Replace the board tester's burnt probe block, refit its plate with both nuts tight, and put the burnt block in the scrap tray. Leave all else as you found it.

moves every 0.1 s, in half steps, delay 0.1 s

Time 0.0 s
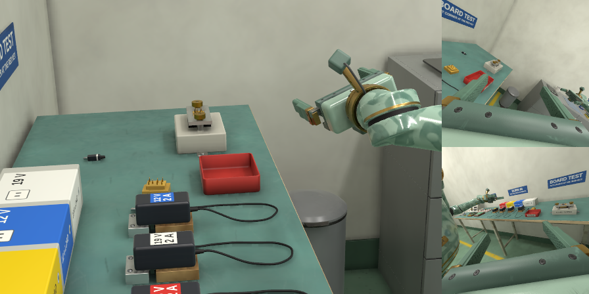C520 R631587640420507441440500580110e739589639 L541579535475507597590466526110e625581465

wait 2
B502499502
B505498504
B508497506
B510496508
R500500500 B512495510
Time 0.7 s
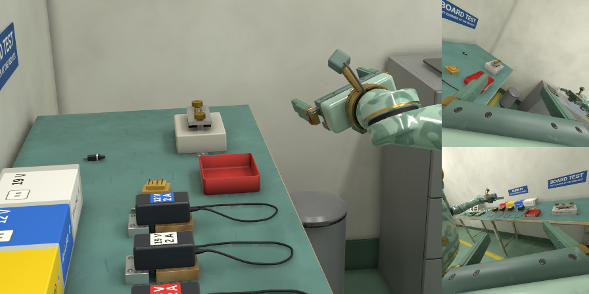C520 R629587642421507440439500580110e737589641 L540579536474507596590466527110e625581466

B515494512
B517493513
B520493515
B522492517
B524491519
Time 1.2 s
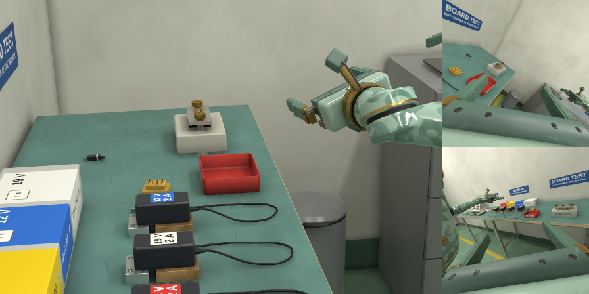C520 R621587648424507436436500577110e730589651 L538579538469507595589466531110e626581472

B525490520
B527490522
B530489523
B532488525
B533487526
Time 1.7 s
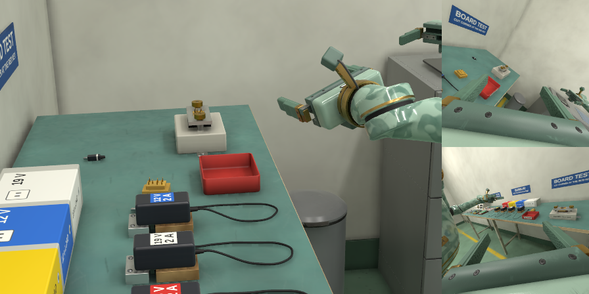C520 R608587657429507430430500571110e717589668 L533579541462507592586466538110e626581482

B534487527
B535487528
B537487529
B538486530
B539486530
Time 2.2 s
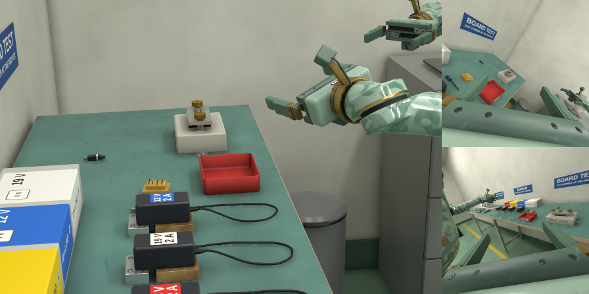C520 R590587667436507423423500564110e698589689 L528579544453507588582466547110e626581494

B539485531
B540485531
B541485532
B541485532
B541485532
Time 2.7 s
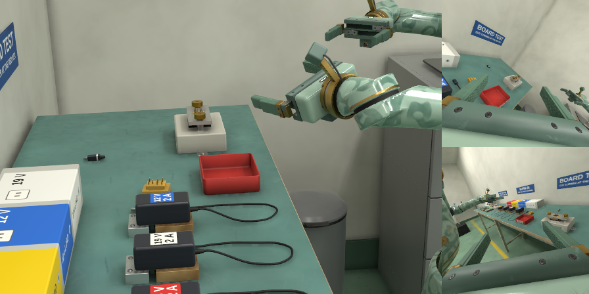C520 R569587677445507417416500555110e674589710 L521579547443507582576466556110e624581509

B541485532
B541485532
B540485532
B540486531
B539486531
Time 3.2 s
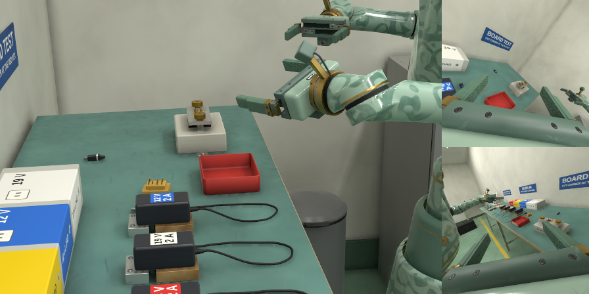C520 R546587684455507411411500545110e646589729 L513579550434507575569466564110e621581523

B538486530
B537486529
B536487528
B535487528
B533488527
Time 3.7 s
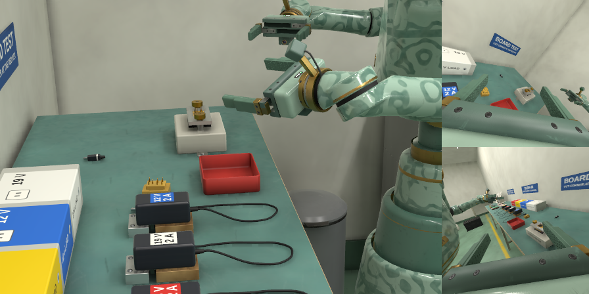C520 R525587688465507407406500535110e619589744 L507579551426507567562466571110e616581536

B532488525
B530489523
B528489522
B526490521
B525490519
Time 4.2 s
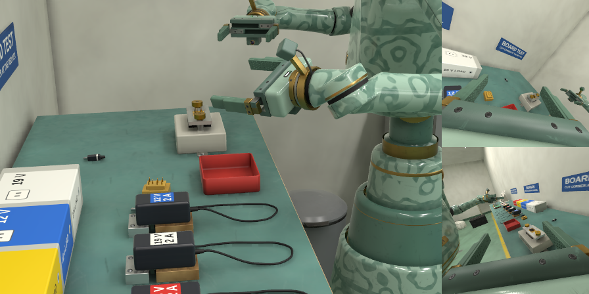C520 R509587689473507404404500527110e595589754 L501579551421507561556466576110e611581547

B523491517
B520492516
B517494515
B515494513
B513495510
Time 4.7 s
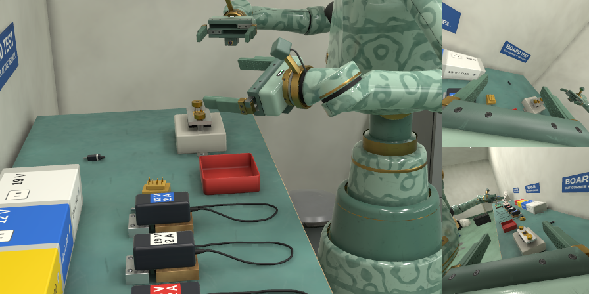C520 R495587689479507402402500521110e578589759 L497579551417507556551466579110e607581554

B511496508
B509497506
B506498505
B503499503
hold
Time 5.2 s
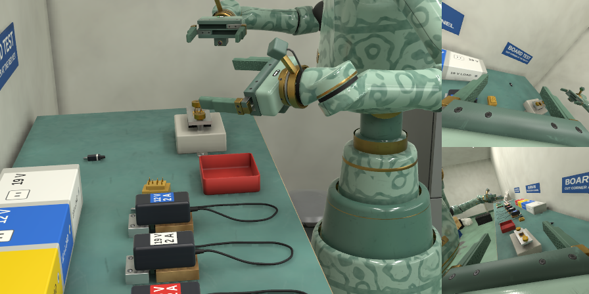C520 R490587689482507402402500518110e570589761 L495579551416507554549466581110e605581557

hold
hold
hold
R495510509507500498500 L484494512496500496500
R491522519514500497500 L466488525490500491500
R488530525522500496500 L442484542482502484500
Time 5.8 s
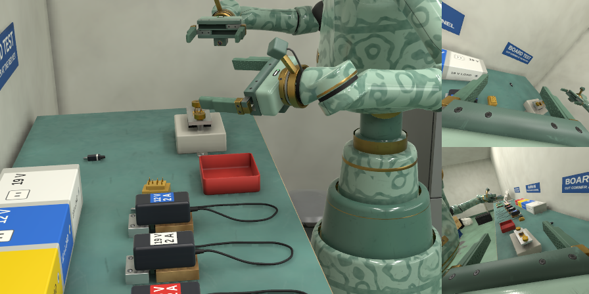C520 R490588690482508402402500518110e570589762 L494578552416508553548467581110e604580556

R486534527531498496500 L429482557476502478497
R486534527535498494500 L425484570472502477500
R487536529537500493500 L433490579471502476495e430444419
R490534529538500494500 L446500586471504473500e416440426
R490532529538498494500 L456508590471504473494e404438433
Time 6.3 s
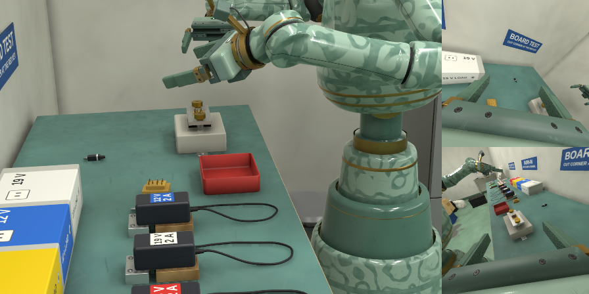C520 R486596696483534408402500518110e564582769 L477575567421534551545476586104e592570539

R488528527537498493500 L468518593472506471500e393434442
R490528526532500494500 L481526594473506473493
R494518519525500496500 L494528587475506477500
R498512511515500498500 L505528575478506480500
R499506507510500498500 L508530568481504480493e411498511
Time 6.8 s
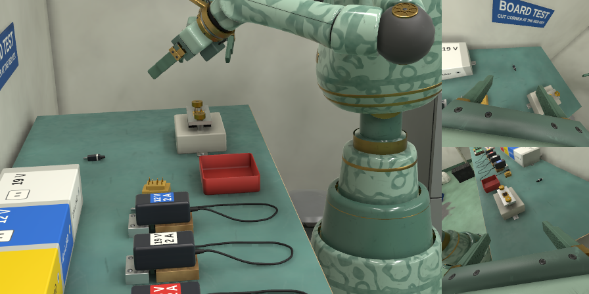C520 R483604703486561422401500517110e558575774 L470581591435563542545487589091e565554526

R499504504 L510538577479506475500e405550541
L514544594478508474493e392572567
L516544604475510471500
L519544607475510471492
R501498501 L520544605476510470500e376504587
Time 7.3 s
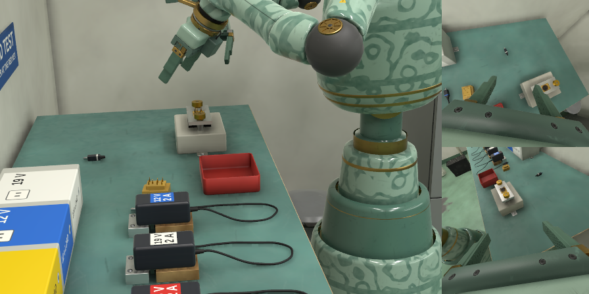C520 R483605704487564424401500517110e557574774 L473591612452582531547495588077e539563537

L521546604476510470493e379480590
L520546603475512468500e388468598
L521544604477512468493e400464609
L521542601479512470500e413460613
L522542594479510470497e428462616
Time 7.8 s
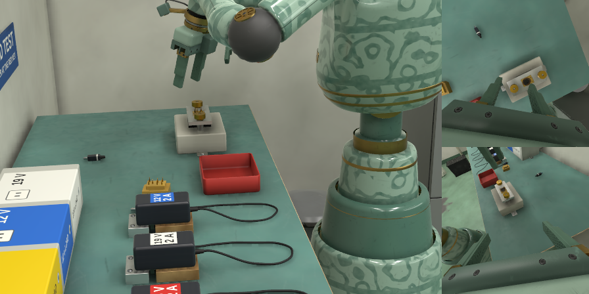C520 R483605704487564424401500517110e557574774 L478603639479597514555500583055e509560563

L516532577483508477500e449468600
L512522558489506482500e471476576
L509514535495504487500e485488549
L505508521498502493500
L503504511498502496500
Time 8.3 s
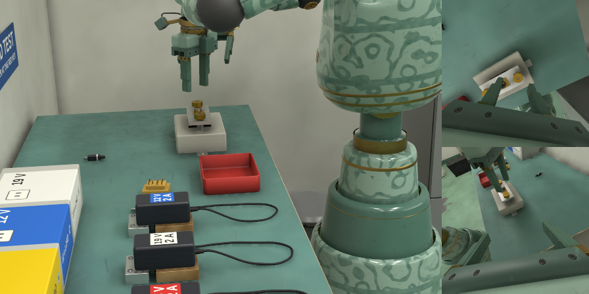C520 R483604704487564424401500517110e557574774 L481611657498600501560500580052e497552586

hold
L501500501
hold
hold
hold
L500504500500506500500
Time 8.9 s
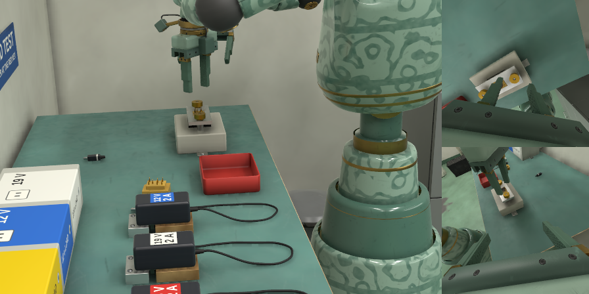C520 R483605704487564424401500517110e557574774 L481612658500600500561500579052e497553588

L501508499500514500500
L501512499500520500500
L500512497500522500500
L500514497500522500500
L500514497500522500497
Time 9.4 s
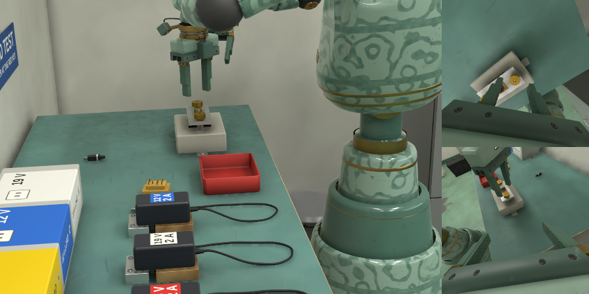C520 R483605704487564424401500517110e557574774 L481614658501600500572500569052e497553588

L500514497500522500500
L500512497500522500497
L500510500501522501500
L500510500501520501497
L501510499500518500500
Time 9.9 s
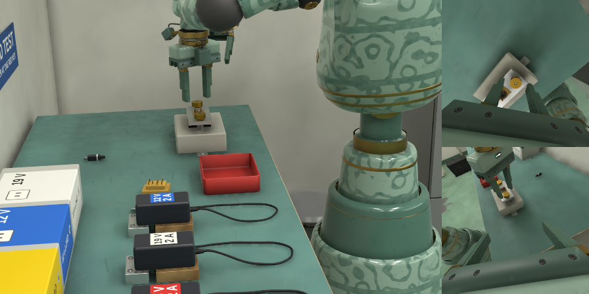C520 R483605704487564424401500517110e557574774 L481618658500600500584500554043e497553588

L501510499500518500497
L501510501500518500500
L501510501500518500497
L500510500500516500500
L501508499500520500500
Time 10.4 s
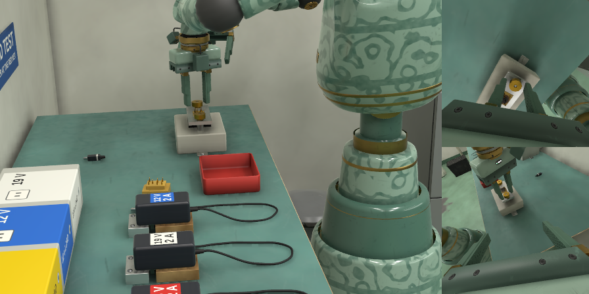C520 R483605704487564424401500517110e557574774 L481620658501600500591499541037e497553588

L501504499500546500500
L500500500500576500500
L500498500500590500500
L501498501500594500500e493480502
L503498500500594500500
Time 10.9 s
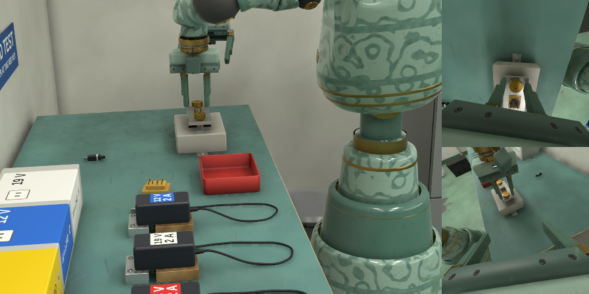C520 R483605704487564424401500517110e557574774 L481622658501600500600499493037e495549589

L501500501500594500500
L500498500501594501500
L500500500500588500463
L500498497500554500500
L500498500500516500500
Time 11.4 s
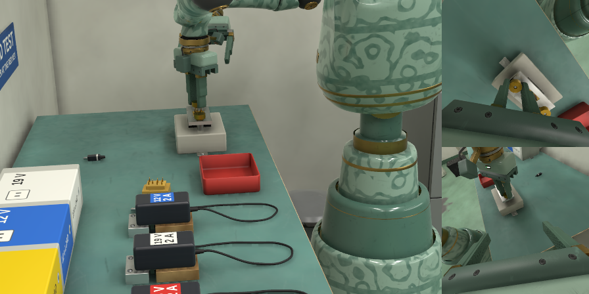C520 R483605704487564424401500517110e557574774 L481622658501600500562500421025e493543590

L500498500500494500500
L500498500500482500500
L500498500500446500500
L500498500500410500500
L500500500500392500500
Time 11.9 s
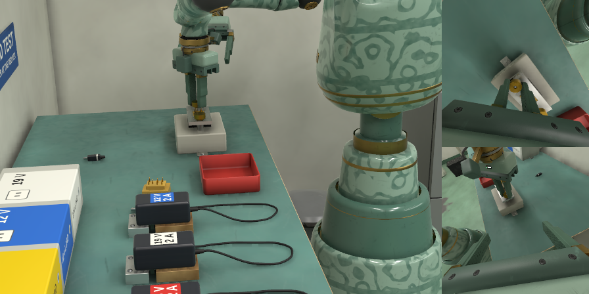C520 R483605704487564424401500517110e557574774 L481622658501600500575500434024e494544590

L500500500500390500500e512534492
L500500500500390500500
L500500500501390499500
L500500500501390499500
L500500500500390500500
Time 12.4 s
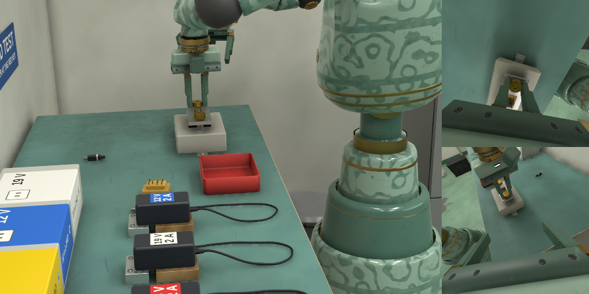C520 R483605704487564424401500517110e557574774 L481622658501600500597499525024e496552589

L500500500500388500500
L500500500500394500500e507518498
L500500500500422500500
L500500500500454500500
L501500499500480500500e499496499
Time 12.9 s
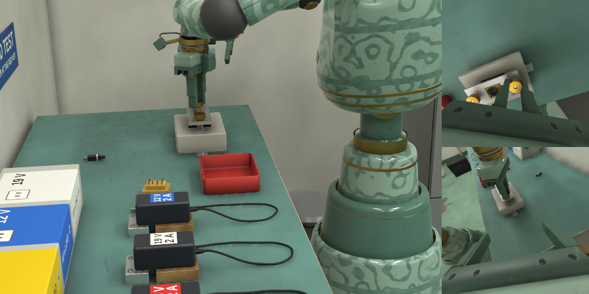C520 R483605704487564424401500517110e557574774 L481621658500600500545500589024e498557588

hold
hold
L501500499500500500500
hold
L501500499500492500500
L501500499500454500500e500500500
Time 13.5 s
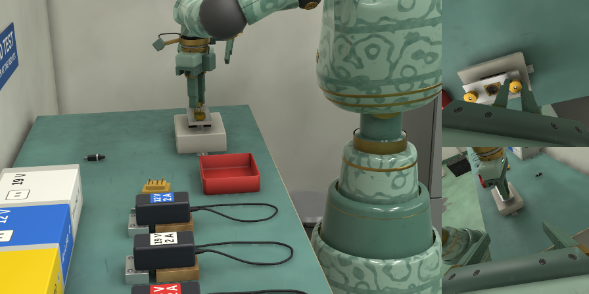C520 R483605704487564424401500517110e557574774 L481621658500600500540500592024e498557588

L501500499500412500500e500498500
L501500499500390500500e500500500
L501500499500384500500e501502499
L501500499500382500500e500500500
L501500499501384499500e500500500
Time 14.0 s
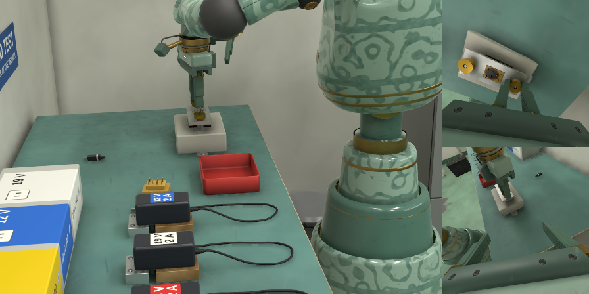C520 R483605704487564424401500517110e557574774 L481621658500600500459500591024e498557588

L501500499501384499500e501502499
L501500499500384500500e501502499
L501500499499384499500e500500500
L501500499499384499500
L501500499500382500500
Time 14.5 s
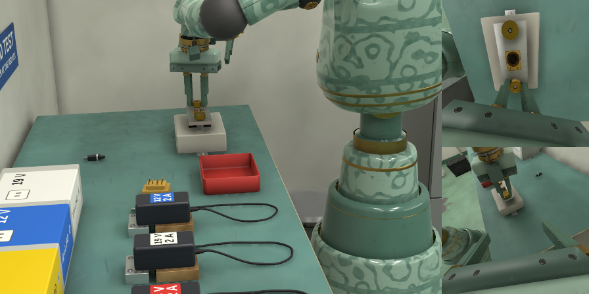C520 R483605704487564424401500517110e557574774 L481621658500600500401500511023e498557588

L501500499501390499514
L501500499501434499500
L500500500500480500500
hold
hold
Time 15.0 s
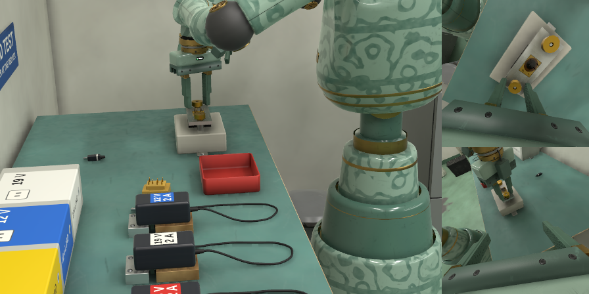C520 R483605704487564424401500517110e557574774 L481622657500600500412500453037e501562588

L500498500
hold
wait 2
L501498499500544500500
L501498499500588500500
L500498500500610500500
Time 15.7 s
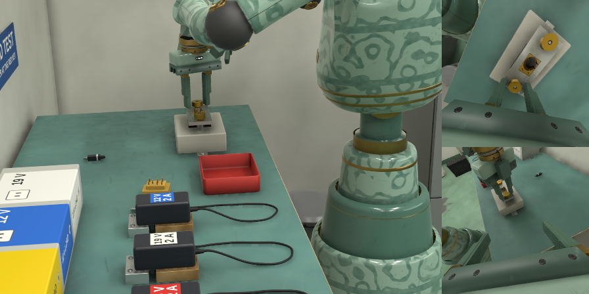C520 R483605704487564424401500517110e557574774 L481621658500600500407500463037e500561588

L500500500500610500500
L501500501500610500500
L500500500501610501500
L500498500501610501500
L500498500500610500500
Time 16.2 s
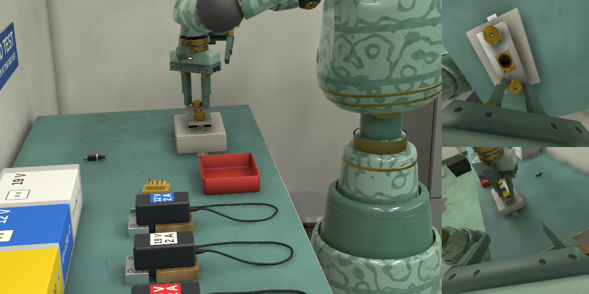C520 R483605704487564424401500517110e557574774 L481621658501600500413501549037e497553588

L501498501500610500500
L501498501500610500500
L501498499500610500500
L500498500501610501500
L500498500501610501500
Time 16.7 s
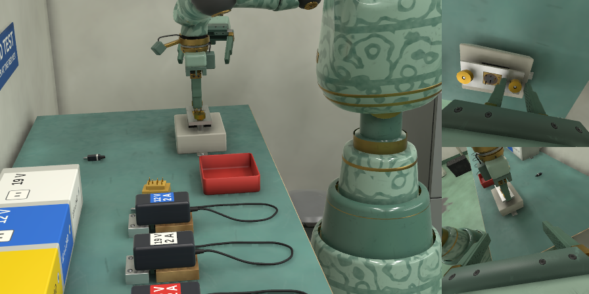C520 R483605704487564424401500517110e557574774 L481621658501600500503500600037e494545590

L500498500500610500500
L500498500500610500500
L501498501500610500500
L503500500500610500500
L501500499500610500500
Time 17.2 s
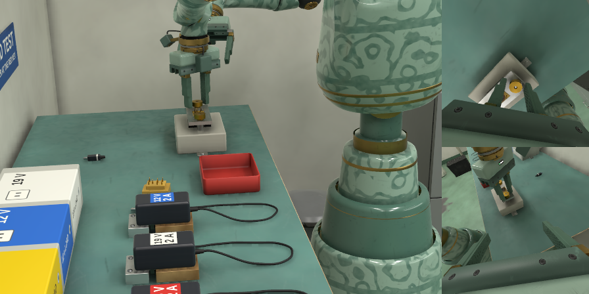C520 R483605704487564424401500517110e557574774 L481621658501600500585499553037e492538592

L500498500501610501500
L500498500501610501500
L500498500500610500500
L500498500500610500500
L500498500500610500500
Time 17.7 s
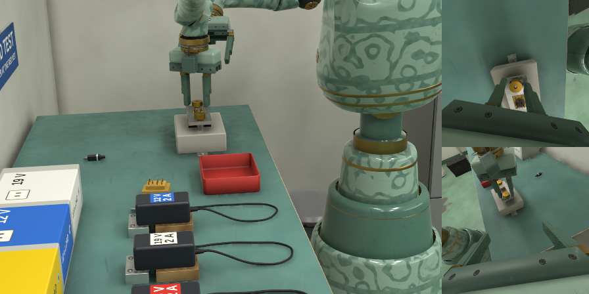C520 R483605704487564424401500517110e557574774 L481621658501600500591499458037e491532595

L503498500500610500500
L503500500499610501500
L501500501501610501500
L500498500500610500500
L501498499500610500500
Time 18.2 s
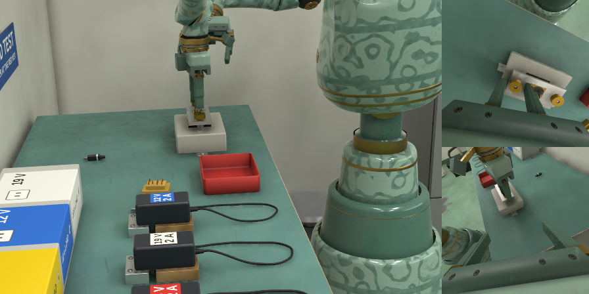C520 R483605704487564424401500517110e557574774 L481621658500600500515500401037e491527598

L500498500499610501500
L500500500500602500484
L500498500500560500500
L500498500500510500500
L501498501500450500500
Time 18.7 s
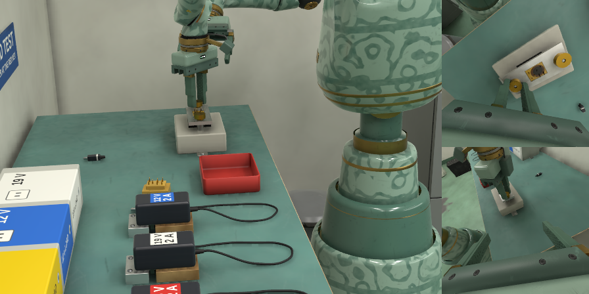C520 R483605704487564424401500517110e557574774 L481621658501600500435500424024e491524600

L501498501500408500500
L503498500500388500496
L503498500500382500500
L503498500501382499500
L503498500501382499500
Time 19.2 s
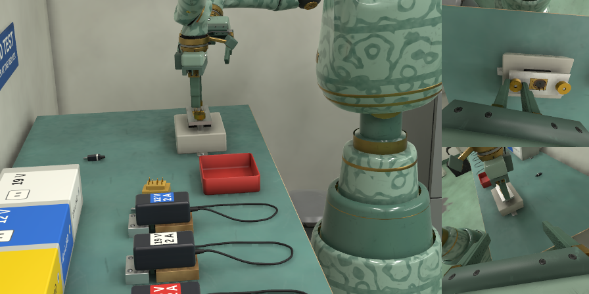C520 R483605704487564424401500517110e557574774 L481621657500600500504500400024e491526598

L501498501501384499500
L503498503501384499500
L503498503500384500500
L503498503500382500500
L503498503501382499500
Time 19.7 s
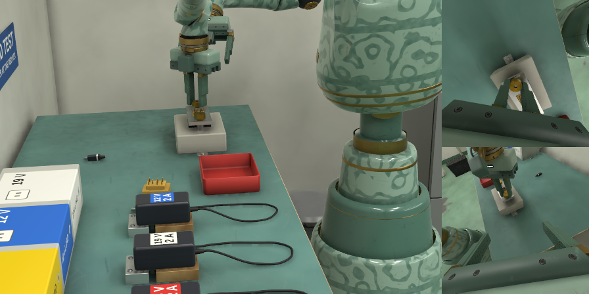C520 R483605704487564424401500517110e557574774 L481621657500600499588499453024e491531595

L500498503503384500500
L500498503503384500500
L500498503500384500500
L500498503500384500500
L500498503500382500500
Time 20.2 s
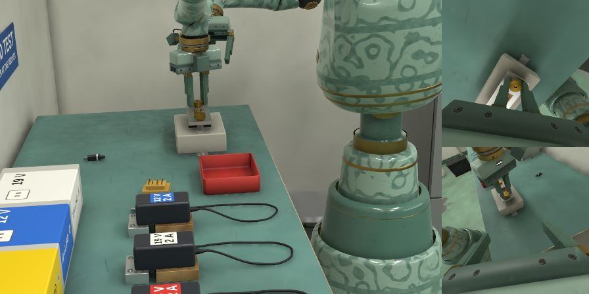C520 R483605704487564424401500517110e557574774 L482621657501600499585500552024e492537593

L500498503501382501500
L499498501501384501500
L499498501501384501500
L499498501501384499500
L499498501501382499500
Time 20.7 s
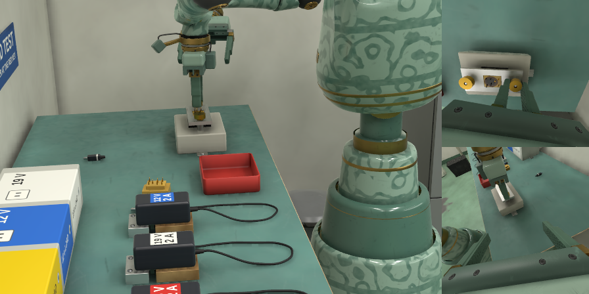C520 R483605704487564424401500517110e557574774 L482621658500600499498501600024e493544590

L500498500500382500500
L500498500500384500500
L500498500500384500500
L500498500500384500500
L501498499500384500500
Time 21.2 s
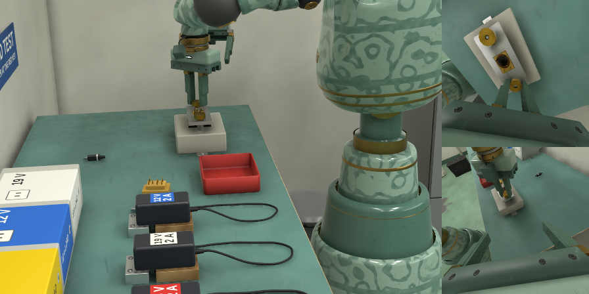C520 R483605704487564424401500517110e557574774 L482621658501600500412501548024e496552589

L501498499500384500500
L501498499500392500513
L501498499500434500500
hold
L503500500501500499500
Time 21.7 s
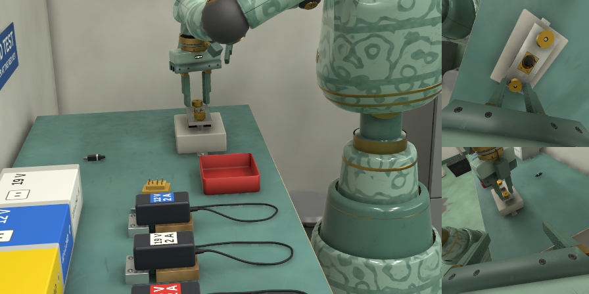C520 R483605704487564424401500517110e557574774 L481621658500600500408500460037e499559588

hold
L500500500500502500500
hold
hold
hold
L503498500500544500500
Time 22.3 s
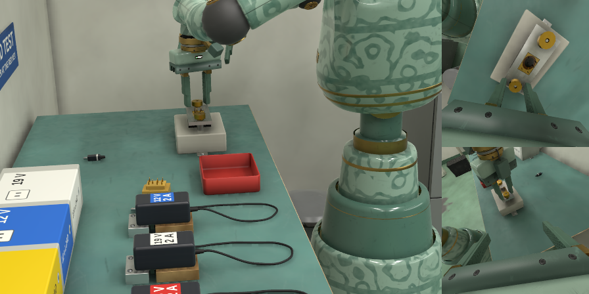C520 R483605704487564424401500517110e557574774 L481621658501600500408500460037e499559588

L503498500500588500500
L500498500501608501500
L499498499501610501500
L500498500500610500500
L500500500500610500500
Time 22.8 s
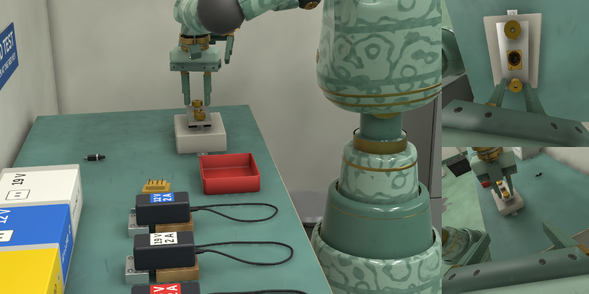C520 R483605704487564424401500517110e557574774 L482621658500600500402500519037e497553588

L500500500500610500500
L501498499500610500500
L501498499500608503500
L500498500501608501500
L500498500500610500500
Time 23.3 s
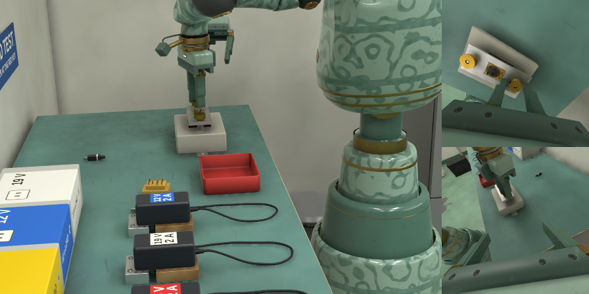C520 R483605704487564424401500517110e557574774 L481621658500600500471500596037e494546590

L500498500500610500500
L500500500499610501500
L500500500500610500500
L501498501500610500500
L500498500501608501500
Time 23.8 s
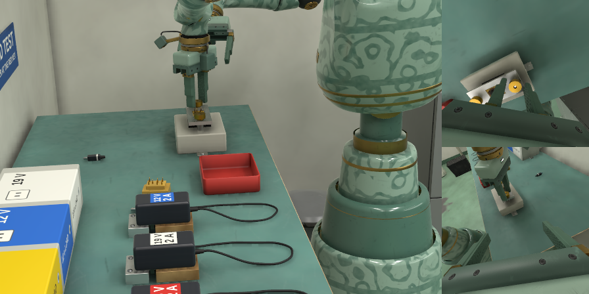C520 R483605704487564424401500517110e557574774 L481621658501600500564500577037e492539592

L501498499501608501500
L501498499500610500500
L500498500500610500500
L501500501500610500500
L500500500500610500500
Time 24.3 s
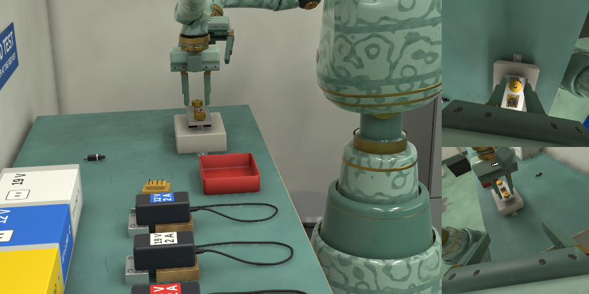C520 R483605704487564424401500517110e557574774 L481621658501600500600499490037e491533594

L501500499500610500500
L500498500500608500500
L503498500500610500500
L500498500500610503500
L501498499501610501500
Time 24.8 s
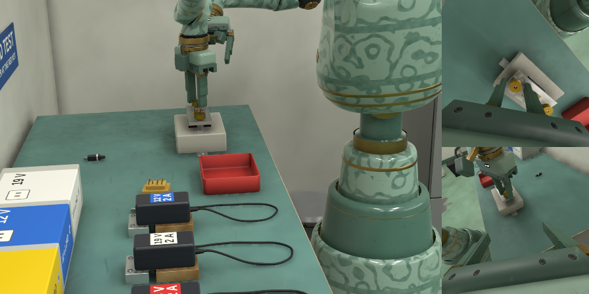C520 R483605704487564424401500517110e557574774 L481621658501600500547500412037e491528597

L500500500500608500500
L500500500500610500500
L500500500499610501500
L501498499499602501484
L501498499500560500500
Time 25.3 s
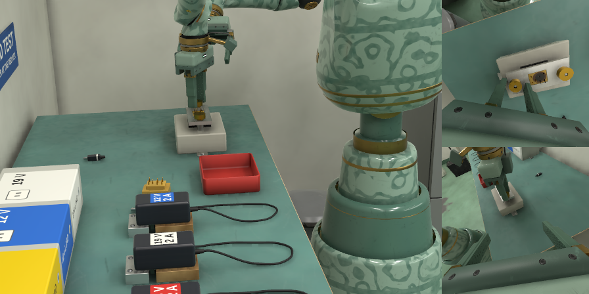C520 R483605704487564424401500517110e557574774 L481621658501600500452500412037e491524599

L503498500500508500500
L500498500500450500500
L500498500500408500500
L500498500500386500494
L500498500501382499500
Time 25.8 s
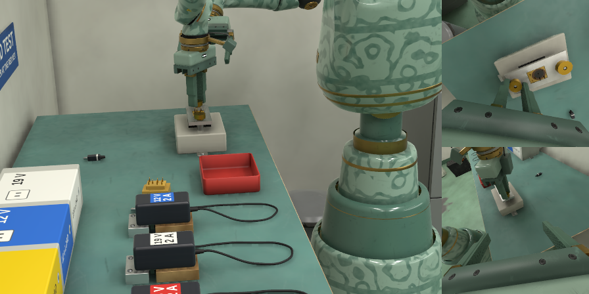C520 R483605704487564424401500517110e557574774 L481621657500600500459500409025e491524599

L500498500501384499500
L500498500500384500500
L500498500500384500500
L500498500500384500500
L501498501500384500500
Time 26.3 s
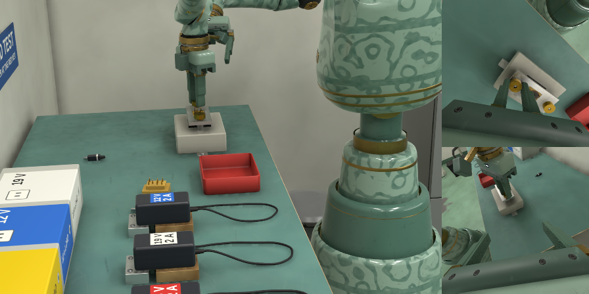C520 R483605704487564424401500517110e557574774 L481621657501600500558499418025e491528597

L501498501500382500500
L501498501501384499500
L501498501501384499500
L500498500500384500500
L500498500500384500500
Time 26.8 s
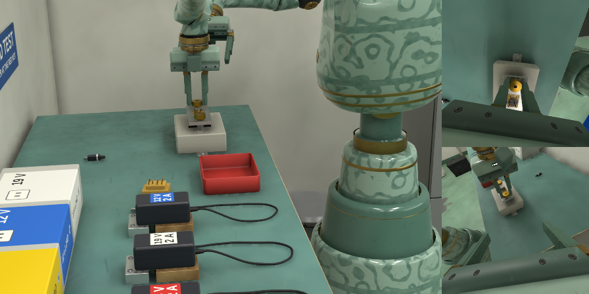C520 R483605704487564424401500517110e557574774 L481621658501600500600499509025e491533594

L500498500500384500500
L500498500500384500500
L501498501500382500500
L501498501500382500500e508534486
L500498500500384500500
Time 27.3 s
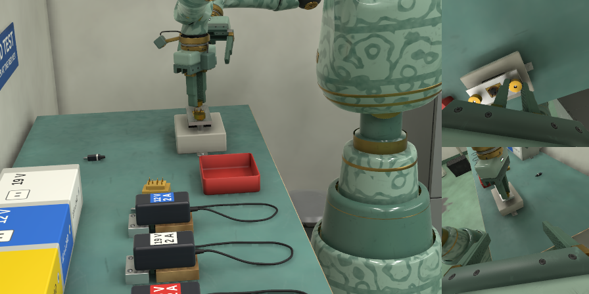C520 R483605704487564424401500517110e557574774 L481621658501600499552500586025e492539592

L500498500501384499500
L500498500503384500500
L500498500500384500500
L501498501500384500500
L501498501500384500500
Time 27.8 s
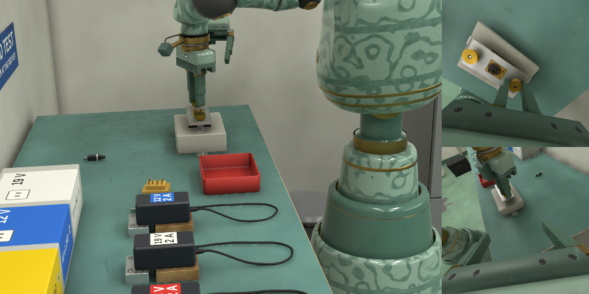C520 R483605704487564424401500517110e557574774 L481621658501600500452500588025e495548589

L501498501500384500500
L501500501501384499500
L501500501501384499500
L501500501500392500513
L501500499500434500500
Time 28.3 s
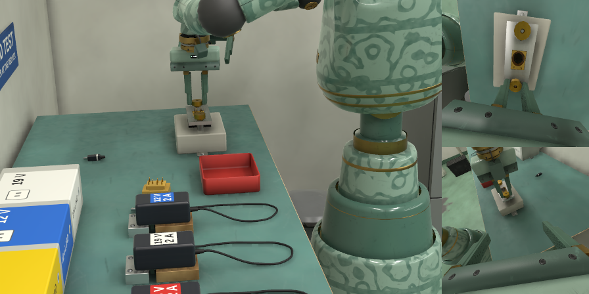C520 R483605704487564424401500517110e557574774 L481620658501600500400501492024e498556588

L503500500500480500500
hold
hold
hold
hold
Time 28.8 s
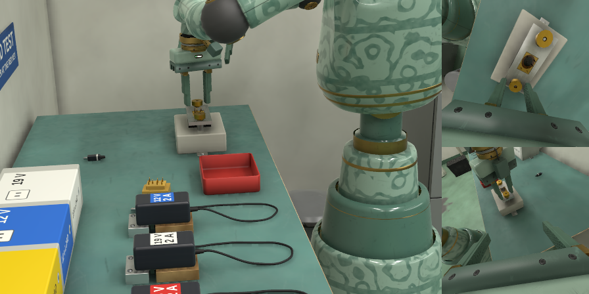C520 R483605704487564424401500517110e557574774 L481620658500600500406500465038e499558588

hold
L500500500500544500500
L500500500500588500500
L501498499500608500500
L501498499500608500500
L501498499500608500500
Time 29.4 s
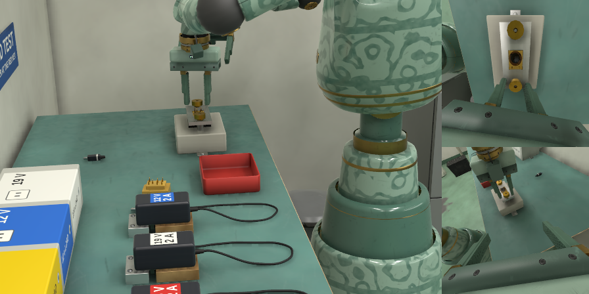C520 R483605704487564424401500517110e557574774 L482620658500600500403500523038e497554588

L500500500500608500500
L500500500500608500500
L500498500500610500500
L501498499501610501500
L501498499501608501500
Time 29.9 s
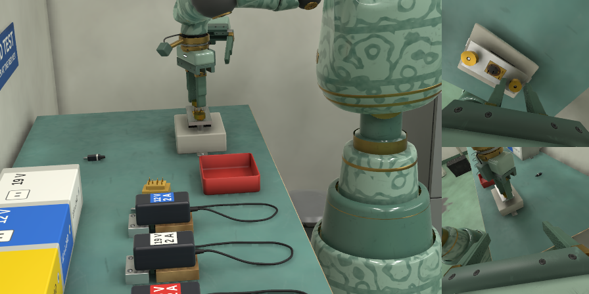C520 R483605704487564424401500517110e557574774 L481620658501600500465500594038e494547589

L501498499500608500500
L501498501499608501500
L501500501499608501500
L500500500500610500500
L500498500500610500500
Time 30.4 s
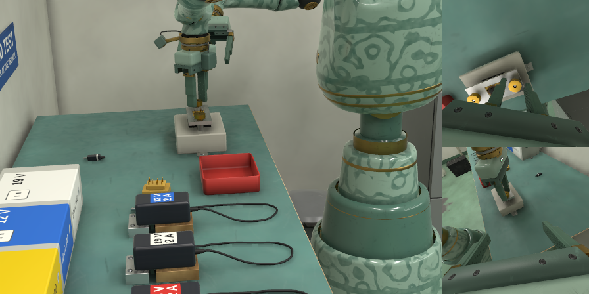C520 R483605704487564424401500517110e557574774 L482621658500600500558500582038e492539591

L500498500500608500500
L500498500500608500500
L500500500500608500500
L501498501500608500500
L503498500500610500500
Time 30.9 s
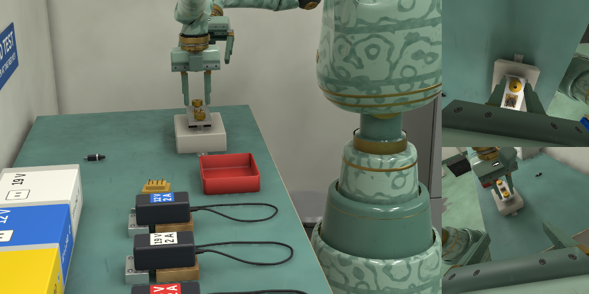C520 R483605704487564424401500517110e557574774 L481621658500600500600500498038e491533594

L501498499500610500500
L501500499500608500500
L500500500500608500500
L500498500500610500500
L500498500500610500500
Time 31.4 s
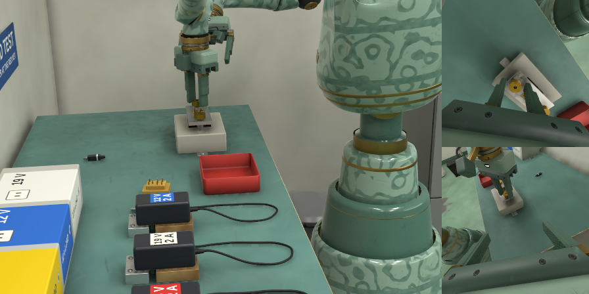C520 R483605704487564424401500517110e557574774 L481621658500600500554499416038e491528597

L501498501500608500500
L500500500500608500500
L500500500500608500500
L501500499500610500500
L501498499500602500484
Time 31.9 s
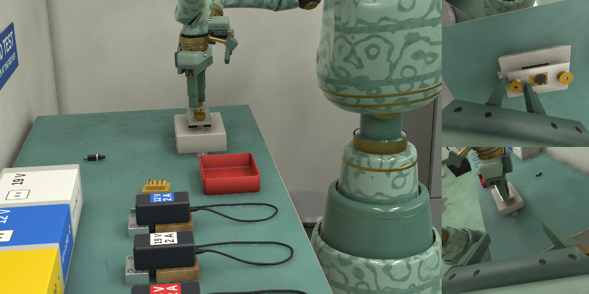C520 R483605704487564424401500517110e557574774 L481621658501600500470500405038e491524599

L501498501500560500500
L501498501500508500500
L501498501500450500500
L501498501500406500500
L503498500500386500496
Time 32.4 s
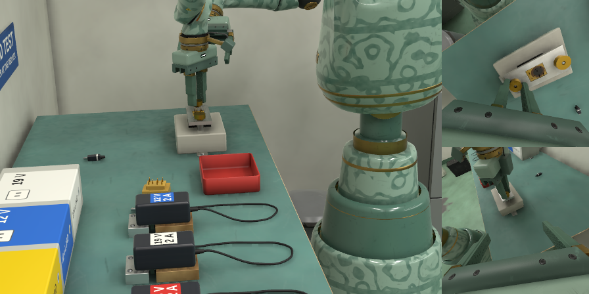C520 R483605704487564424401500517110e557574774 L481621658501600500449500414024e491523600

L503498500501382499500
L503498500501382499500
L503498503501382499500
L503498503500382500500
L503498503500384500500
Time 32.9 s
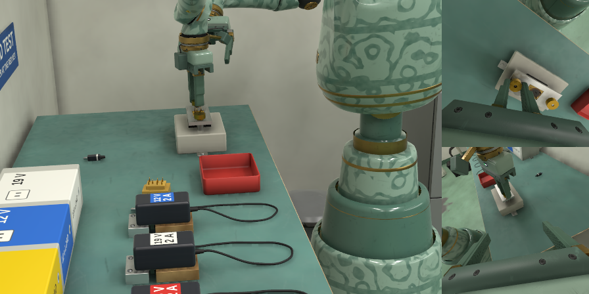C520 R483605704487564424401500517110e557574774 L481620657501600499548499413024e491527597

L503498503501384499500
L503498503503384500500
L503498503503382500500
L503498503501382499500
L503498503501384499500
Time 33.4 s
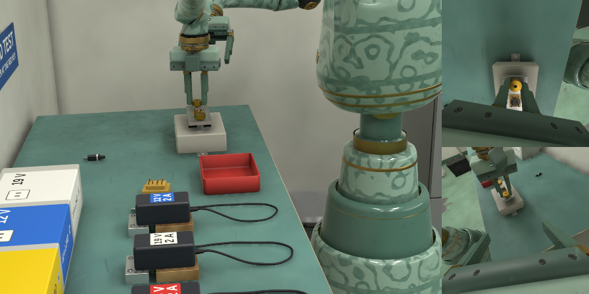C520 R483605704487564424401500517110e557574774 L481620657500600500600500498024e491531595

L503498503500384500500
L503498503500382500500
L501498501501382499500
L501498501503384500500
L501498501500384500500
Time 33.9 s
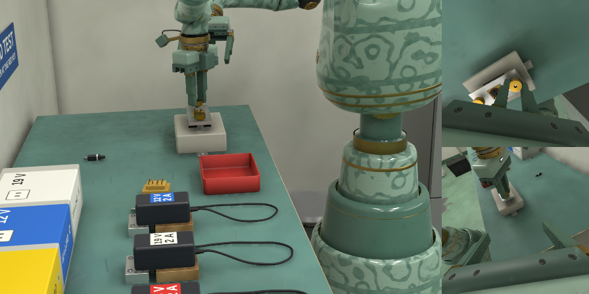C520 R483605704487564424401500517110e557574774 L482620657501600500552500585024e492537592

L501498501500384500500
L501498501501382499500
L501498501501382499500
L501498501500384500500
L501498501500384500500
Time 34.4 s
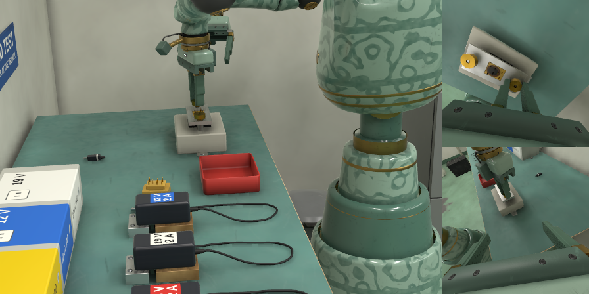C520 R483605704487564424401500517110e557574774 L482620658501600500453501588024e494545590

L501498501501384499500
L501498501501384499500
L503498500500384500500
L503498500500384500500
L503498500501392499513
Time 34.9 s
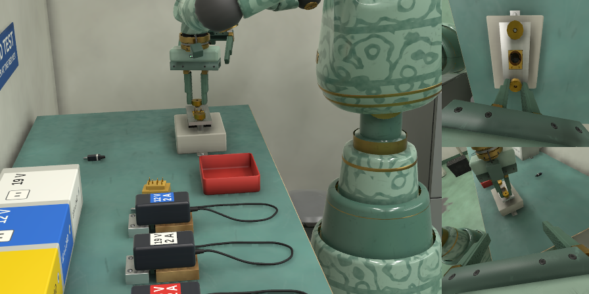C520 R483605704487564424401500517110e557574774 L481620658500600499400500504024e496553589

L503498500501434499500
hold
L500500500500500500500
hold
hold
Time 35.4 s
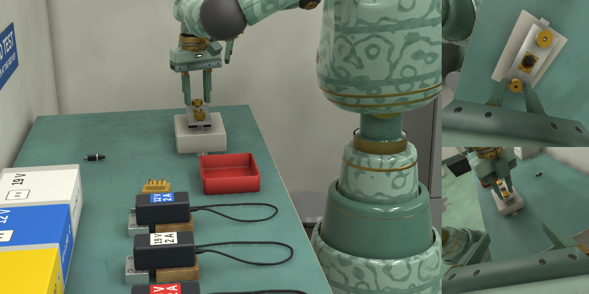C520 R483605704487564424401500517110e557574774 L482620658501600500406501465037e498557588

hold
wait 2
L501500501500544500500
L501500501500588500500
L501498499500608500500
L501498499501608501500
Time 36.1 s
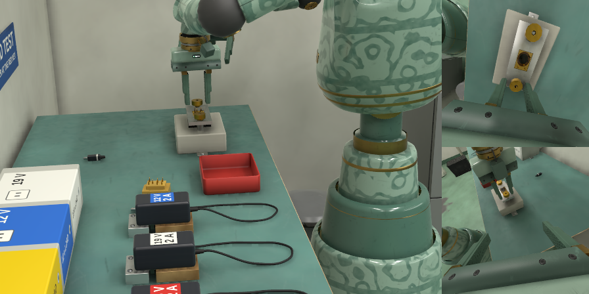C520 R483605704487564424401500517110e557574774 L482620658501600500400501495037e497555589

L501498499501610501500
L500500500500610500500
L500500500499608501500
L500498500500608500500
L500498500500610500500
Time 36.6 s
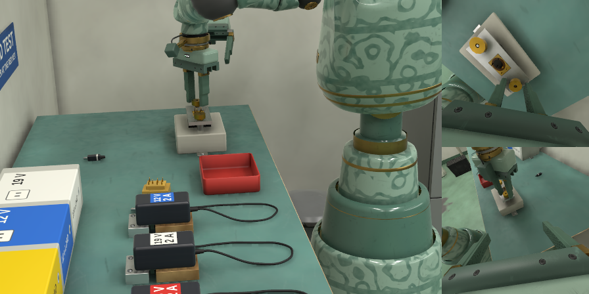C520 R483605704487564424401500517110e557574774 L482620658501600500440500580037e494547589

L500498500500610500500
L501500499501608501500
L501498499501608501500
L500498500501610501500
L501498501500610500500
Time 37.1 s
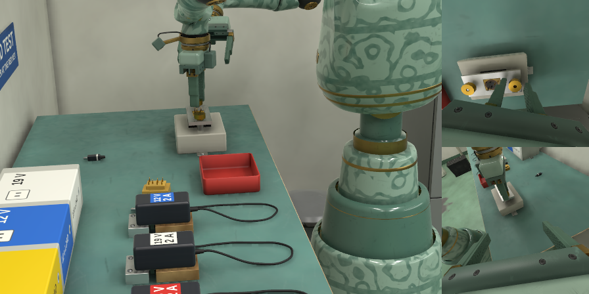C520 R483605704487564424401500517110e557574774 L482620658500600500533500594037e492540591

L500498500500608500500
L500498500499608501500
L501500499500610500500
L500500500500610500500
L500500500500608500500
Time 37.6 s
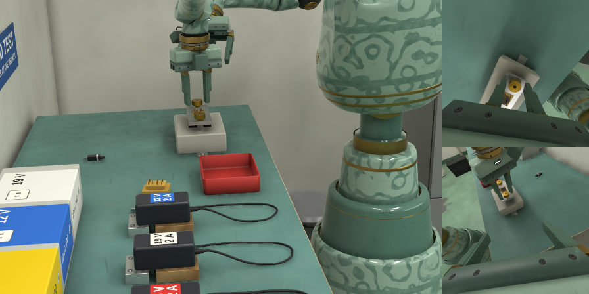C520 R483605704487564424401500517110e557574774 L482620658501600500597499525037e491533594

L500498500501608501500
L501498499500610500500
L501498499500610500500
L500500500500608500500
L500498500500608500500
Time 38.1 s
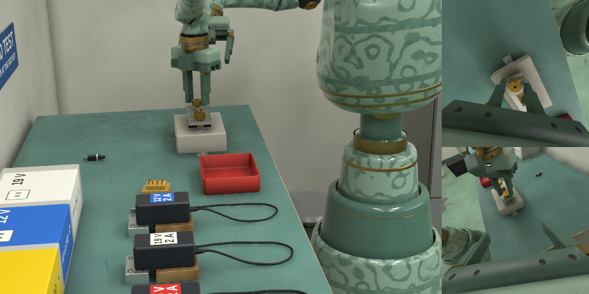C520 R483605704487564424401500517110e557574774 L482620658501600500574499433037e491528596

L500498500500610500500
L501498501501610501500
L503500500501608501500
L501500499499608501500
L501498499499610501500
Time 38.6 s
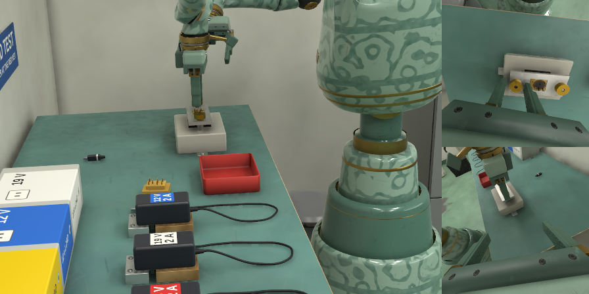C520 R483605704487564424401500517110e557574774 L482620658501600501487501401037e491524598

L500498500500602500484
L500500500500560500500
L501500501500508500500
L501500501500450500500
L501500501500408500496
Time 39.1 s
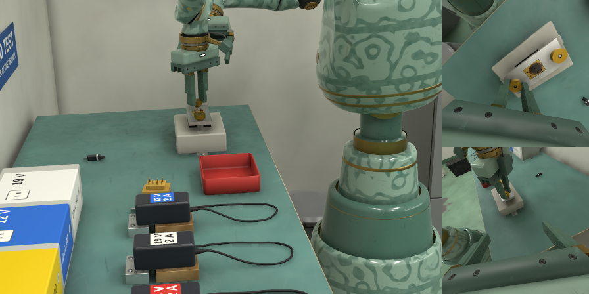C520 R483605704487564424401500517110e557574774 L481620657500600500431500428024e491522600

L501500501500388500500
L501500501501382499500
L501500501501382499500
L501500501501382499500
L501500501501382499500
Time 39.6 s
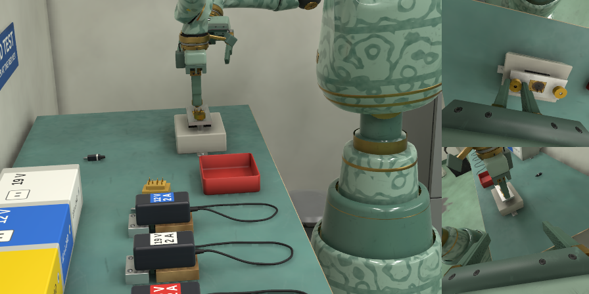C520 R483605704487564424401500517110e557574774 L481620657500600500516500401024e491525598

L501500501501382499500
L501500501501382499500
L501500501500382500500
L501500501500382500500
L501500501501384499500
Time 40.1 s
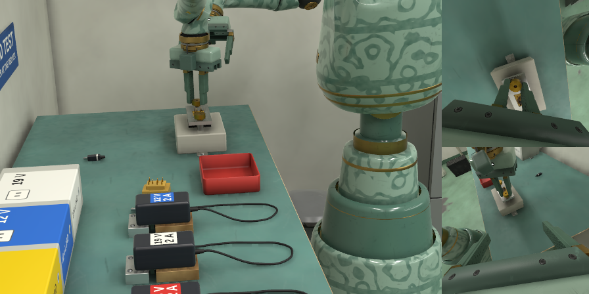C520 R483605704487564424401500517110e557574774 L481620657501600499594499465024e491530596

L501500501501384499500
L501500501500382500500
L501500501500382500500
L501500501500382500500
L501500501500382500500
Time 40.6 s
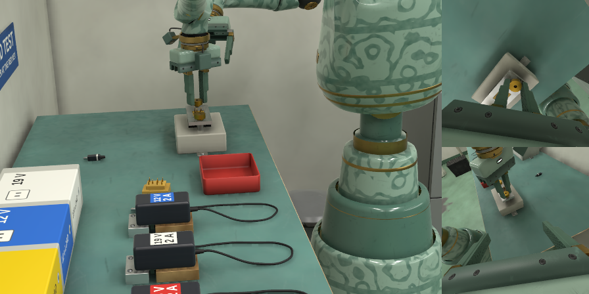C520 R483605704487564424401500517110e557574774 L481620658501600499578500563024e492535593

L501500501501382499500
L501500501501384499500
L501500501500384500500
L501498501500382500500
L501498501500382500500
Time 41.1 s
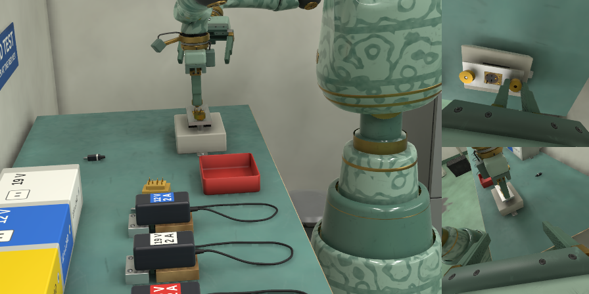C520 R483605704487564424401500517110e557574774 L481620658501600499485501599024e493542591

L503498500501382499500
L503496500501382499500
L503498500500384500500
L501498501500384500500
L501498501500384500500
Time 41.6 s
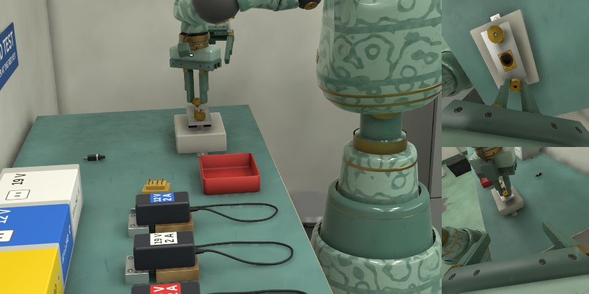C520 R483605704487564424401500517110e557574774 L482620658500600500407500536024e495550588

L503496500501392499500
L503498500500430500500
hold
hold
L503500500501500499500
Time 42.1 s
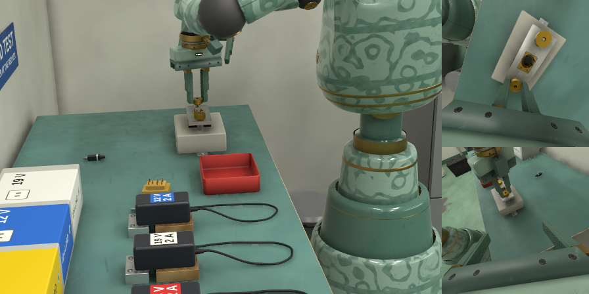C520 R483605704487564424401500517110e557574774 L482619658500600500406500465024e498556588

hold
hold
L503486500
L500472500
L499464499500502500500
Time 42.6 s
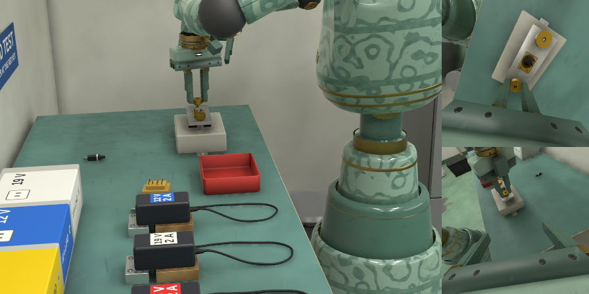C520 R483605704487564424401500517110e557574774 L482619658500600500406500465024e498556588

L493468496500504500490
L477486492500510500500
L460504488500516500500
L441520481499526501500
L430528476499532501500
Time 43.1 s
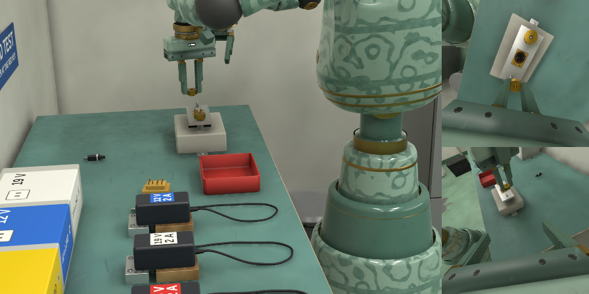C520 R483605704487564424401500517110e557574774 L477614656501600500404501471023e496552587

L425534475499536501500
L431538477500536503500
L448544482500534503500
L466550487501532501500
L481556494501530501500
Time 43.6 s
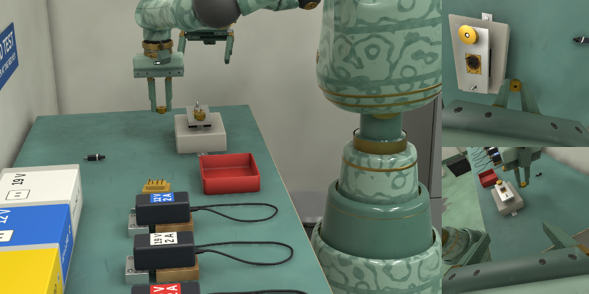C520 R483605704487564424401500517110e557574774 L460623651500600500400500501023e496552591

L491558498499528501500
L499548499499522501500
L501536501501516501500
L501522499501510501500
L501514499500506500500
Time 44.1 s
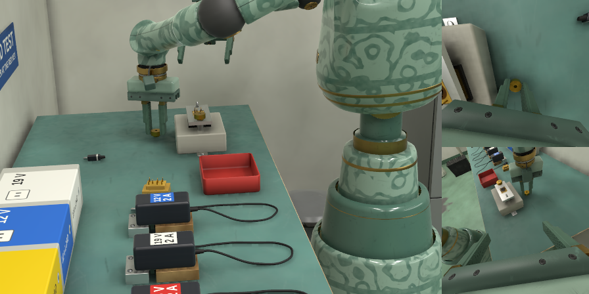C520 R483605704487564424401500517110e557574774 L457636650500600500403500523023e498558595

L500506500
L501502501500502500517
hold
hold
hold
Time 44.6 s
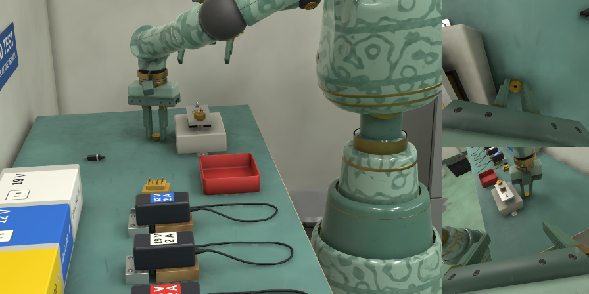C520 R483605704487564424401500517110e557574774 L457638650500600500404500527023e498558596

hold
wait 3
L500500500
L500496500
L500480500500506500500
L500458500500512500503
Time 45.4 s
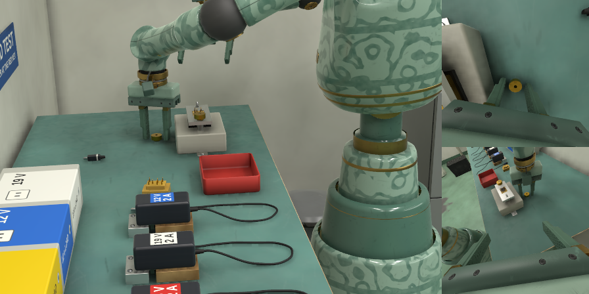C520 R483605704487564424401500517110e557574774 L457638650500600500404500527040e498559596

L501432499500520500500
L506414497500528500504
L517416491500534500500
L528430482500536500500
L541454473499538499500
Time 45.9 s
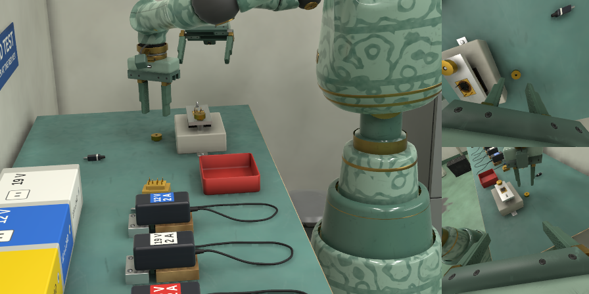C520 R483605704487564424401500517110e557574774 L459622649500600500411499545044e495549589

L555476467499538499500
L564492463499538499500
L566496460500538500500
L566500460500538500500
L563500461500536500500
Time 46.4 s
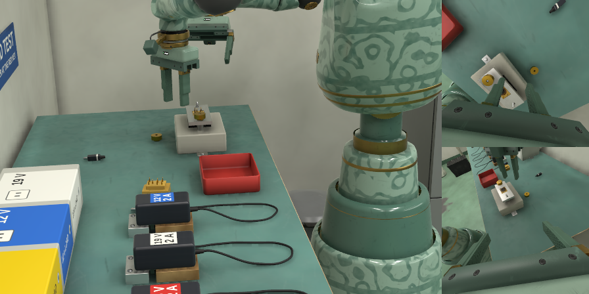C520 R483605704487564424401500517110e557574774 L472615641499600500431500573044e496543575

L551504468499532499500
L537506477499526499500
L519510488499522499500
L507512495500518500500
L501514499500516500500
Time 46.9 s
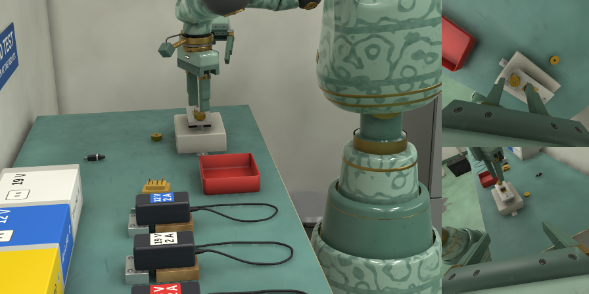C520 R483605704487564424401500517110e557574774 L484616634499600500453500588044e500542566

L500514500500514500500
L501514501500514500500
L501512501500512500500
L500508500500510500500
L500504500
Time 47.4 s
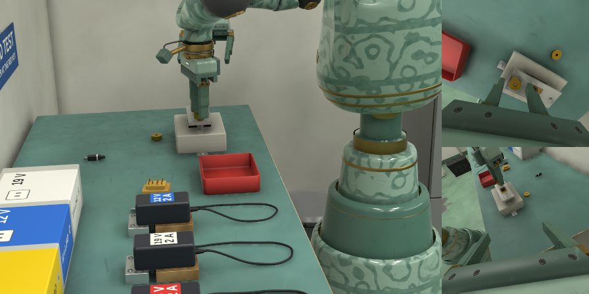C520 R483605704487564424401500517110e557574774 L484620634499600500465500594044e500543567

L501502499500504500500
hold
hold
hold
L500500500500506500496
L500502500500512497493
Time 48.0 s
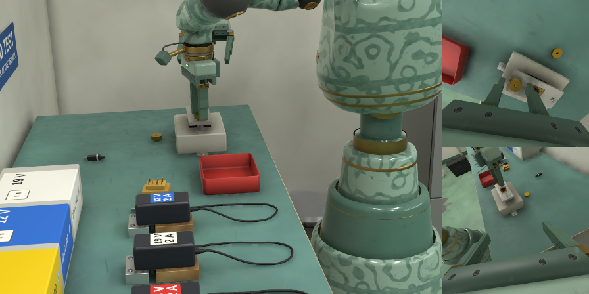C520 R483605704487564424401500517110e557574774 L484621634500600500468500595044e500543567

L501502499500514497500
L501502499499520499500
L501500499500554500500
L500500500500590500500
L500500500500610500500
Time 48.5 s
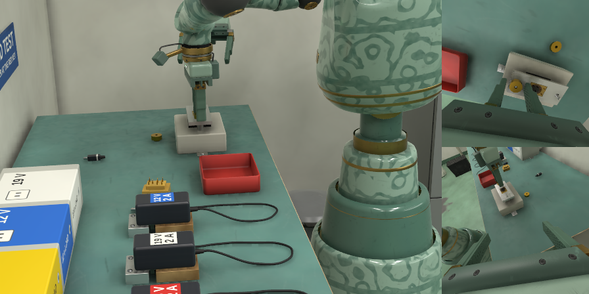C520 R483605704487564424401500517110e557574774 L484621634501600500490500600037e499542568

L501500499500614500500
L501498499500616500500
L501498499500616500500
L500498500500614500500
L500498500501614499500
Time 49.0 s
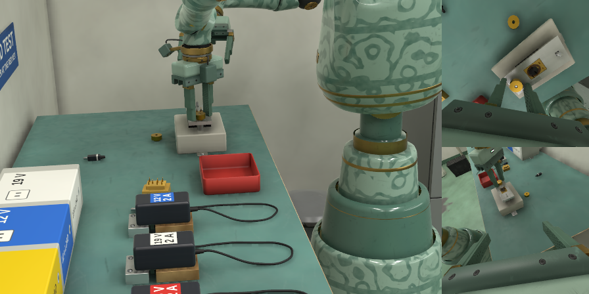C520 R483605704487564424401500517110e557574774 L484621633501600499579500561037e497535570

L500500500501614499500
L500500500501616501500
L501498501501616501500
L503498500500614500500
L500498500500614500500
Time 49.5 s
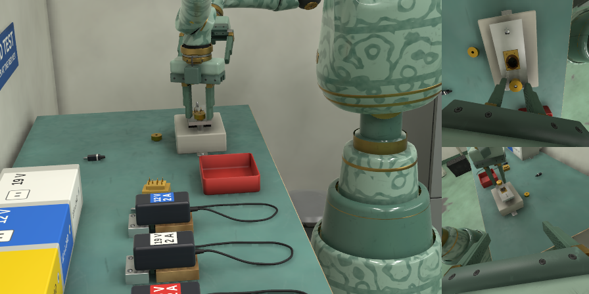C520 R483605704487564424401500517110e557574774 L484621633501600500593499463037e495528573

L500500500500608500463
L501500499500568500500
L501498499500522500500
L503498497499494499500
L501498499499480499500
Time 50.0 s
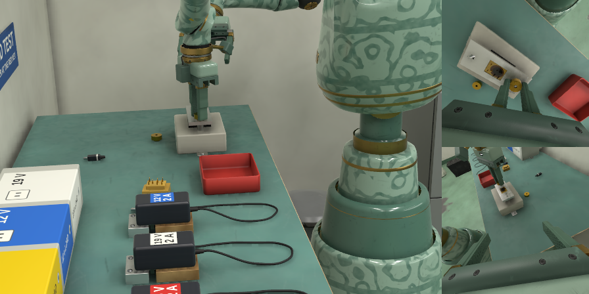C520 R483605704487564424401500517110e557574774 L484621634501600500547500411024e494524576

L501498499500444500500
L501498499500406500500
L501498499500386500500
L501498499500382500500
L501498499500384500500e505520488
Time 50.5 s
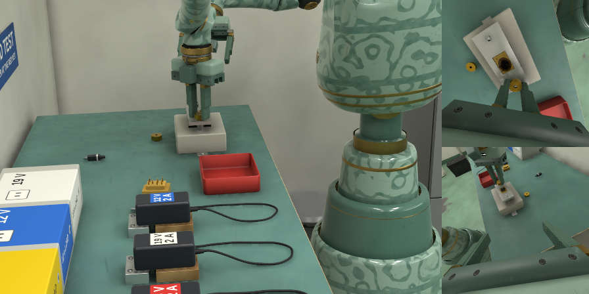C520 R483605704487564424401500517110e557574774 L484621633501600500588499452023e495528573

L501498499500384500500
L501498499500384500500
L500498500500384500500
L500498500500384500500
L500498500500382500500
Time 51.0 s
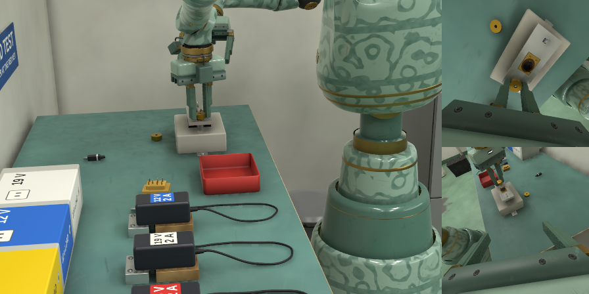C520 R483605704487564424401500517110e557574774 L484621633501600500586500551023e496534570

L499498499500382500500
L499498499500384500500
L499498499500384500500
L499498499500384500500e510524493
L499498499500384500500
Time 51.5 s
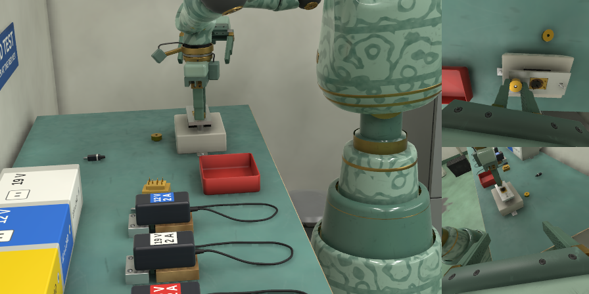C520 R483605704487564424401500517110e557574774 L484621634501600500499500600023e499542568

L500498497500384500500
L500498497500384500500
L500498497500382500500
L500498497499382499500
L501498496499384499500
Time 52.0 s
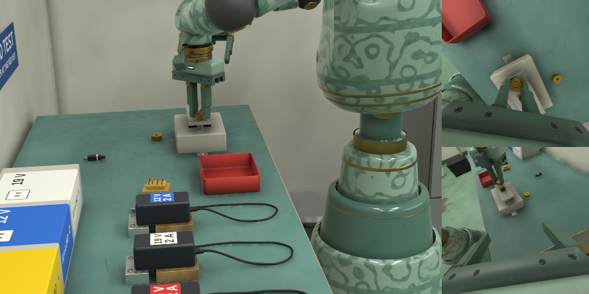C520 R483605704487564424401500517110e557574774 L484621634501600500419501559023e502550566

L501498496500384500500
L501498496499392499514
L501498496499434499500e506512500
L503500500500480500500
hold
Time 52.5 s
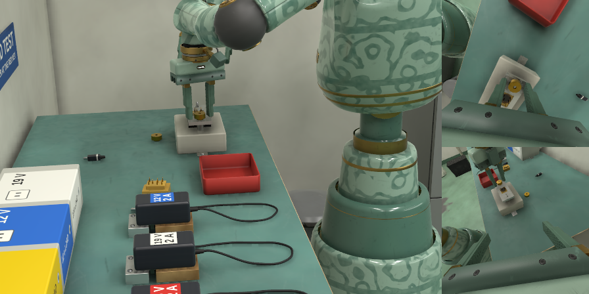C520 R483605704487564424401500517110e557574774 L484621634501600500407501464037e505557566

hold
hold
hold
L500498500500544500500
L500498500500588500500
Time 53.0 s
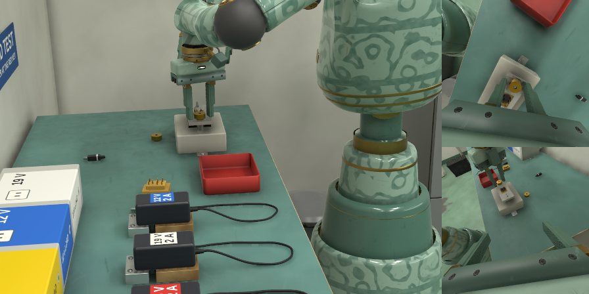C520 R483605704487564424401500517110e557574774 L484621634501600500407501464037e505556566

L500500500500608500500
L501500499500608500500
L501498499500608500500
L501498499500608500500
L501498501501608499500
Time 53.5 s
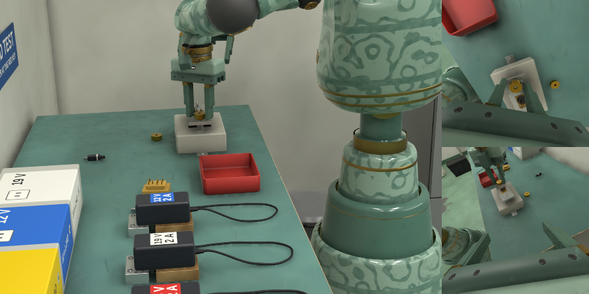C520 R483605704487564424401500517110e557574774 L484621633501600499417501556037e502550566

L501498501501608499500
L500500500500608500500
L500500500501608501500e488466508
L500498500501610501500
L500498500500610500500
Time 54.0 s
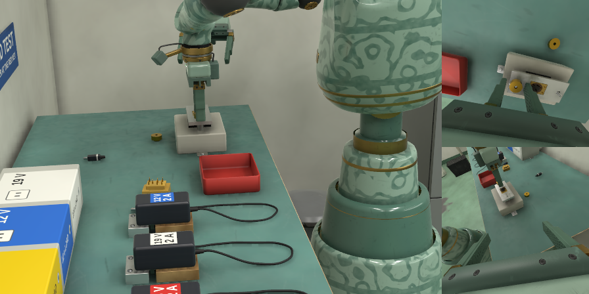C520 R483605704487564424401500517110e557574774 L484621634501600500499500600037e499542568

L501500499500608500500
L501498499500608500500
L501498501500608500500
L501498501500608500500
L500500500500608500500
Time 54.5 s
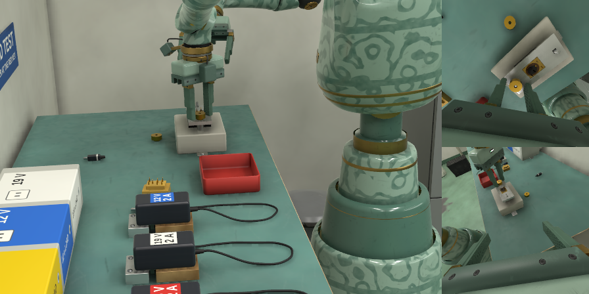C520 R483605704487564424401500517110e557574774 L484621634501600499583500556037e497535570

L500498500500608500500
L500498500500608500500
L503498500501608499500
L501500499501610499500
L500500500500610500500
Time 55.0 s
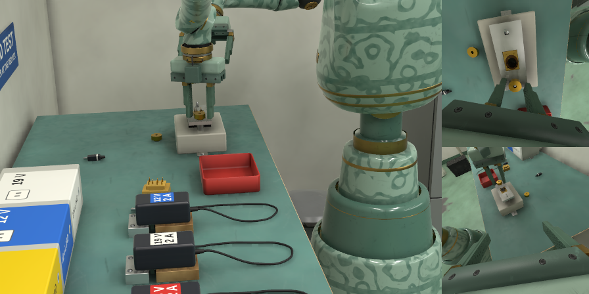C520 R483605704487564424401500517110e557574774 L484621634501600500593499464037e495528573

L500500500500608500500
L501498501500608500500
L500498500500608500500
L500498500500608500500
L500500500500608500500e499492504
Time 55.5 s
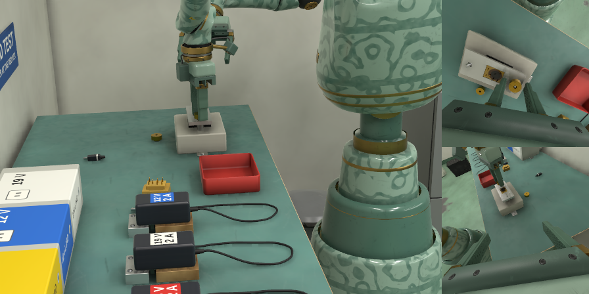C520 R483605704487564424401500517110e557574774 L484621634501600499522499402037e494523577

L503500500500610500500
L503500500500610500500
L500498500500600500484
L500498500500558500500
L500498500500508500500
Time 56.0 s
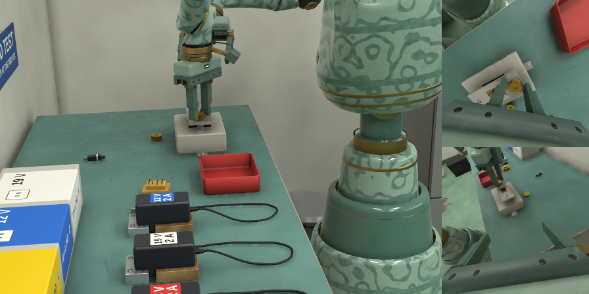C520 R483605704487564424401500517110e557574774 L484621634501600499436500423024e493519579

L500498500500450500500
L500498500500408500500e506532473
L501500499500388500496
L501500499500382500500
L501500499500382500500
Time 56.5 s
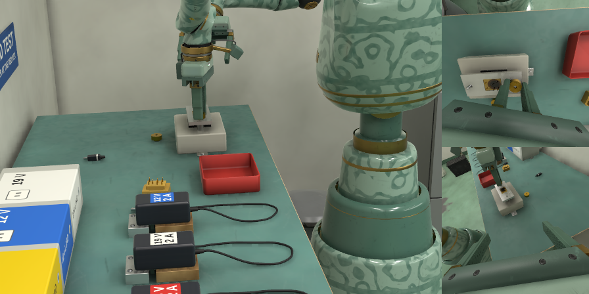C520 R483605704487564424401500517110e557574774 L484621634501600499492499400024e494524576

L501500499500384500500
L501500499500384500500
L501500499500384500500
L501500499500384500500
L501500499500384500500
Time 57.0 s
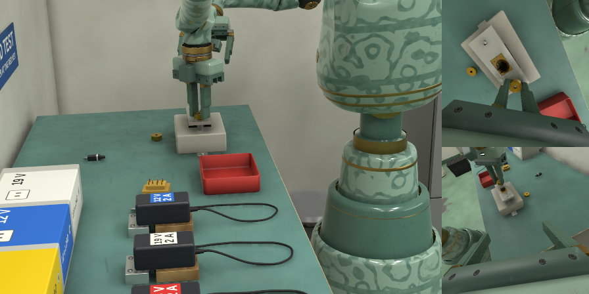C520 R483605704487564424401500517110e557574774 L484621634501600500582499443024e495530572

L501500499500384500500
L501500499500384500500
L501500499500382500500
L501500499500382500500e508522491
L501500499500384500500
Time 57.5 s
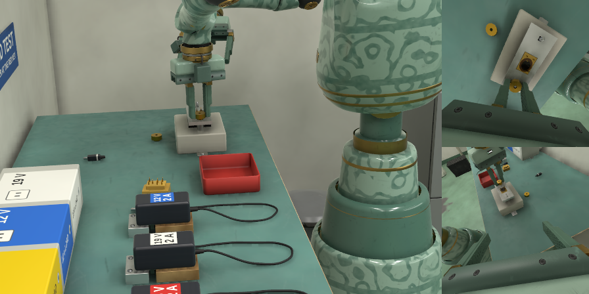C520 R483605704487564424401500517110e557574774 L484621634501600500590500543024e498538569

L503500500500384500500
L503500500500384500500
L503500500500384500500
L503500500500384500500
L503500500500384500500
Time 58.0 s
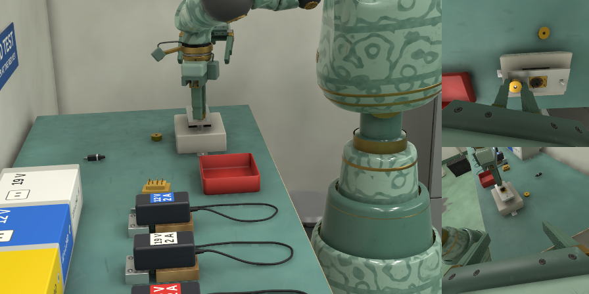C520 R483605704487564424401500517110e557574774 L484621634500600500509500600024e500545567

L503500500501384499500
L503500500501384499500
L503500500500384500500
L503500500500384500500
L503500500500384500500
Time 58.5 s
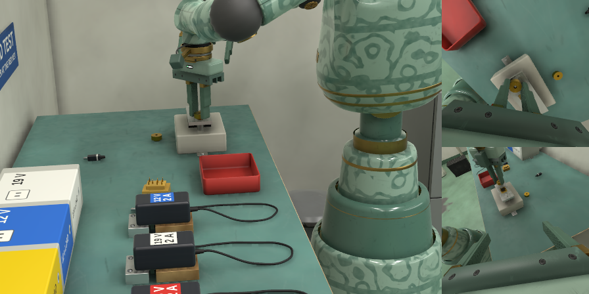C520 R483605704487564424401500517110e557574774 L484621634500600500418501558024e504553566

L503500500501384499500
L503500500501384499500
L503500500499392499513
L503500500499434499500
L501498501500480500500
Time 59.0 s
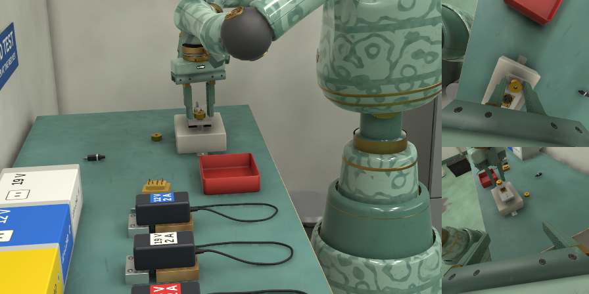C520 R483605704487564424401500517110e557574774 L484621634501600499407501463037e508562566

hold
hold
hold
L501500501501546499500
L501500501501592499500
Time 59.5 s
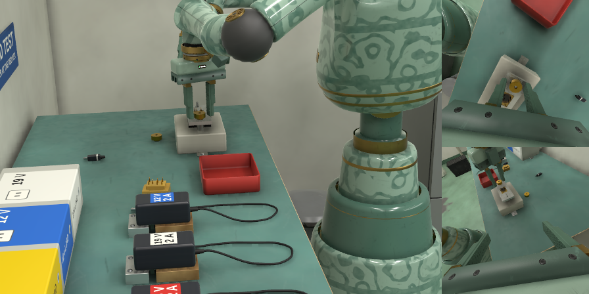C520 R483605704487564424401500517110e557574774 L484621634501600499407501464037e508562566

L500500500501614501500
L500498500501614501500
L500498500500614500500
L500498500500614500500
L500500500500614500500
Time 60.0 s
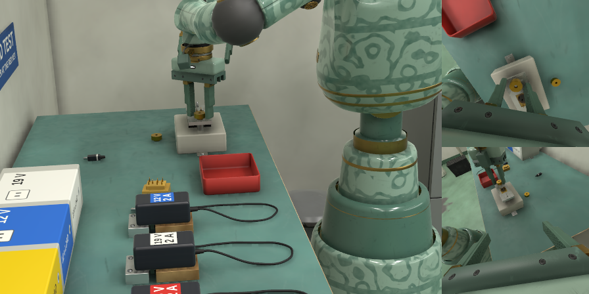C520 R483605704487564424401500517110e557574774 L484621634501600499420501559037e504555566

L501500499501614501500
L500498500501614501500
L500498500500614500500
L500498500500614500500
L501500499500614500500
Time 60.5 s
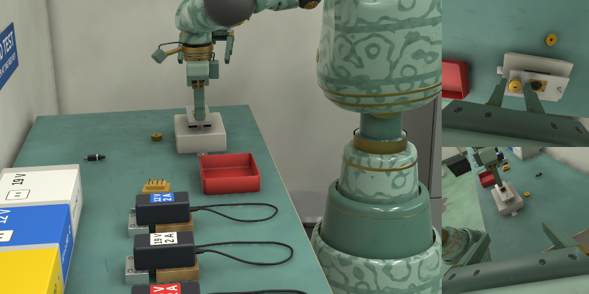C520 R483605704487564424401500517110e557574774 L484621634501600499509500600037e501547567

L501498499500614500500
L500498500500614500500
L500498500501614499500
L500500500501614499500e488466510
L500498500500614500500
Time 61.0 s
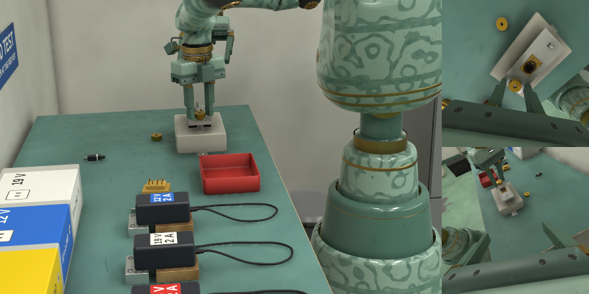C520 R483605704487564424401500517110e557574774 L484621634501600500590499544037e498539569

L500498500500614500500
L501498501500614500500
L500500500501614501500
L500498500501614501500
L501498499500614500500
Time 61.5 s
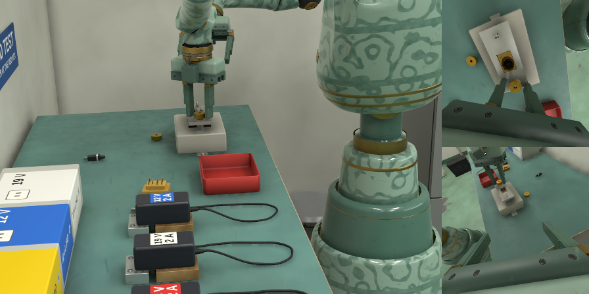C520 R483605704487564424401500517110e557574774 L484621634500600500584500446037e496531572

L501498499499614499500
L500500500500614500500
L501500501500614500500
L503498500500614500500
L500498500500616500500
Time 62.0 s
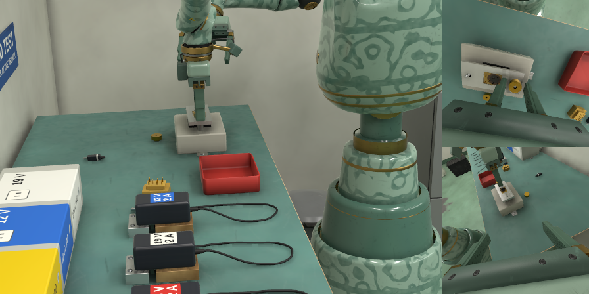C520 R483605704487564424401500517110e557574774 L484621634501600500498500400037e494525575

L500500500500606500484
L500500500500562500500
L501498499500510500500
L501498499500450500500
L501498499499408499500
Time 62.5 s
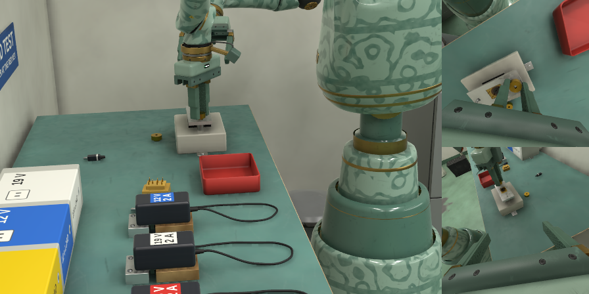C520 R483605704487564424401500517110e557574774 L484621634501600500448500415024e493521578

L501498499499386499496
L501498499500382500500
L501498499500384500500
L501498499500384500500
L501498499500384500500
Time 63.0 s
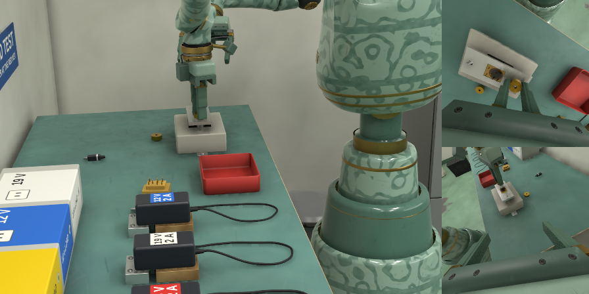C520 R483605704487564424401500517110e557574774 L484621634501600500544499410024e494526574

L500498500500384500500
L500498500500384500500
L503498500500384500500
L503498500500384500500
L503498500500384500500
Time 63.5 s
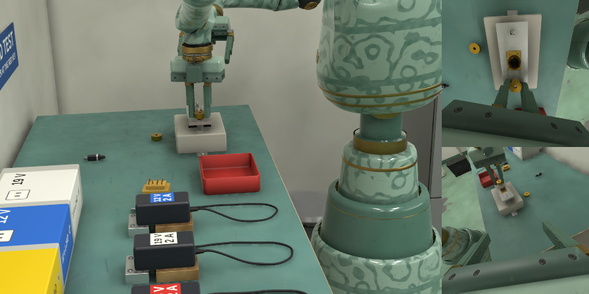C520 R483605704487564424401500517110e557574774 L484621634501600500600499493024e496533571

L503498500500384500500
L501498501500382500500
L501498501500382500500
L501498501500384500500
L501498501500384500500
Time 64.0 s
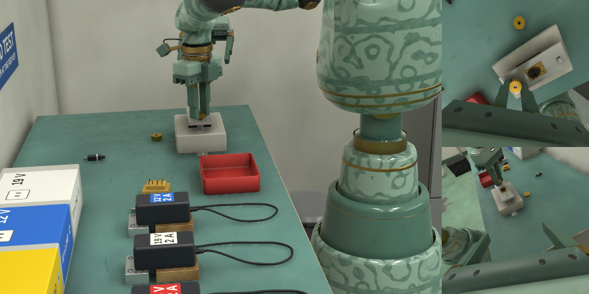C520 R483605704487564424401500517110e557574774 L484621634501600500556500583024e499541568

L501498501500384500500
L501498501500384500500
L501498501500384500500
L501498501500384500500
L501498501500384500500e511524497
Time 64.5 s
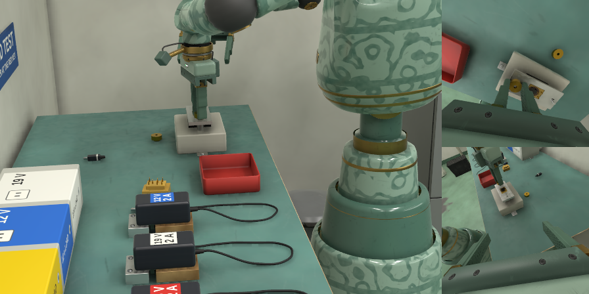C520 R483605704487564424401500517110e557574774 L484621634501600499457501590024e502549566

L501498501500384500500
L501498501500384500500
L501498501500384500500
L501498501500384500500
L501498501500384500500
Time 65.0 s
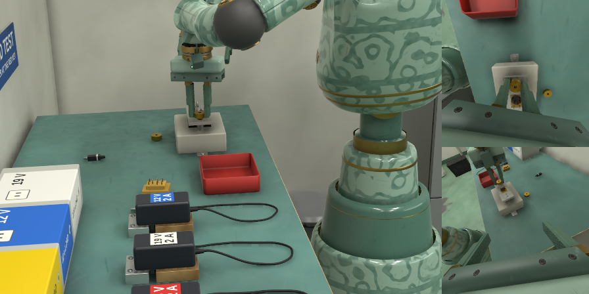C520 R483605704487564424401500517110e557574774 L484621634501600499400501508024e505557566

L501498501500392500513
L501498501500434500500
L501500501500480500500
hold
hold
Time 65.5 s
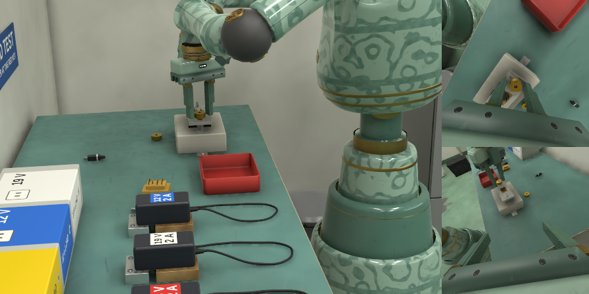C520 R483605704487564424401500517110e557574774 L484621634501600499413500451037e508563567

L501498499
hold
hold
hold
L501500501501544499500
L501500501503588500500
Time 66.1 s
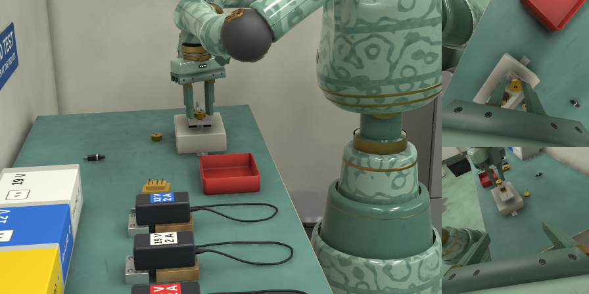C520 R483605704487564424401500517110e557574774 L484620634501600499411501453037e508562567

L500498500501608501500
L501498499500608500500
L501498499500608500500
L501500499500608500500
L500500500501610501500
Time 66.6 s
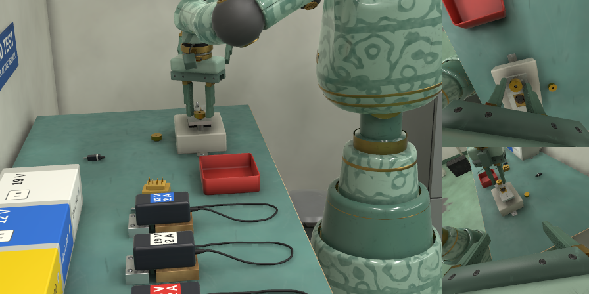C520 R483605704487564424401500517110e557574774 L484621634501600500411501546037e505555566

L500498500501610501500
L501498499500608500500
L501498499500608500500
L500500500500608500500
L500498500500608500500
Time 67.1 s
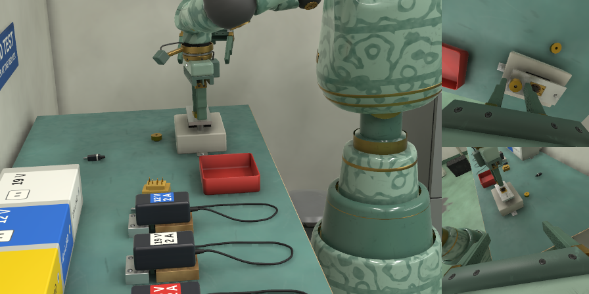C520 R483605704487564424401500517110e557574774 L484621634501600500479501598037e501548566

L500498500500608500500
L501498499500610500500
L501498499500610500500
L500498500501608499500
L501500501501608499500
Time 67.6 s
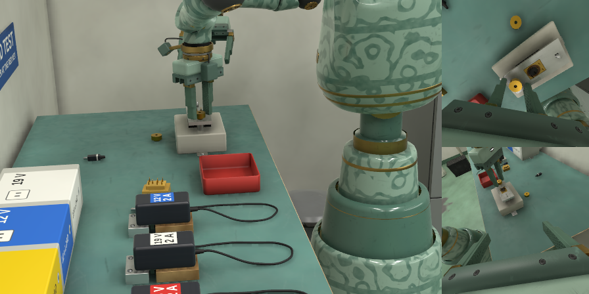C520 R483605704487564424401500517110e557574774 L484620634501600499576500565037e498540568

L500500500501608501500
L500498500501608501500
L501498499500610500500
L503498500500610500500
L500498500500608500500
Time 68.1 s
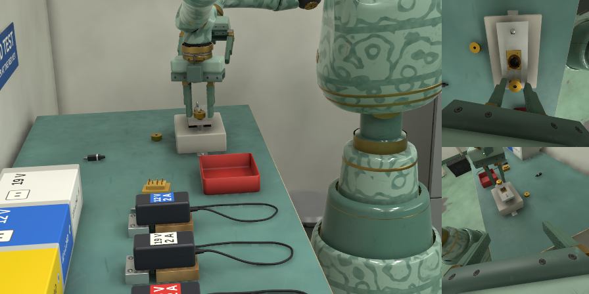C520 R483605704487564424401500517110e557574774 L484621634501600500596499473037e496533570

L500498500500608500500
L501500499500608500500
L503500500500608500500
L500498500500608500500
L500498500500610500500
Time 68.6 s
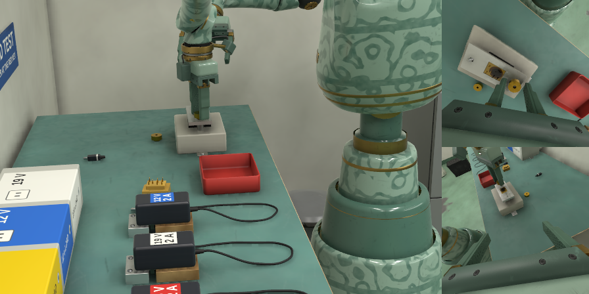C520 R483605704487564424401500517110e557574774 L484621633501600500533500405037e495527573

L500500500500610500500
L501500499500608500500
L501498499500600500485
L500498500500560500500
L500500500500508500500
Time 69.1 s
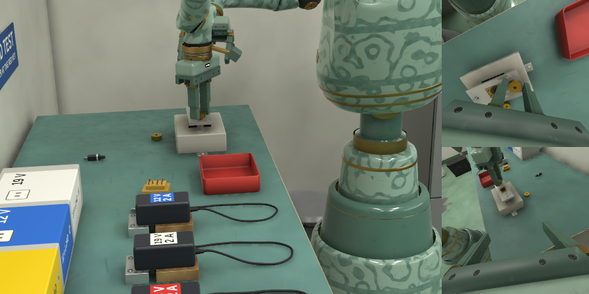C520 R483605704487564424401500517110e557574774 L484620633501600500444501417025e494521577

L500500500500450500495
L500500500500408500500
L501500499500388500500
L501500499500382500500
L501500499499382499500e504518490
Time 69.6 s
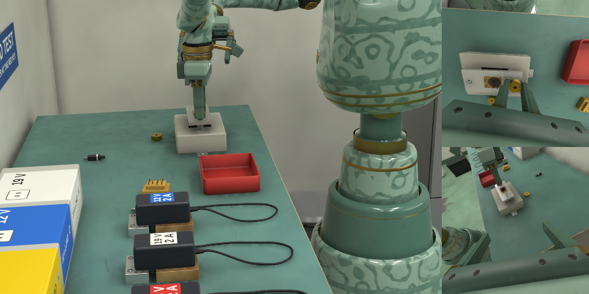C520 R483605704487564424401500517110e557574774 L484620634501600500503500400024e494524575

L500500497499384499500
L500500497500384500500
L500500497500382500500
L501500496499382499500
L501500496499384499500
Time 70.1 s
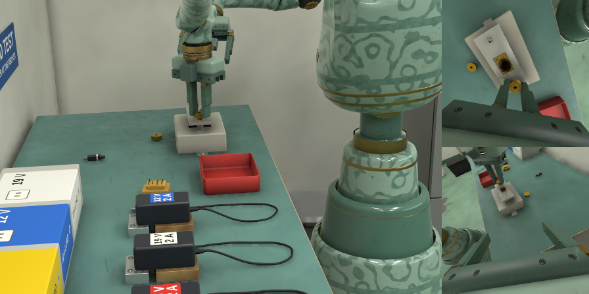C520 R483605704487564424401500517110e557574774 L484620634501600500588499452024e495530572

L501500496499384499500
L503500497499382499500
L503500497499382499500
L504500496499384499500
L504500496499384499500
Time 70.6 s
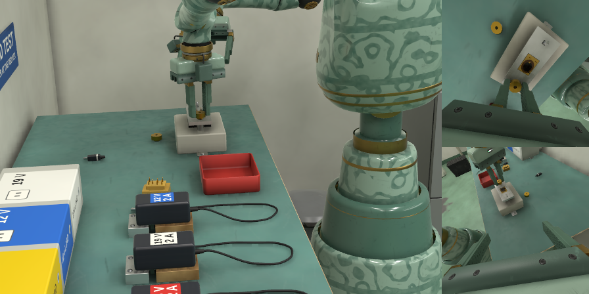C520 R483605704487564424401500517110e557574774 L484620634501600500585500552024e497537569

L504500496499382499500
L506500497499382499500
L506500497499384499500
L506500497500384497500
L507500498501384499500
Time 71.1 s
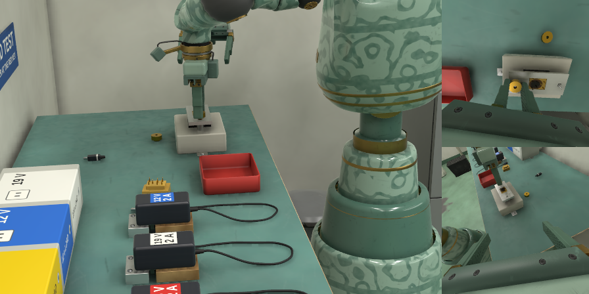C520 R483605704487564424401500517110e557574774 L483620634500600500498500600024e500545567

L506500500499384499500
L506500500499384499500
L506500500501384499500
L506500500501384499500
L506500500500384497500
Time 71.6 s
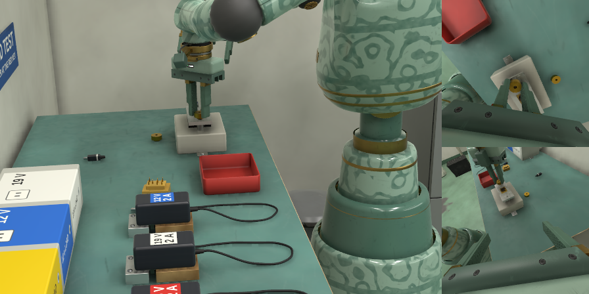C520 R483605704487564424401500517110e557574774 L484620634500600500413500549024e504553566

L504500501500382497500e511528502
L504500501500382500500
L504500501500392500513
L503500500501434499500
L503500500501480499500
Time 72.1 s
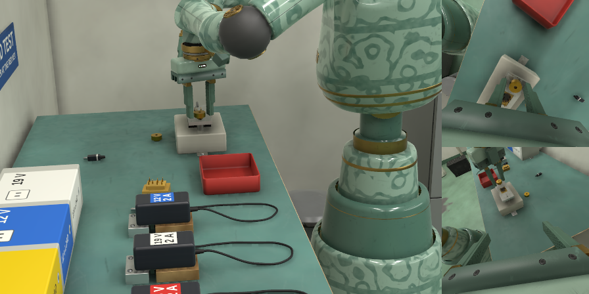C520 R483605704487564424401500517110e557574774 L484620634500600500411500454037e508561566

hold
hold
L500498500
hold
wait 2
L500500500500544500500
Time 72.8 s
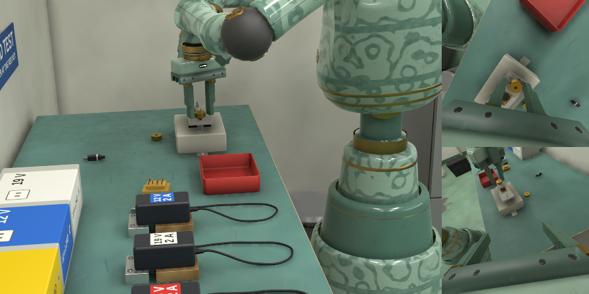C520 R483605704487564424401500517110e557574774 L484620634501600500412501452037e508562566

L500500500500588500500
L500498500500608500500
L501498501500608500500
L501498501501608501500
L500500500501610501500
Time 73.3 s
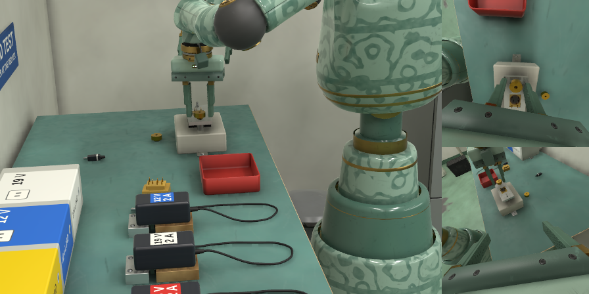C520 R483605704487564424401500517110e557574774 L484620634501600500400501509037e505556566

L501498499500610500500
L500498500500608500500
L500498500500608500500
L500500500500608500500
L500498500500610500500
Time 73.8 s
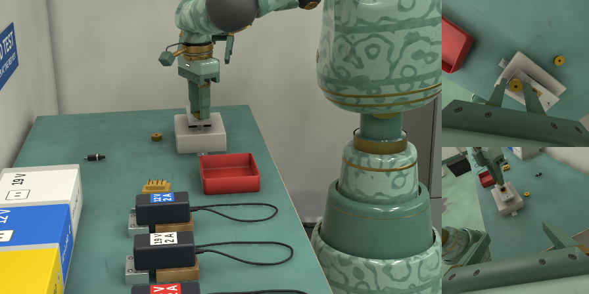C520 R483605704487564424401500517110e557574774 L484620634501600499461501592037e502548566

L500498500501610499500
L500498500501608499500
L501500499501608501500
L503500500501608501500
L501498501500610500500
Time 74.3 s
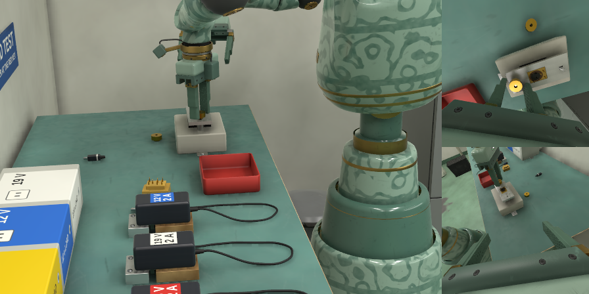C520 R483605704487564424401500517110e557574774 L484620634501600500554500584037e499541567

L500498500500610500500
L500500500500608500500
L501500499500608500500
L500498500500608500500
L500498500500608500500
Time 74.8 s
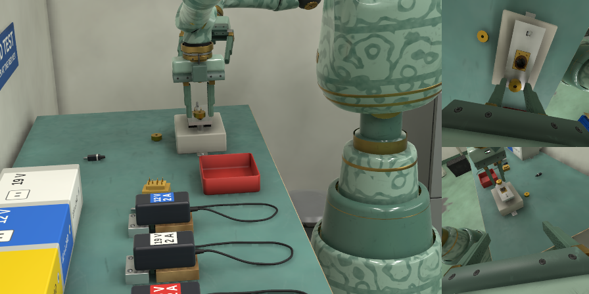C520 R483605704487564424401500517110e557574774 L484620634501600500600499502037e497534570

L500498500500610500500
L501498499500610500500
L500498500500608500500
L500500500500608500500
L500500500500610500500
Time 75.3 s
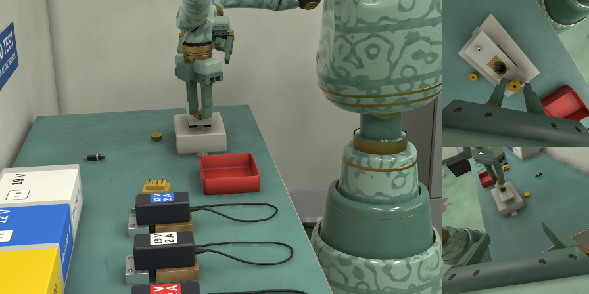C520 R483605704487564424401500517110e557574774 L484620633501600500557499418037e495527573

L500498500500610500500
L503498500500608500500
L500500500500608500500
L500500500500600500485
L500498500500560500500
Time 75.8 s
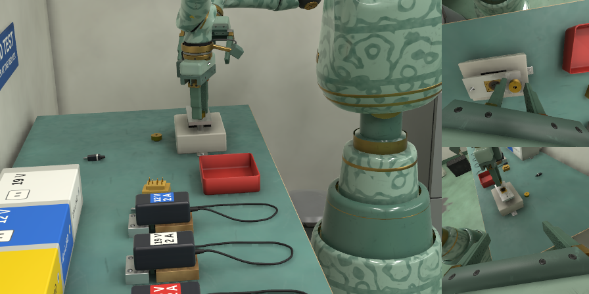C520 R483605704487564424401500517110e557574774 L484620634501600500464500407037e494522577

L503498500500508500500
L501498499499450499495
L501498499499408499500
L500498500500388500500
L500498500500384500500
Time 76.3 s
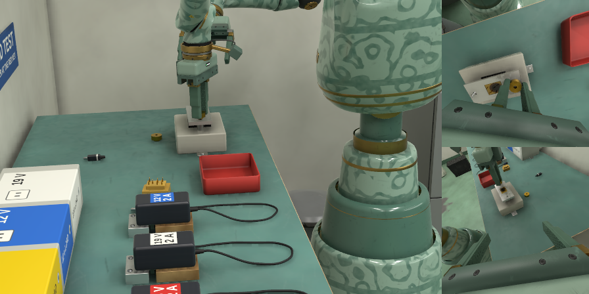C520 R483605704487564424401500517110e557574774 L484620634501600499471500404024e494522577

L500498500500382500500
L500500500500382500500
L501500499500384500500
L501500499500384500500
L501498499500384500500
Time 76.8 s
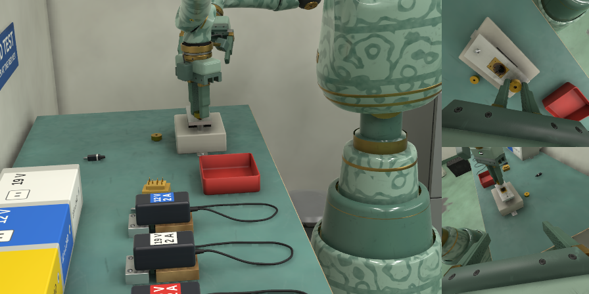C520 R483605704487564424401500517110e557574774 L484620634501600500568499427024e495529573

L501498499500384500500
L501498499499384499500e505520491
L501498499499384499500
L501498499499384499500
L503498497500384500500
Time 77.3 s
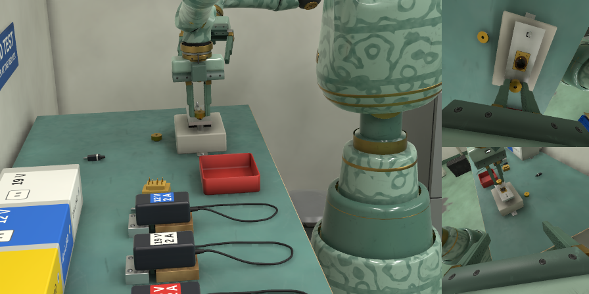C520 R483605704487564424401500517110e557574774 L484620634501600500598499521024e497535570

L503498497500382500500
L503498497499382499500
L504498498499384499500
L503498500499384499500
L503498500500384500500
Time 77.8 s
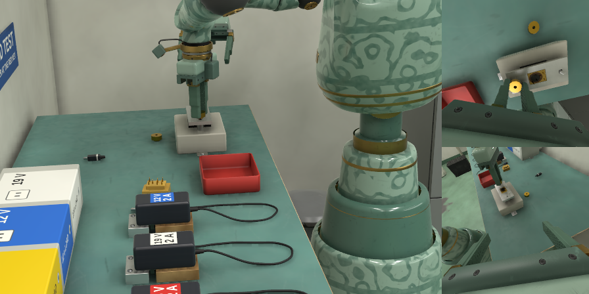C520 R483605704487564424401500517110e557574774 L484620634501600500530500595024e499543567

L503498500500384500500
L503498500501384499500
L503498500501384499500
L503496500500384500500
L503498500499384499500
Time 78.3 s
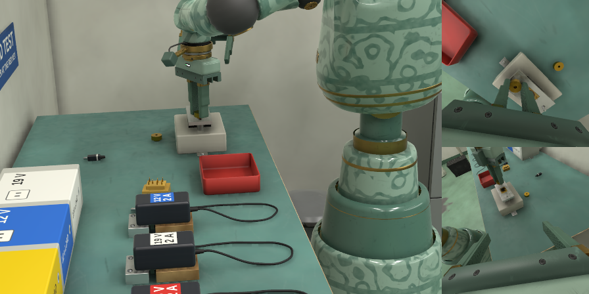C520 R483605704487564424401500517110e557574774 L484620634501600500433501574024e503551566

L503498500499384499500
L501498501500384500500
L501498501500384500500
L501498501500392500500e511524502
L500498500500430500500
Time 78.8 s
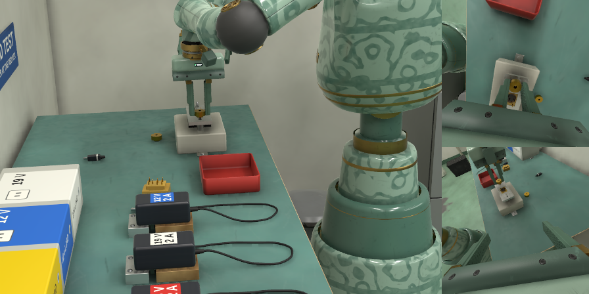C520 R483605704487564424401500517110e557574774 L484619634501600500402501479024e507559566

L500498500
L501498499500496500500
hold
R500500497500500500497 L501498501
R501502482500496500500 L500486500
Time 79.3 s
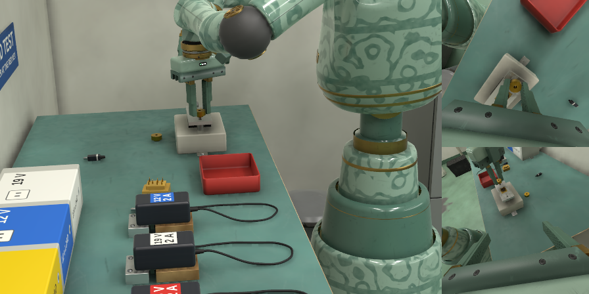C520 R483605704487564424401500517110e557574774 L484619634501600500413501450024e508561566

R500504462500494500491 L500472500
R497508435500490500500 L500466497
R495510417501486501492 L498470493500504500490
R495512403500484500500 L491488481500510500500
R496512398500484500492 L482506467500518500500
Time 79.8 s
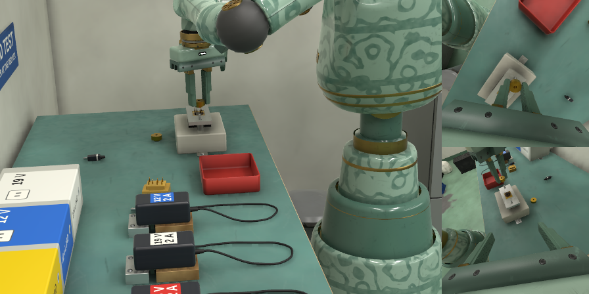C520 R482607689493564424400500508092e550577768 L483613633501600500412500452024e506558565

R497512397500484500500e453520430 L474520452500526500500
R497512397500484500494 L469528439500532500500
R498516395499486501500 L469534436501536501500
R499520398499488501500 L471538443500536503500
R500522408499492501500 L477544457499534501500
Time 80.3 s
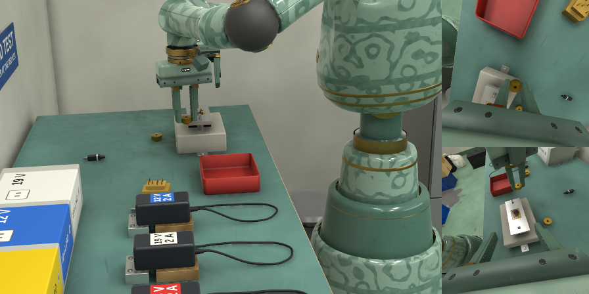C520 R481611662504564423400500494078e538581750 L476620619501600500403501477023e510556557

R504522419500494500500 L485550470499532501500
R503520440 L494556483500530500500
R503516459500500500497 L498554493501526501500
R503510476 L500548500500522500500
R504506487 L500536500499516501500
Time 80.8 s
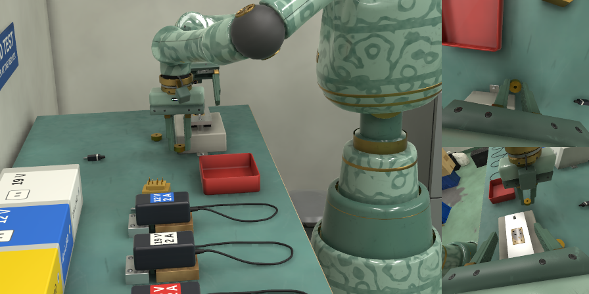C520 R482616645508563423400500491075e532583736 L473634614501600500400501503023e513559556

R503502494 L500522500499510501500
R501500496 L501512501501506501500
L501504501
R500500500 L500502500500502500517
hold
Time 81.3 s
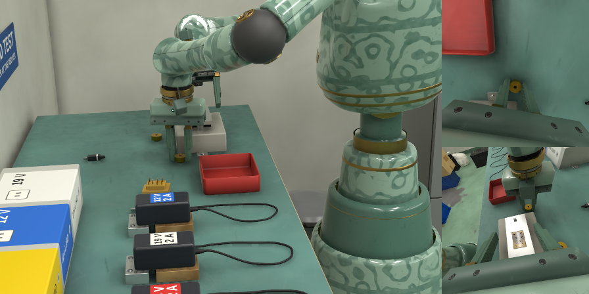C520 R482617644507563423400500491075e532583734 L473638614500600500401500511023e513561558

hold
hold
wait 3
R499512501 L501488501
R499526501499498501500 L503474500
R499528501 L501460499
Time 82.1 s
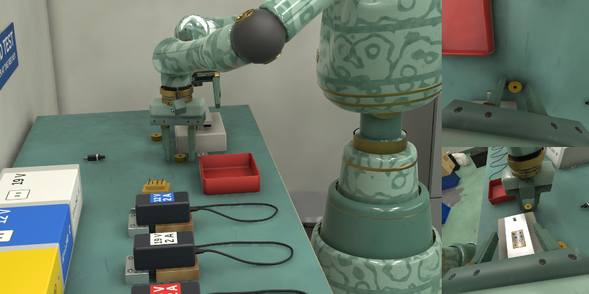C520 R482618644507563423400500491075e532583734 L473638614500600500401500511040e513561558

R500522500e507510490 L500454500
R500516500 L500458500
R503510500 L500468500500506500500
R500504500 L500482500500542500500
R500504500501500501460 L501494501500582500500
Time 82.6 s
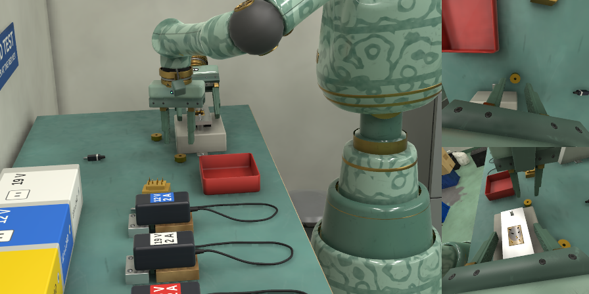C520 R481623644508563423401500490075e534585732 L473628614500600500401500513040e512556555

R500502500501500501460 L501500501500602500500
R501500501500500500460 L501500499500606500500
R501500501500500500490 L501498499499608501500
R500500500500500500490 L500498500499608501500
R500500500500500500490 L501498501500606500500
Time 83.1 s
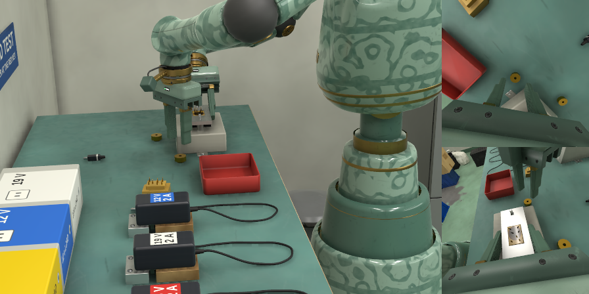C520 R481624644507563423401499490052e534585732 L473627614500600500444500583040e509551555

L500500500500606500500
L500500500499606501500
L500498500499600501500
L501494499503568503500
L503488497507534507505
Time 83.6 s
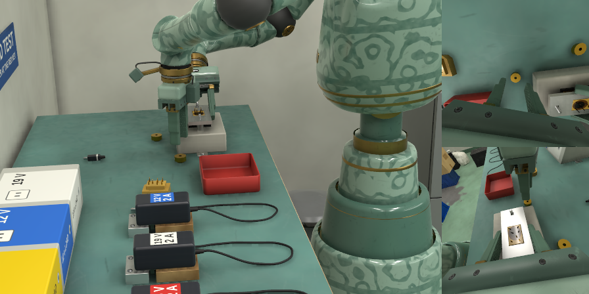C520 R481624644507563423401499490052e534585732 L473627614500600500534500594040e507545556

L505480494513520512500e523486464
L507474495516520518505e532484453
L507472495519522520500e539484449
L508472494521522522504e545488449
L507470493519522523500e549490450
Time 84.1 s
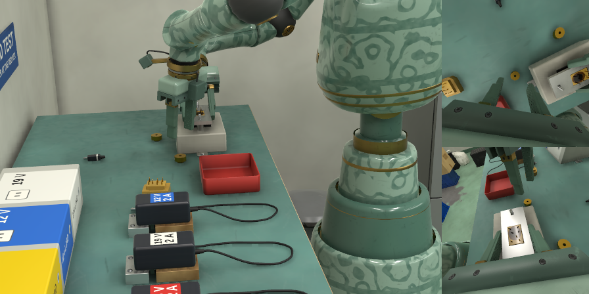C520 R481624644507563423401499490052e534585732 L474622613489599513557496582049e513542547

L507468493518522525503
L505468494517522523500
L507472495515520522500
L506478497511516518500
L506484497506510514500
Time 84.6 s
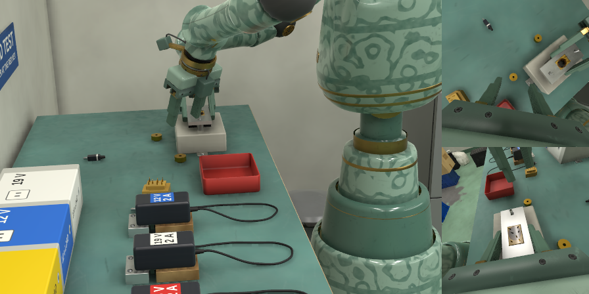C520 R481624644507563423401499490052e534585732 L476614611473591532573498569056e525539535

L501492499505506507500
L500496500503502503503
hold
hold
hold
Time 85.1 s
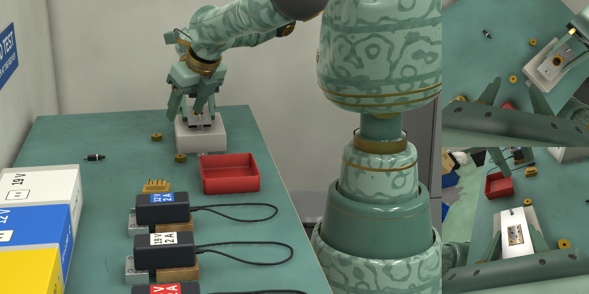C520 R481624644507563423401499490052e534585732 L476612611469588536576500565059e528539533

hold
R500486500 L503500508501506499500
R500474500 L506500520506514500500
R500466500 L510498534510522501500
R500464503500500500500 L512498543511528502500
R501468514 L513498550513532504500
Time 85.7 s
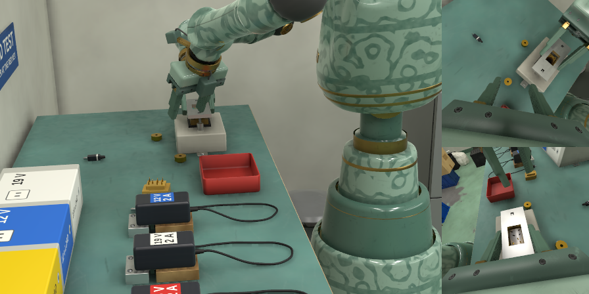C520 R481619644507563423400499490052e533584733 L478612616474586544583497556059e528539534

R498474531 L513498550514534505500
R495480555 L515496552519534506500
R493486578 L515496552519534506500
R491492592e516492556 L514496553519532509500
R493494597 L514498556519530509500
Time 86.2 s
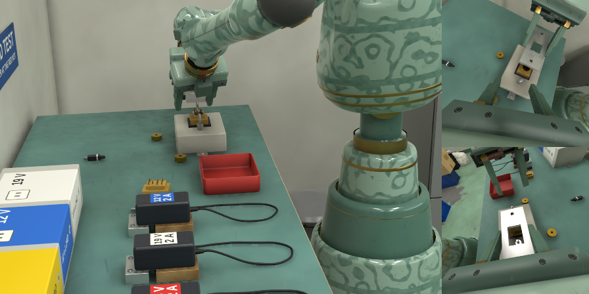C520 R480614657507563423400499490052e533582742 L481612629486577562596496528059e524542537

R493494594 L511506562519526509500e474520528
R492494585 L507512566514520508500e470526535
R494496565 L502514559509512505500e470524535
R496496545 L502514545503506503500
R500496524 L498510528501502501500
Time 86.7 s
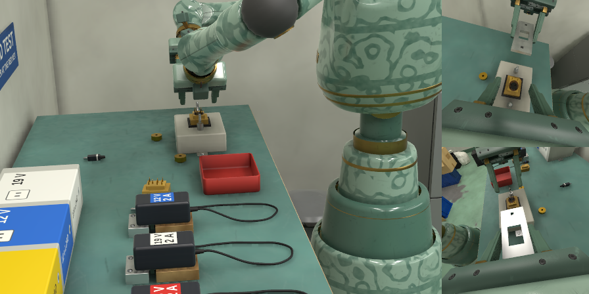C520 R478613678507563423400499490052e538578755 L483614644493568573600499510059e517547544

R500498508 L499506516
L500504508
hold
hold
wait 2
L499514501
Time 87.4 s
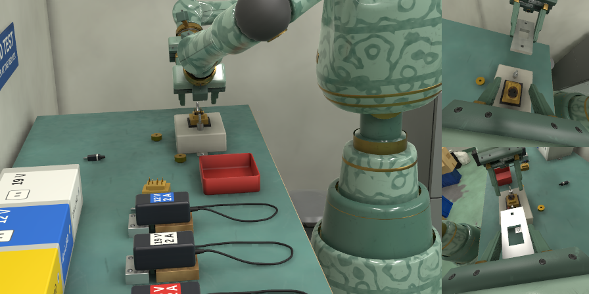C520 R478612680507563423400499490052e538578757 L483616648493568573600500509059e515549548

L499530501
L500536500500500497500
L500530500
L500520500
L501512501
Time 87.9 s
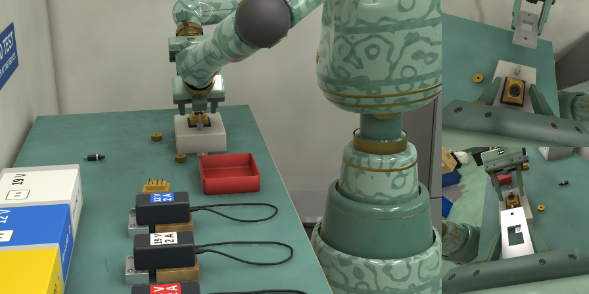C520 R478612680507563423400499490052e538578757 L482621648494568573600499509059e514553550

L500506500
L501504499
hold
hold
L500498500500500500460
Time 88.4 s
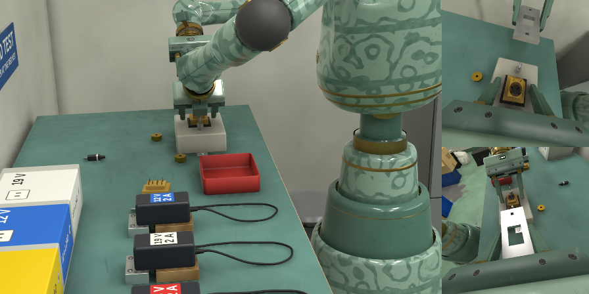C520 R478612680507563423400499490052e538578757 L482624648494568573600499509059e515554550

L500500500500500500460
L500500500500500500460
L500500500500500500490
L500500500500500500490
L500500500499500501490
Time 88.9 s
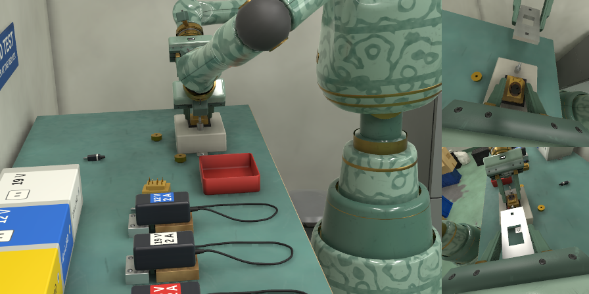C520 R478612680507563423400499490052e538578757 L483624648494568573600498509039e515554550

hold
hold
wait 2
L500486500
L500472500
L499454499
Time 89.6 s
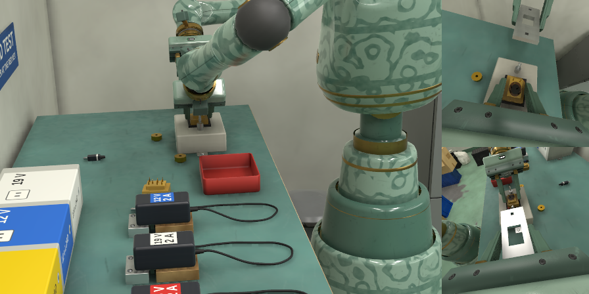C520 R478612680507563423400499490052e538578757 L483623648494568573600499509039e514554550

L503446494
L508454477500498500500
L512470457500494500500
L517488429500492500500
L523500407500490500500
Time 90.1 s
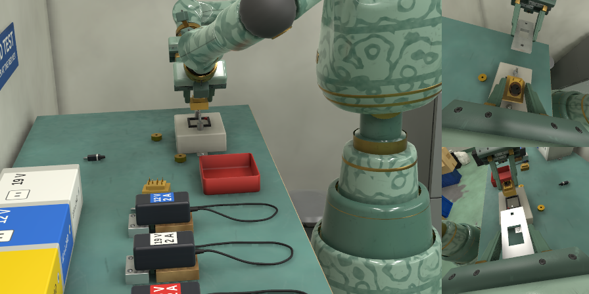C520 R478612680507563423400499490052e538578757 L483613643492569572599499511039e517547544

L527508397500488500500
L527510397500486500500
L527508397500488500500
L525508396500488500500
L524508394501488501500
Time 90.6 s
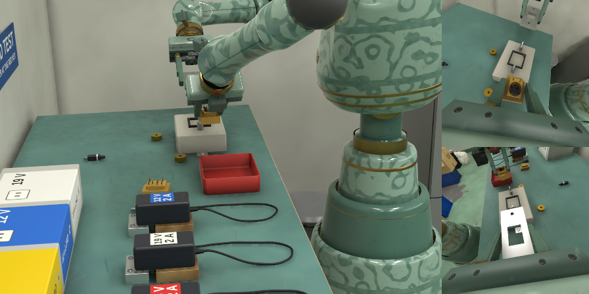C520 R478612680507563423400499490052e538578757 L490614618484569571598499522039e537541529

L525510396501486501500
L526514401500488500500
L522518411500490500500
L514524437500492500500
L507528466
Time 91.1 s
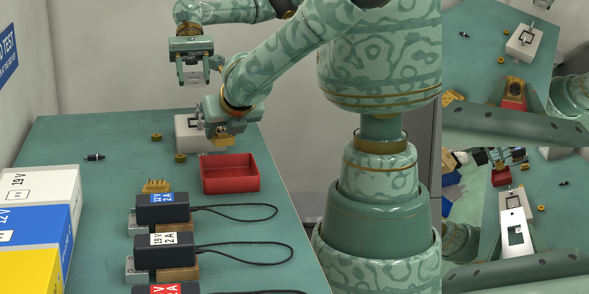C520 R478612680507563423400499490052e538578757 L496617592476568569594500533039e553532522

L504524487
L503516497
L503508500
L501504501
hold
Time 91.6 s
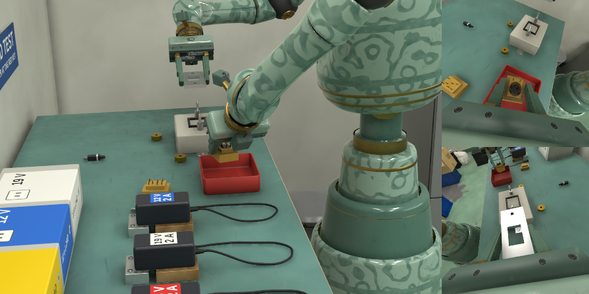C520 R478612680507563423400499490052e538578757 L497623587475568569594500535039e553533522

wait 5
L501498501
hold
hold
hold
L504518498
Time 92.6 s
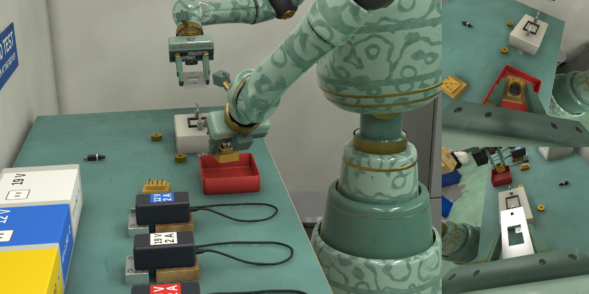C520 R478612680507563423400499490052e538578757 L497623587475568569594500535039e553534522

L506536497
L506546497
L503542497
L501532499
L500518500
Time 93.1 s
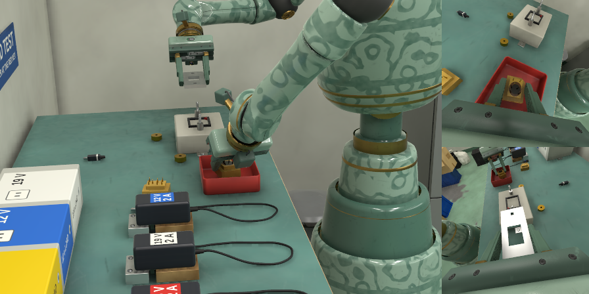C520 R478612680507563423400499490052e538578757 L498632587475568569594499534039e551539523

L501508499
L500504500500500500512
L501502501
hold
hold
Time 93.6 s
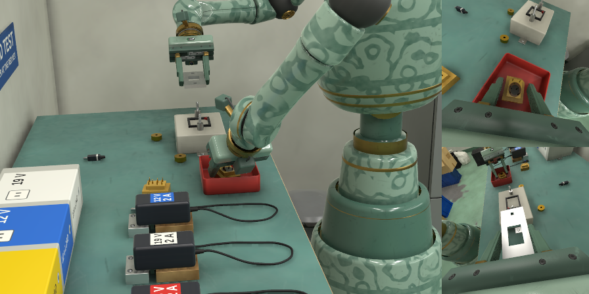C520 R478612680507563423400499490052e538578757 L498634587475568569594499534051e550541524

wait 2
L500478500
L499458499500498500500
L493450496497494497500
L488456495495488493503
L478472491492480488500
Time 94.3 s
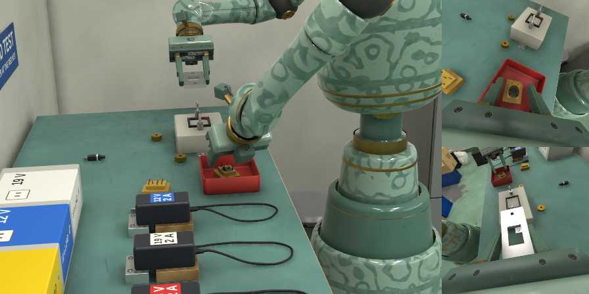C520 R478612680507563423400499490052e538578757 L497627587474569568593499536051e552536523

L470488486489474485503
L464496486489470485500
L463498485489466485500
L464500483489464485500
L462500482488464486503
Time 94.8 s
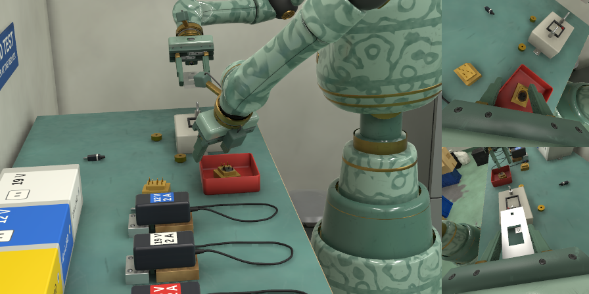C520 R478612680507563423400499490052e538578757 L489624583469578555582492557055e551534523

L462500482490462488500e479500505
L460498482490462491500
L460496482491460492500
L464498480491460492504
L462498482491460495500
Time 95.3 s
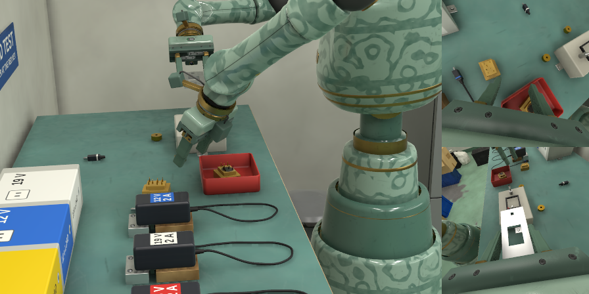C520 R478612680507563423400499490052e538578757 L479624579463585536558491581058e547534524

L462498482491460498500
L462498482491460498500
L462496482493462499503
L464496483494462500500
L465498484494464503500
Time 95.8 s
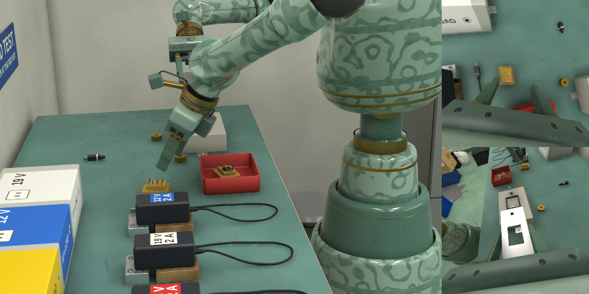C520 R478612680507563423400499490052e538578757 L469624574457589515526496596065e541537526

L474504487494472503500
L483510492497480503500
L491512495499488501500
L497512497
L499508499
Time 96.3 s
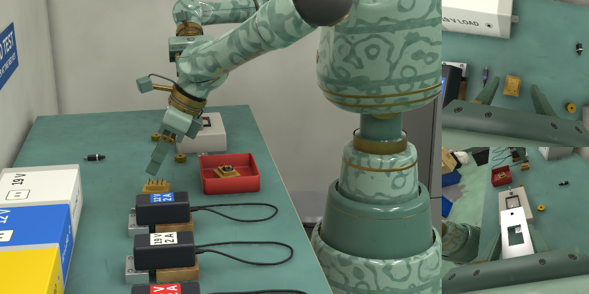C520 R478612680507563423400499490052e538578757 L463625571453588502504500600065e536541529

L500506500
hold
hold
hold
L501516499500498500496
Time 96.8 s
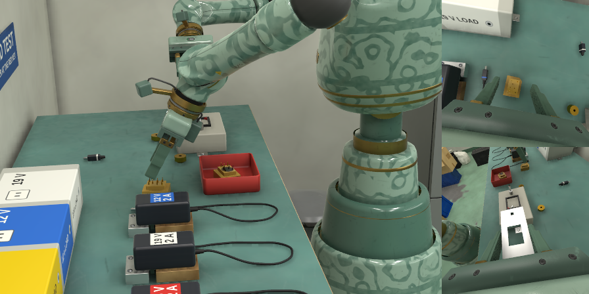C520 R478612680507563423400499490052e538578757 L463627571453588502503500600065e536541529

L503534497499498499495
L503542497500500497500
L501536499
L501526501
L503514500
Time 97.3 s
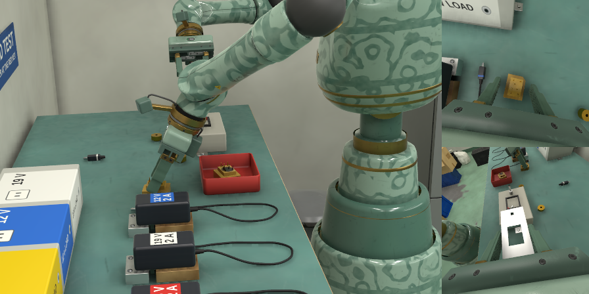C520 R478612680507563423400499490052e538578757 L463635571454589502503500600060e534545531

L501506499
L500502500
hold
hold
L500500500500500500460
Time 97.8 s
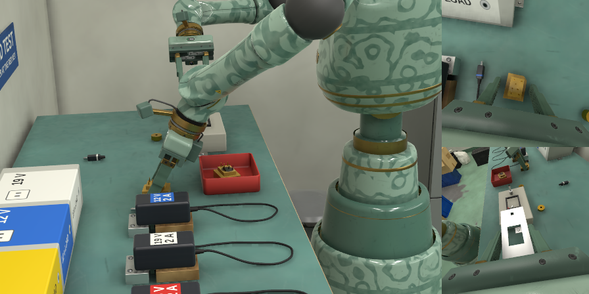C520 R478612680507563423400499490052e538578757 L463637570454589502503500600060e534546532

L500500500500500500460
L501500501500500500460
L500500500500500500490
L501500501500500500490
L500500500500500500490
hold
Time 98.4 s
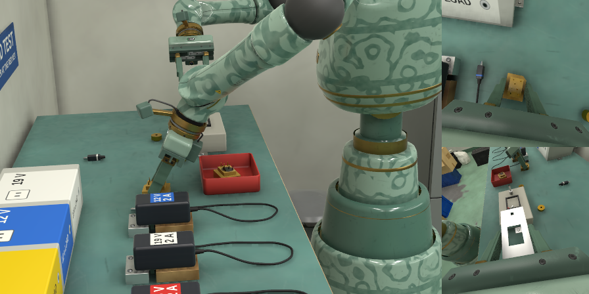C520 R478612680507563423400499490052e538578757 L463637571454589501503500600039e534546532

hold
hold
hold
L501478501
L501454501
L500424503
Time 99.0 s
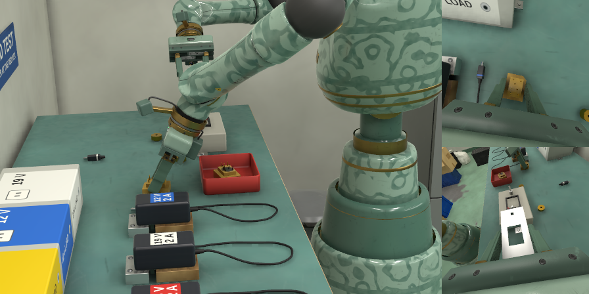C520 R478612680507563423400499490052e538578757 L463634571454589502503500600039e534546531

L503408508500504500500e518454481
L507410522497512497500
L510426539497522494500
L514456556497530492500
L515480566497536492500
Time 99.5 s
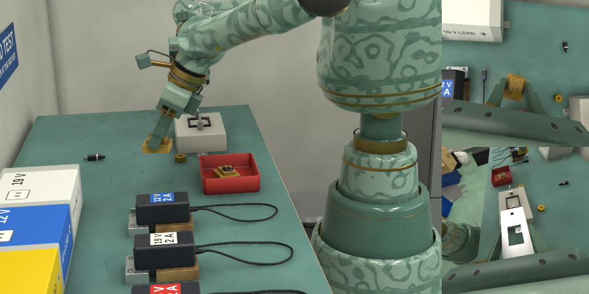C520 R478612680507563423400499490052e538577757 L465614577456590505514501599039e537537528

L519494571497538492500
L520498573498538493500
L520500573498538493500
L520498573500540494500
L519498574498540496500e464502521
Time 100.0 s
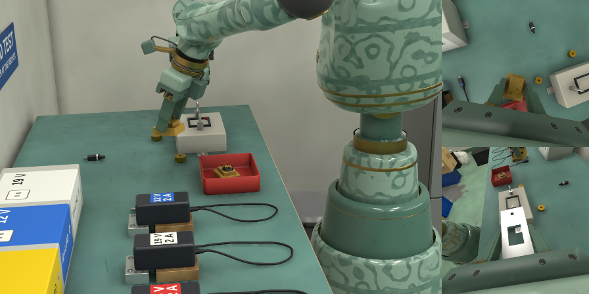C520 R478612680507563423400499490052e538577757 L469613595466593516546501589039e530538532

L519498571500540497500e464500524
L519498571501540499500
L519498571503540497500
L520498573504538498500
L517498573506538500500
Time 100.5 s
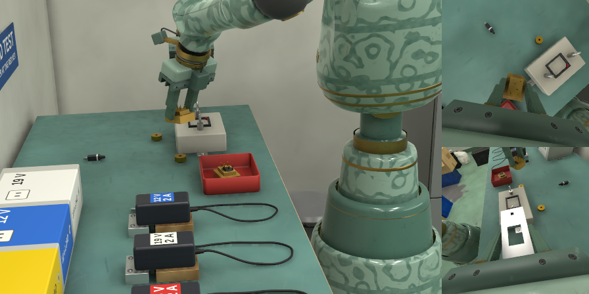C520 R478612680507563423400499490052e538577757 L474613614477593527575499566039e521539538

L519498571504540501500
L519498571506540503500
L519496571506538503500
L519498571507538504500
L520496570509538505500e469504537
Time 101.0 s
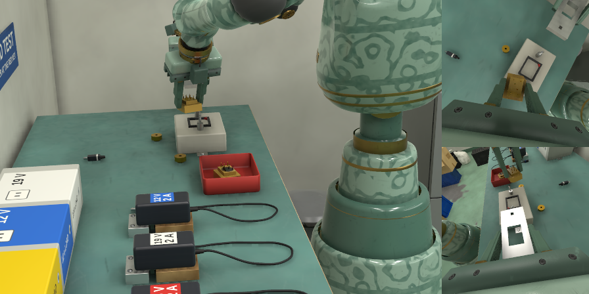C520 R478612680507563423400499490052e538577757 L478612631486592537592498540039e513542546

L520498567510536504500
L515502555507528504500
L510512539506522503500
L507526522503512503500
L505536510501506501500
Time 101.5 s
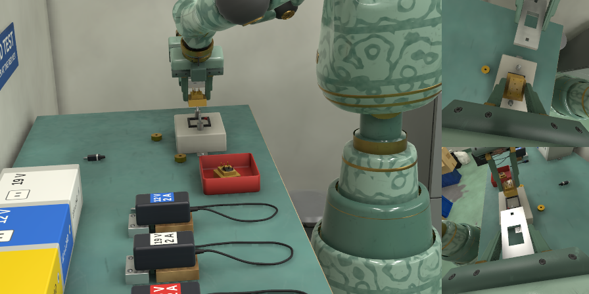C520 R478612680507563423400499490052e538578757 L482613646495589546599500512039e507544555

L501532501
L500520500
L500510500
L500504500
hold
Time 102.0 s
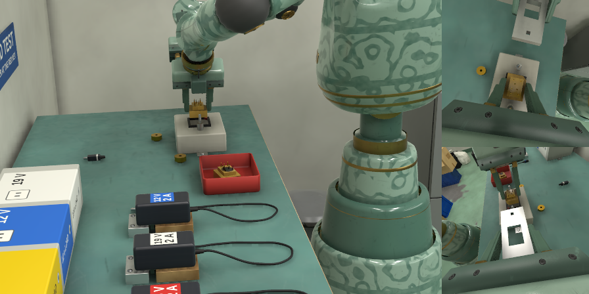C520 R478612680507563423400499490052e538578757 L482620647496588546600500509039e506548557

L501500499
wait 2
L503504500503500497500
L504508501504500496500
L504512501504498496500
L503510500504498496500
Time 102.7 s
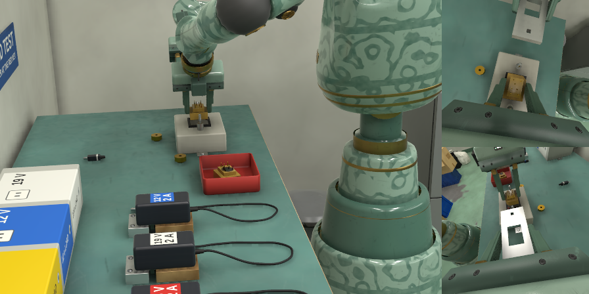C520 R478612680507563423400499490052e538578757 L483622647497588548600498509039e507549557

L501508501
L501506499
L503506500
L501506499
L499504499
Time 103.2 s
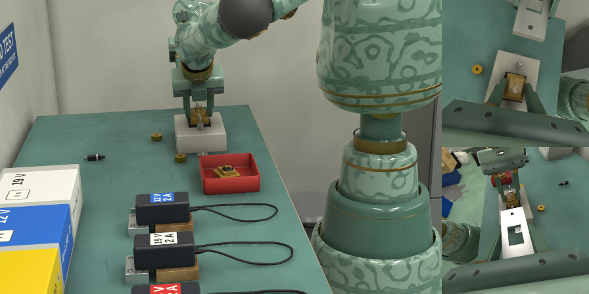C520 R478612680507563423400499490052e538578757 L483624647498587549599496510039e507550557

L497502494
L494502492
L495504493
L498502496496500502500
L499504499493500505500
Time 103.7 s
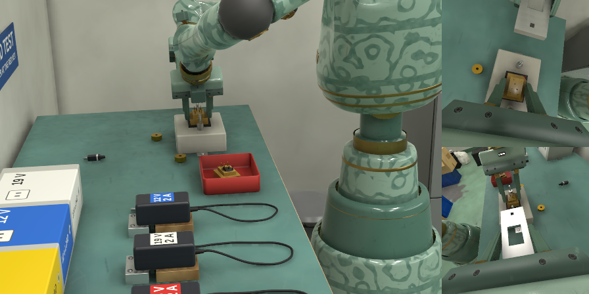C520 R478612680507563423400499490052e538578757 L482624647499587550599496509039e508551557

L500504500492500506500
L501504501493500507500
hold
hold
hold
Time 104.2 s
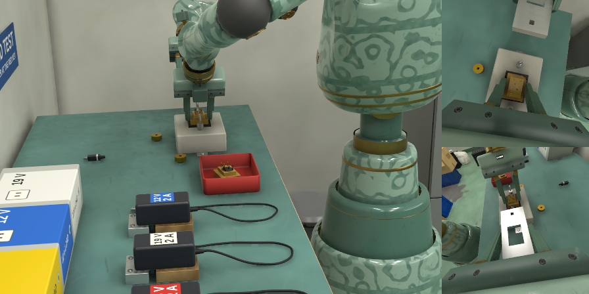C520 R478612680507563423400499490052e538578757 L483625647495589545600501510039e507550558

L500502500499500499515
hold
hold
hold
L503488500
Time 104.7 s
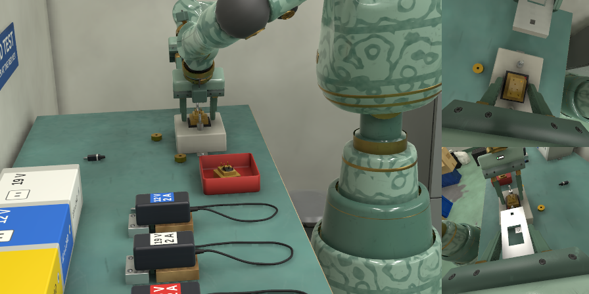C520 R478612680507563423400499490052e538578757 L482626647496589545600500509054e506550559

L503468500
L501450496
L498440490496496499500
R501498490 L493450478490492496497
R503500473 L489472462484488494500
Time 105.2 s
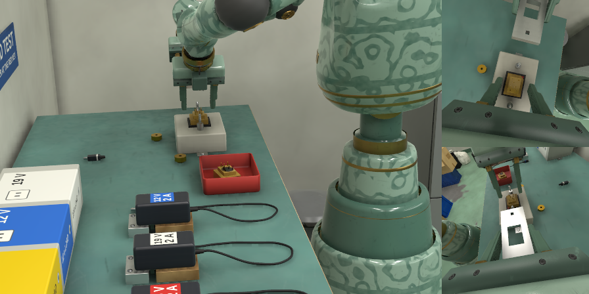C520 R478612680507563423400499490052e538578757 L482617646495590544599500511054e506546556

R505500450 L485494445480482490500
R508500426 L482506431475478488500
R510500409 L479508426471476490496
R510502401 L480510424470476491500e494472500
R510502403 L479508426470476491500
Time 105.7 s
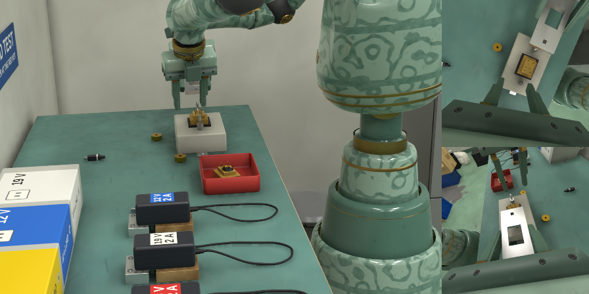C520 R479613668507563423400500490052e535580749 L479614634497596528597496525047e506539554

R510502412 L481508429471476493500
R507504430e494512448 L485506440474478495497
R505506453 L488504454480484498500
R503510473 L492500473487468499500
R502510489 L497500489496432499500
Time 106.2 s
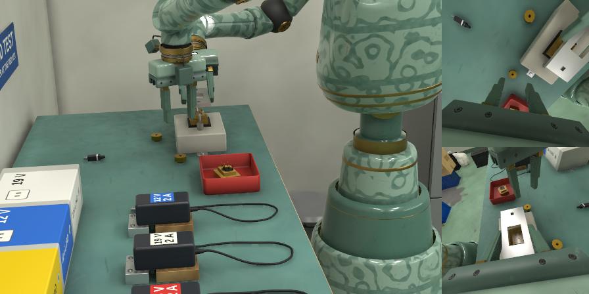C520 R481614645507563423400500490052e532583735 L474617615500600503589499546044e505534555

R501508499 L500500497500404500500
R501506501 L500500500500394500500
L501498501500392500500
L501498501500392500500
L501500501500392500500
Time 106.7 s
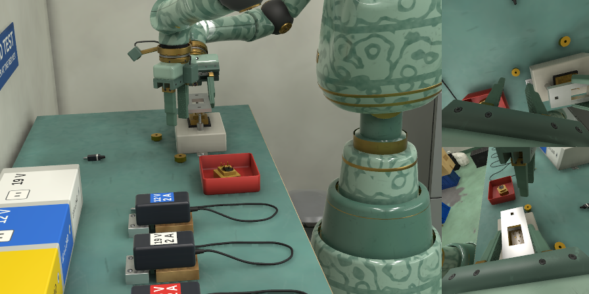C520 R481617644507563423400500490052e532584734 L473617614500600500530500595044e506538554

L500500500501392501500
L500500500503394500500
L501498499501394499500
L503508500500416500500
L501524501500456500500
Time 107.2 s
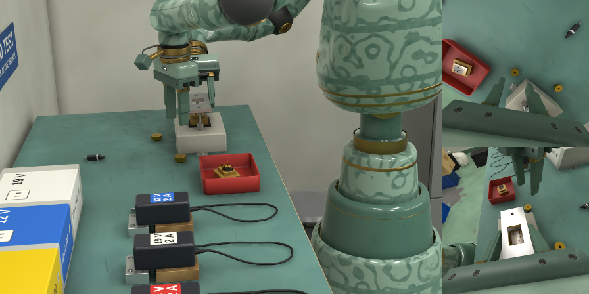C520 R481616644507563423400500490052e532584734 L473617614500600500439500579044e508544553

L501540501
L500552500
L500552500
L501540501
L503524500e499506504
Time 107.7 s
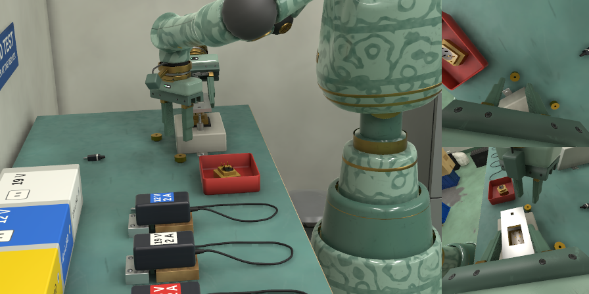C520 R481616644507563423400500490052e532584734 L473627614500600500424500566044e509551555

L501514499
L500508500
hold
L501502501
hold
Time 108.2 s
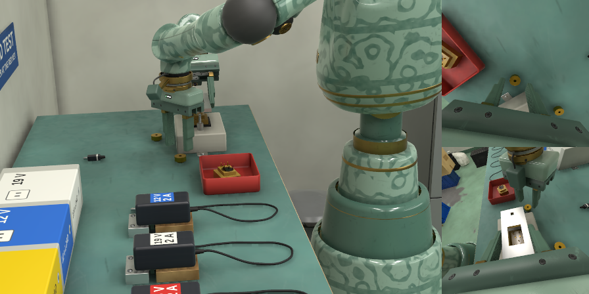C520 R481616644507563423400500490052e532584734 L473631614500600500425500566044e509552556

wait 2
R500500500500500497500
R500500500500500492500
R500502500501500484500
R500504500502500477500
R500504500503500476500
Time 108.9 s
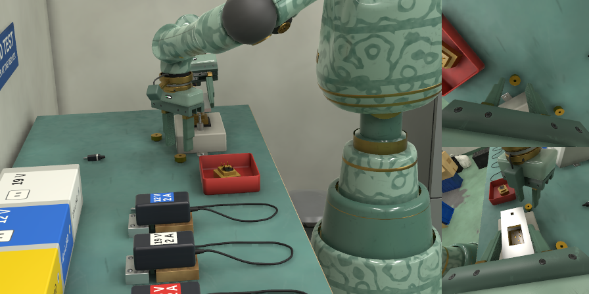C520 R481617644511563423401505490052e531583733 L473631614500600500425500566044e509552556

R497502500502500480500
R500504500501500487500
R500506500
R501508501
R504504501
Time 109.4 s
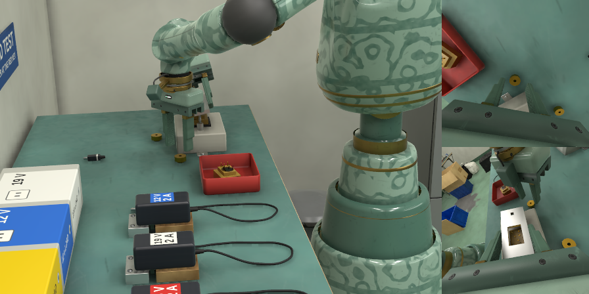C520 R481618644520561424403520490052e528581729 L473631614500600500425500566044e509552556

R507504501
R510504501
R507506501500500508500
R501506501494500524500
R501506501490500534500
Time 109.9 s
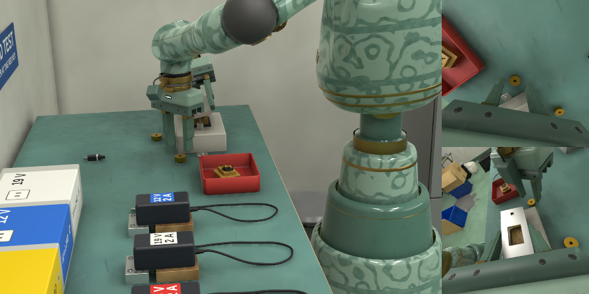C520 R482620644519562424402518491052e529582730 L473631614500600500425500566044e509552556

R501506501487500537500
R501506501490500529500
R503508503
R501506501
R500506500
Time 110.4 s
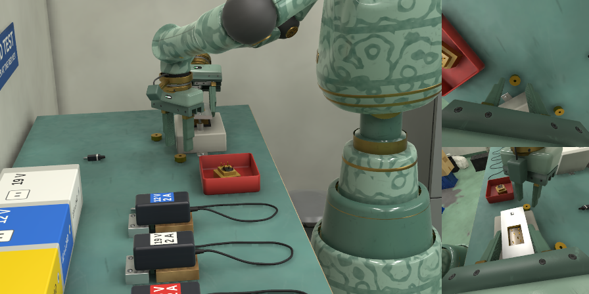C520 R481621644503558419401492491052e537587734 L473631614500600500425500566044e509552556

R497502497
R495500493
R497500494503500500500
R497502497506500497500
R499504499507500493500
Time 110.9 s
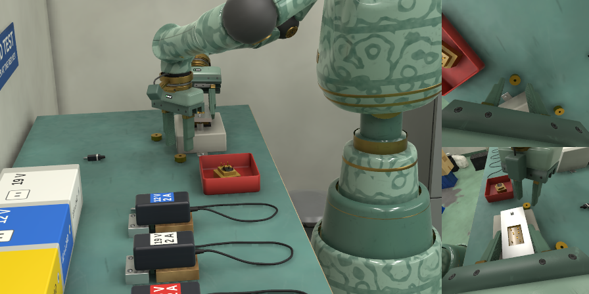C520 R481623644503559420401493491052e536587733 L473631614500600500425500566044e509552556

R501506501507500493500
R501506501505500494500
R501502501
hold
hold
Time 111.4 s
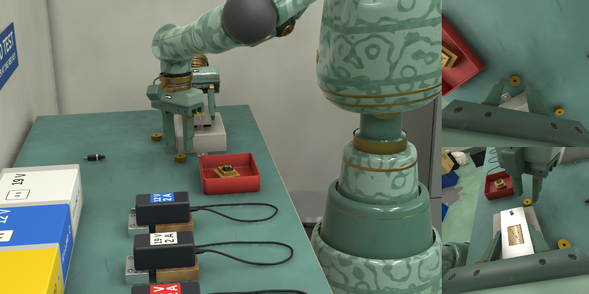C520 R481624644507563422400499490052e534585732 L473631614500600500425500566044e509552556

R501500501500498500521 L503514500500500500497
R500498503 L503528500
R499484507 L503532500
R499468518e501496517 L503526500
R500452538500502500500 L503518500
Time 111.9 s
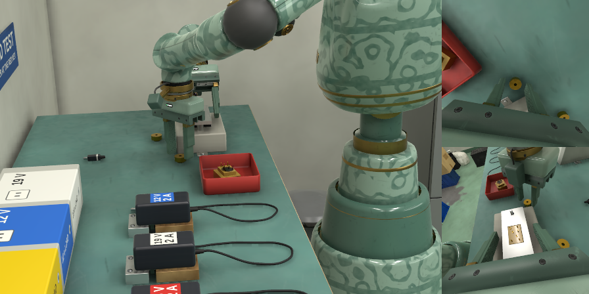C520 R481622645507563423401499490073e533585733 L473637614500600500425500566041e510555557

R502446559501504499500 L500510500
R505454580501508499500 L500504500
R507470596501510499500 L501502501500500500460
R509480603500510500500
R511482603500510500500e544490570 L500500500
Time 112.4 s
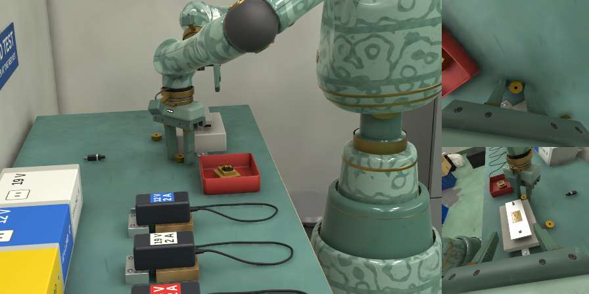C520 R482611664503564423400499496073e537582748 L474639614500600500425500566025e510556558

R510482602501510499500
R510484602501510499500
R508484597501510499500
R508484589500508500500
R507488569499506499500
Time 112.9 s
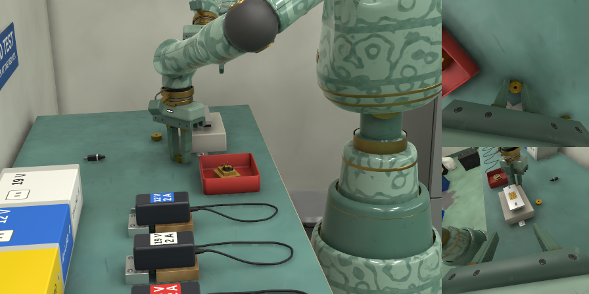C520 R484607690495564424400500505073e549577766 L473639614500600500425500566024e510556558

R505492548499504499500
R502496524
hold
hold
hold
L501480499499494501500
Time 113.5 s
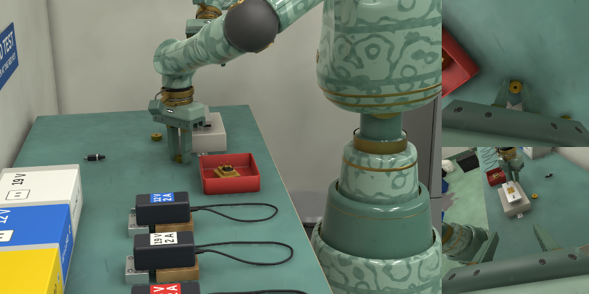C520 R485605699494564423400500508073e554574772 L473639614500600500425500566024e510556558

L501454499500486500500
L501422501500476500500
L503404503500470500500
L505406510496466499500
L508424518491462498500
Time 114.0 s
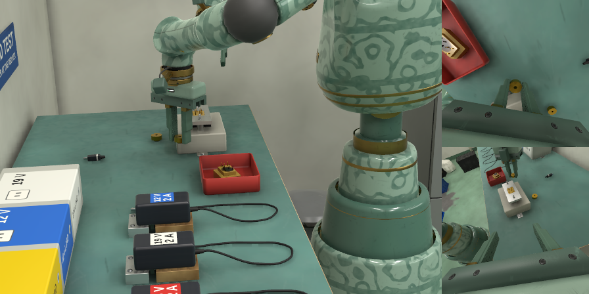C520 R485605699494564423400500508073e554574772 L474625614499600500416499554024e510550554

L513452531487462499500
L517476538483464501500
L522492542482466499500
L522498542480466501500
L522500542479466502500
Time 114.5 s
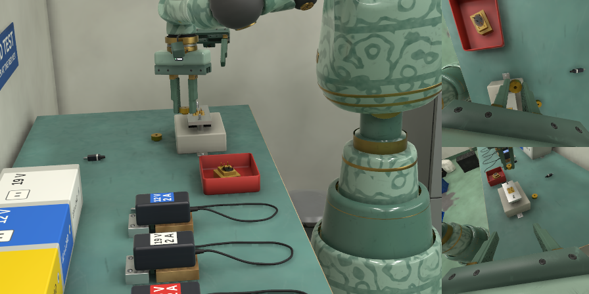C520 R485605699494564423400500508073e554574772 L477614621501599488403504523024e503547562

L519500542480466504500e470494568
L519500542480468504500e472486569
L519498539482470505500e477490566
L515500530485476505500e485498552
L511504521490482505500
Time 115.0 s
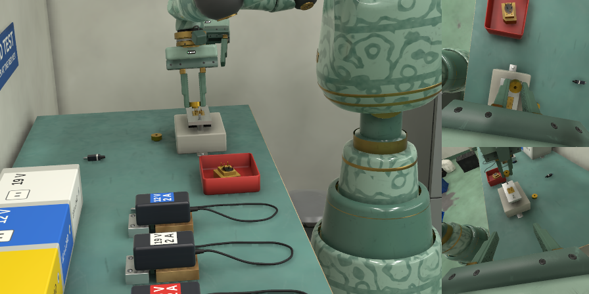C520 R485605699494564423400500508073e554574772 L482614632504596471400502493024e496545579

L506510511494490503500
L504512504
L501508501
L500504500
hold
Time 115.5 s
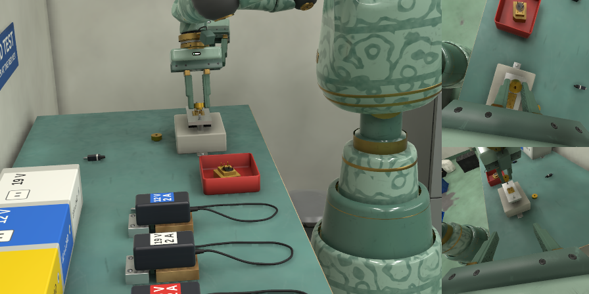C520 R485605699494564423400500508073e554574772 L483616635505594466401499484024e495547585

hold
hold
L501502499499500499500
L501506499500500497500
L501508499
L501510499501500499500
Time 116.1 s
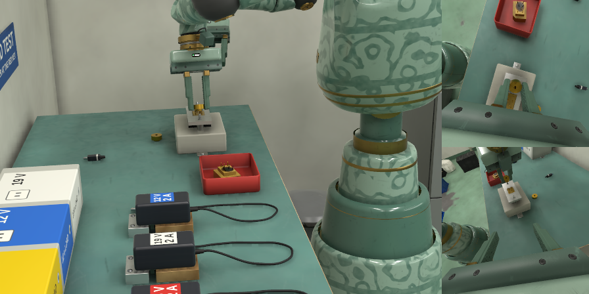C520 R485605699494564423400500508073e554574772 L483617635506594466401500484024e495547585

L501508499
L503504494
L502502491
L502502489
L502504491506498500500
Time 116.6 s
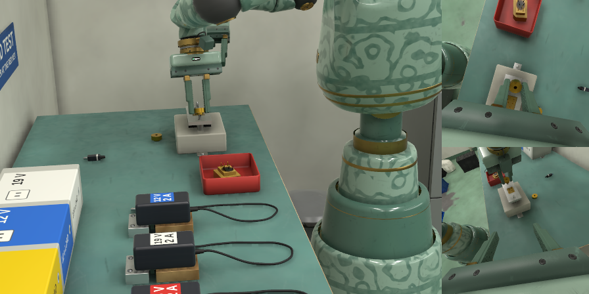C520 R485605699494564423400500508073e554574772 L484619634506594467401501485024e496549584

L503506494517498502500
L501506496526500505500
L500506497530500506500
L500506500530500506500
L501506501531500504500
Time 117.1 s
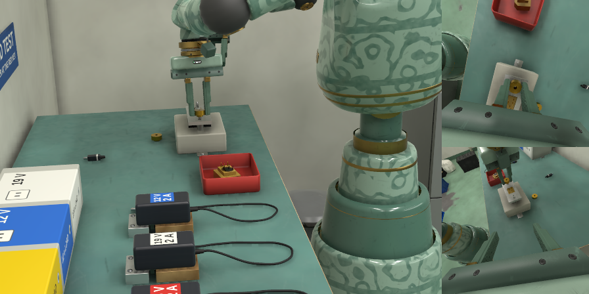C520 R485605699494564423400500508073e554574772 L484620634504599484401501484023e500552574

L500504500524500503500
hold
L500500500
hold
hold
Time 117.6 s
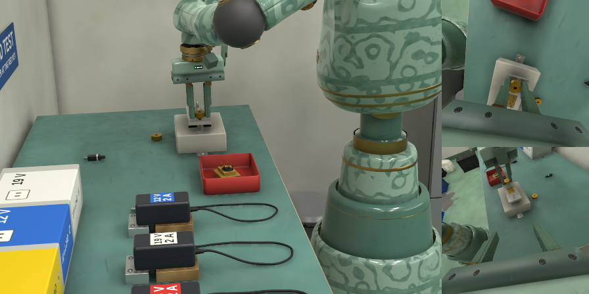C520 R485605699494564423400500508073e554574772 L484621634502600500401502484023e505556566

L500500500501546501507
L500500500501592501500
L501500501501614501500
L501500501501616501500
L501500501501616501500
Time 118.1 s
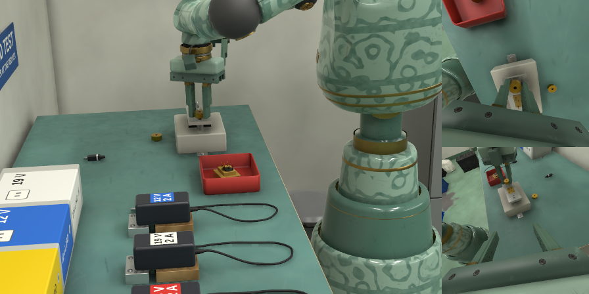C520 R485605699494564423400500508073e554574772 L484621634501600500411501545024e503552566

L501500501501616501500
L501500501501616501500
L503500503501618501500
L503500503501618501500
L504500501501616501500
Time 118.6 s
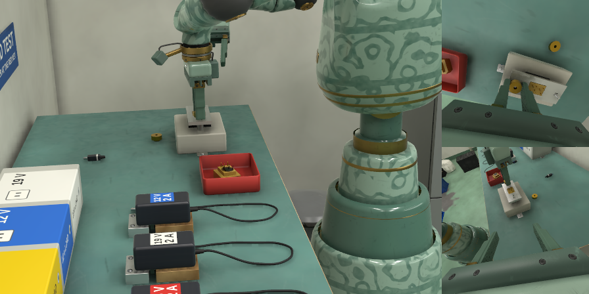C520 R485605699494564423400500508073e554574772 L484621634501600500494500600024e500544567

L504500501501616501500
L504500501500616500500
L504500501500616500500e489466512
L504500498500616500500
L504500498500616500500
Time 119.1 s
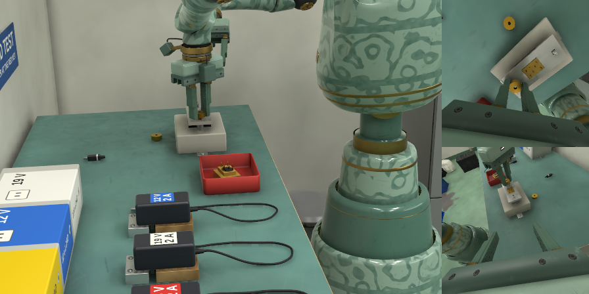C520 R485605699494564423400500508073e554574772 L484621634501600500583499556024e497536569

L504500498500616500500
L504500498500618500500
L504500498500618500500
L503500497500616500500
L503500497500616500500
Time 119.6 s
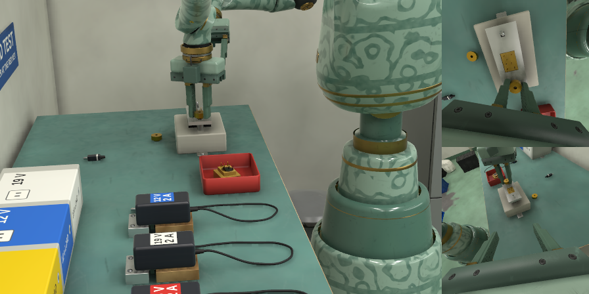C520 R485605699494564423400500508073e554574772 L484621634501600500590499456024e495529573

L503500497500616500500
L501500499500616500500
L500500497501616501500
L500500497501616501500
L500500497500616500500e499492504
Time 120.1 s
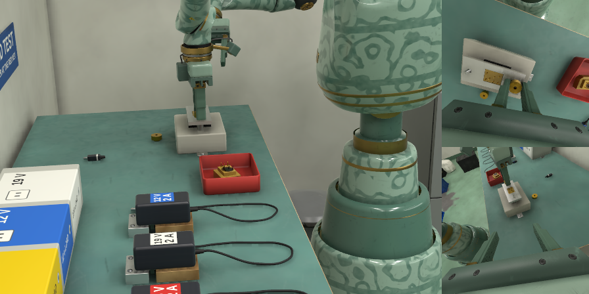C520 R485605699494564423400500508073e554574772 L484621634501600500507500400024e494523576

L500500497500608500513
L500500497500566500500
L499500499500522500500
L499498501500500500500
hold
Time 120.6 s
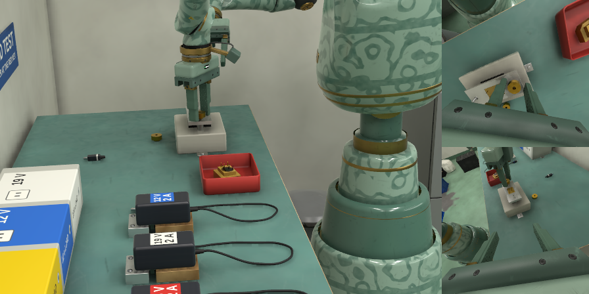C520 R485605699494564423400500508073e554574772 L484621633502600500450501414037e494521578

hold
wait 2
L503498500500456500500
L503498500500412500500
L501500499500390500500
L500500500500390500500
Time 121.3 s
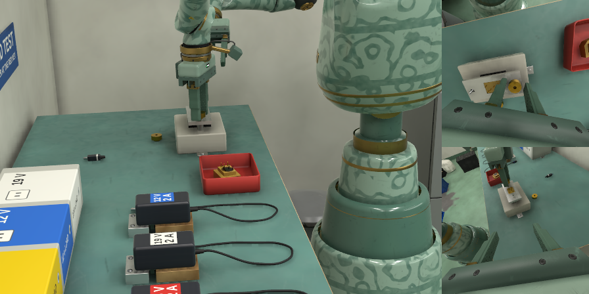C520 R485605699494564423400500508073e554574772 L484621633502600500469501405037e494523576

L501500501499390499500
L501498501499390499500
L500498500499390499500
L500498500500390500500
L501500499500390500500
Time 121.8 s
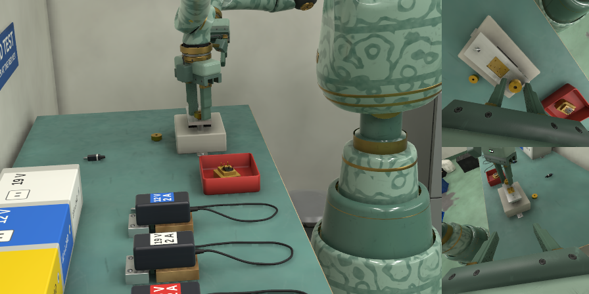C520 R485605699494564423400500508073e554574772 L484621634502600500569499428037e495529573

L503500500500390500500
L501500501499390499500
L500498500499390499500
L500498500499392501500
L503500500499392501500
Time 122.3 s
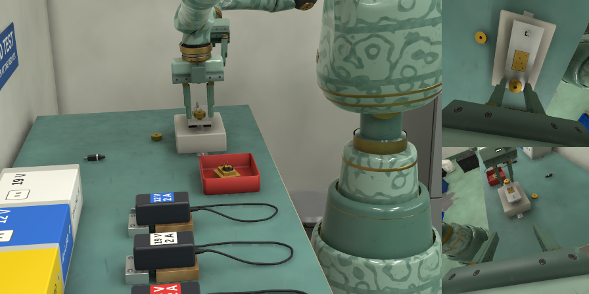C520 R485605699494564423400500508073e554574772 L484621634502600500598498519037e497535570

L503500500500390500500
L501500499499390499500
L500498500499390499500
L501500501500390500500
L501500501500390500500
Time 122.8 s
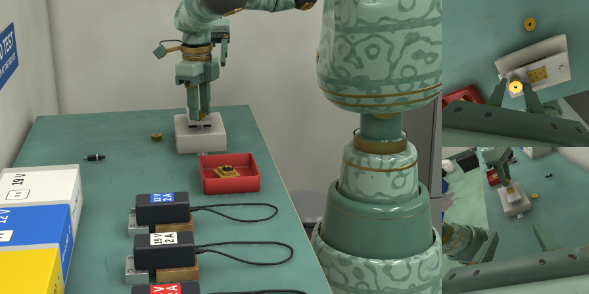C520 R485605699494564423400500508073e554574772 L484621634502600500539499592037e499542567

L503500500499390499500
L500498500499390499500
L500498500499390499500
L500498500499390499500
L501500499497392500500
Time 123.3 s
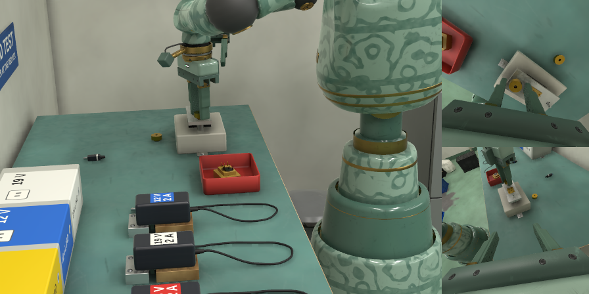C520 R485605699494564423400500508073e554574772 L484621634502600500453501588037e502550566

L501500499499392501500
L501500501500390500500
L501500501500390500500
L501500501499398499484
L503498500499440499500
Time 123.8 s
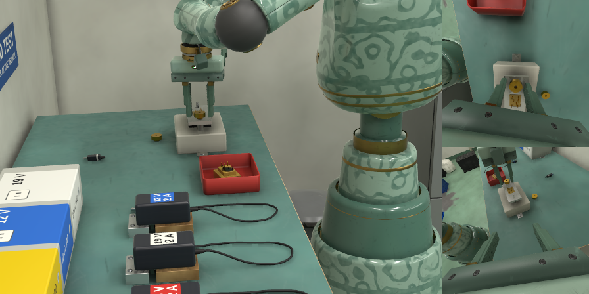C520 R485605699494564423400500508073e554574772 L484620634501600501400501500037e506558566

L501498499500492500500
L503498500500552500500
L503500500500594500500
L503500500500614500495
L503500500501618501500
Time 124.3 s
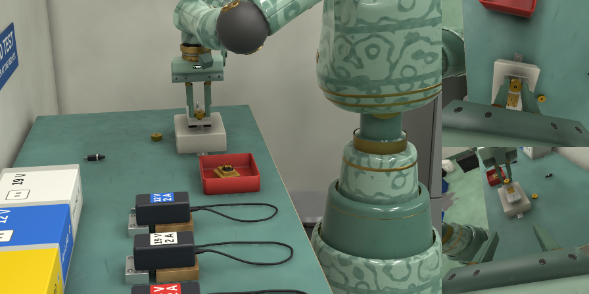C520 R485605699494564423400500508073e554574772 L484620634501600500400501507025e506558566

L503498500501618501500
L503498500500616500500
L501498499500616500500
L500498500501616501500
L500498500501616501500
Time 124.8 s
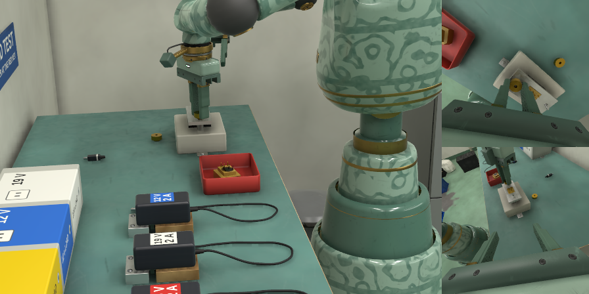C520 R485605699494564423400500508073e554574772 L484621634502600500456501590024e502549566

L500498500501616501500e485462508
L500498500501616501500
L500498503501616501500
L500498503501616501500
L500498503501618501500
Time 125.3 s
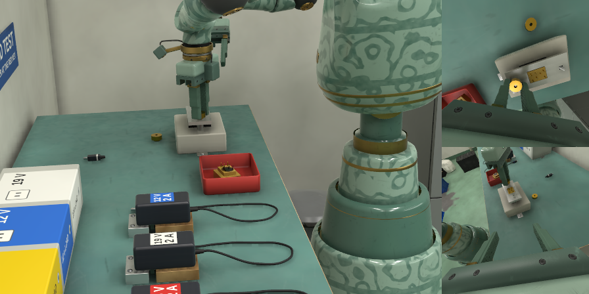C520 R485605699494564423400500508073e554574772 L484621634502600500555499583024e499541568

L500498503503618500500
L502498504503616500500
L502498504501616501500
L502498504501616501500
L503498506503616500500
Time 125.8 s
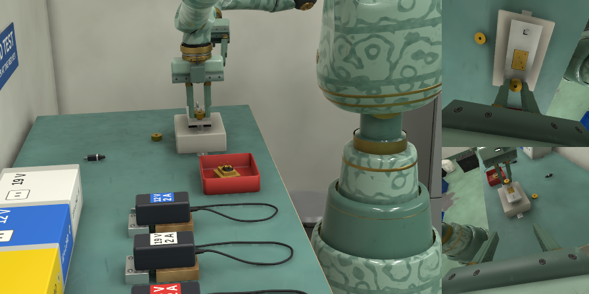C520 R485605698494564423400500508073e554574772 L484621633501600500600499505024e496533571

L503498506503618500500
L504498504503618500500
L504498504503616500500
L504498504501616501500
L504498504501616501500
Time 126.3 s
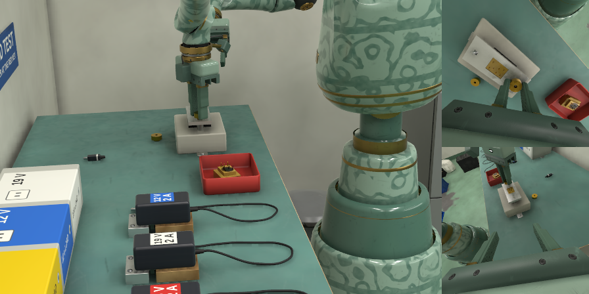C520 R485605699494564423400500508073e554574772 L483621634501600500545499411024e495527574

L506498503500618500500
L506498503500618500500
L506498503500616500500
L506498503500608500513
L504498501500566500500
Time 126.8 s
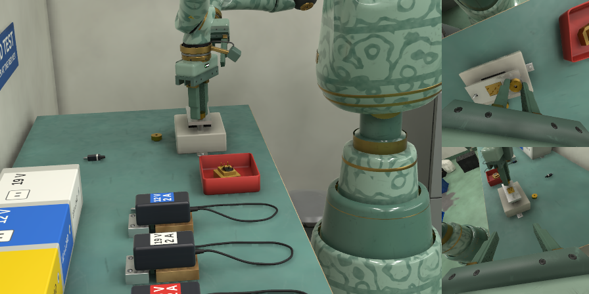C520 R485605699494564423400500508073e554574772 L483621634501600500446501416024e493521578

L504498501500522500500
hold
hold
L501500499500498500500
hold
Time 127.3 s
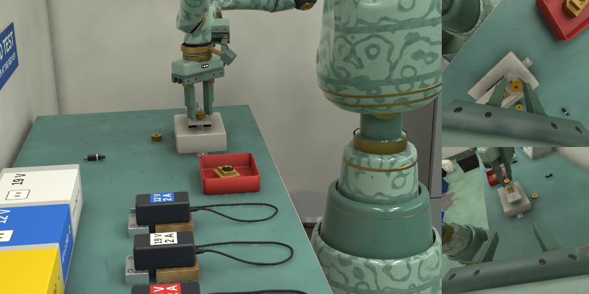C520 R485605699494564423400500508073e554574772 L484621634501600500424501435037e493519579

hold
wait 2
L501500501500456500500
L501500501500412500500
L500500500500392500500
L500498500500392500500
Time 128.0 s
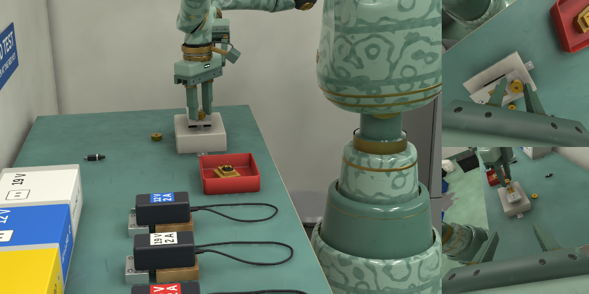C520 R485605699494564423400500508073e554574772 L484621634501600500447501415037e493521578

L500498500499392499500
L501498499500392497500
L501500499500392500500
L500500500500392500500
L500500500500392500500
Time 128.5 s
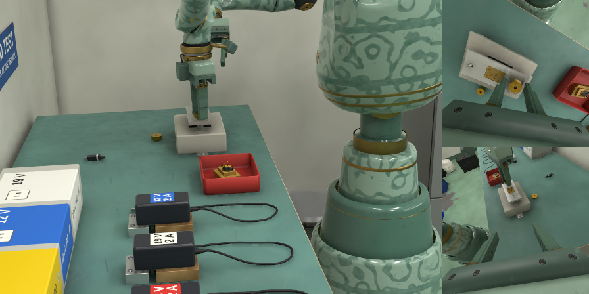C520 R485605699494564423400500508073e554574772 L484621634502600500540499408037e495527574

L500500500500392500500
L501500499500390500500
L503500500499390499500
L501500501499392499500
L500498500500392500500
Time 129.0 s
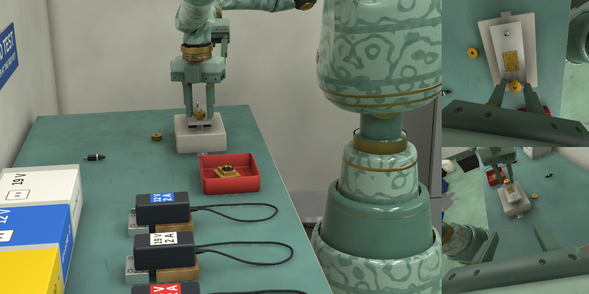C520 R485605699494564423400500508073e554574772 L484621634502600500598498482037e496533571

L501498499500392500500
L501500499499392499500
L500500500497392500500
L500500500499392501500
L500498500500392500500e508520494
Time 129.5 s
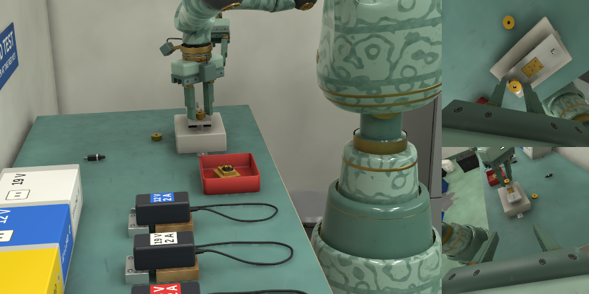C520 R485605699494564423400500508073e554574772 L484621634502600500570499571037e498540568

L503500500500392500500
L501500501499390499500
L501500501499390499500
L500498500499392499500
L501500499500392500500
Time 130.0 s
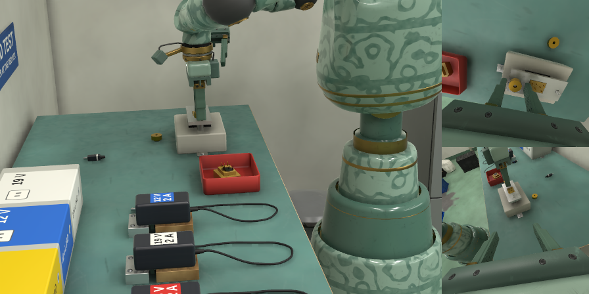C520 R485605699494564423400500508073e554574772 L484621634502600500480500598037e501547567

L501500499499392501500
L501500499497392500500
L500500500499392499500
L500500500500392500500
L500500500500392500500
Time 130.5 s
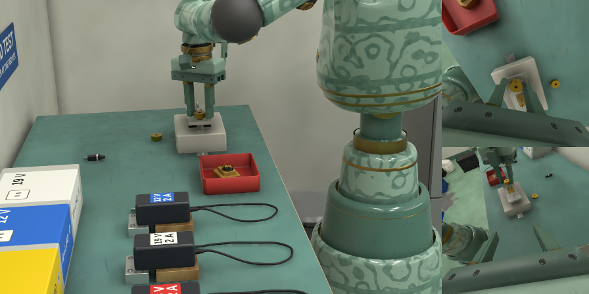C520 R485605699494564423400500508073e554574772 L484621634502600500408501539037e504555566

L501500499499400499485
L501500499499440499500
L501498501500492500500
L503500503501550501495
L504500501501594501500
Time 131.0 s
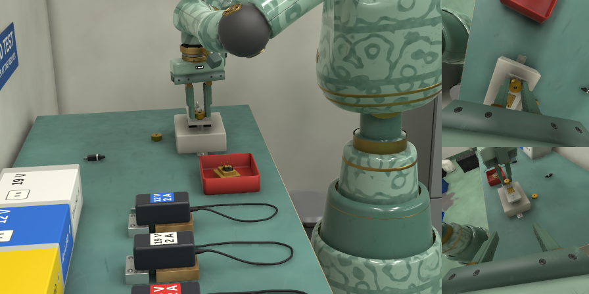C520 R485605699494564423400500508073e554574772 L484621634501600500403501477025e507560566

L503500500500614500500
L503500500500618500500
L503500500500618500500
L503500500500616500500
L503500500501616501500
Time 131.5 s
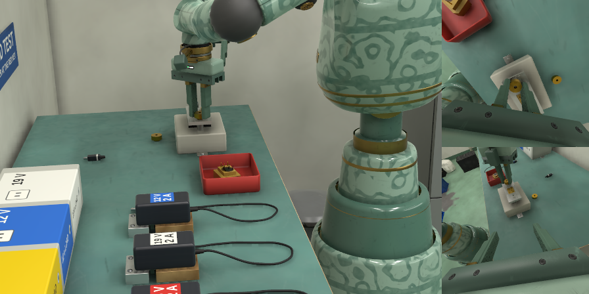C520 R485605699494564423400500508073e554574772 L484621634501600500424501565024e503552566

L503500500501616501500
L503498500501616501500
L503498500501616501500
L503498500501616501500
L503498500501616501500
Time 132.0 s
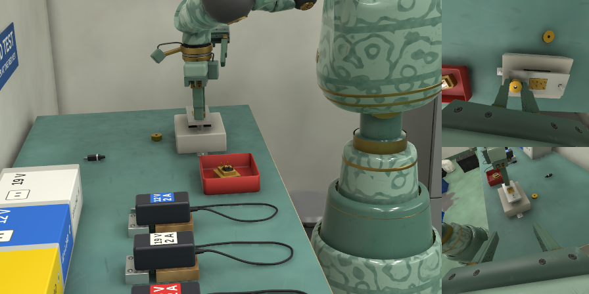C520 R485605699494564423400500508073e554574772 L484621634501600500518500598024e500544567

L503498500500618500500e486464512
L503498500500618500500
L504498501500616500500
L504498501500616500500
L504498501501616501500
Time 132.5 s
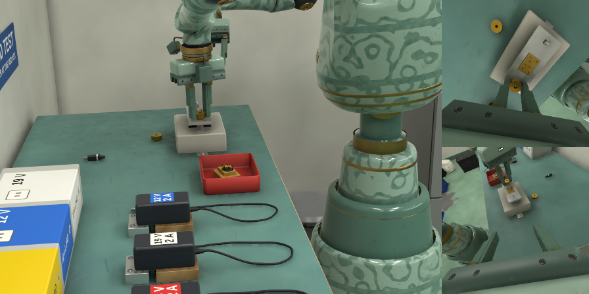C520 R485605699494564423400500508073e554574772 L484621634501600500594499534024e497536569

L504498501501616501500
L504498501500618500500
L504498501500618500500
L504498501500616500500
L504500501500616500500
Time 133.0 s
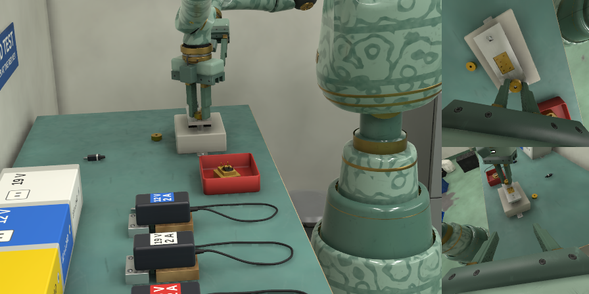C520 R485605699494564423400500508073e554574772 L484621634501600500583499444024e495529573

L504500501500616500500
L504500501500616500500
L504500501500618500500
L504500501503618500500
L504500501503616500500
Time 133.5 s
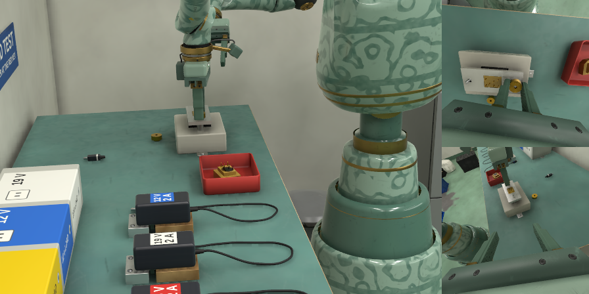C520 R485605699494564423400500508073e554574772 L484621634501600500484500401024e494523577

L504500501500608500513
L504500501500566500500
hold
L500498500500500500500
hold
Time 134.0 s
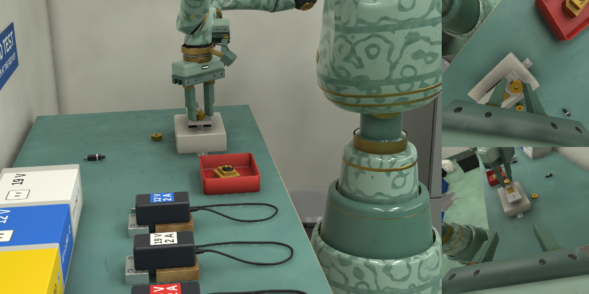C520 R485605699494564423400500508073e554574772 L484621634501600500423501436037e493520579

hold
hold
L501498501500456500500
L500500500500412500500
L501500499500392500500
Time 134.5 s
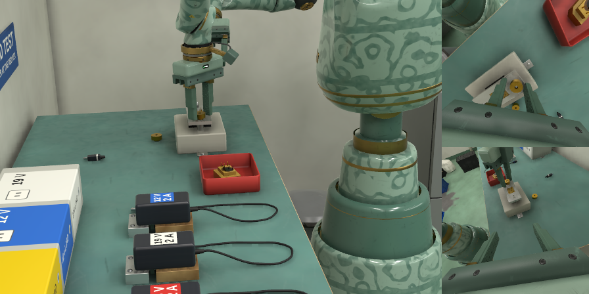C520 R485605699494564423400500508073e554574772 L484621634502600500438501421037e493520579

L500500500500392500500
L500500500500392500500
L500498500500390500500
L501498499500390500500
L501500499499392499500
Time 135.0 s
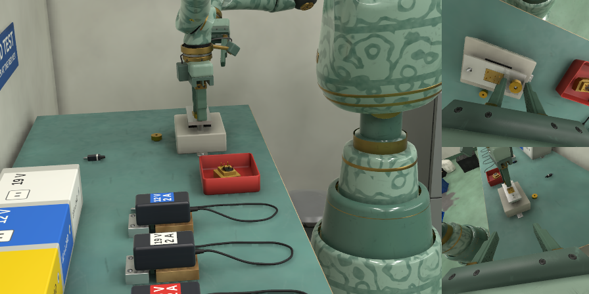C520 R485605699494564423400500508073e554574772 L484621634501600500531500405037e494525575

L501500499499392499500
L501500501500392500500
L501500501500392500500
L500500500500392500500
L500498500500392500500
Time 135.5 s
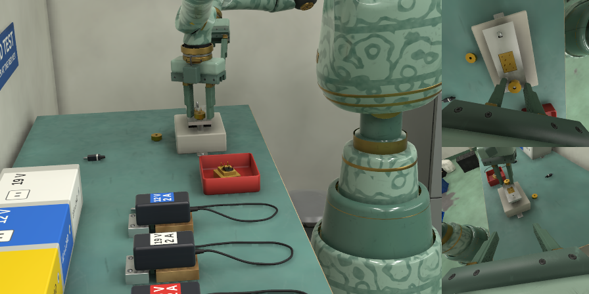C520 R485605699494564423400500508073e554574772 L484621634502600500596498472037e496532572

L500498500500390500500
L501500499499390499500
L500500500499392499500
L500500500500392500500e506520497
L500500500499392501500
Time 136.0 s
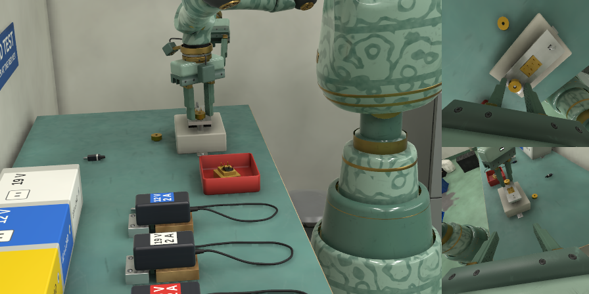C520 R485605699494564423400500508073e554574772 L484621634502600500577498564037e498539569

L501500499499392499500
L500498500500392500500
L500500500500392500500
L501500501499392499500
L503500500499390499500
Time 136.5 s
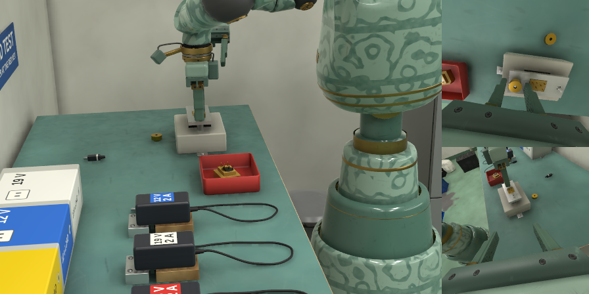C520 R485605699494564423400500508073e554574772 L484621634501600501491500600037e500545567

L500500500497390500500
L500500500499392501500
L500498500500392500500
L501498499500392500500
L501500499499392499500
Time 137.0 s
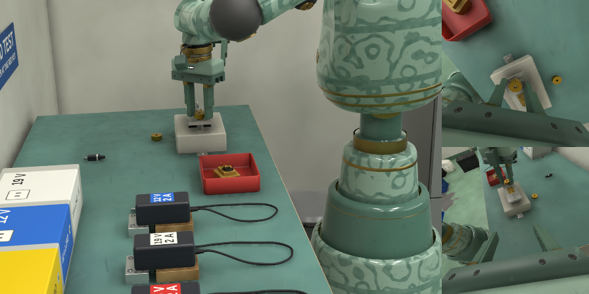C520 R485605699494564423400500508073e554574772 L484621634501600501412501548037e503553566

L500500500499392499500
L500500500499400499485
L501500501500440500500
L501500501500492500500
L501500501500550500496
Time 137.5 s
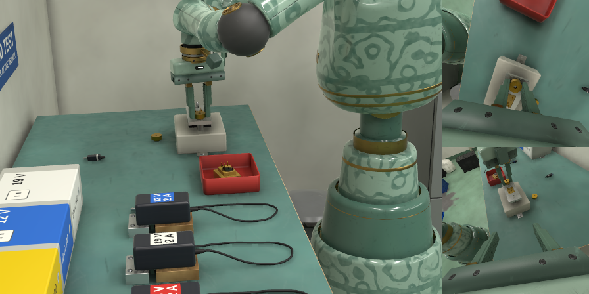C520 R485605699494564423400500508073e554574772 L484621634501600500403501475024e507560566

L501500501500594500500
L501500501501614501500
L503500500501616501500
L503500500501616501500
L503500500501616501500
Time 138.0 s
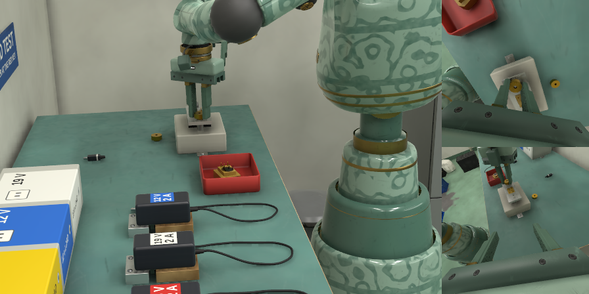C520 R485605699494564423400500508073e554574772 L484621634501600500418501557024e504554566

L501500501501616501500
L501500501501616501500
L501500501501616501500
L501500501501618501500
L501500501501618501500
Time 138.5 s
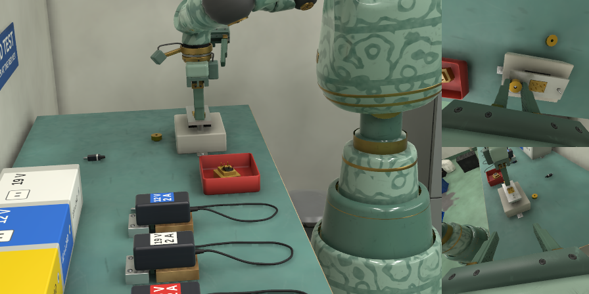C520 R485605699494564423400500508073e554574772 L484621634501600500507500600024e500546567

L501500501501616501500
L501500501501616501500
L501500501501616501500
L501500501500616500500e489466512
L501500501500616500500
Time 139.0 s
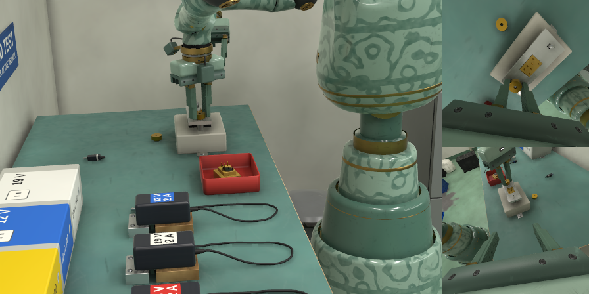C520 R485605699494564423400500508073e554574772 L484621634501600500590499544024e498538569

L501500501500616500500
L501500501501616501500
L501500501501618501500
L501500501501618501500
L501500501500616500500
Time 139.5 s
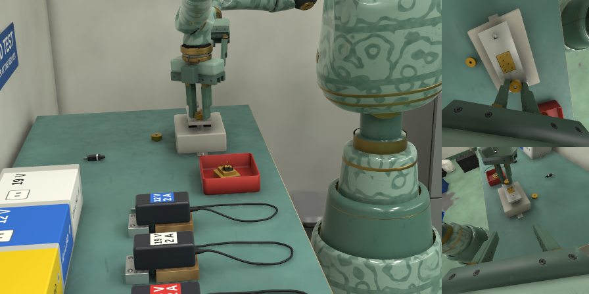C520 R485605699494564423400500508073e554574772 L484621634501600500583499444024e495530572

L501500501500616500500
L501500501501616501500
L501500501501616501500
L501500501501616501500
L501500501500616500500
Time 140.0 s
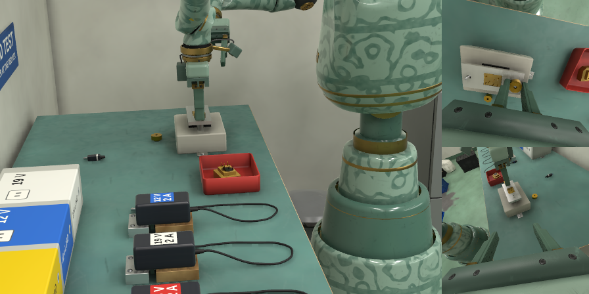C520 R485605699494564423400500508073e554574772 L484621634501600500494500400024e494524576

L501500501500616500500
L501500501501610501513
L501500501501568501500
L500498500500520500500
hold
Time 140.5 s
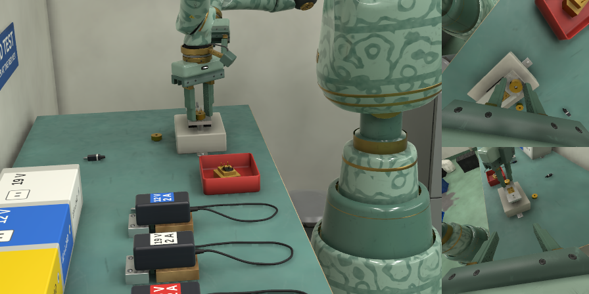C520 R485605699494564423400500508073e554574772 L484621634501600500423501436037e493519580

hold
hold
L501482501
L499464501500498500500
L488464508500492500500
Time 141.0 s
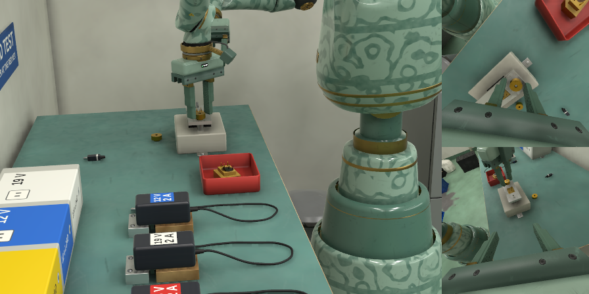C520 R485605699494564423400500508073e554574772 L484619634501600500424501435037e493519579

L475478515500486500503
L457494526500476500500
L443500535500468500500
L437504539499464501500
L432504541500462503504
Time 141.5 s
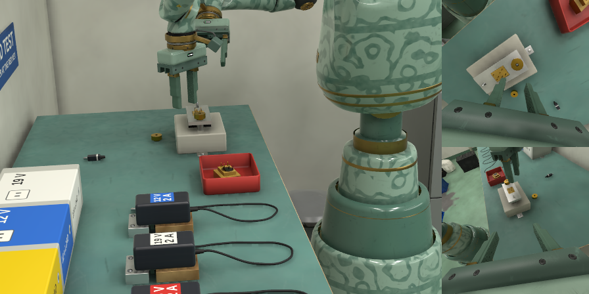C520 R485605699494564423400500508073e554574772 L474616640501600500438501422040e492518583

L434504540500462503500
L438502538501464501500
L452502529501472501500
L467502518501474501500
L483502509500448503500
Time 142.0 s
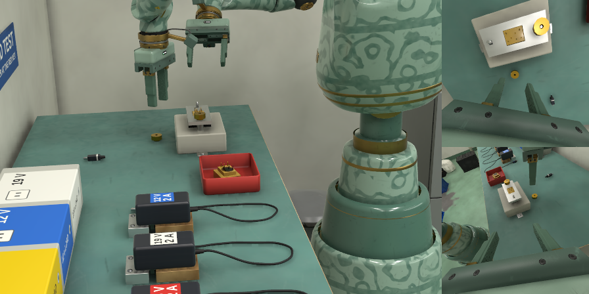C520 R485605699494564423400500508073e554574772 L459617649501600500464500407044e491524595

L494500503500416500500
L500500500500398500500
L500498500500396500500
L500498500500394500500
L500498500501394501500
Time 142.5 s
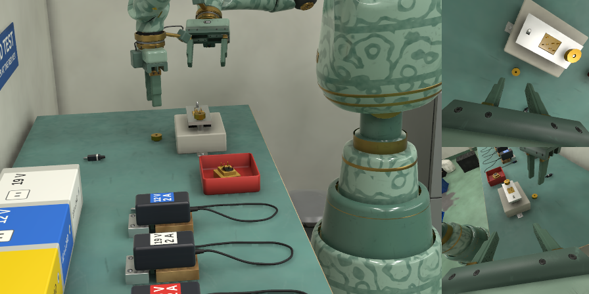C520 R485605699494564423400500508073e554574772 L457617650500600500540500408044e491526597

L501500499501394501500
L501500499501394499500
L501500499501394499500
L500498500500394500500
L501500501500394500500e501498499
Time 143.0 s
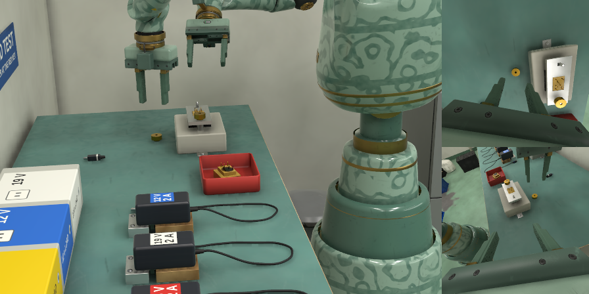C520 R485605699494564423400500508073e554574772 L457617650500600500596500471044e491527596

L503500500500394500500
L501500499500394500500
L500498500501394501500
L500498500501394501500
L503498500501394499500
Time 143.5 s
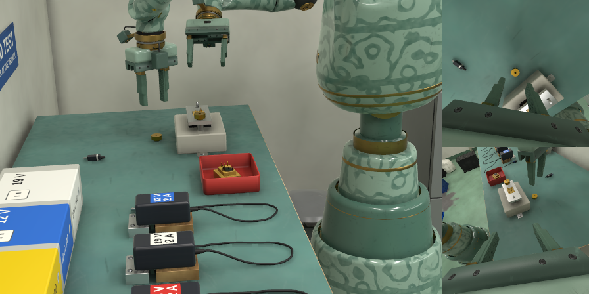C520 R485605699494564423400500508073e554574772 L457617650500600500573500568044e491528596

L503500500501394499500
L500500500500394500500
L500500500500396500500
L500498500500396500500
L501500499501394499500
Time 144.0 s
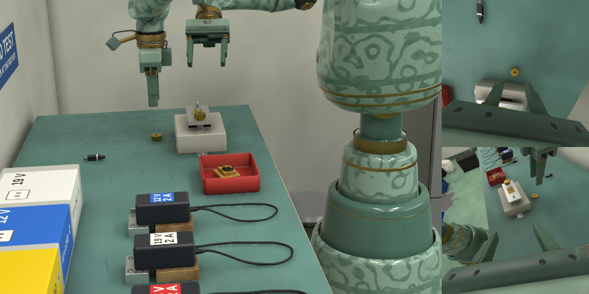C520 R485605699494564423400500508073e554574772 L457617650500600500488500599044e491530595

L501502499500400500500
L501514499500436500500
L501530501500476500500
L500548500
L500554500500500500500
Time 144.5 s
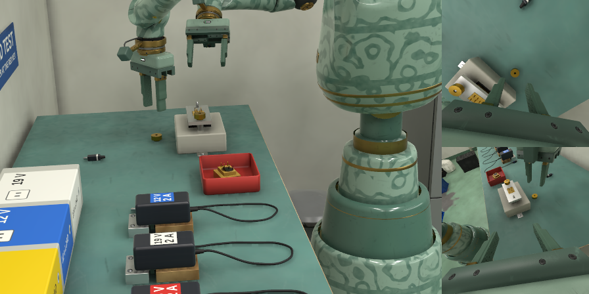C520 R485605699494564423400500508073e554574772 L457621650500600500436500577044e491534594

L500546500
L503532500
L501520499
L500512500
L500506500
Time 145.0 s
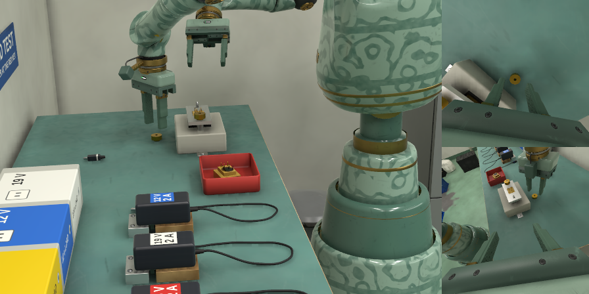C520 R485605699494564423400500508073e554574772 L457631650500600500436500577044e492541597

hold
hold
L500500500
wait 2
L503514497500500500497
L503528497
L503532497
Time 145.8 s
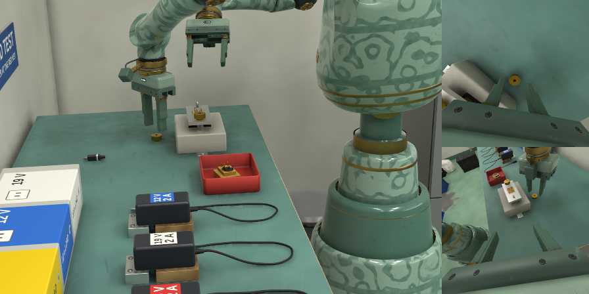C520 R485605699494564423400500508073e554574772 L457633650500600500436500577041e493542598

L500526500
L501518499
L500510500
L500506500
hold
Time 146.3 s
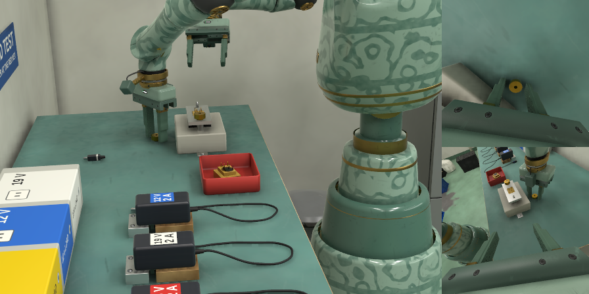C520 R485605699494564423400500508073e554574772 L457639649500600500436500577041e494546599

hold
L501500499501500501460
hold
L501500499500500500500
hold
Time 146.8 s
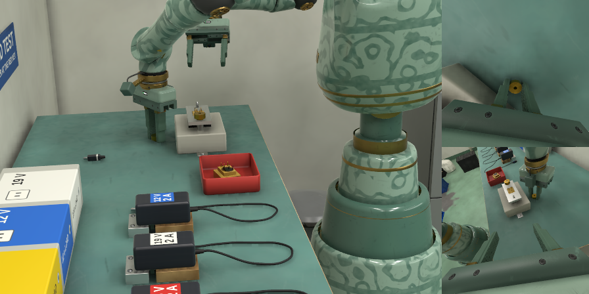C520 R485605699494564423400500508073e554574772 L457639649500600501436499577024e494547599

hold
hold
L500478500500494500500
L500454500500486500500
L500422500500478500500
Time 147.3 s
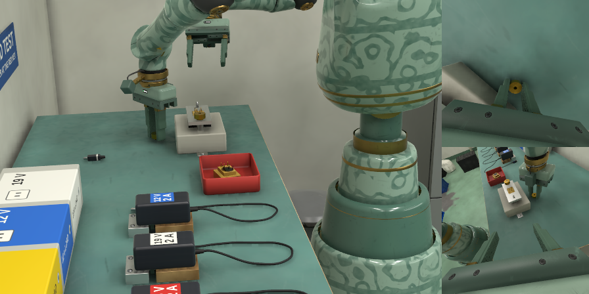C520 R485605699494564423400500508073e554574772 L457637649500600500434500575024e494546599

L504404501499470499500e488432478
L513404504496464499500e490430488
L522422509492462500500
L533452511487464502500
L540478515483464501500
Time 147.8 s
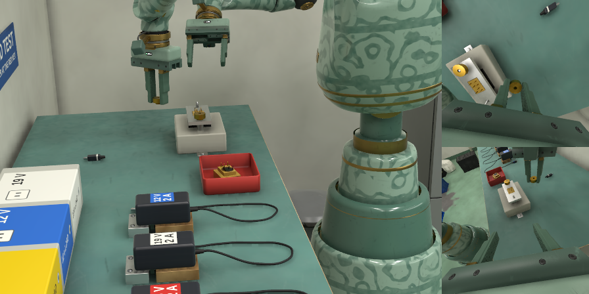C520 R485605699494564423400500508073e554574772 L460616650499600496415501553024e491531595

L546494518482464502500
L548498519480466504500
L550498519479466505500
L550498519480466506500
L548500519482468508500
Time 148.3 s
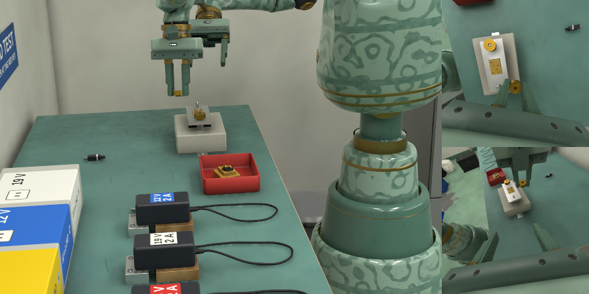C520 R485605699494564423400500508073e554574772 L472614655500598479403505523024e491527604

L545500517482470508500
L536502511486476506500
L524504509490482505500
L514508505494490503500
L507510501
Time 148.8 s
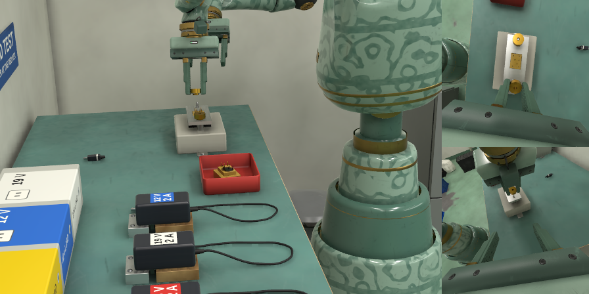C520 R485605699494564423400500508073e554574772 L481615658500594466400500501024e492528614

L504510501
L501506501
hold
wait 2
L500502497
L499506499499500499500
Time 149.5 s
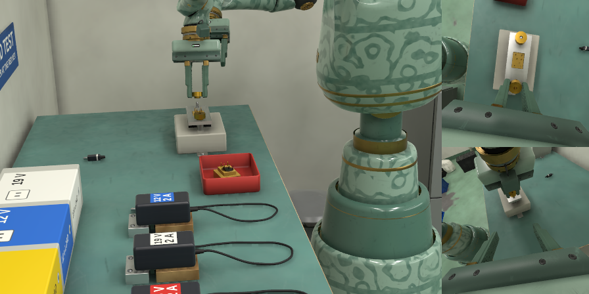C520 R485605699494564423400500508073e554574772 L481617659500594466400500500024e493529616

L499508499
L500510500
L500508497
L501504493
L500502489
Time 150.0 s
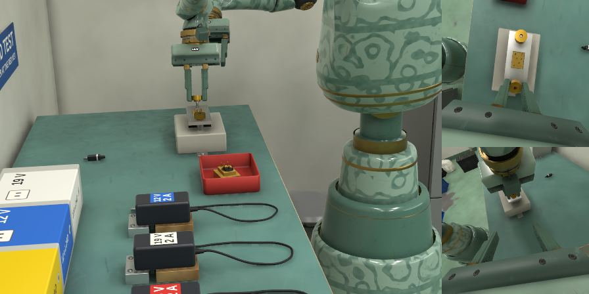C520 R485605699494564423400500508073e554574772 L481619658500594465400500500024e493531616

L500504489
L500504492507500498500
L500504494517500499500
L500506497527500500500
L500508497530498500500
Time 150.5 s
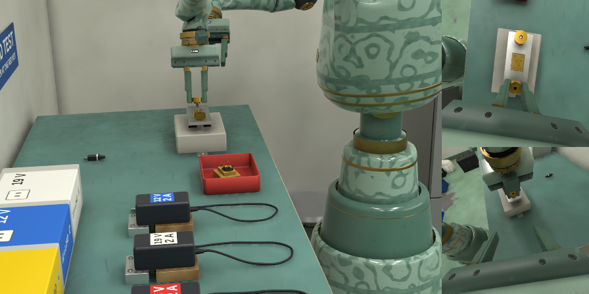C520 R485605699494564423400500508073e554574772 L481620657501596471400501500024e492531611

L500506500531498499500
L499504501533500500500
L499504501527500500500
L499502501
hold
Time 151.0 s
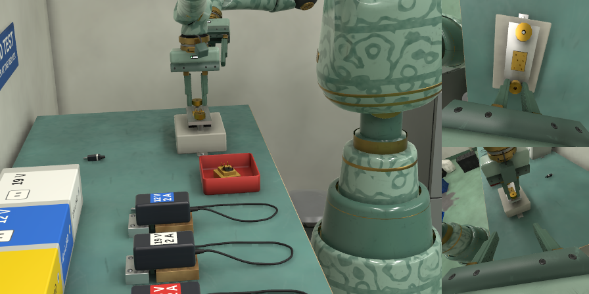C520 R485605699494564423400500508073e554574772 L481621657501600498400501500024e492535594

hold
hold
L500500500
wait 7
L500500500501546501507
L499502501501594501500
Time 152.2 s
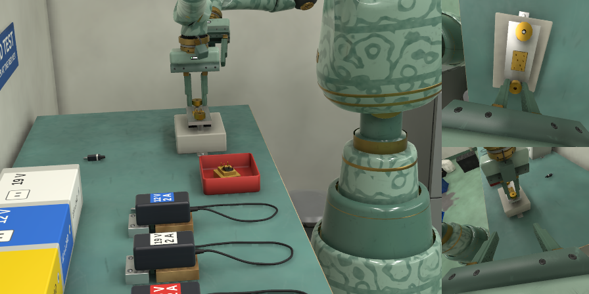C520 R485605699494564423400500508073e554574772 L481621657501600499400501500023e492536593

L499502501501616501500
L499502501501616501500
L499502501500616500500
L500502503500616500500
L500502503501616501500
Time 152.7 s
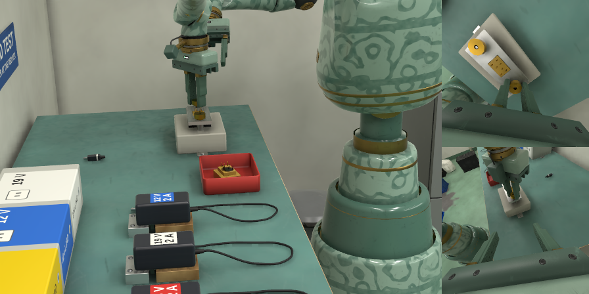C520 R485605699494564423400500508073e554574772 L481621657501600499441501581024e491531596

L500502503503616500500
L500502503501616499500
L500502503500618500500
L501502501501618501500
L501502501501616501500
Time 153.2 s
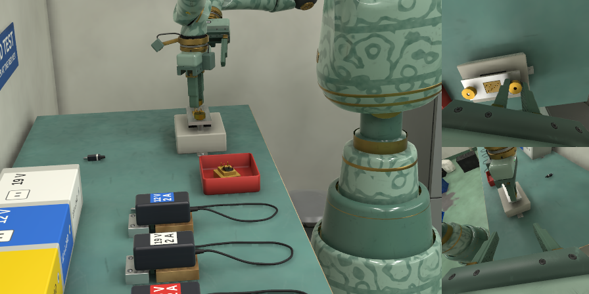C520 R485605699494564423400500508073e554574772 L481621658501600499530500595024e491527599

L501502501501616501500
L501502501501616499500
L503502500500616500500
L503502500500616500500
L503502500500618500500
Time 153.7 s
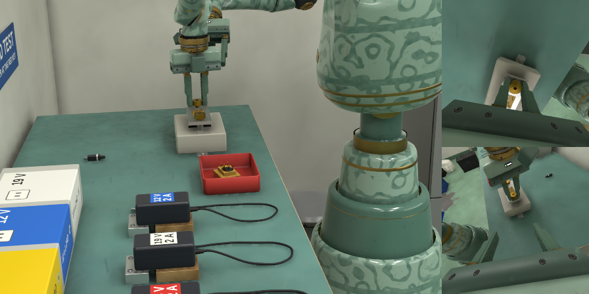C520 R485605699494564423400500508073e554574772 L481621658501600499599499512024e491523601

L503502500501618499500
L501502499501616499500
L501502499500616500500e502484510
L501502499500616500500
L501500499500616500500
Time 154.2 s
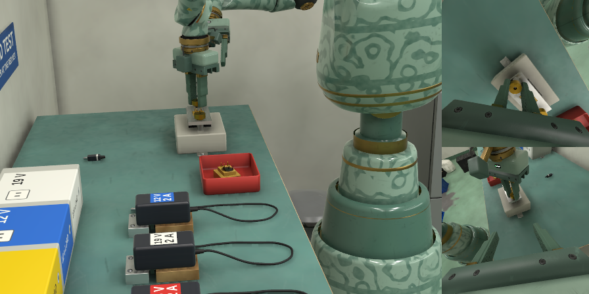C520 R485605699494564423400500508073e554574772 L482621658501600499560499420024e491521603

L500500497500616500500
L500500497500616500500e498512490
L499500499500616500500
L499500499501608499513
L499500499500568500500
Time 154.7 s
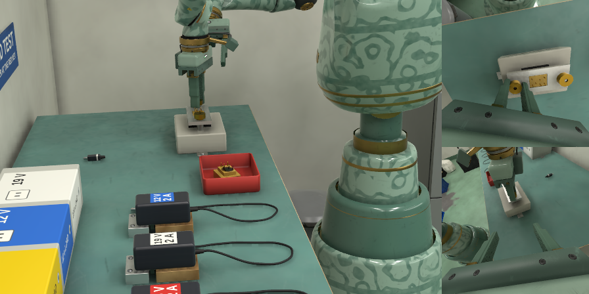C520 R485605699494564423400500508073e554574772 L482621657501600499462500408024e491520603

L500500500500522500500
hold
hold
L500500500500454500500
L500500500500408500500
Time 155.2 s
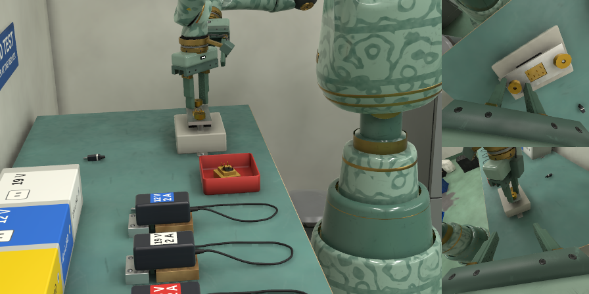C520 R485605699494564423400500508073e554574772 L481622657501600499437500422037e491520603

L501498499500388500500
L503498500500388500500
L503498500500388500500
L501498501500386500500
L500498500500388500500
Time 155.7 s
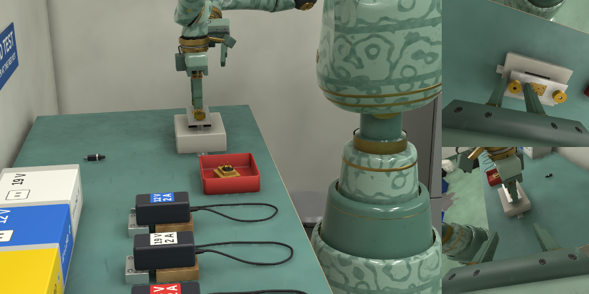C520 R485605699494564423400500508073e554574772 L482621657501600500523499403037e491522601

L500500500500388500500
L500500500500388500500
L501498499499386501500
L501498499499388501500
L503498500500388500500
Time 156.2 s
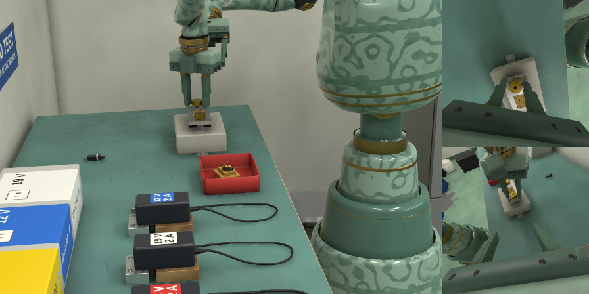C520 R485605699494564423400500508073e554574772 L481621657501600500595499468037e491525599

L500500500500388500500e501510493
L500498500500388500500
L500498500500388500500
L503500500500386500500
L500500500500386500500
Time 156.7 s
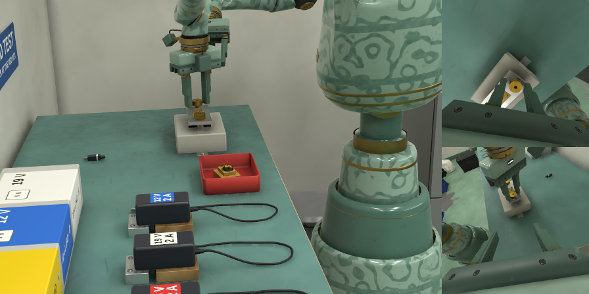C520 R485605699494564423400500508073e554574772 L482621657501600500578499563037e491529596

L501498501500388500500
L500498500499388499500
L501498499499388499500
L500498500499388501500
L501500501499388501500
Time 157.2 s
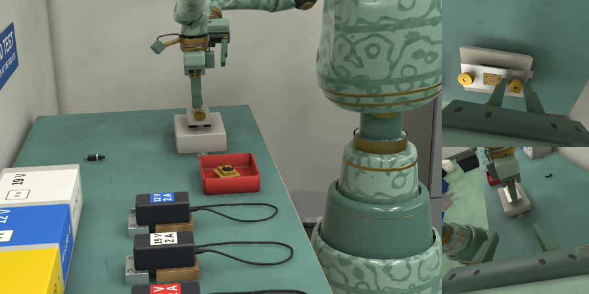C520 R485605699494564423400500508073e554574772 L481621657501600500488501599037e491534594

L501500501500388500500
L501500499500388500500e502518491
L501498499500388500500
L500498500500396500484
L500498500500436500500
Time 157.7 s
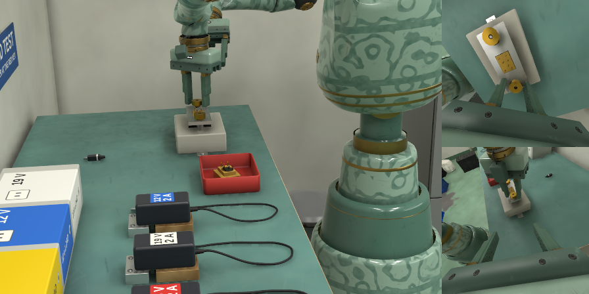C520 R485606699494564423400500508073e554574772 L481621658501600500410501543037e492540591

L503500500500490500500
L501500499500550500500
L501500499500594500500
L501500499500614500494
L501500499500616500500
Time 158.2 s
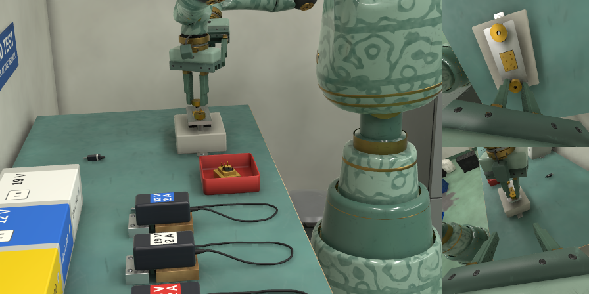C520 R485605699494564423400500508073e554574772 L481621658501600500412501548025e492539591

L501500499500616500500
L501500499500616500500
L501500501501616501500
L501500501501616501500
L501500501501618501500
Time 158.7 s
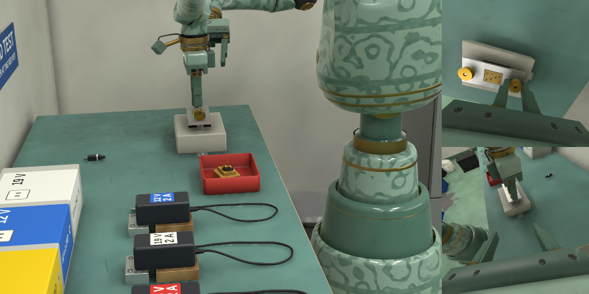C520 R485605699494564423400500508073e554574772 L481621658501600499497501600025e491533594

L503500500500618500500
L503500500500616500500
L503500500500616500500
L503500500501616499500
L501500501501616499500
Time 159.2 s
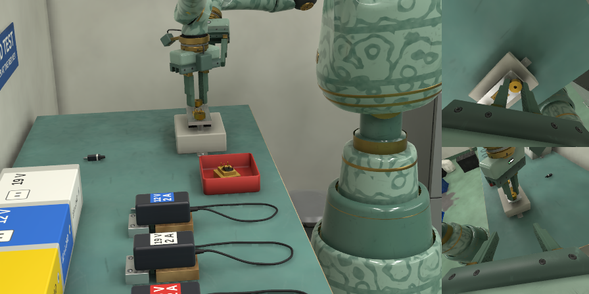C520 R485605699494564423400500508073e554574772 L481621657501600499585500552025e491528597

L501500501500616500500
L501500501500618500500
L501500501501616499500
L501500501501616499500
L501500501500616500500
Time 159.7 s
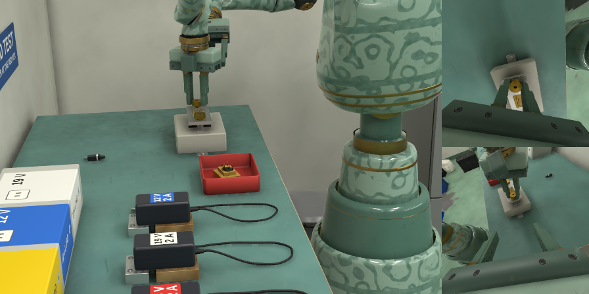C520 R485605699494564423400500508073e554574772 L481621657501600499588499453025e491524600

L501500501501616501500
L501500501501616499500
L501500501501618499500
L501500501500618500500
L501500501501616501500
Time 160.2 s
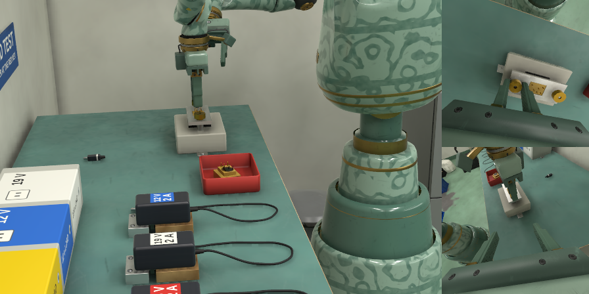C520 R485605699494564423400500508073e554574772 L481621657501600499504499400025e491522602

L501500501501616501500
L501500501500608500512
L501500501500566500500
hold
L499498499500500500500
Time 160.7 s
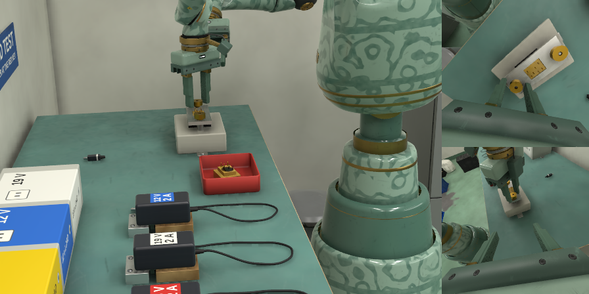C520 R485605699494564423400500508073e554574772 L482621658501600499424500436037e491520603

hold
hold
hold
L501500499500456500500
L501500499500412500500
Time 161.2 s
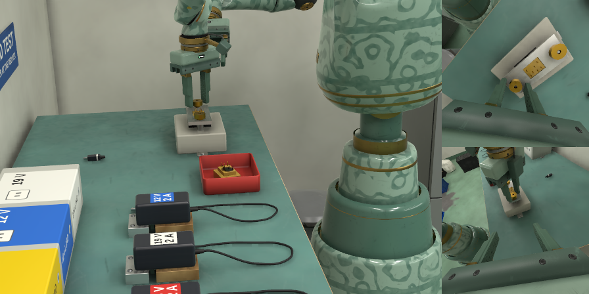C520 R485605699494564423400500508073e554574772 L481621658501600499423500436037e491520603

L503500500500392500500
L501500501500392500500e500502500
L500500500500392500500
L500498500500392500500
L501500499500392500500
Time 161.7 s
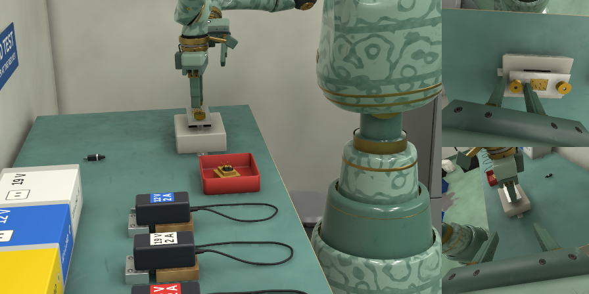C520 R485605699494564423400500508073e554574772 L481621658501600499491500400037e491521602

L501500499500392500500
L500498500500392500500
L500498500500392500500
L501500499500392500500
L501500499500392500500
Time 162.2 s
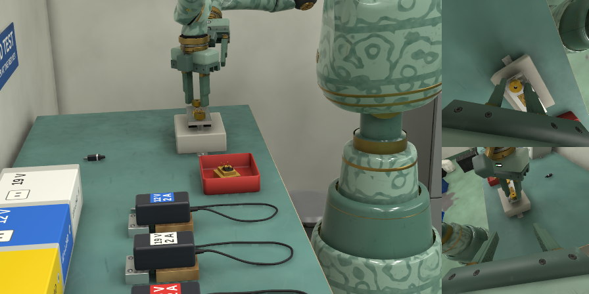C520 R485605699494564423400500508073e554574772 L481621658501600500583499444037e491523600

L501500501500392500500
L501498501500390500500
L501500499499390499500
L501498499499392499500
L500500500499392501500
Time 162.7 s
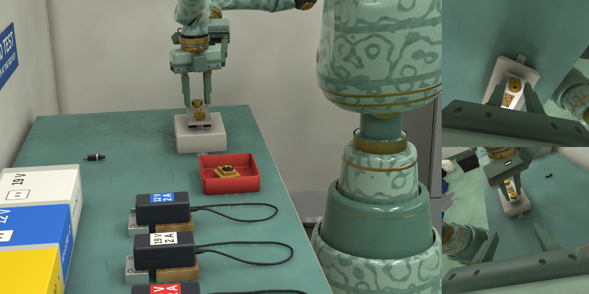C520 R485605699494564423400500508073e554574772 L482621658501600500593499538037e491527597

L500500500499392501500
L500500500500392500500
L500498500500392500500
L501498499500392500500
L501500499500392500500
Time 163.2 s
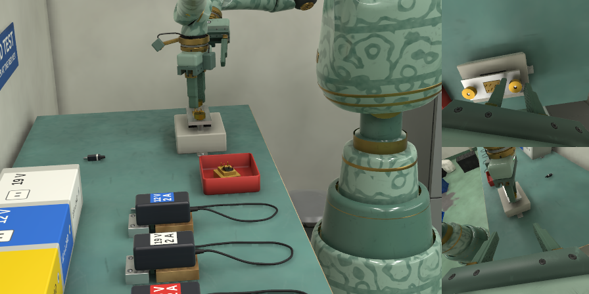C520 R485605699494564423400500508073e554574772 L481621658501600500531500595037e491532595

L500500500500392500500
L500500500499392499500
L501500499499392499500e503516497
L503500500497392500500
L501498501499392501500
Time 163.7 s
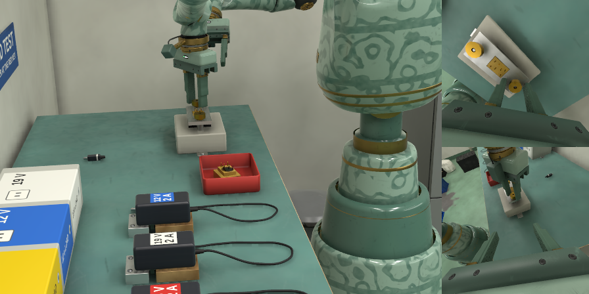C520 R485605699494564423400500508073e554574772 L481621657502600500432501573037e492537592

L501500499500398500484
L501500499500440500500
L500500500500492500500
L501500501500550500500
L501500501500592500500
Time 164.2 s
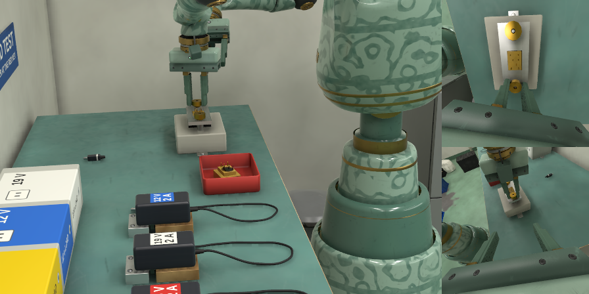C520 R485605699494564423400500508073e554574772 L481621657501600499402501518024e493541591

L501500501500614500496
L503500500500618500500
L503500500500616500500
L503500500501616499500
L503500500501618499500
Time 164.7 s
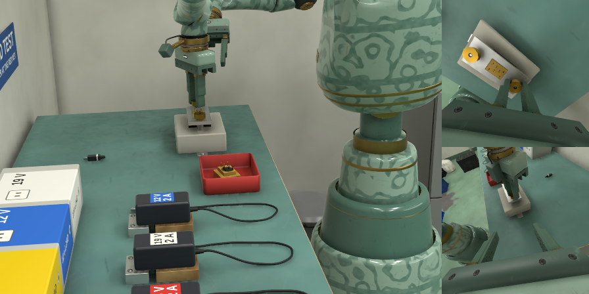C520 R485605699494564423400500508073e554574772 L481621657501600499457501590024e492535593

L503500500501616501500
L503500500501616501500
L503500500500616500500
L501500499500616500500
L501500499500616500500
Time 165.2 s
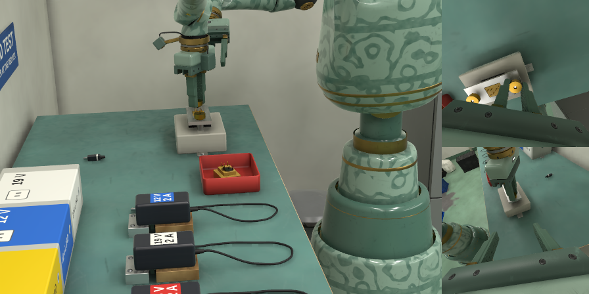C520 R485605699494564423400500508073e554574772 L481621658501600500556500583024e491530596

L501500499500616500500
L501500499500618500500
L501500499500618500500
L501500499500616500500
L501500499500616500500
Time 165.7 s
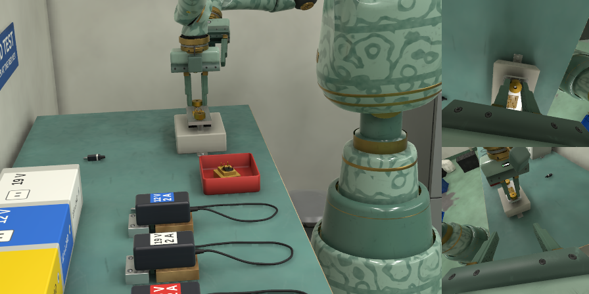C520 R485605699494564423400500508073e554574772 L481621658501600500600499493024e491526599

L501500499500616500500
L501500499500616500500
L501500499500616500500
L501500499500616500500
L500500500500616500500
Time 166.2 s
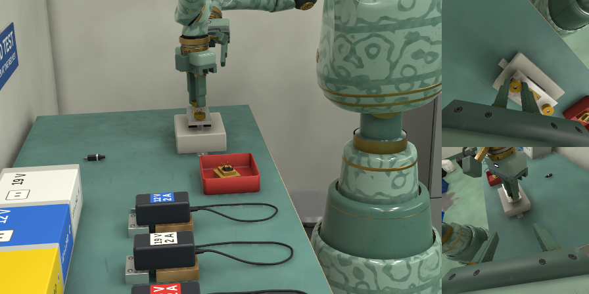C520 R485605699494564423400500508073e554574772 L482621658501600499545499410024e491522601

L500500500500618500500
L500500500501618499500
L500500500501616499500
L500500500501608501513
L500500500501566501500
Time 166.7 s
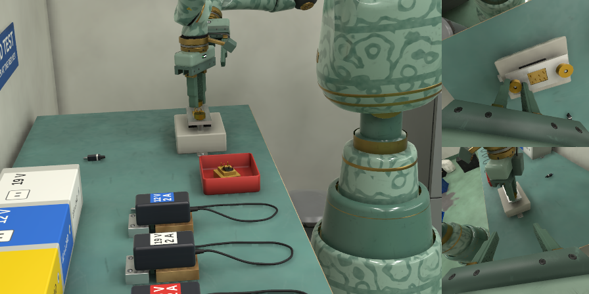C520 R485605699494564423400500508073e554574772 L482621657501600499445500417024e491520603

hold
L500500500500498500500
L500498500500496500500
hold
hold
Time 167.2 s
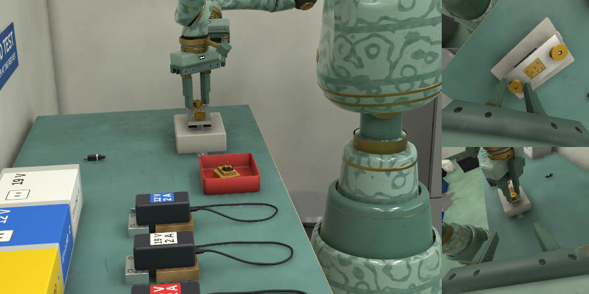C520 R485605699494564423400500508073e554574772 L481621657501600500424500435037e491520603

hold
hold
L501500499500458500500
L501500499500414500500
L501500501500392500500
L501500501500392500500e500504497
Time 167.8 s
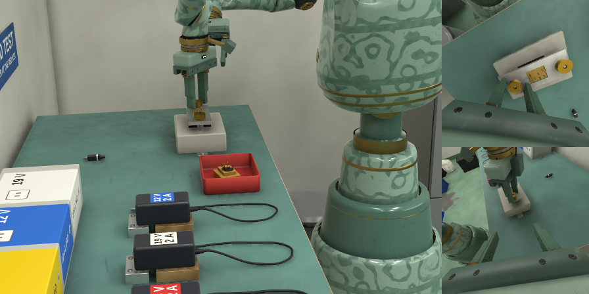C520 R485605699494564423400500508073e554574772 L481621657501600500454500411037e491520603

L500500500500392500500
L501498499500392500500
L501498499500392500500
L501500501500392500500
L501500501500392500500
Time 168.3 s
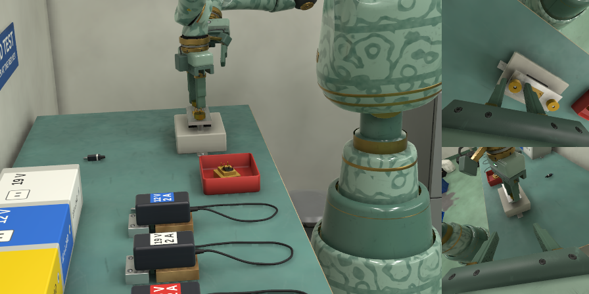C520 R485605699494564423400500508073e554574772 L481621657501600500548499412037e491522601

L501500499500392500500
L501498499500392500500
L500498500500392500500
L500500500500392500500
L501500501500392500500e500508494
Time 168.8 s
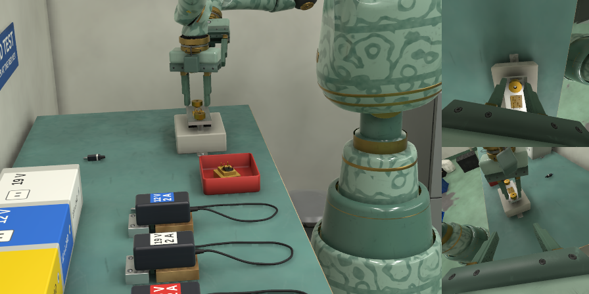C520 R485605699494564423400500508073e554574772 L481621658501600500599499490037e491525599

L501500499500392500500
L501498501500392500500
L500498500500392500500
L501500499500392500500
L501500499500392500500
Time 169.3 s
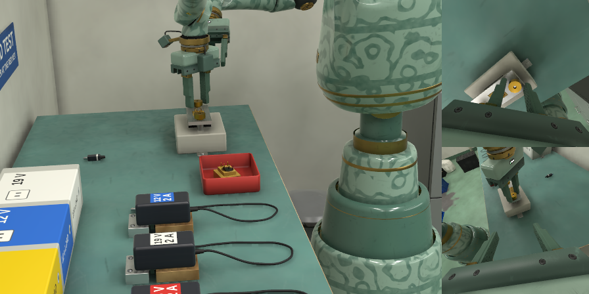C520 R485605699494564423400500508073e554574772 L482621658501600500565499576037e491529597

L503500500499390499500
L501500501499392499500
L500500500499392501500
L500500500499392501500
L501498499500392500500
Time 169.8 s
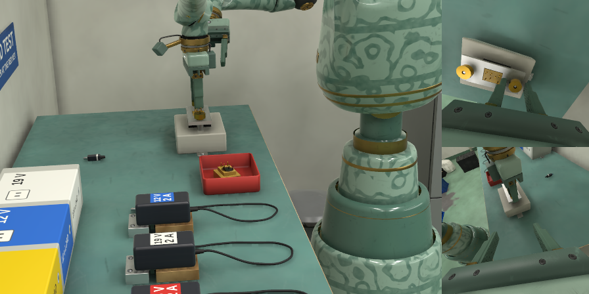C520 R485605699494564423400500508073e554574772 L482621658501600499473501596037e491534594

L500498500500392500500
L501500501500392500500e504518493
L500500500500392500500
L501500499499400499484
L501500499500440500500
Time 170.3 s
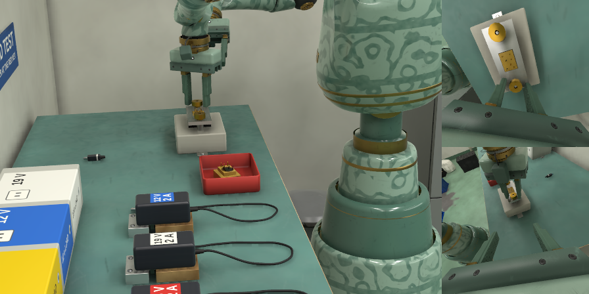C520 R485605699494564423400500508073e554574772 L482621658501600500406501533034e492539592

L503500500500492500500
L503500500500550500500
L503500500500594500494
L503500500500614500500
L503500500500616500500
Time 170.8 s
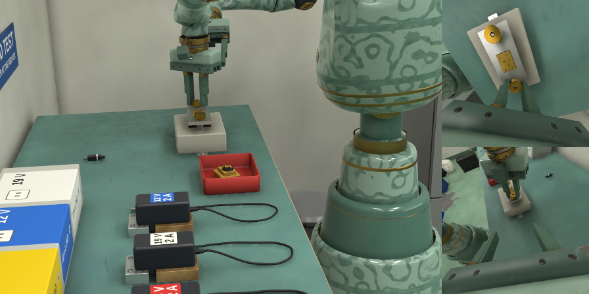C520 R485605699494564423400500508073e554574772 L482621658501600500418501557025e492539592

L503500500500616500500
L503500500500616500500
L503500500500616500500
L501500501500618500500
L501500501500618500500
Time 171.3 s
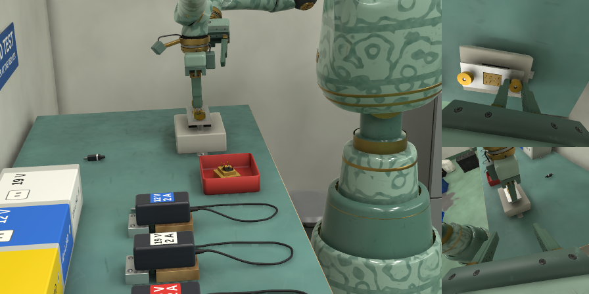C520 R485605699494564423400500508073e554574772 L482621658501600499507501600025e491533595

L501500501503616500500
L501500501503616500500
L501500501501616499500
L501500501500616500500
L501500501500616500500
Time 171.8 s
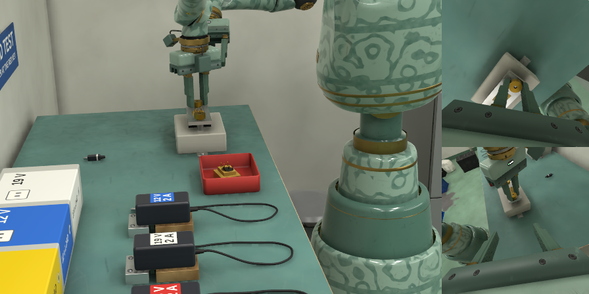C520 R485605699494564423400500508073e554574772 L481621657501600499590499544025e491528597

L503500503501618501500
L503500503503618500500
L503500503501616499500
L503500503500616500500
L503500503500616500500
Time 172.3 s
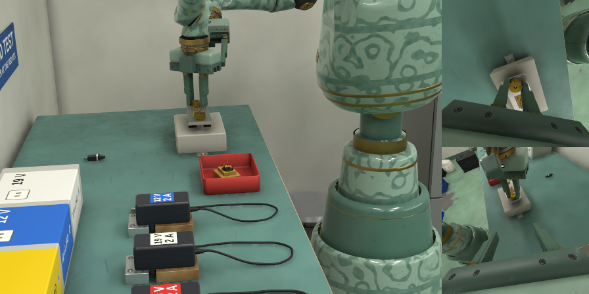C520 R485605699494564423400500508073e554574772 L481621657501600500583499444025e491524600

L504500501500616500500
L504500501501618499500
L504500501501618499500
L504500501500616500500
L504500501500616500500
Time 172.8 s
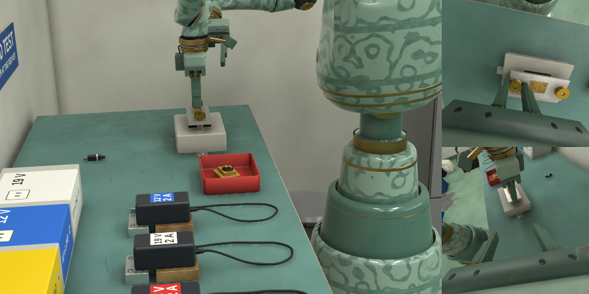C520 R485605699494564423400500508073e554574772 L481622657501600499493500400025e491521602

L504500501500616500500
L504500501500608500512
L504500501500566500500
L503500500500522500500
L500498500500500500500
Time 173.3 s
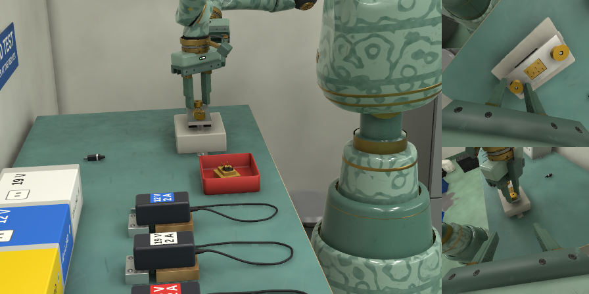C520 R485605699494564423400500508073e554574772 L482622658501600500423500436037e491520604

hold
hold
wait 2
L500500500500504500500
L500500500500498500500
L501500499500458500500
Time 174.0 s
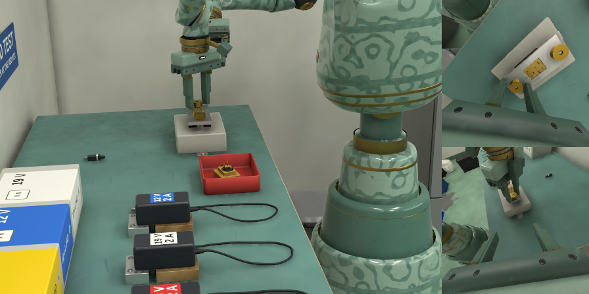C520 R485605699494564423400500508073e554574772 L482622658501600500423500436037e491520604

L501498499500414500500
L501498499500390500500e500502497
L500500500500384500500
L500500500500384500500
L500500500500384500500
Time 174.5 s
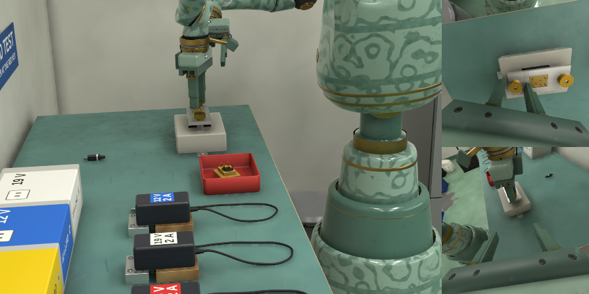C520 R485605699494564423400500508073e554574772 L482622658501600499483500401037e491520603

L501498499500384500500
L501498499500384500500
L501500501500384500500
L500500500500384500500
L500500500500384500500
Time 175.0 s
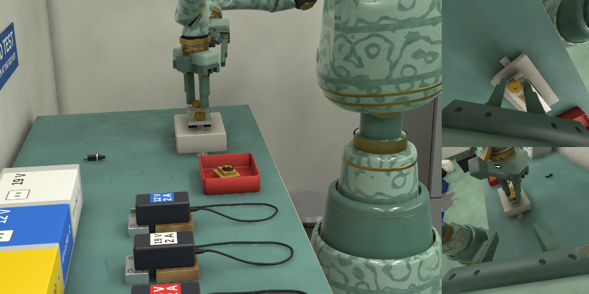C520 R485605699494564423400500508073e554574772 L482622658501600499576499436037e491523601

L501498499500384500500
L503500500500386500500
L503498500500386500500e500508494
L500498500500384500500
L500498500500384500500
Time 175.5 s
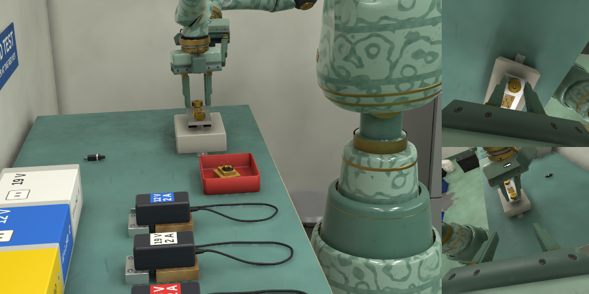C520 R485605699494564423400500508073e554574772 L482622658501600500595499533037e491527598

L500500500500384500500
L501500499499384499500
L500500500499384499500
L500500500499384501500
L501498499499384501500
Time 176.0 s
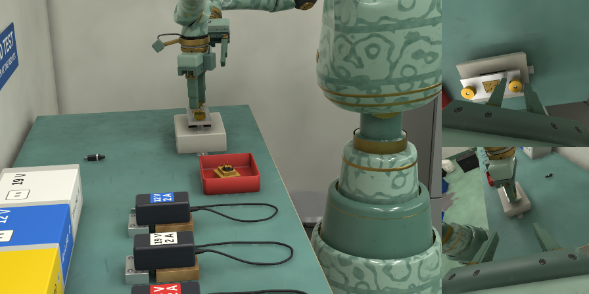C520 R485605699494564423400500508073e554574772 L482622658502600500520500598037e491531595

L501498499500384500500
L500498500500384500500
L500500500500384500500
L501500501500384500500
L501500499499392499463e504518493
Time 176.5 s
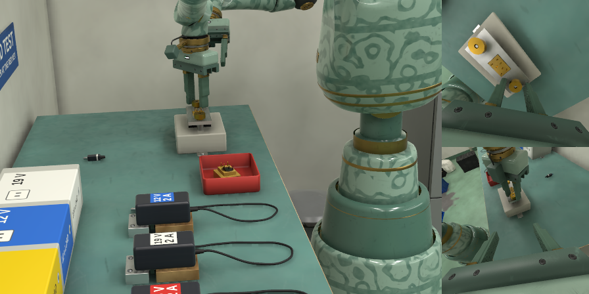C520 R485605699494564423400500508073e554574772 L481621658501600500433501574037e492537592

L501500499499432499500
L503498500500478500500
L503498500500504500500
L503498500500520500500
L503500500500556500500
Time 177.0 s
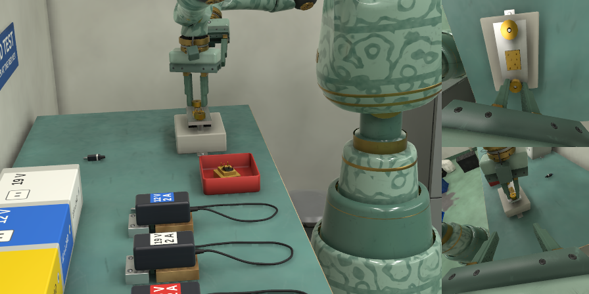C520 R485605699494564423400500508073e554574772 L481621658501600500403501523023e492540592

L503500500500594500500
L501500499500612500500
L501500499500616500500
L501500499500616500500
L503500500500618500500
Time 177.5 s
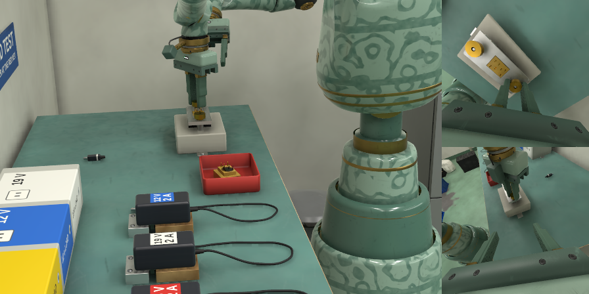C520 R485605699494564423400500508073e554574772 L481621658501600500447501585023e492535593

L503500500501616501500
L503500500501616501500
L503500500500616500500
L503500500500618500500
L503500500501618499500
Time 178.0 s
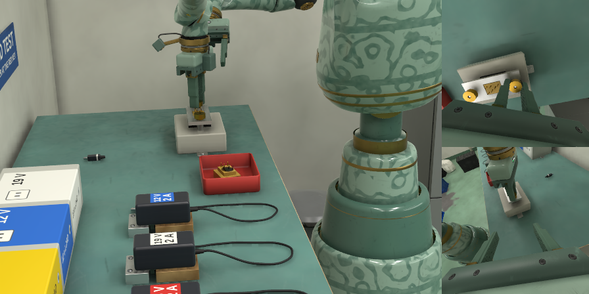C520 R485605699494564423400500508073e554574772 L481622657501600499546500589023e491530596

L503500500501616499500
L501500501501616499500
L501500501501616499500
L501500501501616499500
L503500500501616499500
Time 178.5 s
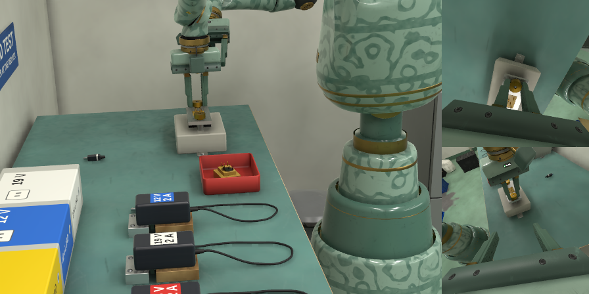C520 R485605699494564423400500508073e554574772 L481622657501600499600499505023e491526599

L503500500501618499500
L503500500500614500500
L503500500500588500500
L501498499500460500500
hold
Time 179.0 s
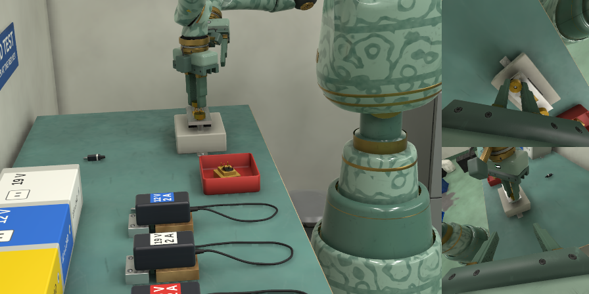C520 R485605699494564423400500508073e554574772 L481622657501600499562499422023e491523601

hold
hold
hold
L501498499500542500500
L501498499500588500500
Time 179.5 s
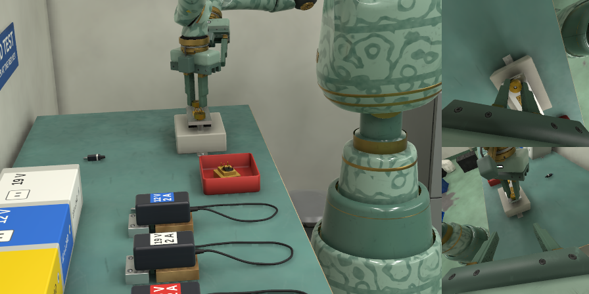C520 R485605699494564423400500508073e554574772 L481622657501600499583499444023e491524600

L501498499500612500500
L501498499500616500500
L501498499500616500500
L501498499500616500500
L501498499500616500500
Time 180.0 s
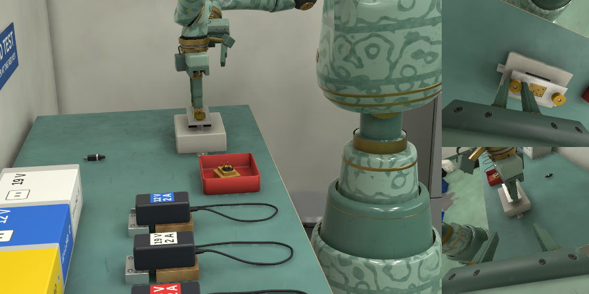C520 R485605699494564423400500508073e554574772 L481622657501600499510499400025e491522602

L501500499500608500500
L500500500500570500500
L500500500500530500500
hold
hold
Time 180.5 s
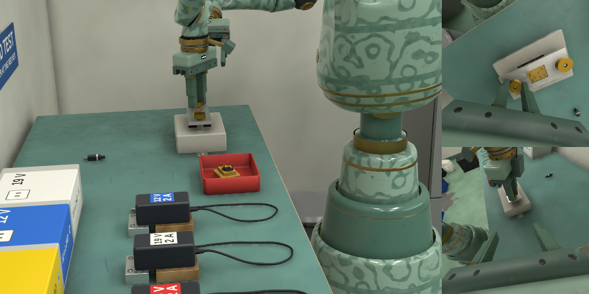C520 R485605699494564423400500508073e554574772 L481622657501600499443500418024e491520603

L501498499500504500518
hold
hold
L500500500
L500498500500500500500
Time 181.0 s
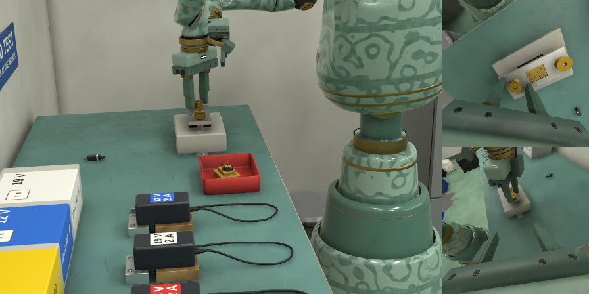C520 R485605699494564423400500508073e554574772 L481621657501600499442500419042e491520603

L501492501501494501500
L501484501501486501500
L500476500501476501500
L500472497501470501500
L504478484500466500500
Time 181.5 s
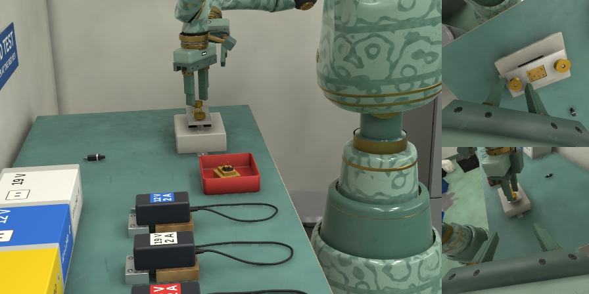C520 R485605699494564423400500508073e554574772 L481619657500600500449500414042e491518602

L504486469500464500500
L505494456500462500500
L505498450500462500500
L506498449500462500500e503504446
L506498449500462500500e505510445
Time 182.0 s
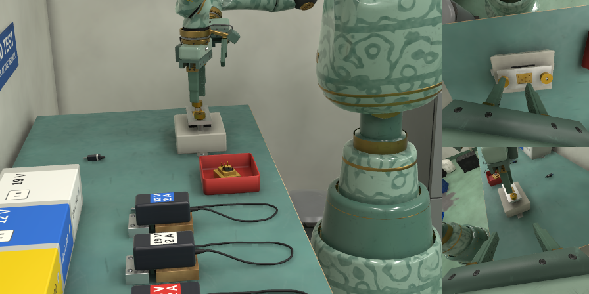C520 R485605699494564423400500508073e554574772 L482616649500600500480500402042e491515594

L506500449500460500500e506506449
L506500449500462500500e509500449
L507502454500464500500e509514451
L506504464500468500500e509520454
L505510477499474499500e506522470
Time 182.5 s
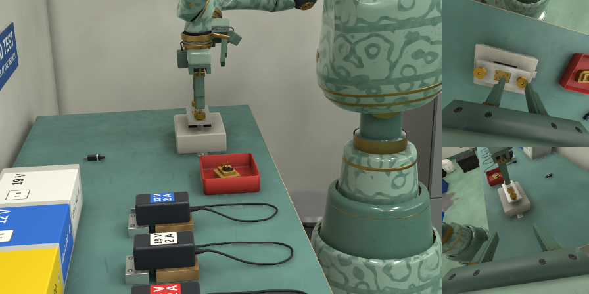C520 R485605699494564423400500508073e554574772 L484615637499600500514500401042e493517580

L501510490499480499500
L500514500500482500500
L501514501500484500500
L500512500500486500500
L500512500500488500500
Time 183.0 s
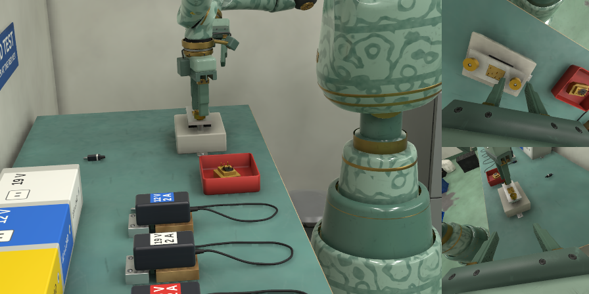C520 R485605699494564423400500508073e554574772 L484618634500600500532500405042e494521576

L500508500500490500500
L500504500500492500500
L501502499
hold
hold
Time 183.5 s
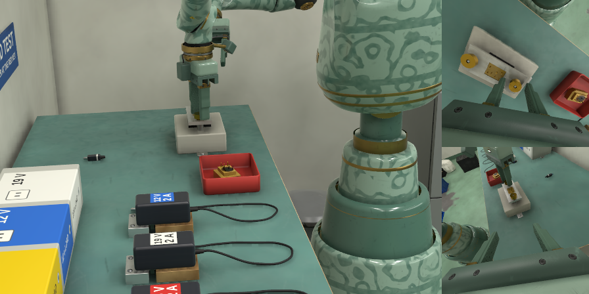C520 R485605699494564423400500508073e554574772 L484621634500600500541500409042e494523576

hold
L500500500500504500500
L500500500500500500495
L501500501501460501500
L501500501501414501500
L501500499500392500500
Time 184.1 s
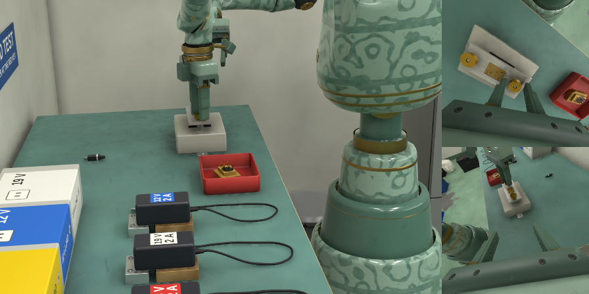C520 R485605699494564423400500508073e554574772 L484621634500600500542500409037e494524576

L499500499501388499500
L500500500501386499500
L500500500500386500500
L501500499500386500500
L501500499501386501500
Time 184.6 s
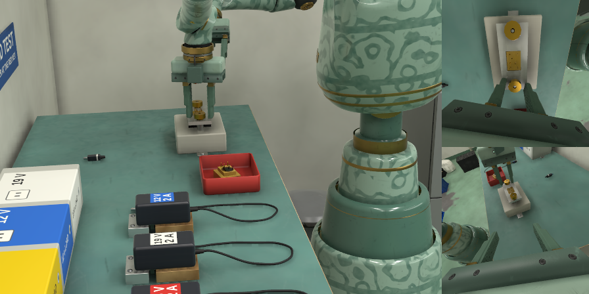C520 R485605699494564423400500508073e554574772 L484621634500600500600500494037e496531572

L501500501501388501500
L500500500500388500500
L500502500500386500500
L500502500500386500500
L501500499501386501500e509524490
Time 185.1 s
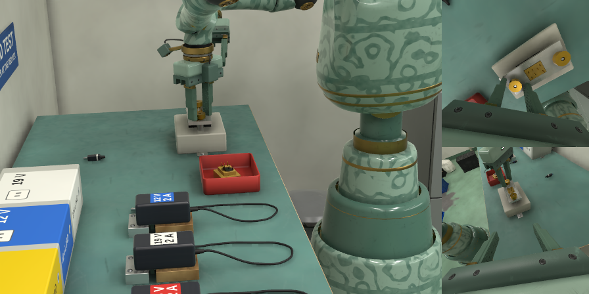C520 R485605699494564423400500508073e554574772 L484621634500600500558500582037e498538569

L501500499501394501463
L501500501500434500500
L500500500500478500500
L500500500500504500500
L500500500500520500500
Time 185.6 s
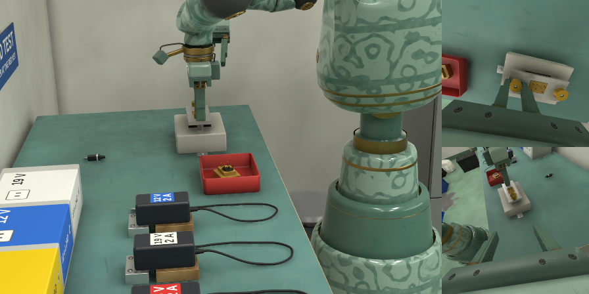C520 R485605699494564423400500508073e554574772 L484621634500600499491501600024e500543567

L500500500500556500500
L500500500500590500500
L500500500500584500500
L500500500500558500500
L500500500500542500500
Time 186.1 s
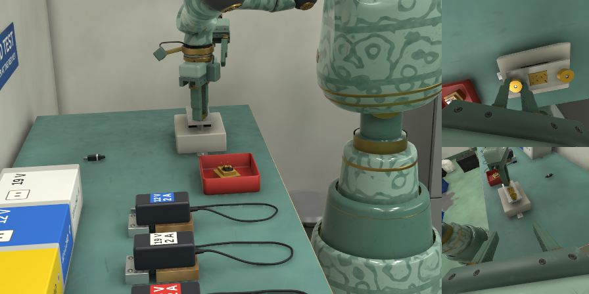C520 R485605699494564423400500508073e554574772 L484621634500600500540500592023e498540568

L500500500500494500500
hold
hold
hold
hold
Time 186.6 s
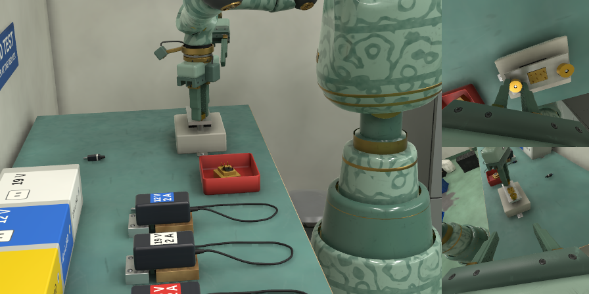C520 R485605699494564423400500508073e554574772 L484621634500600500545500589023e498539568

L500500500500544500500
L500500500500588500500
L501500501500610500500
L501500501499612501500
L501500501499614501500
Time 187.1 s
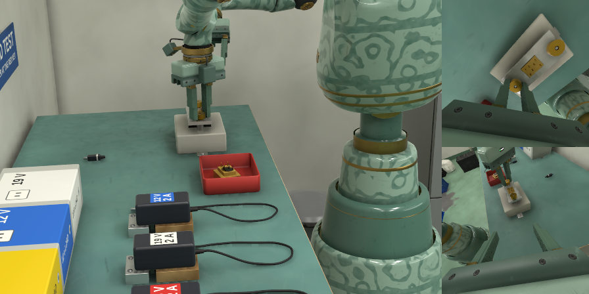C520 R485605699494564423400500508073e554574772 L484621634500600500587500550023e497536569

L501498501499616501500
L501498501499616501500
L501498501499608501500
L501498501500572500500
hold
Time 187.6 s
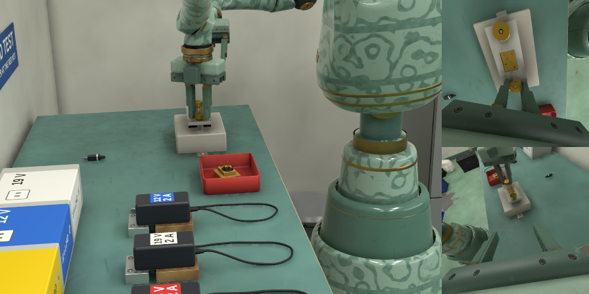C520 R485605699494564423400500508073e554574772 L484621634500600500591500459024e495529573

L503498500
hold
L503498500500504500518
hold
hold
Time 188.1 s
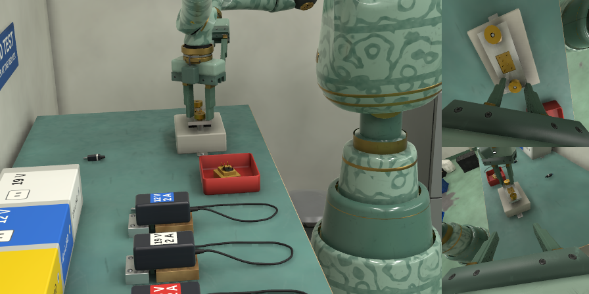C520 R485605699494564423400500508073e554574772 L484621634500600500588500453042e495529573

hold
L500496500
L500478500
L500460497500500503504
L491450486500498506500
L479450473501498514510
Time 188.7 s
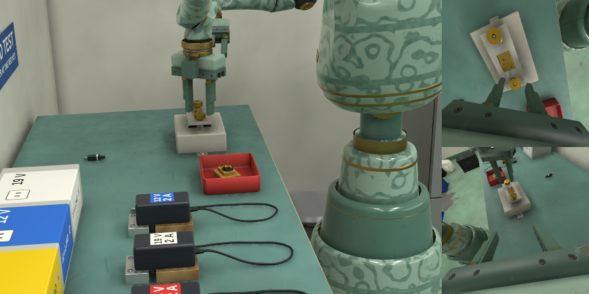C520 R485605699494564423400500508073e554574772 L484617634500600500588500452046e495526572

L464462453501500523500
L452476437501500531510
L442482425502500537500
L439482422502500540510
L440480423500500538500e541490437
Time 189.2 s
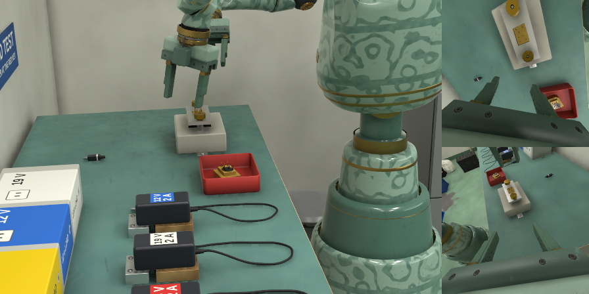C520 R485605699494564423400500508073e554574772 L474609621478597501586520453066e501519559

L446480429500500535504e539496449
L457484444500500530500
L469490460499500521500
L485496478500498511500e517516478
Le507512493
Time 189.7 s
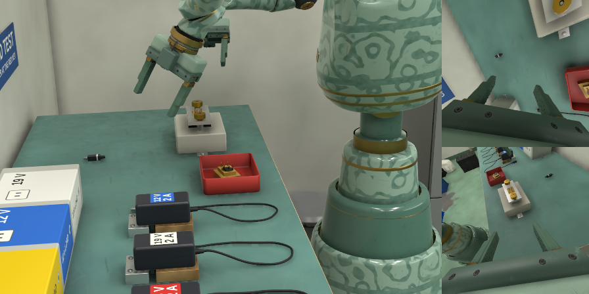C520 R485605699494564423400500508073e554574772 L461605605452588502577544453080e511519547

hold
hold
hold
hold
L500498500
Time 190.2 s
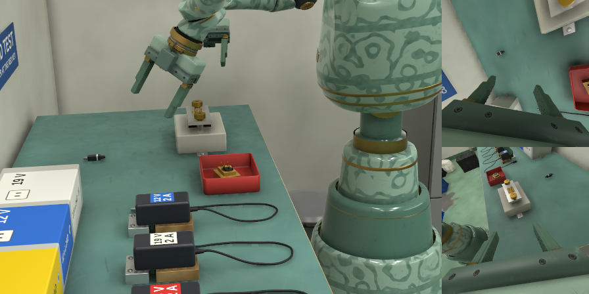C520 R485605699494564423400500508073e554574772 L461604604450587502576545453080e512520545

hold
hold
hold
hold
hold
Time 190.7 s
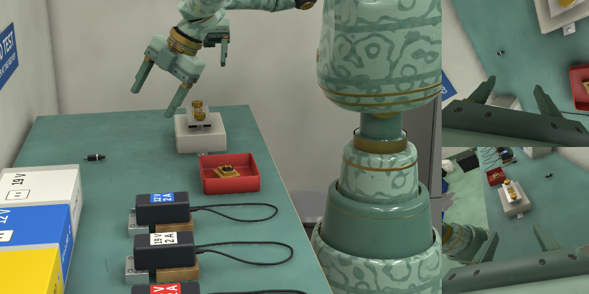C520 R485605699494564423400500508073e554574772 L460604604450587502576545453080e512520545

done
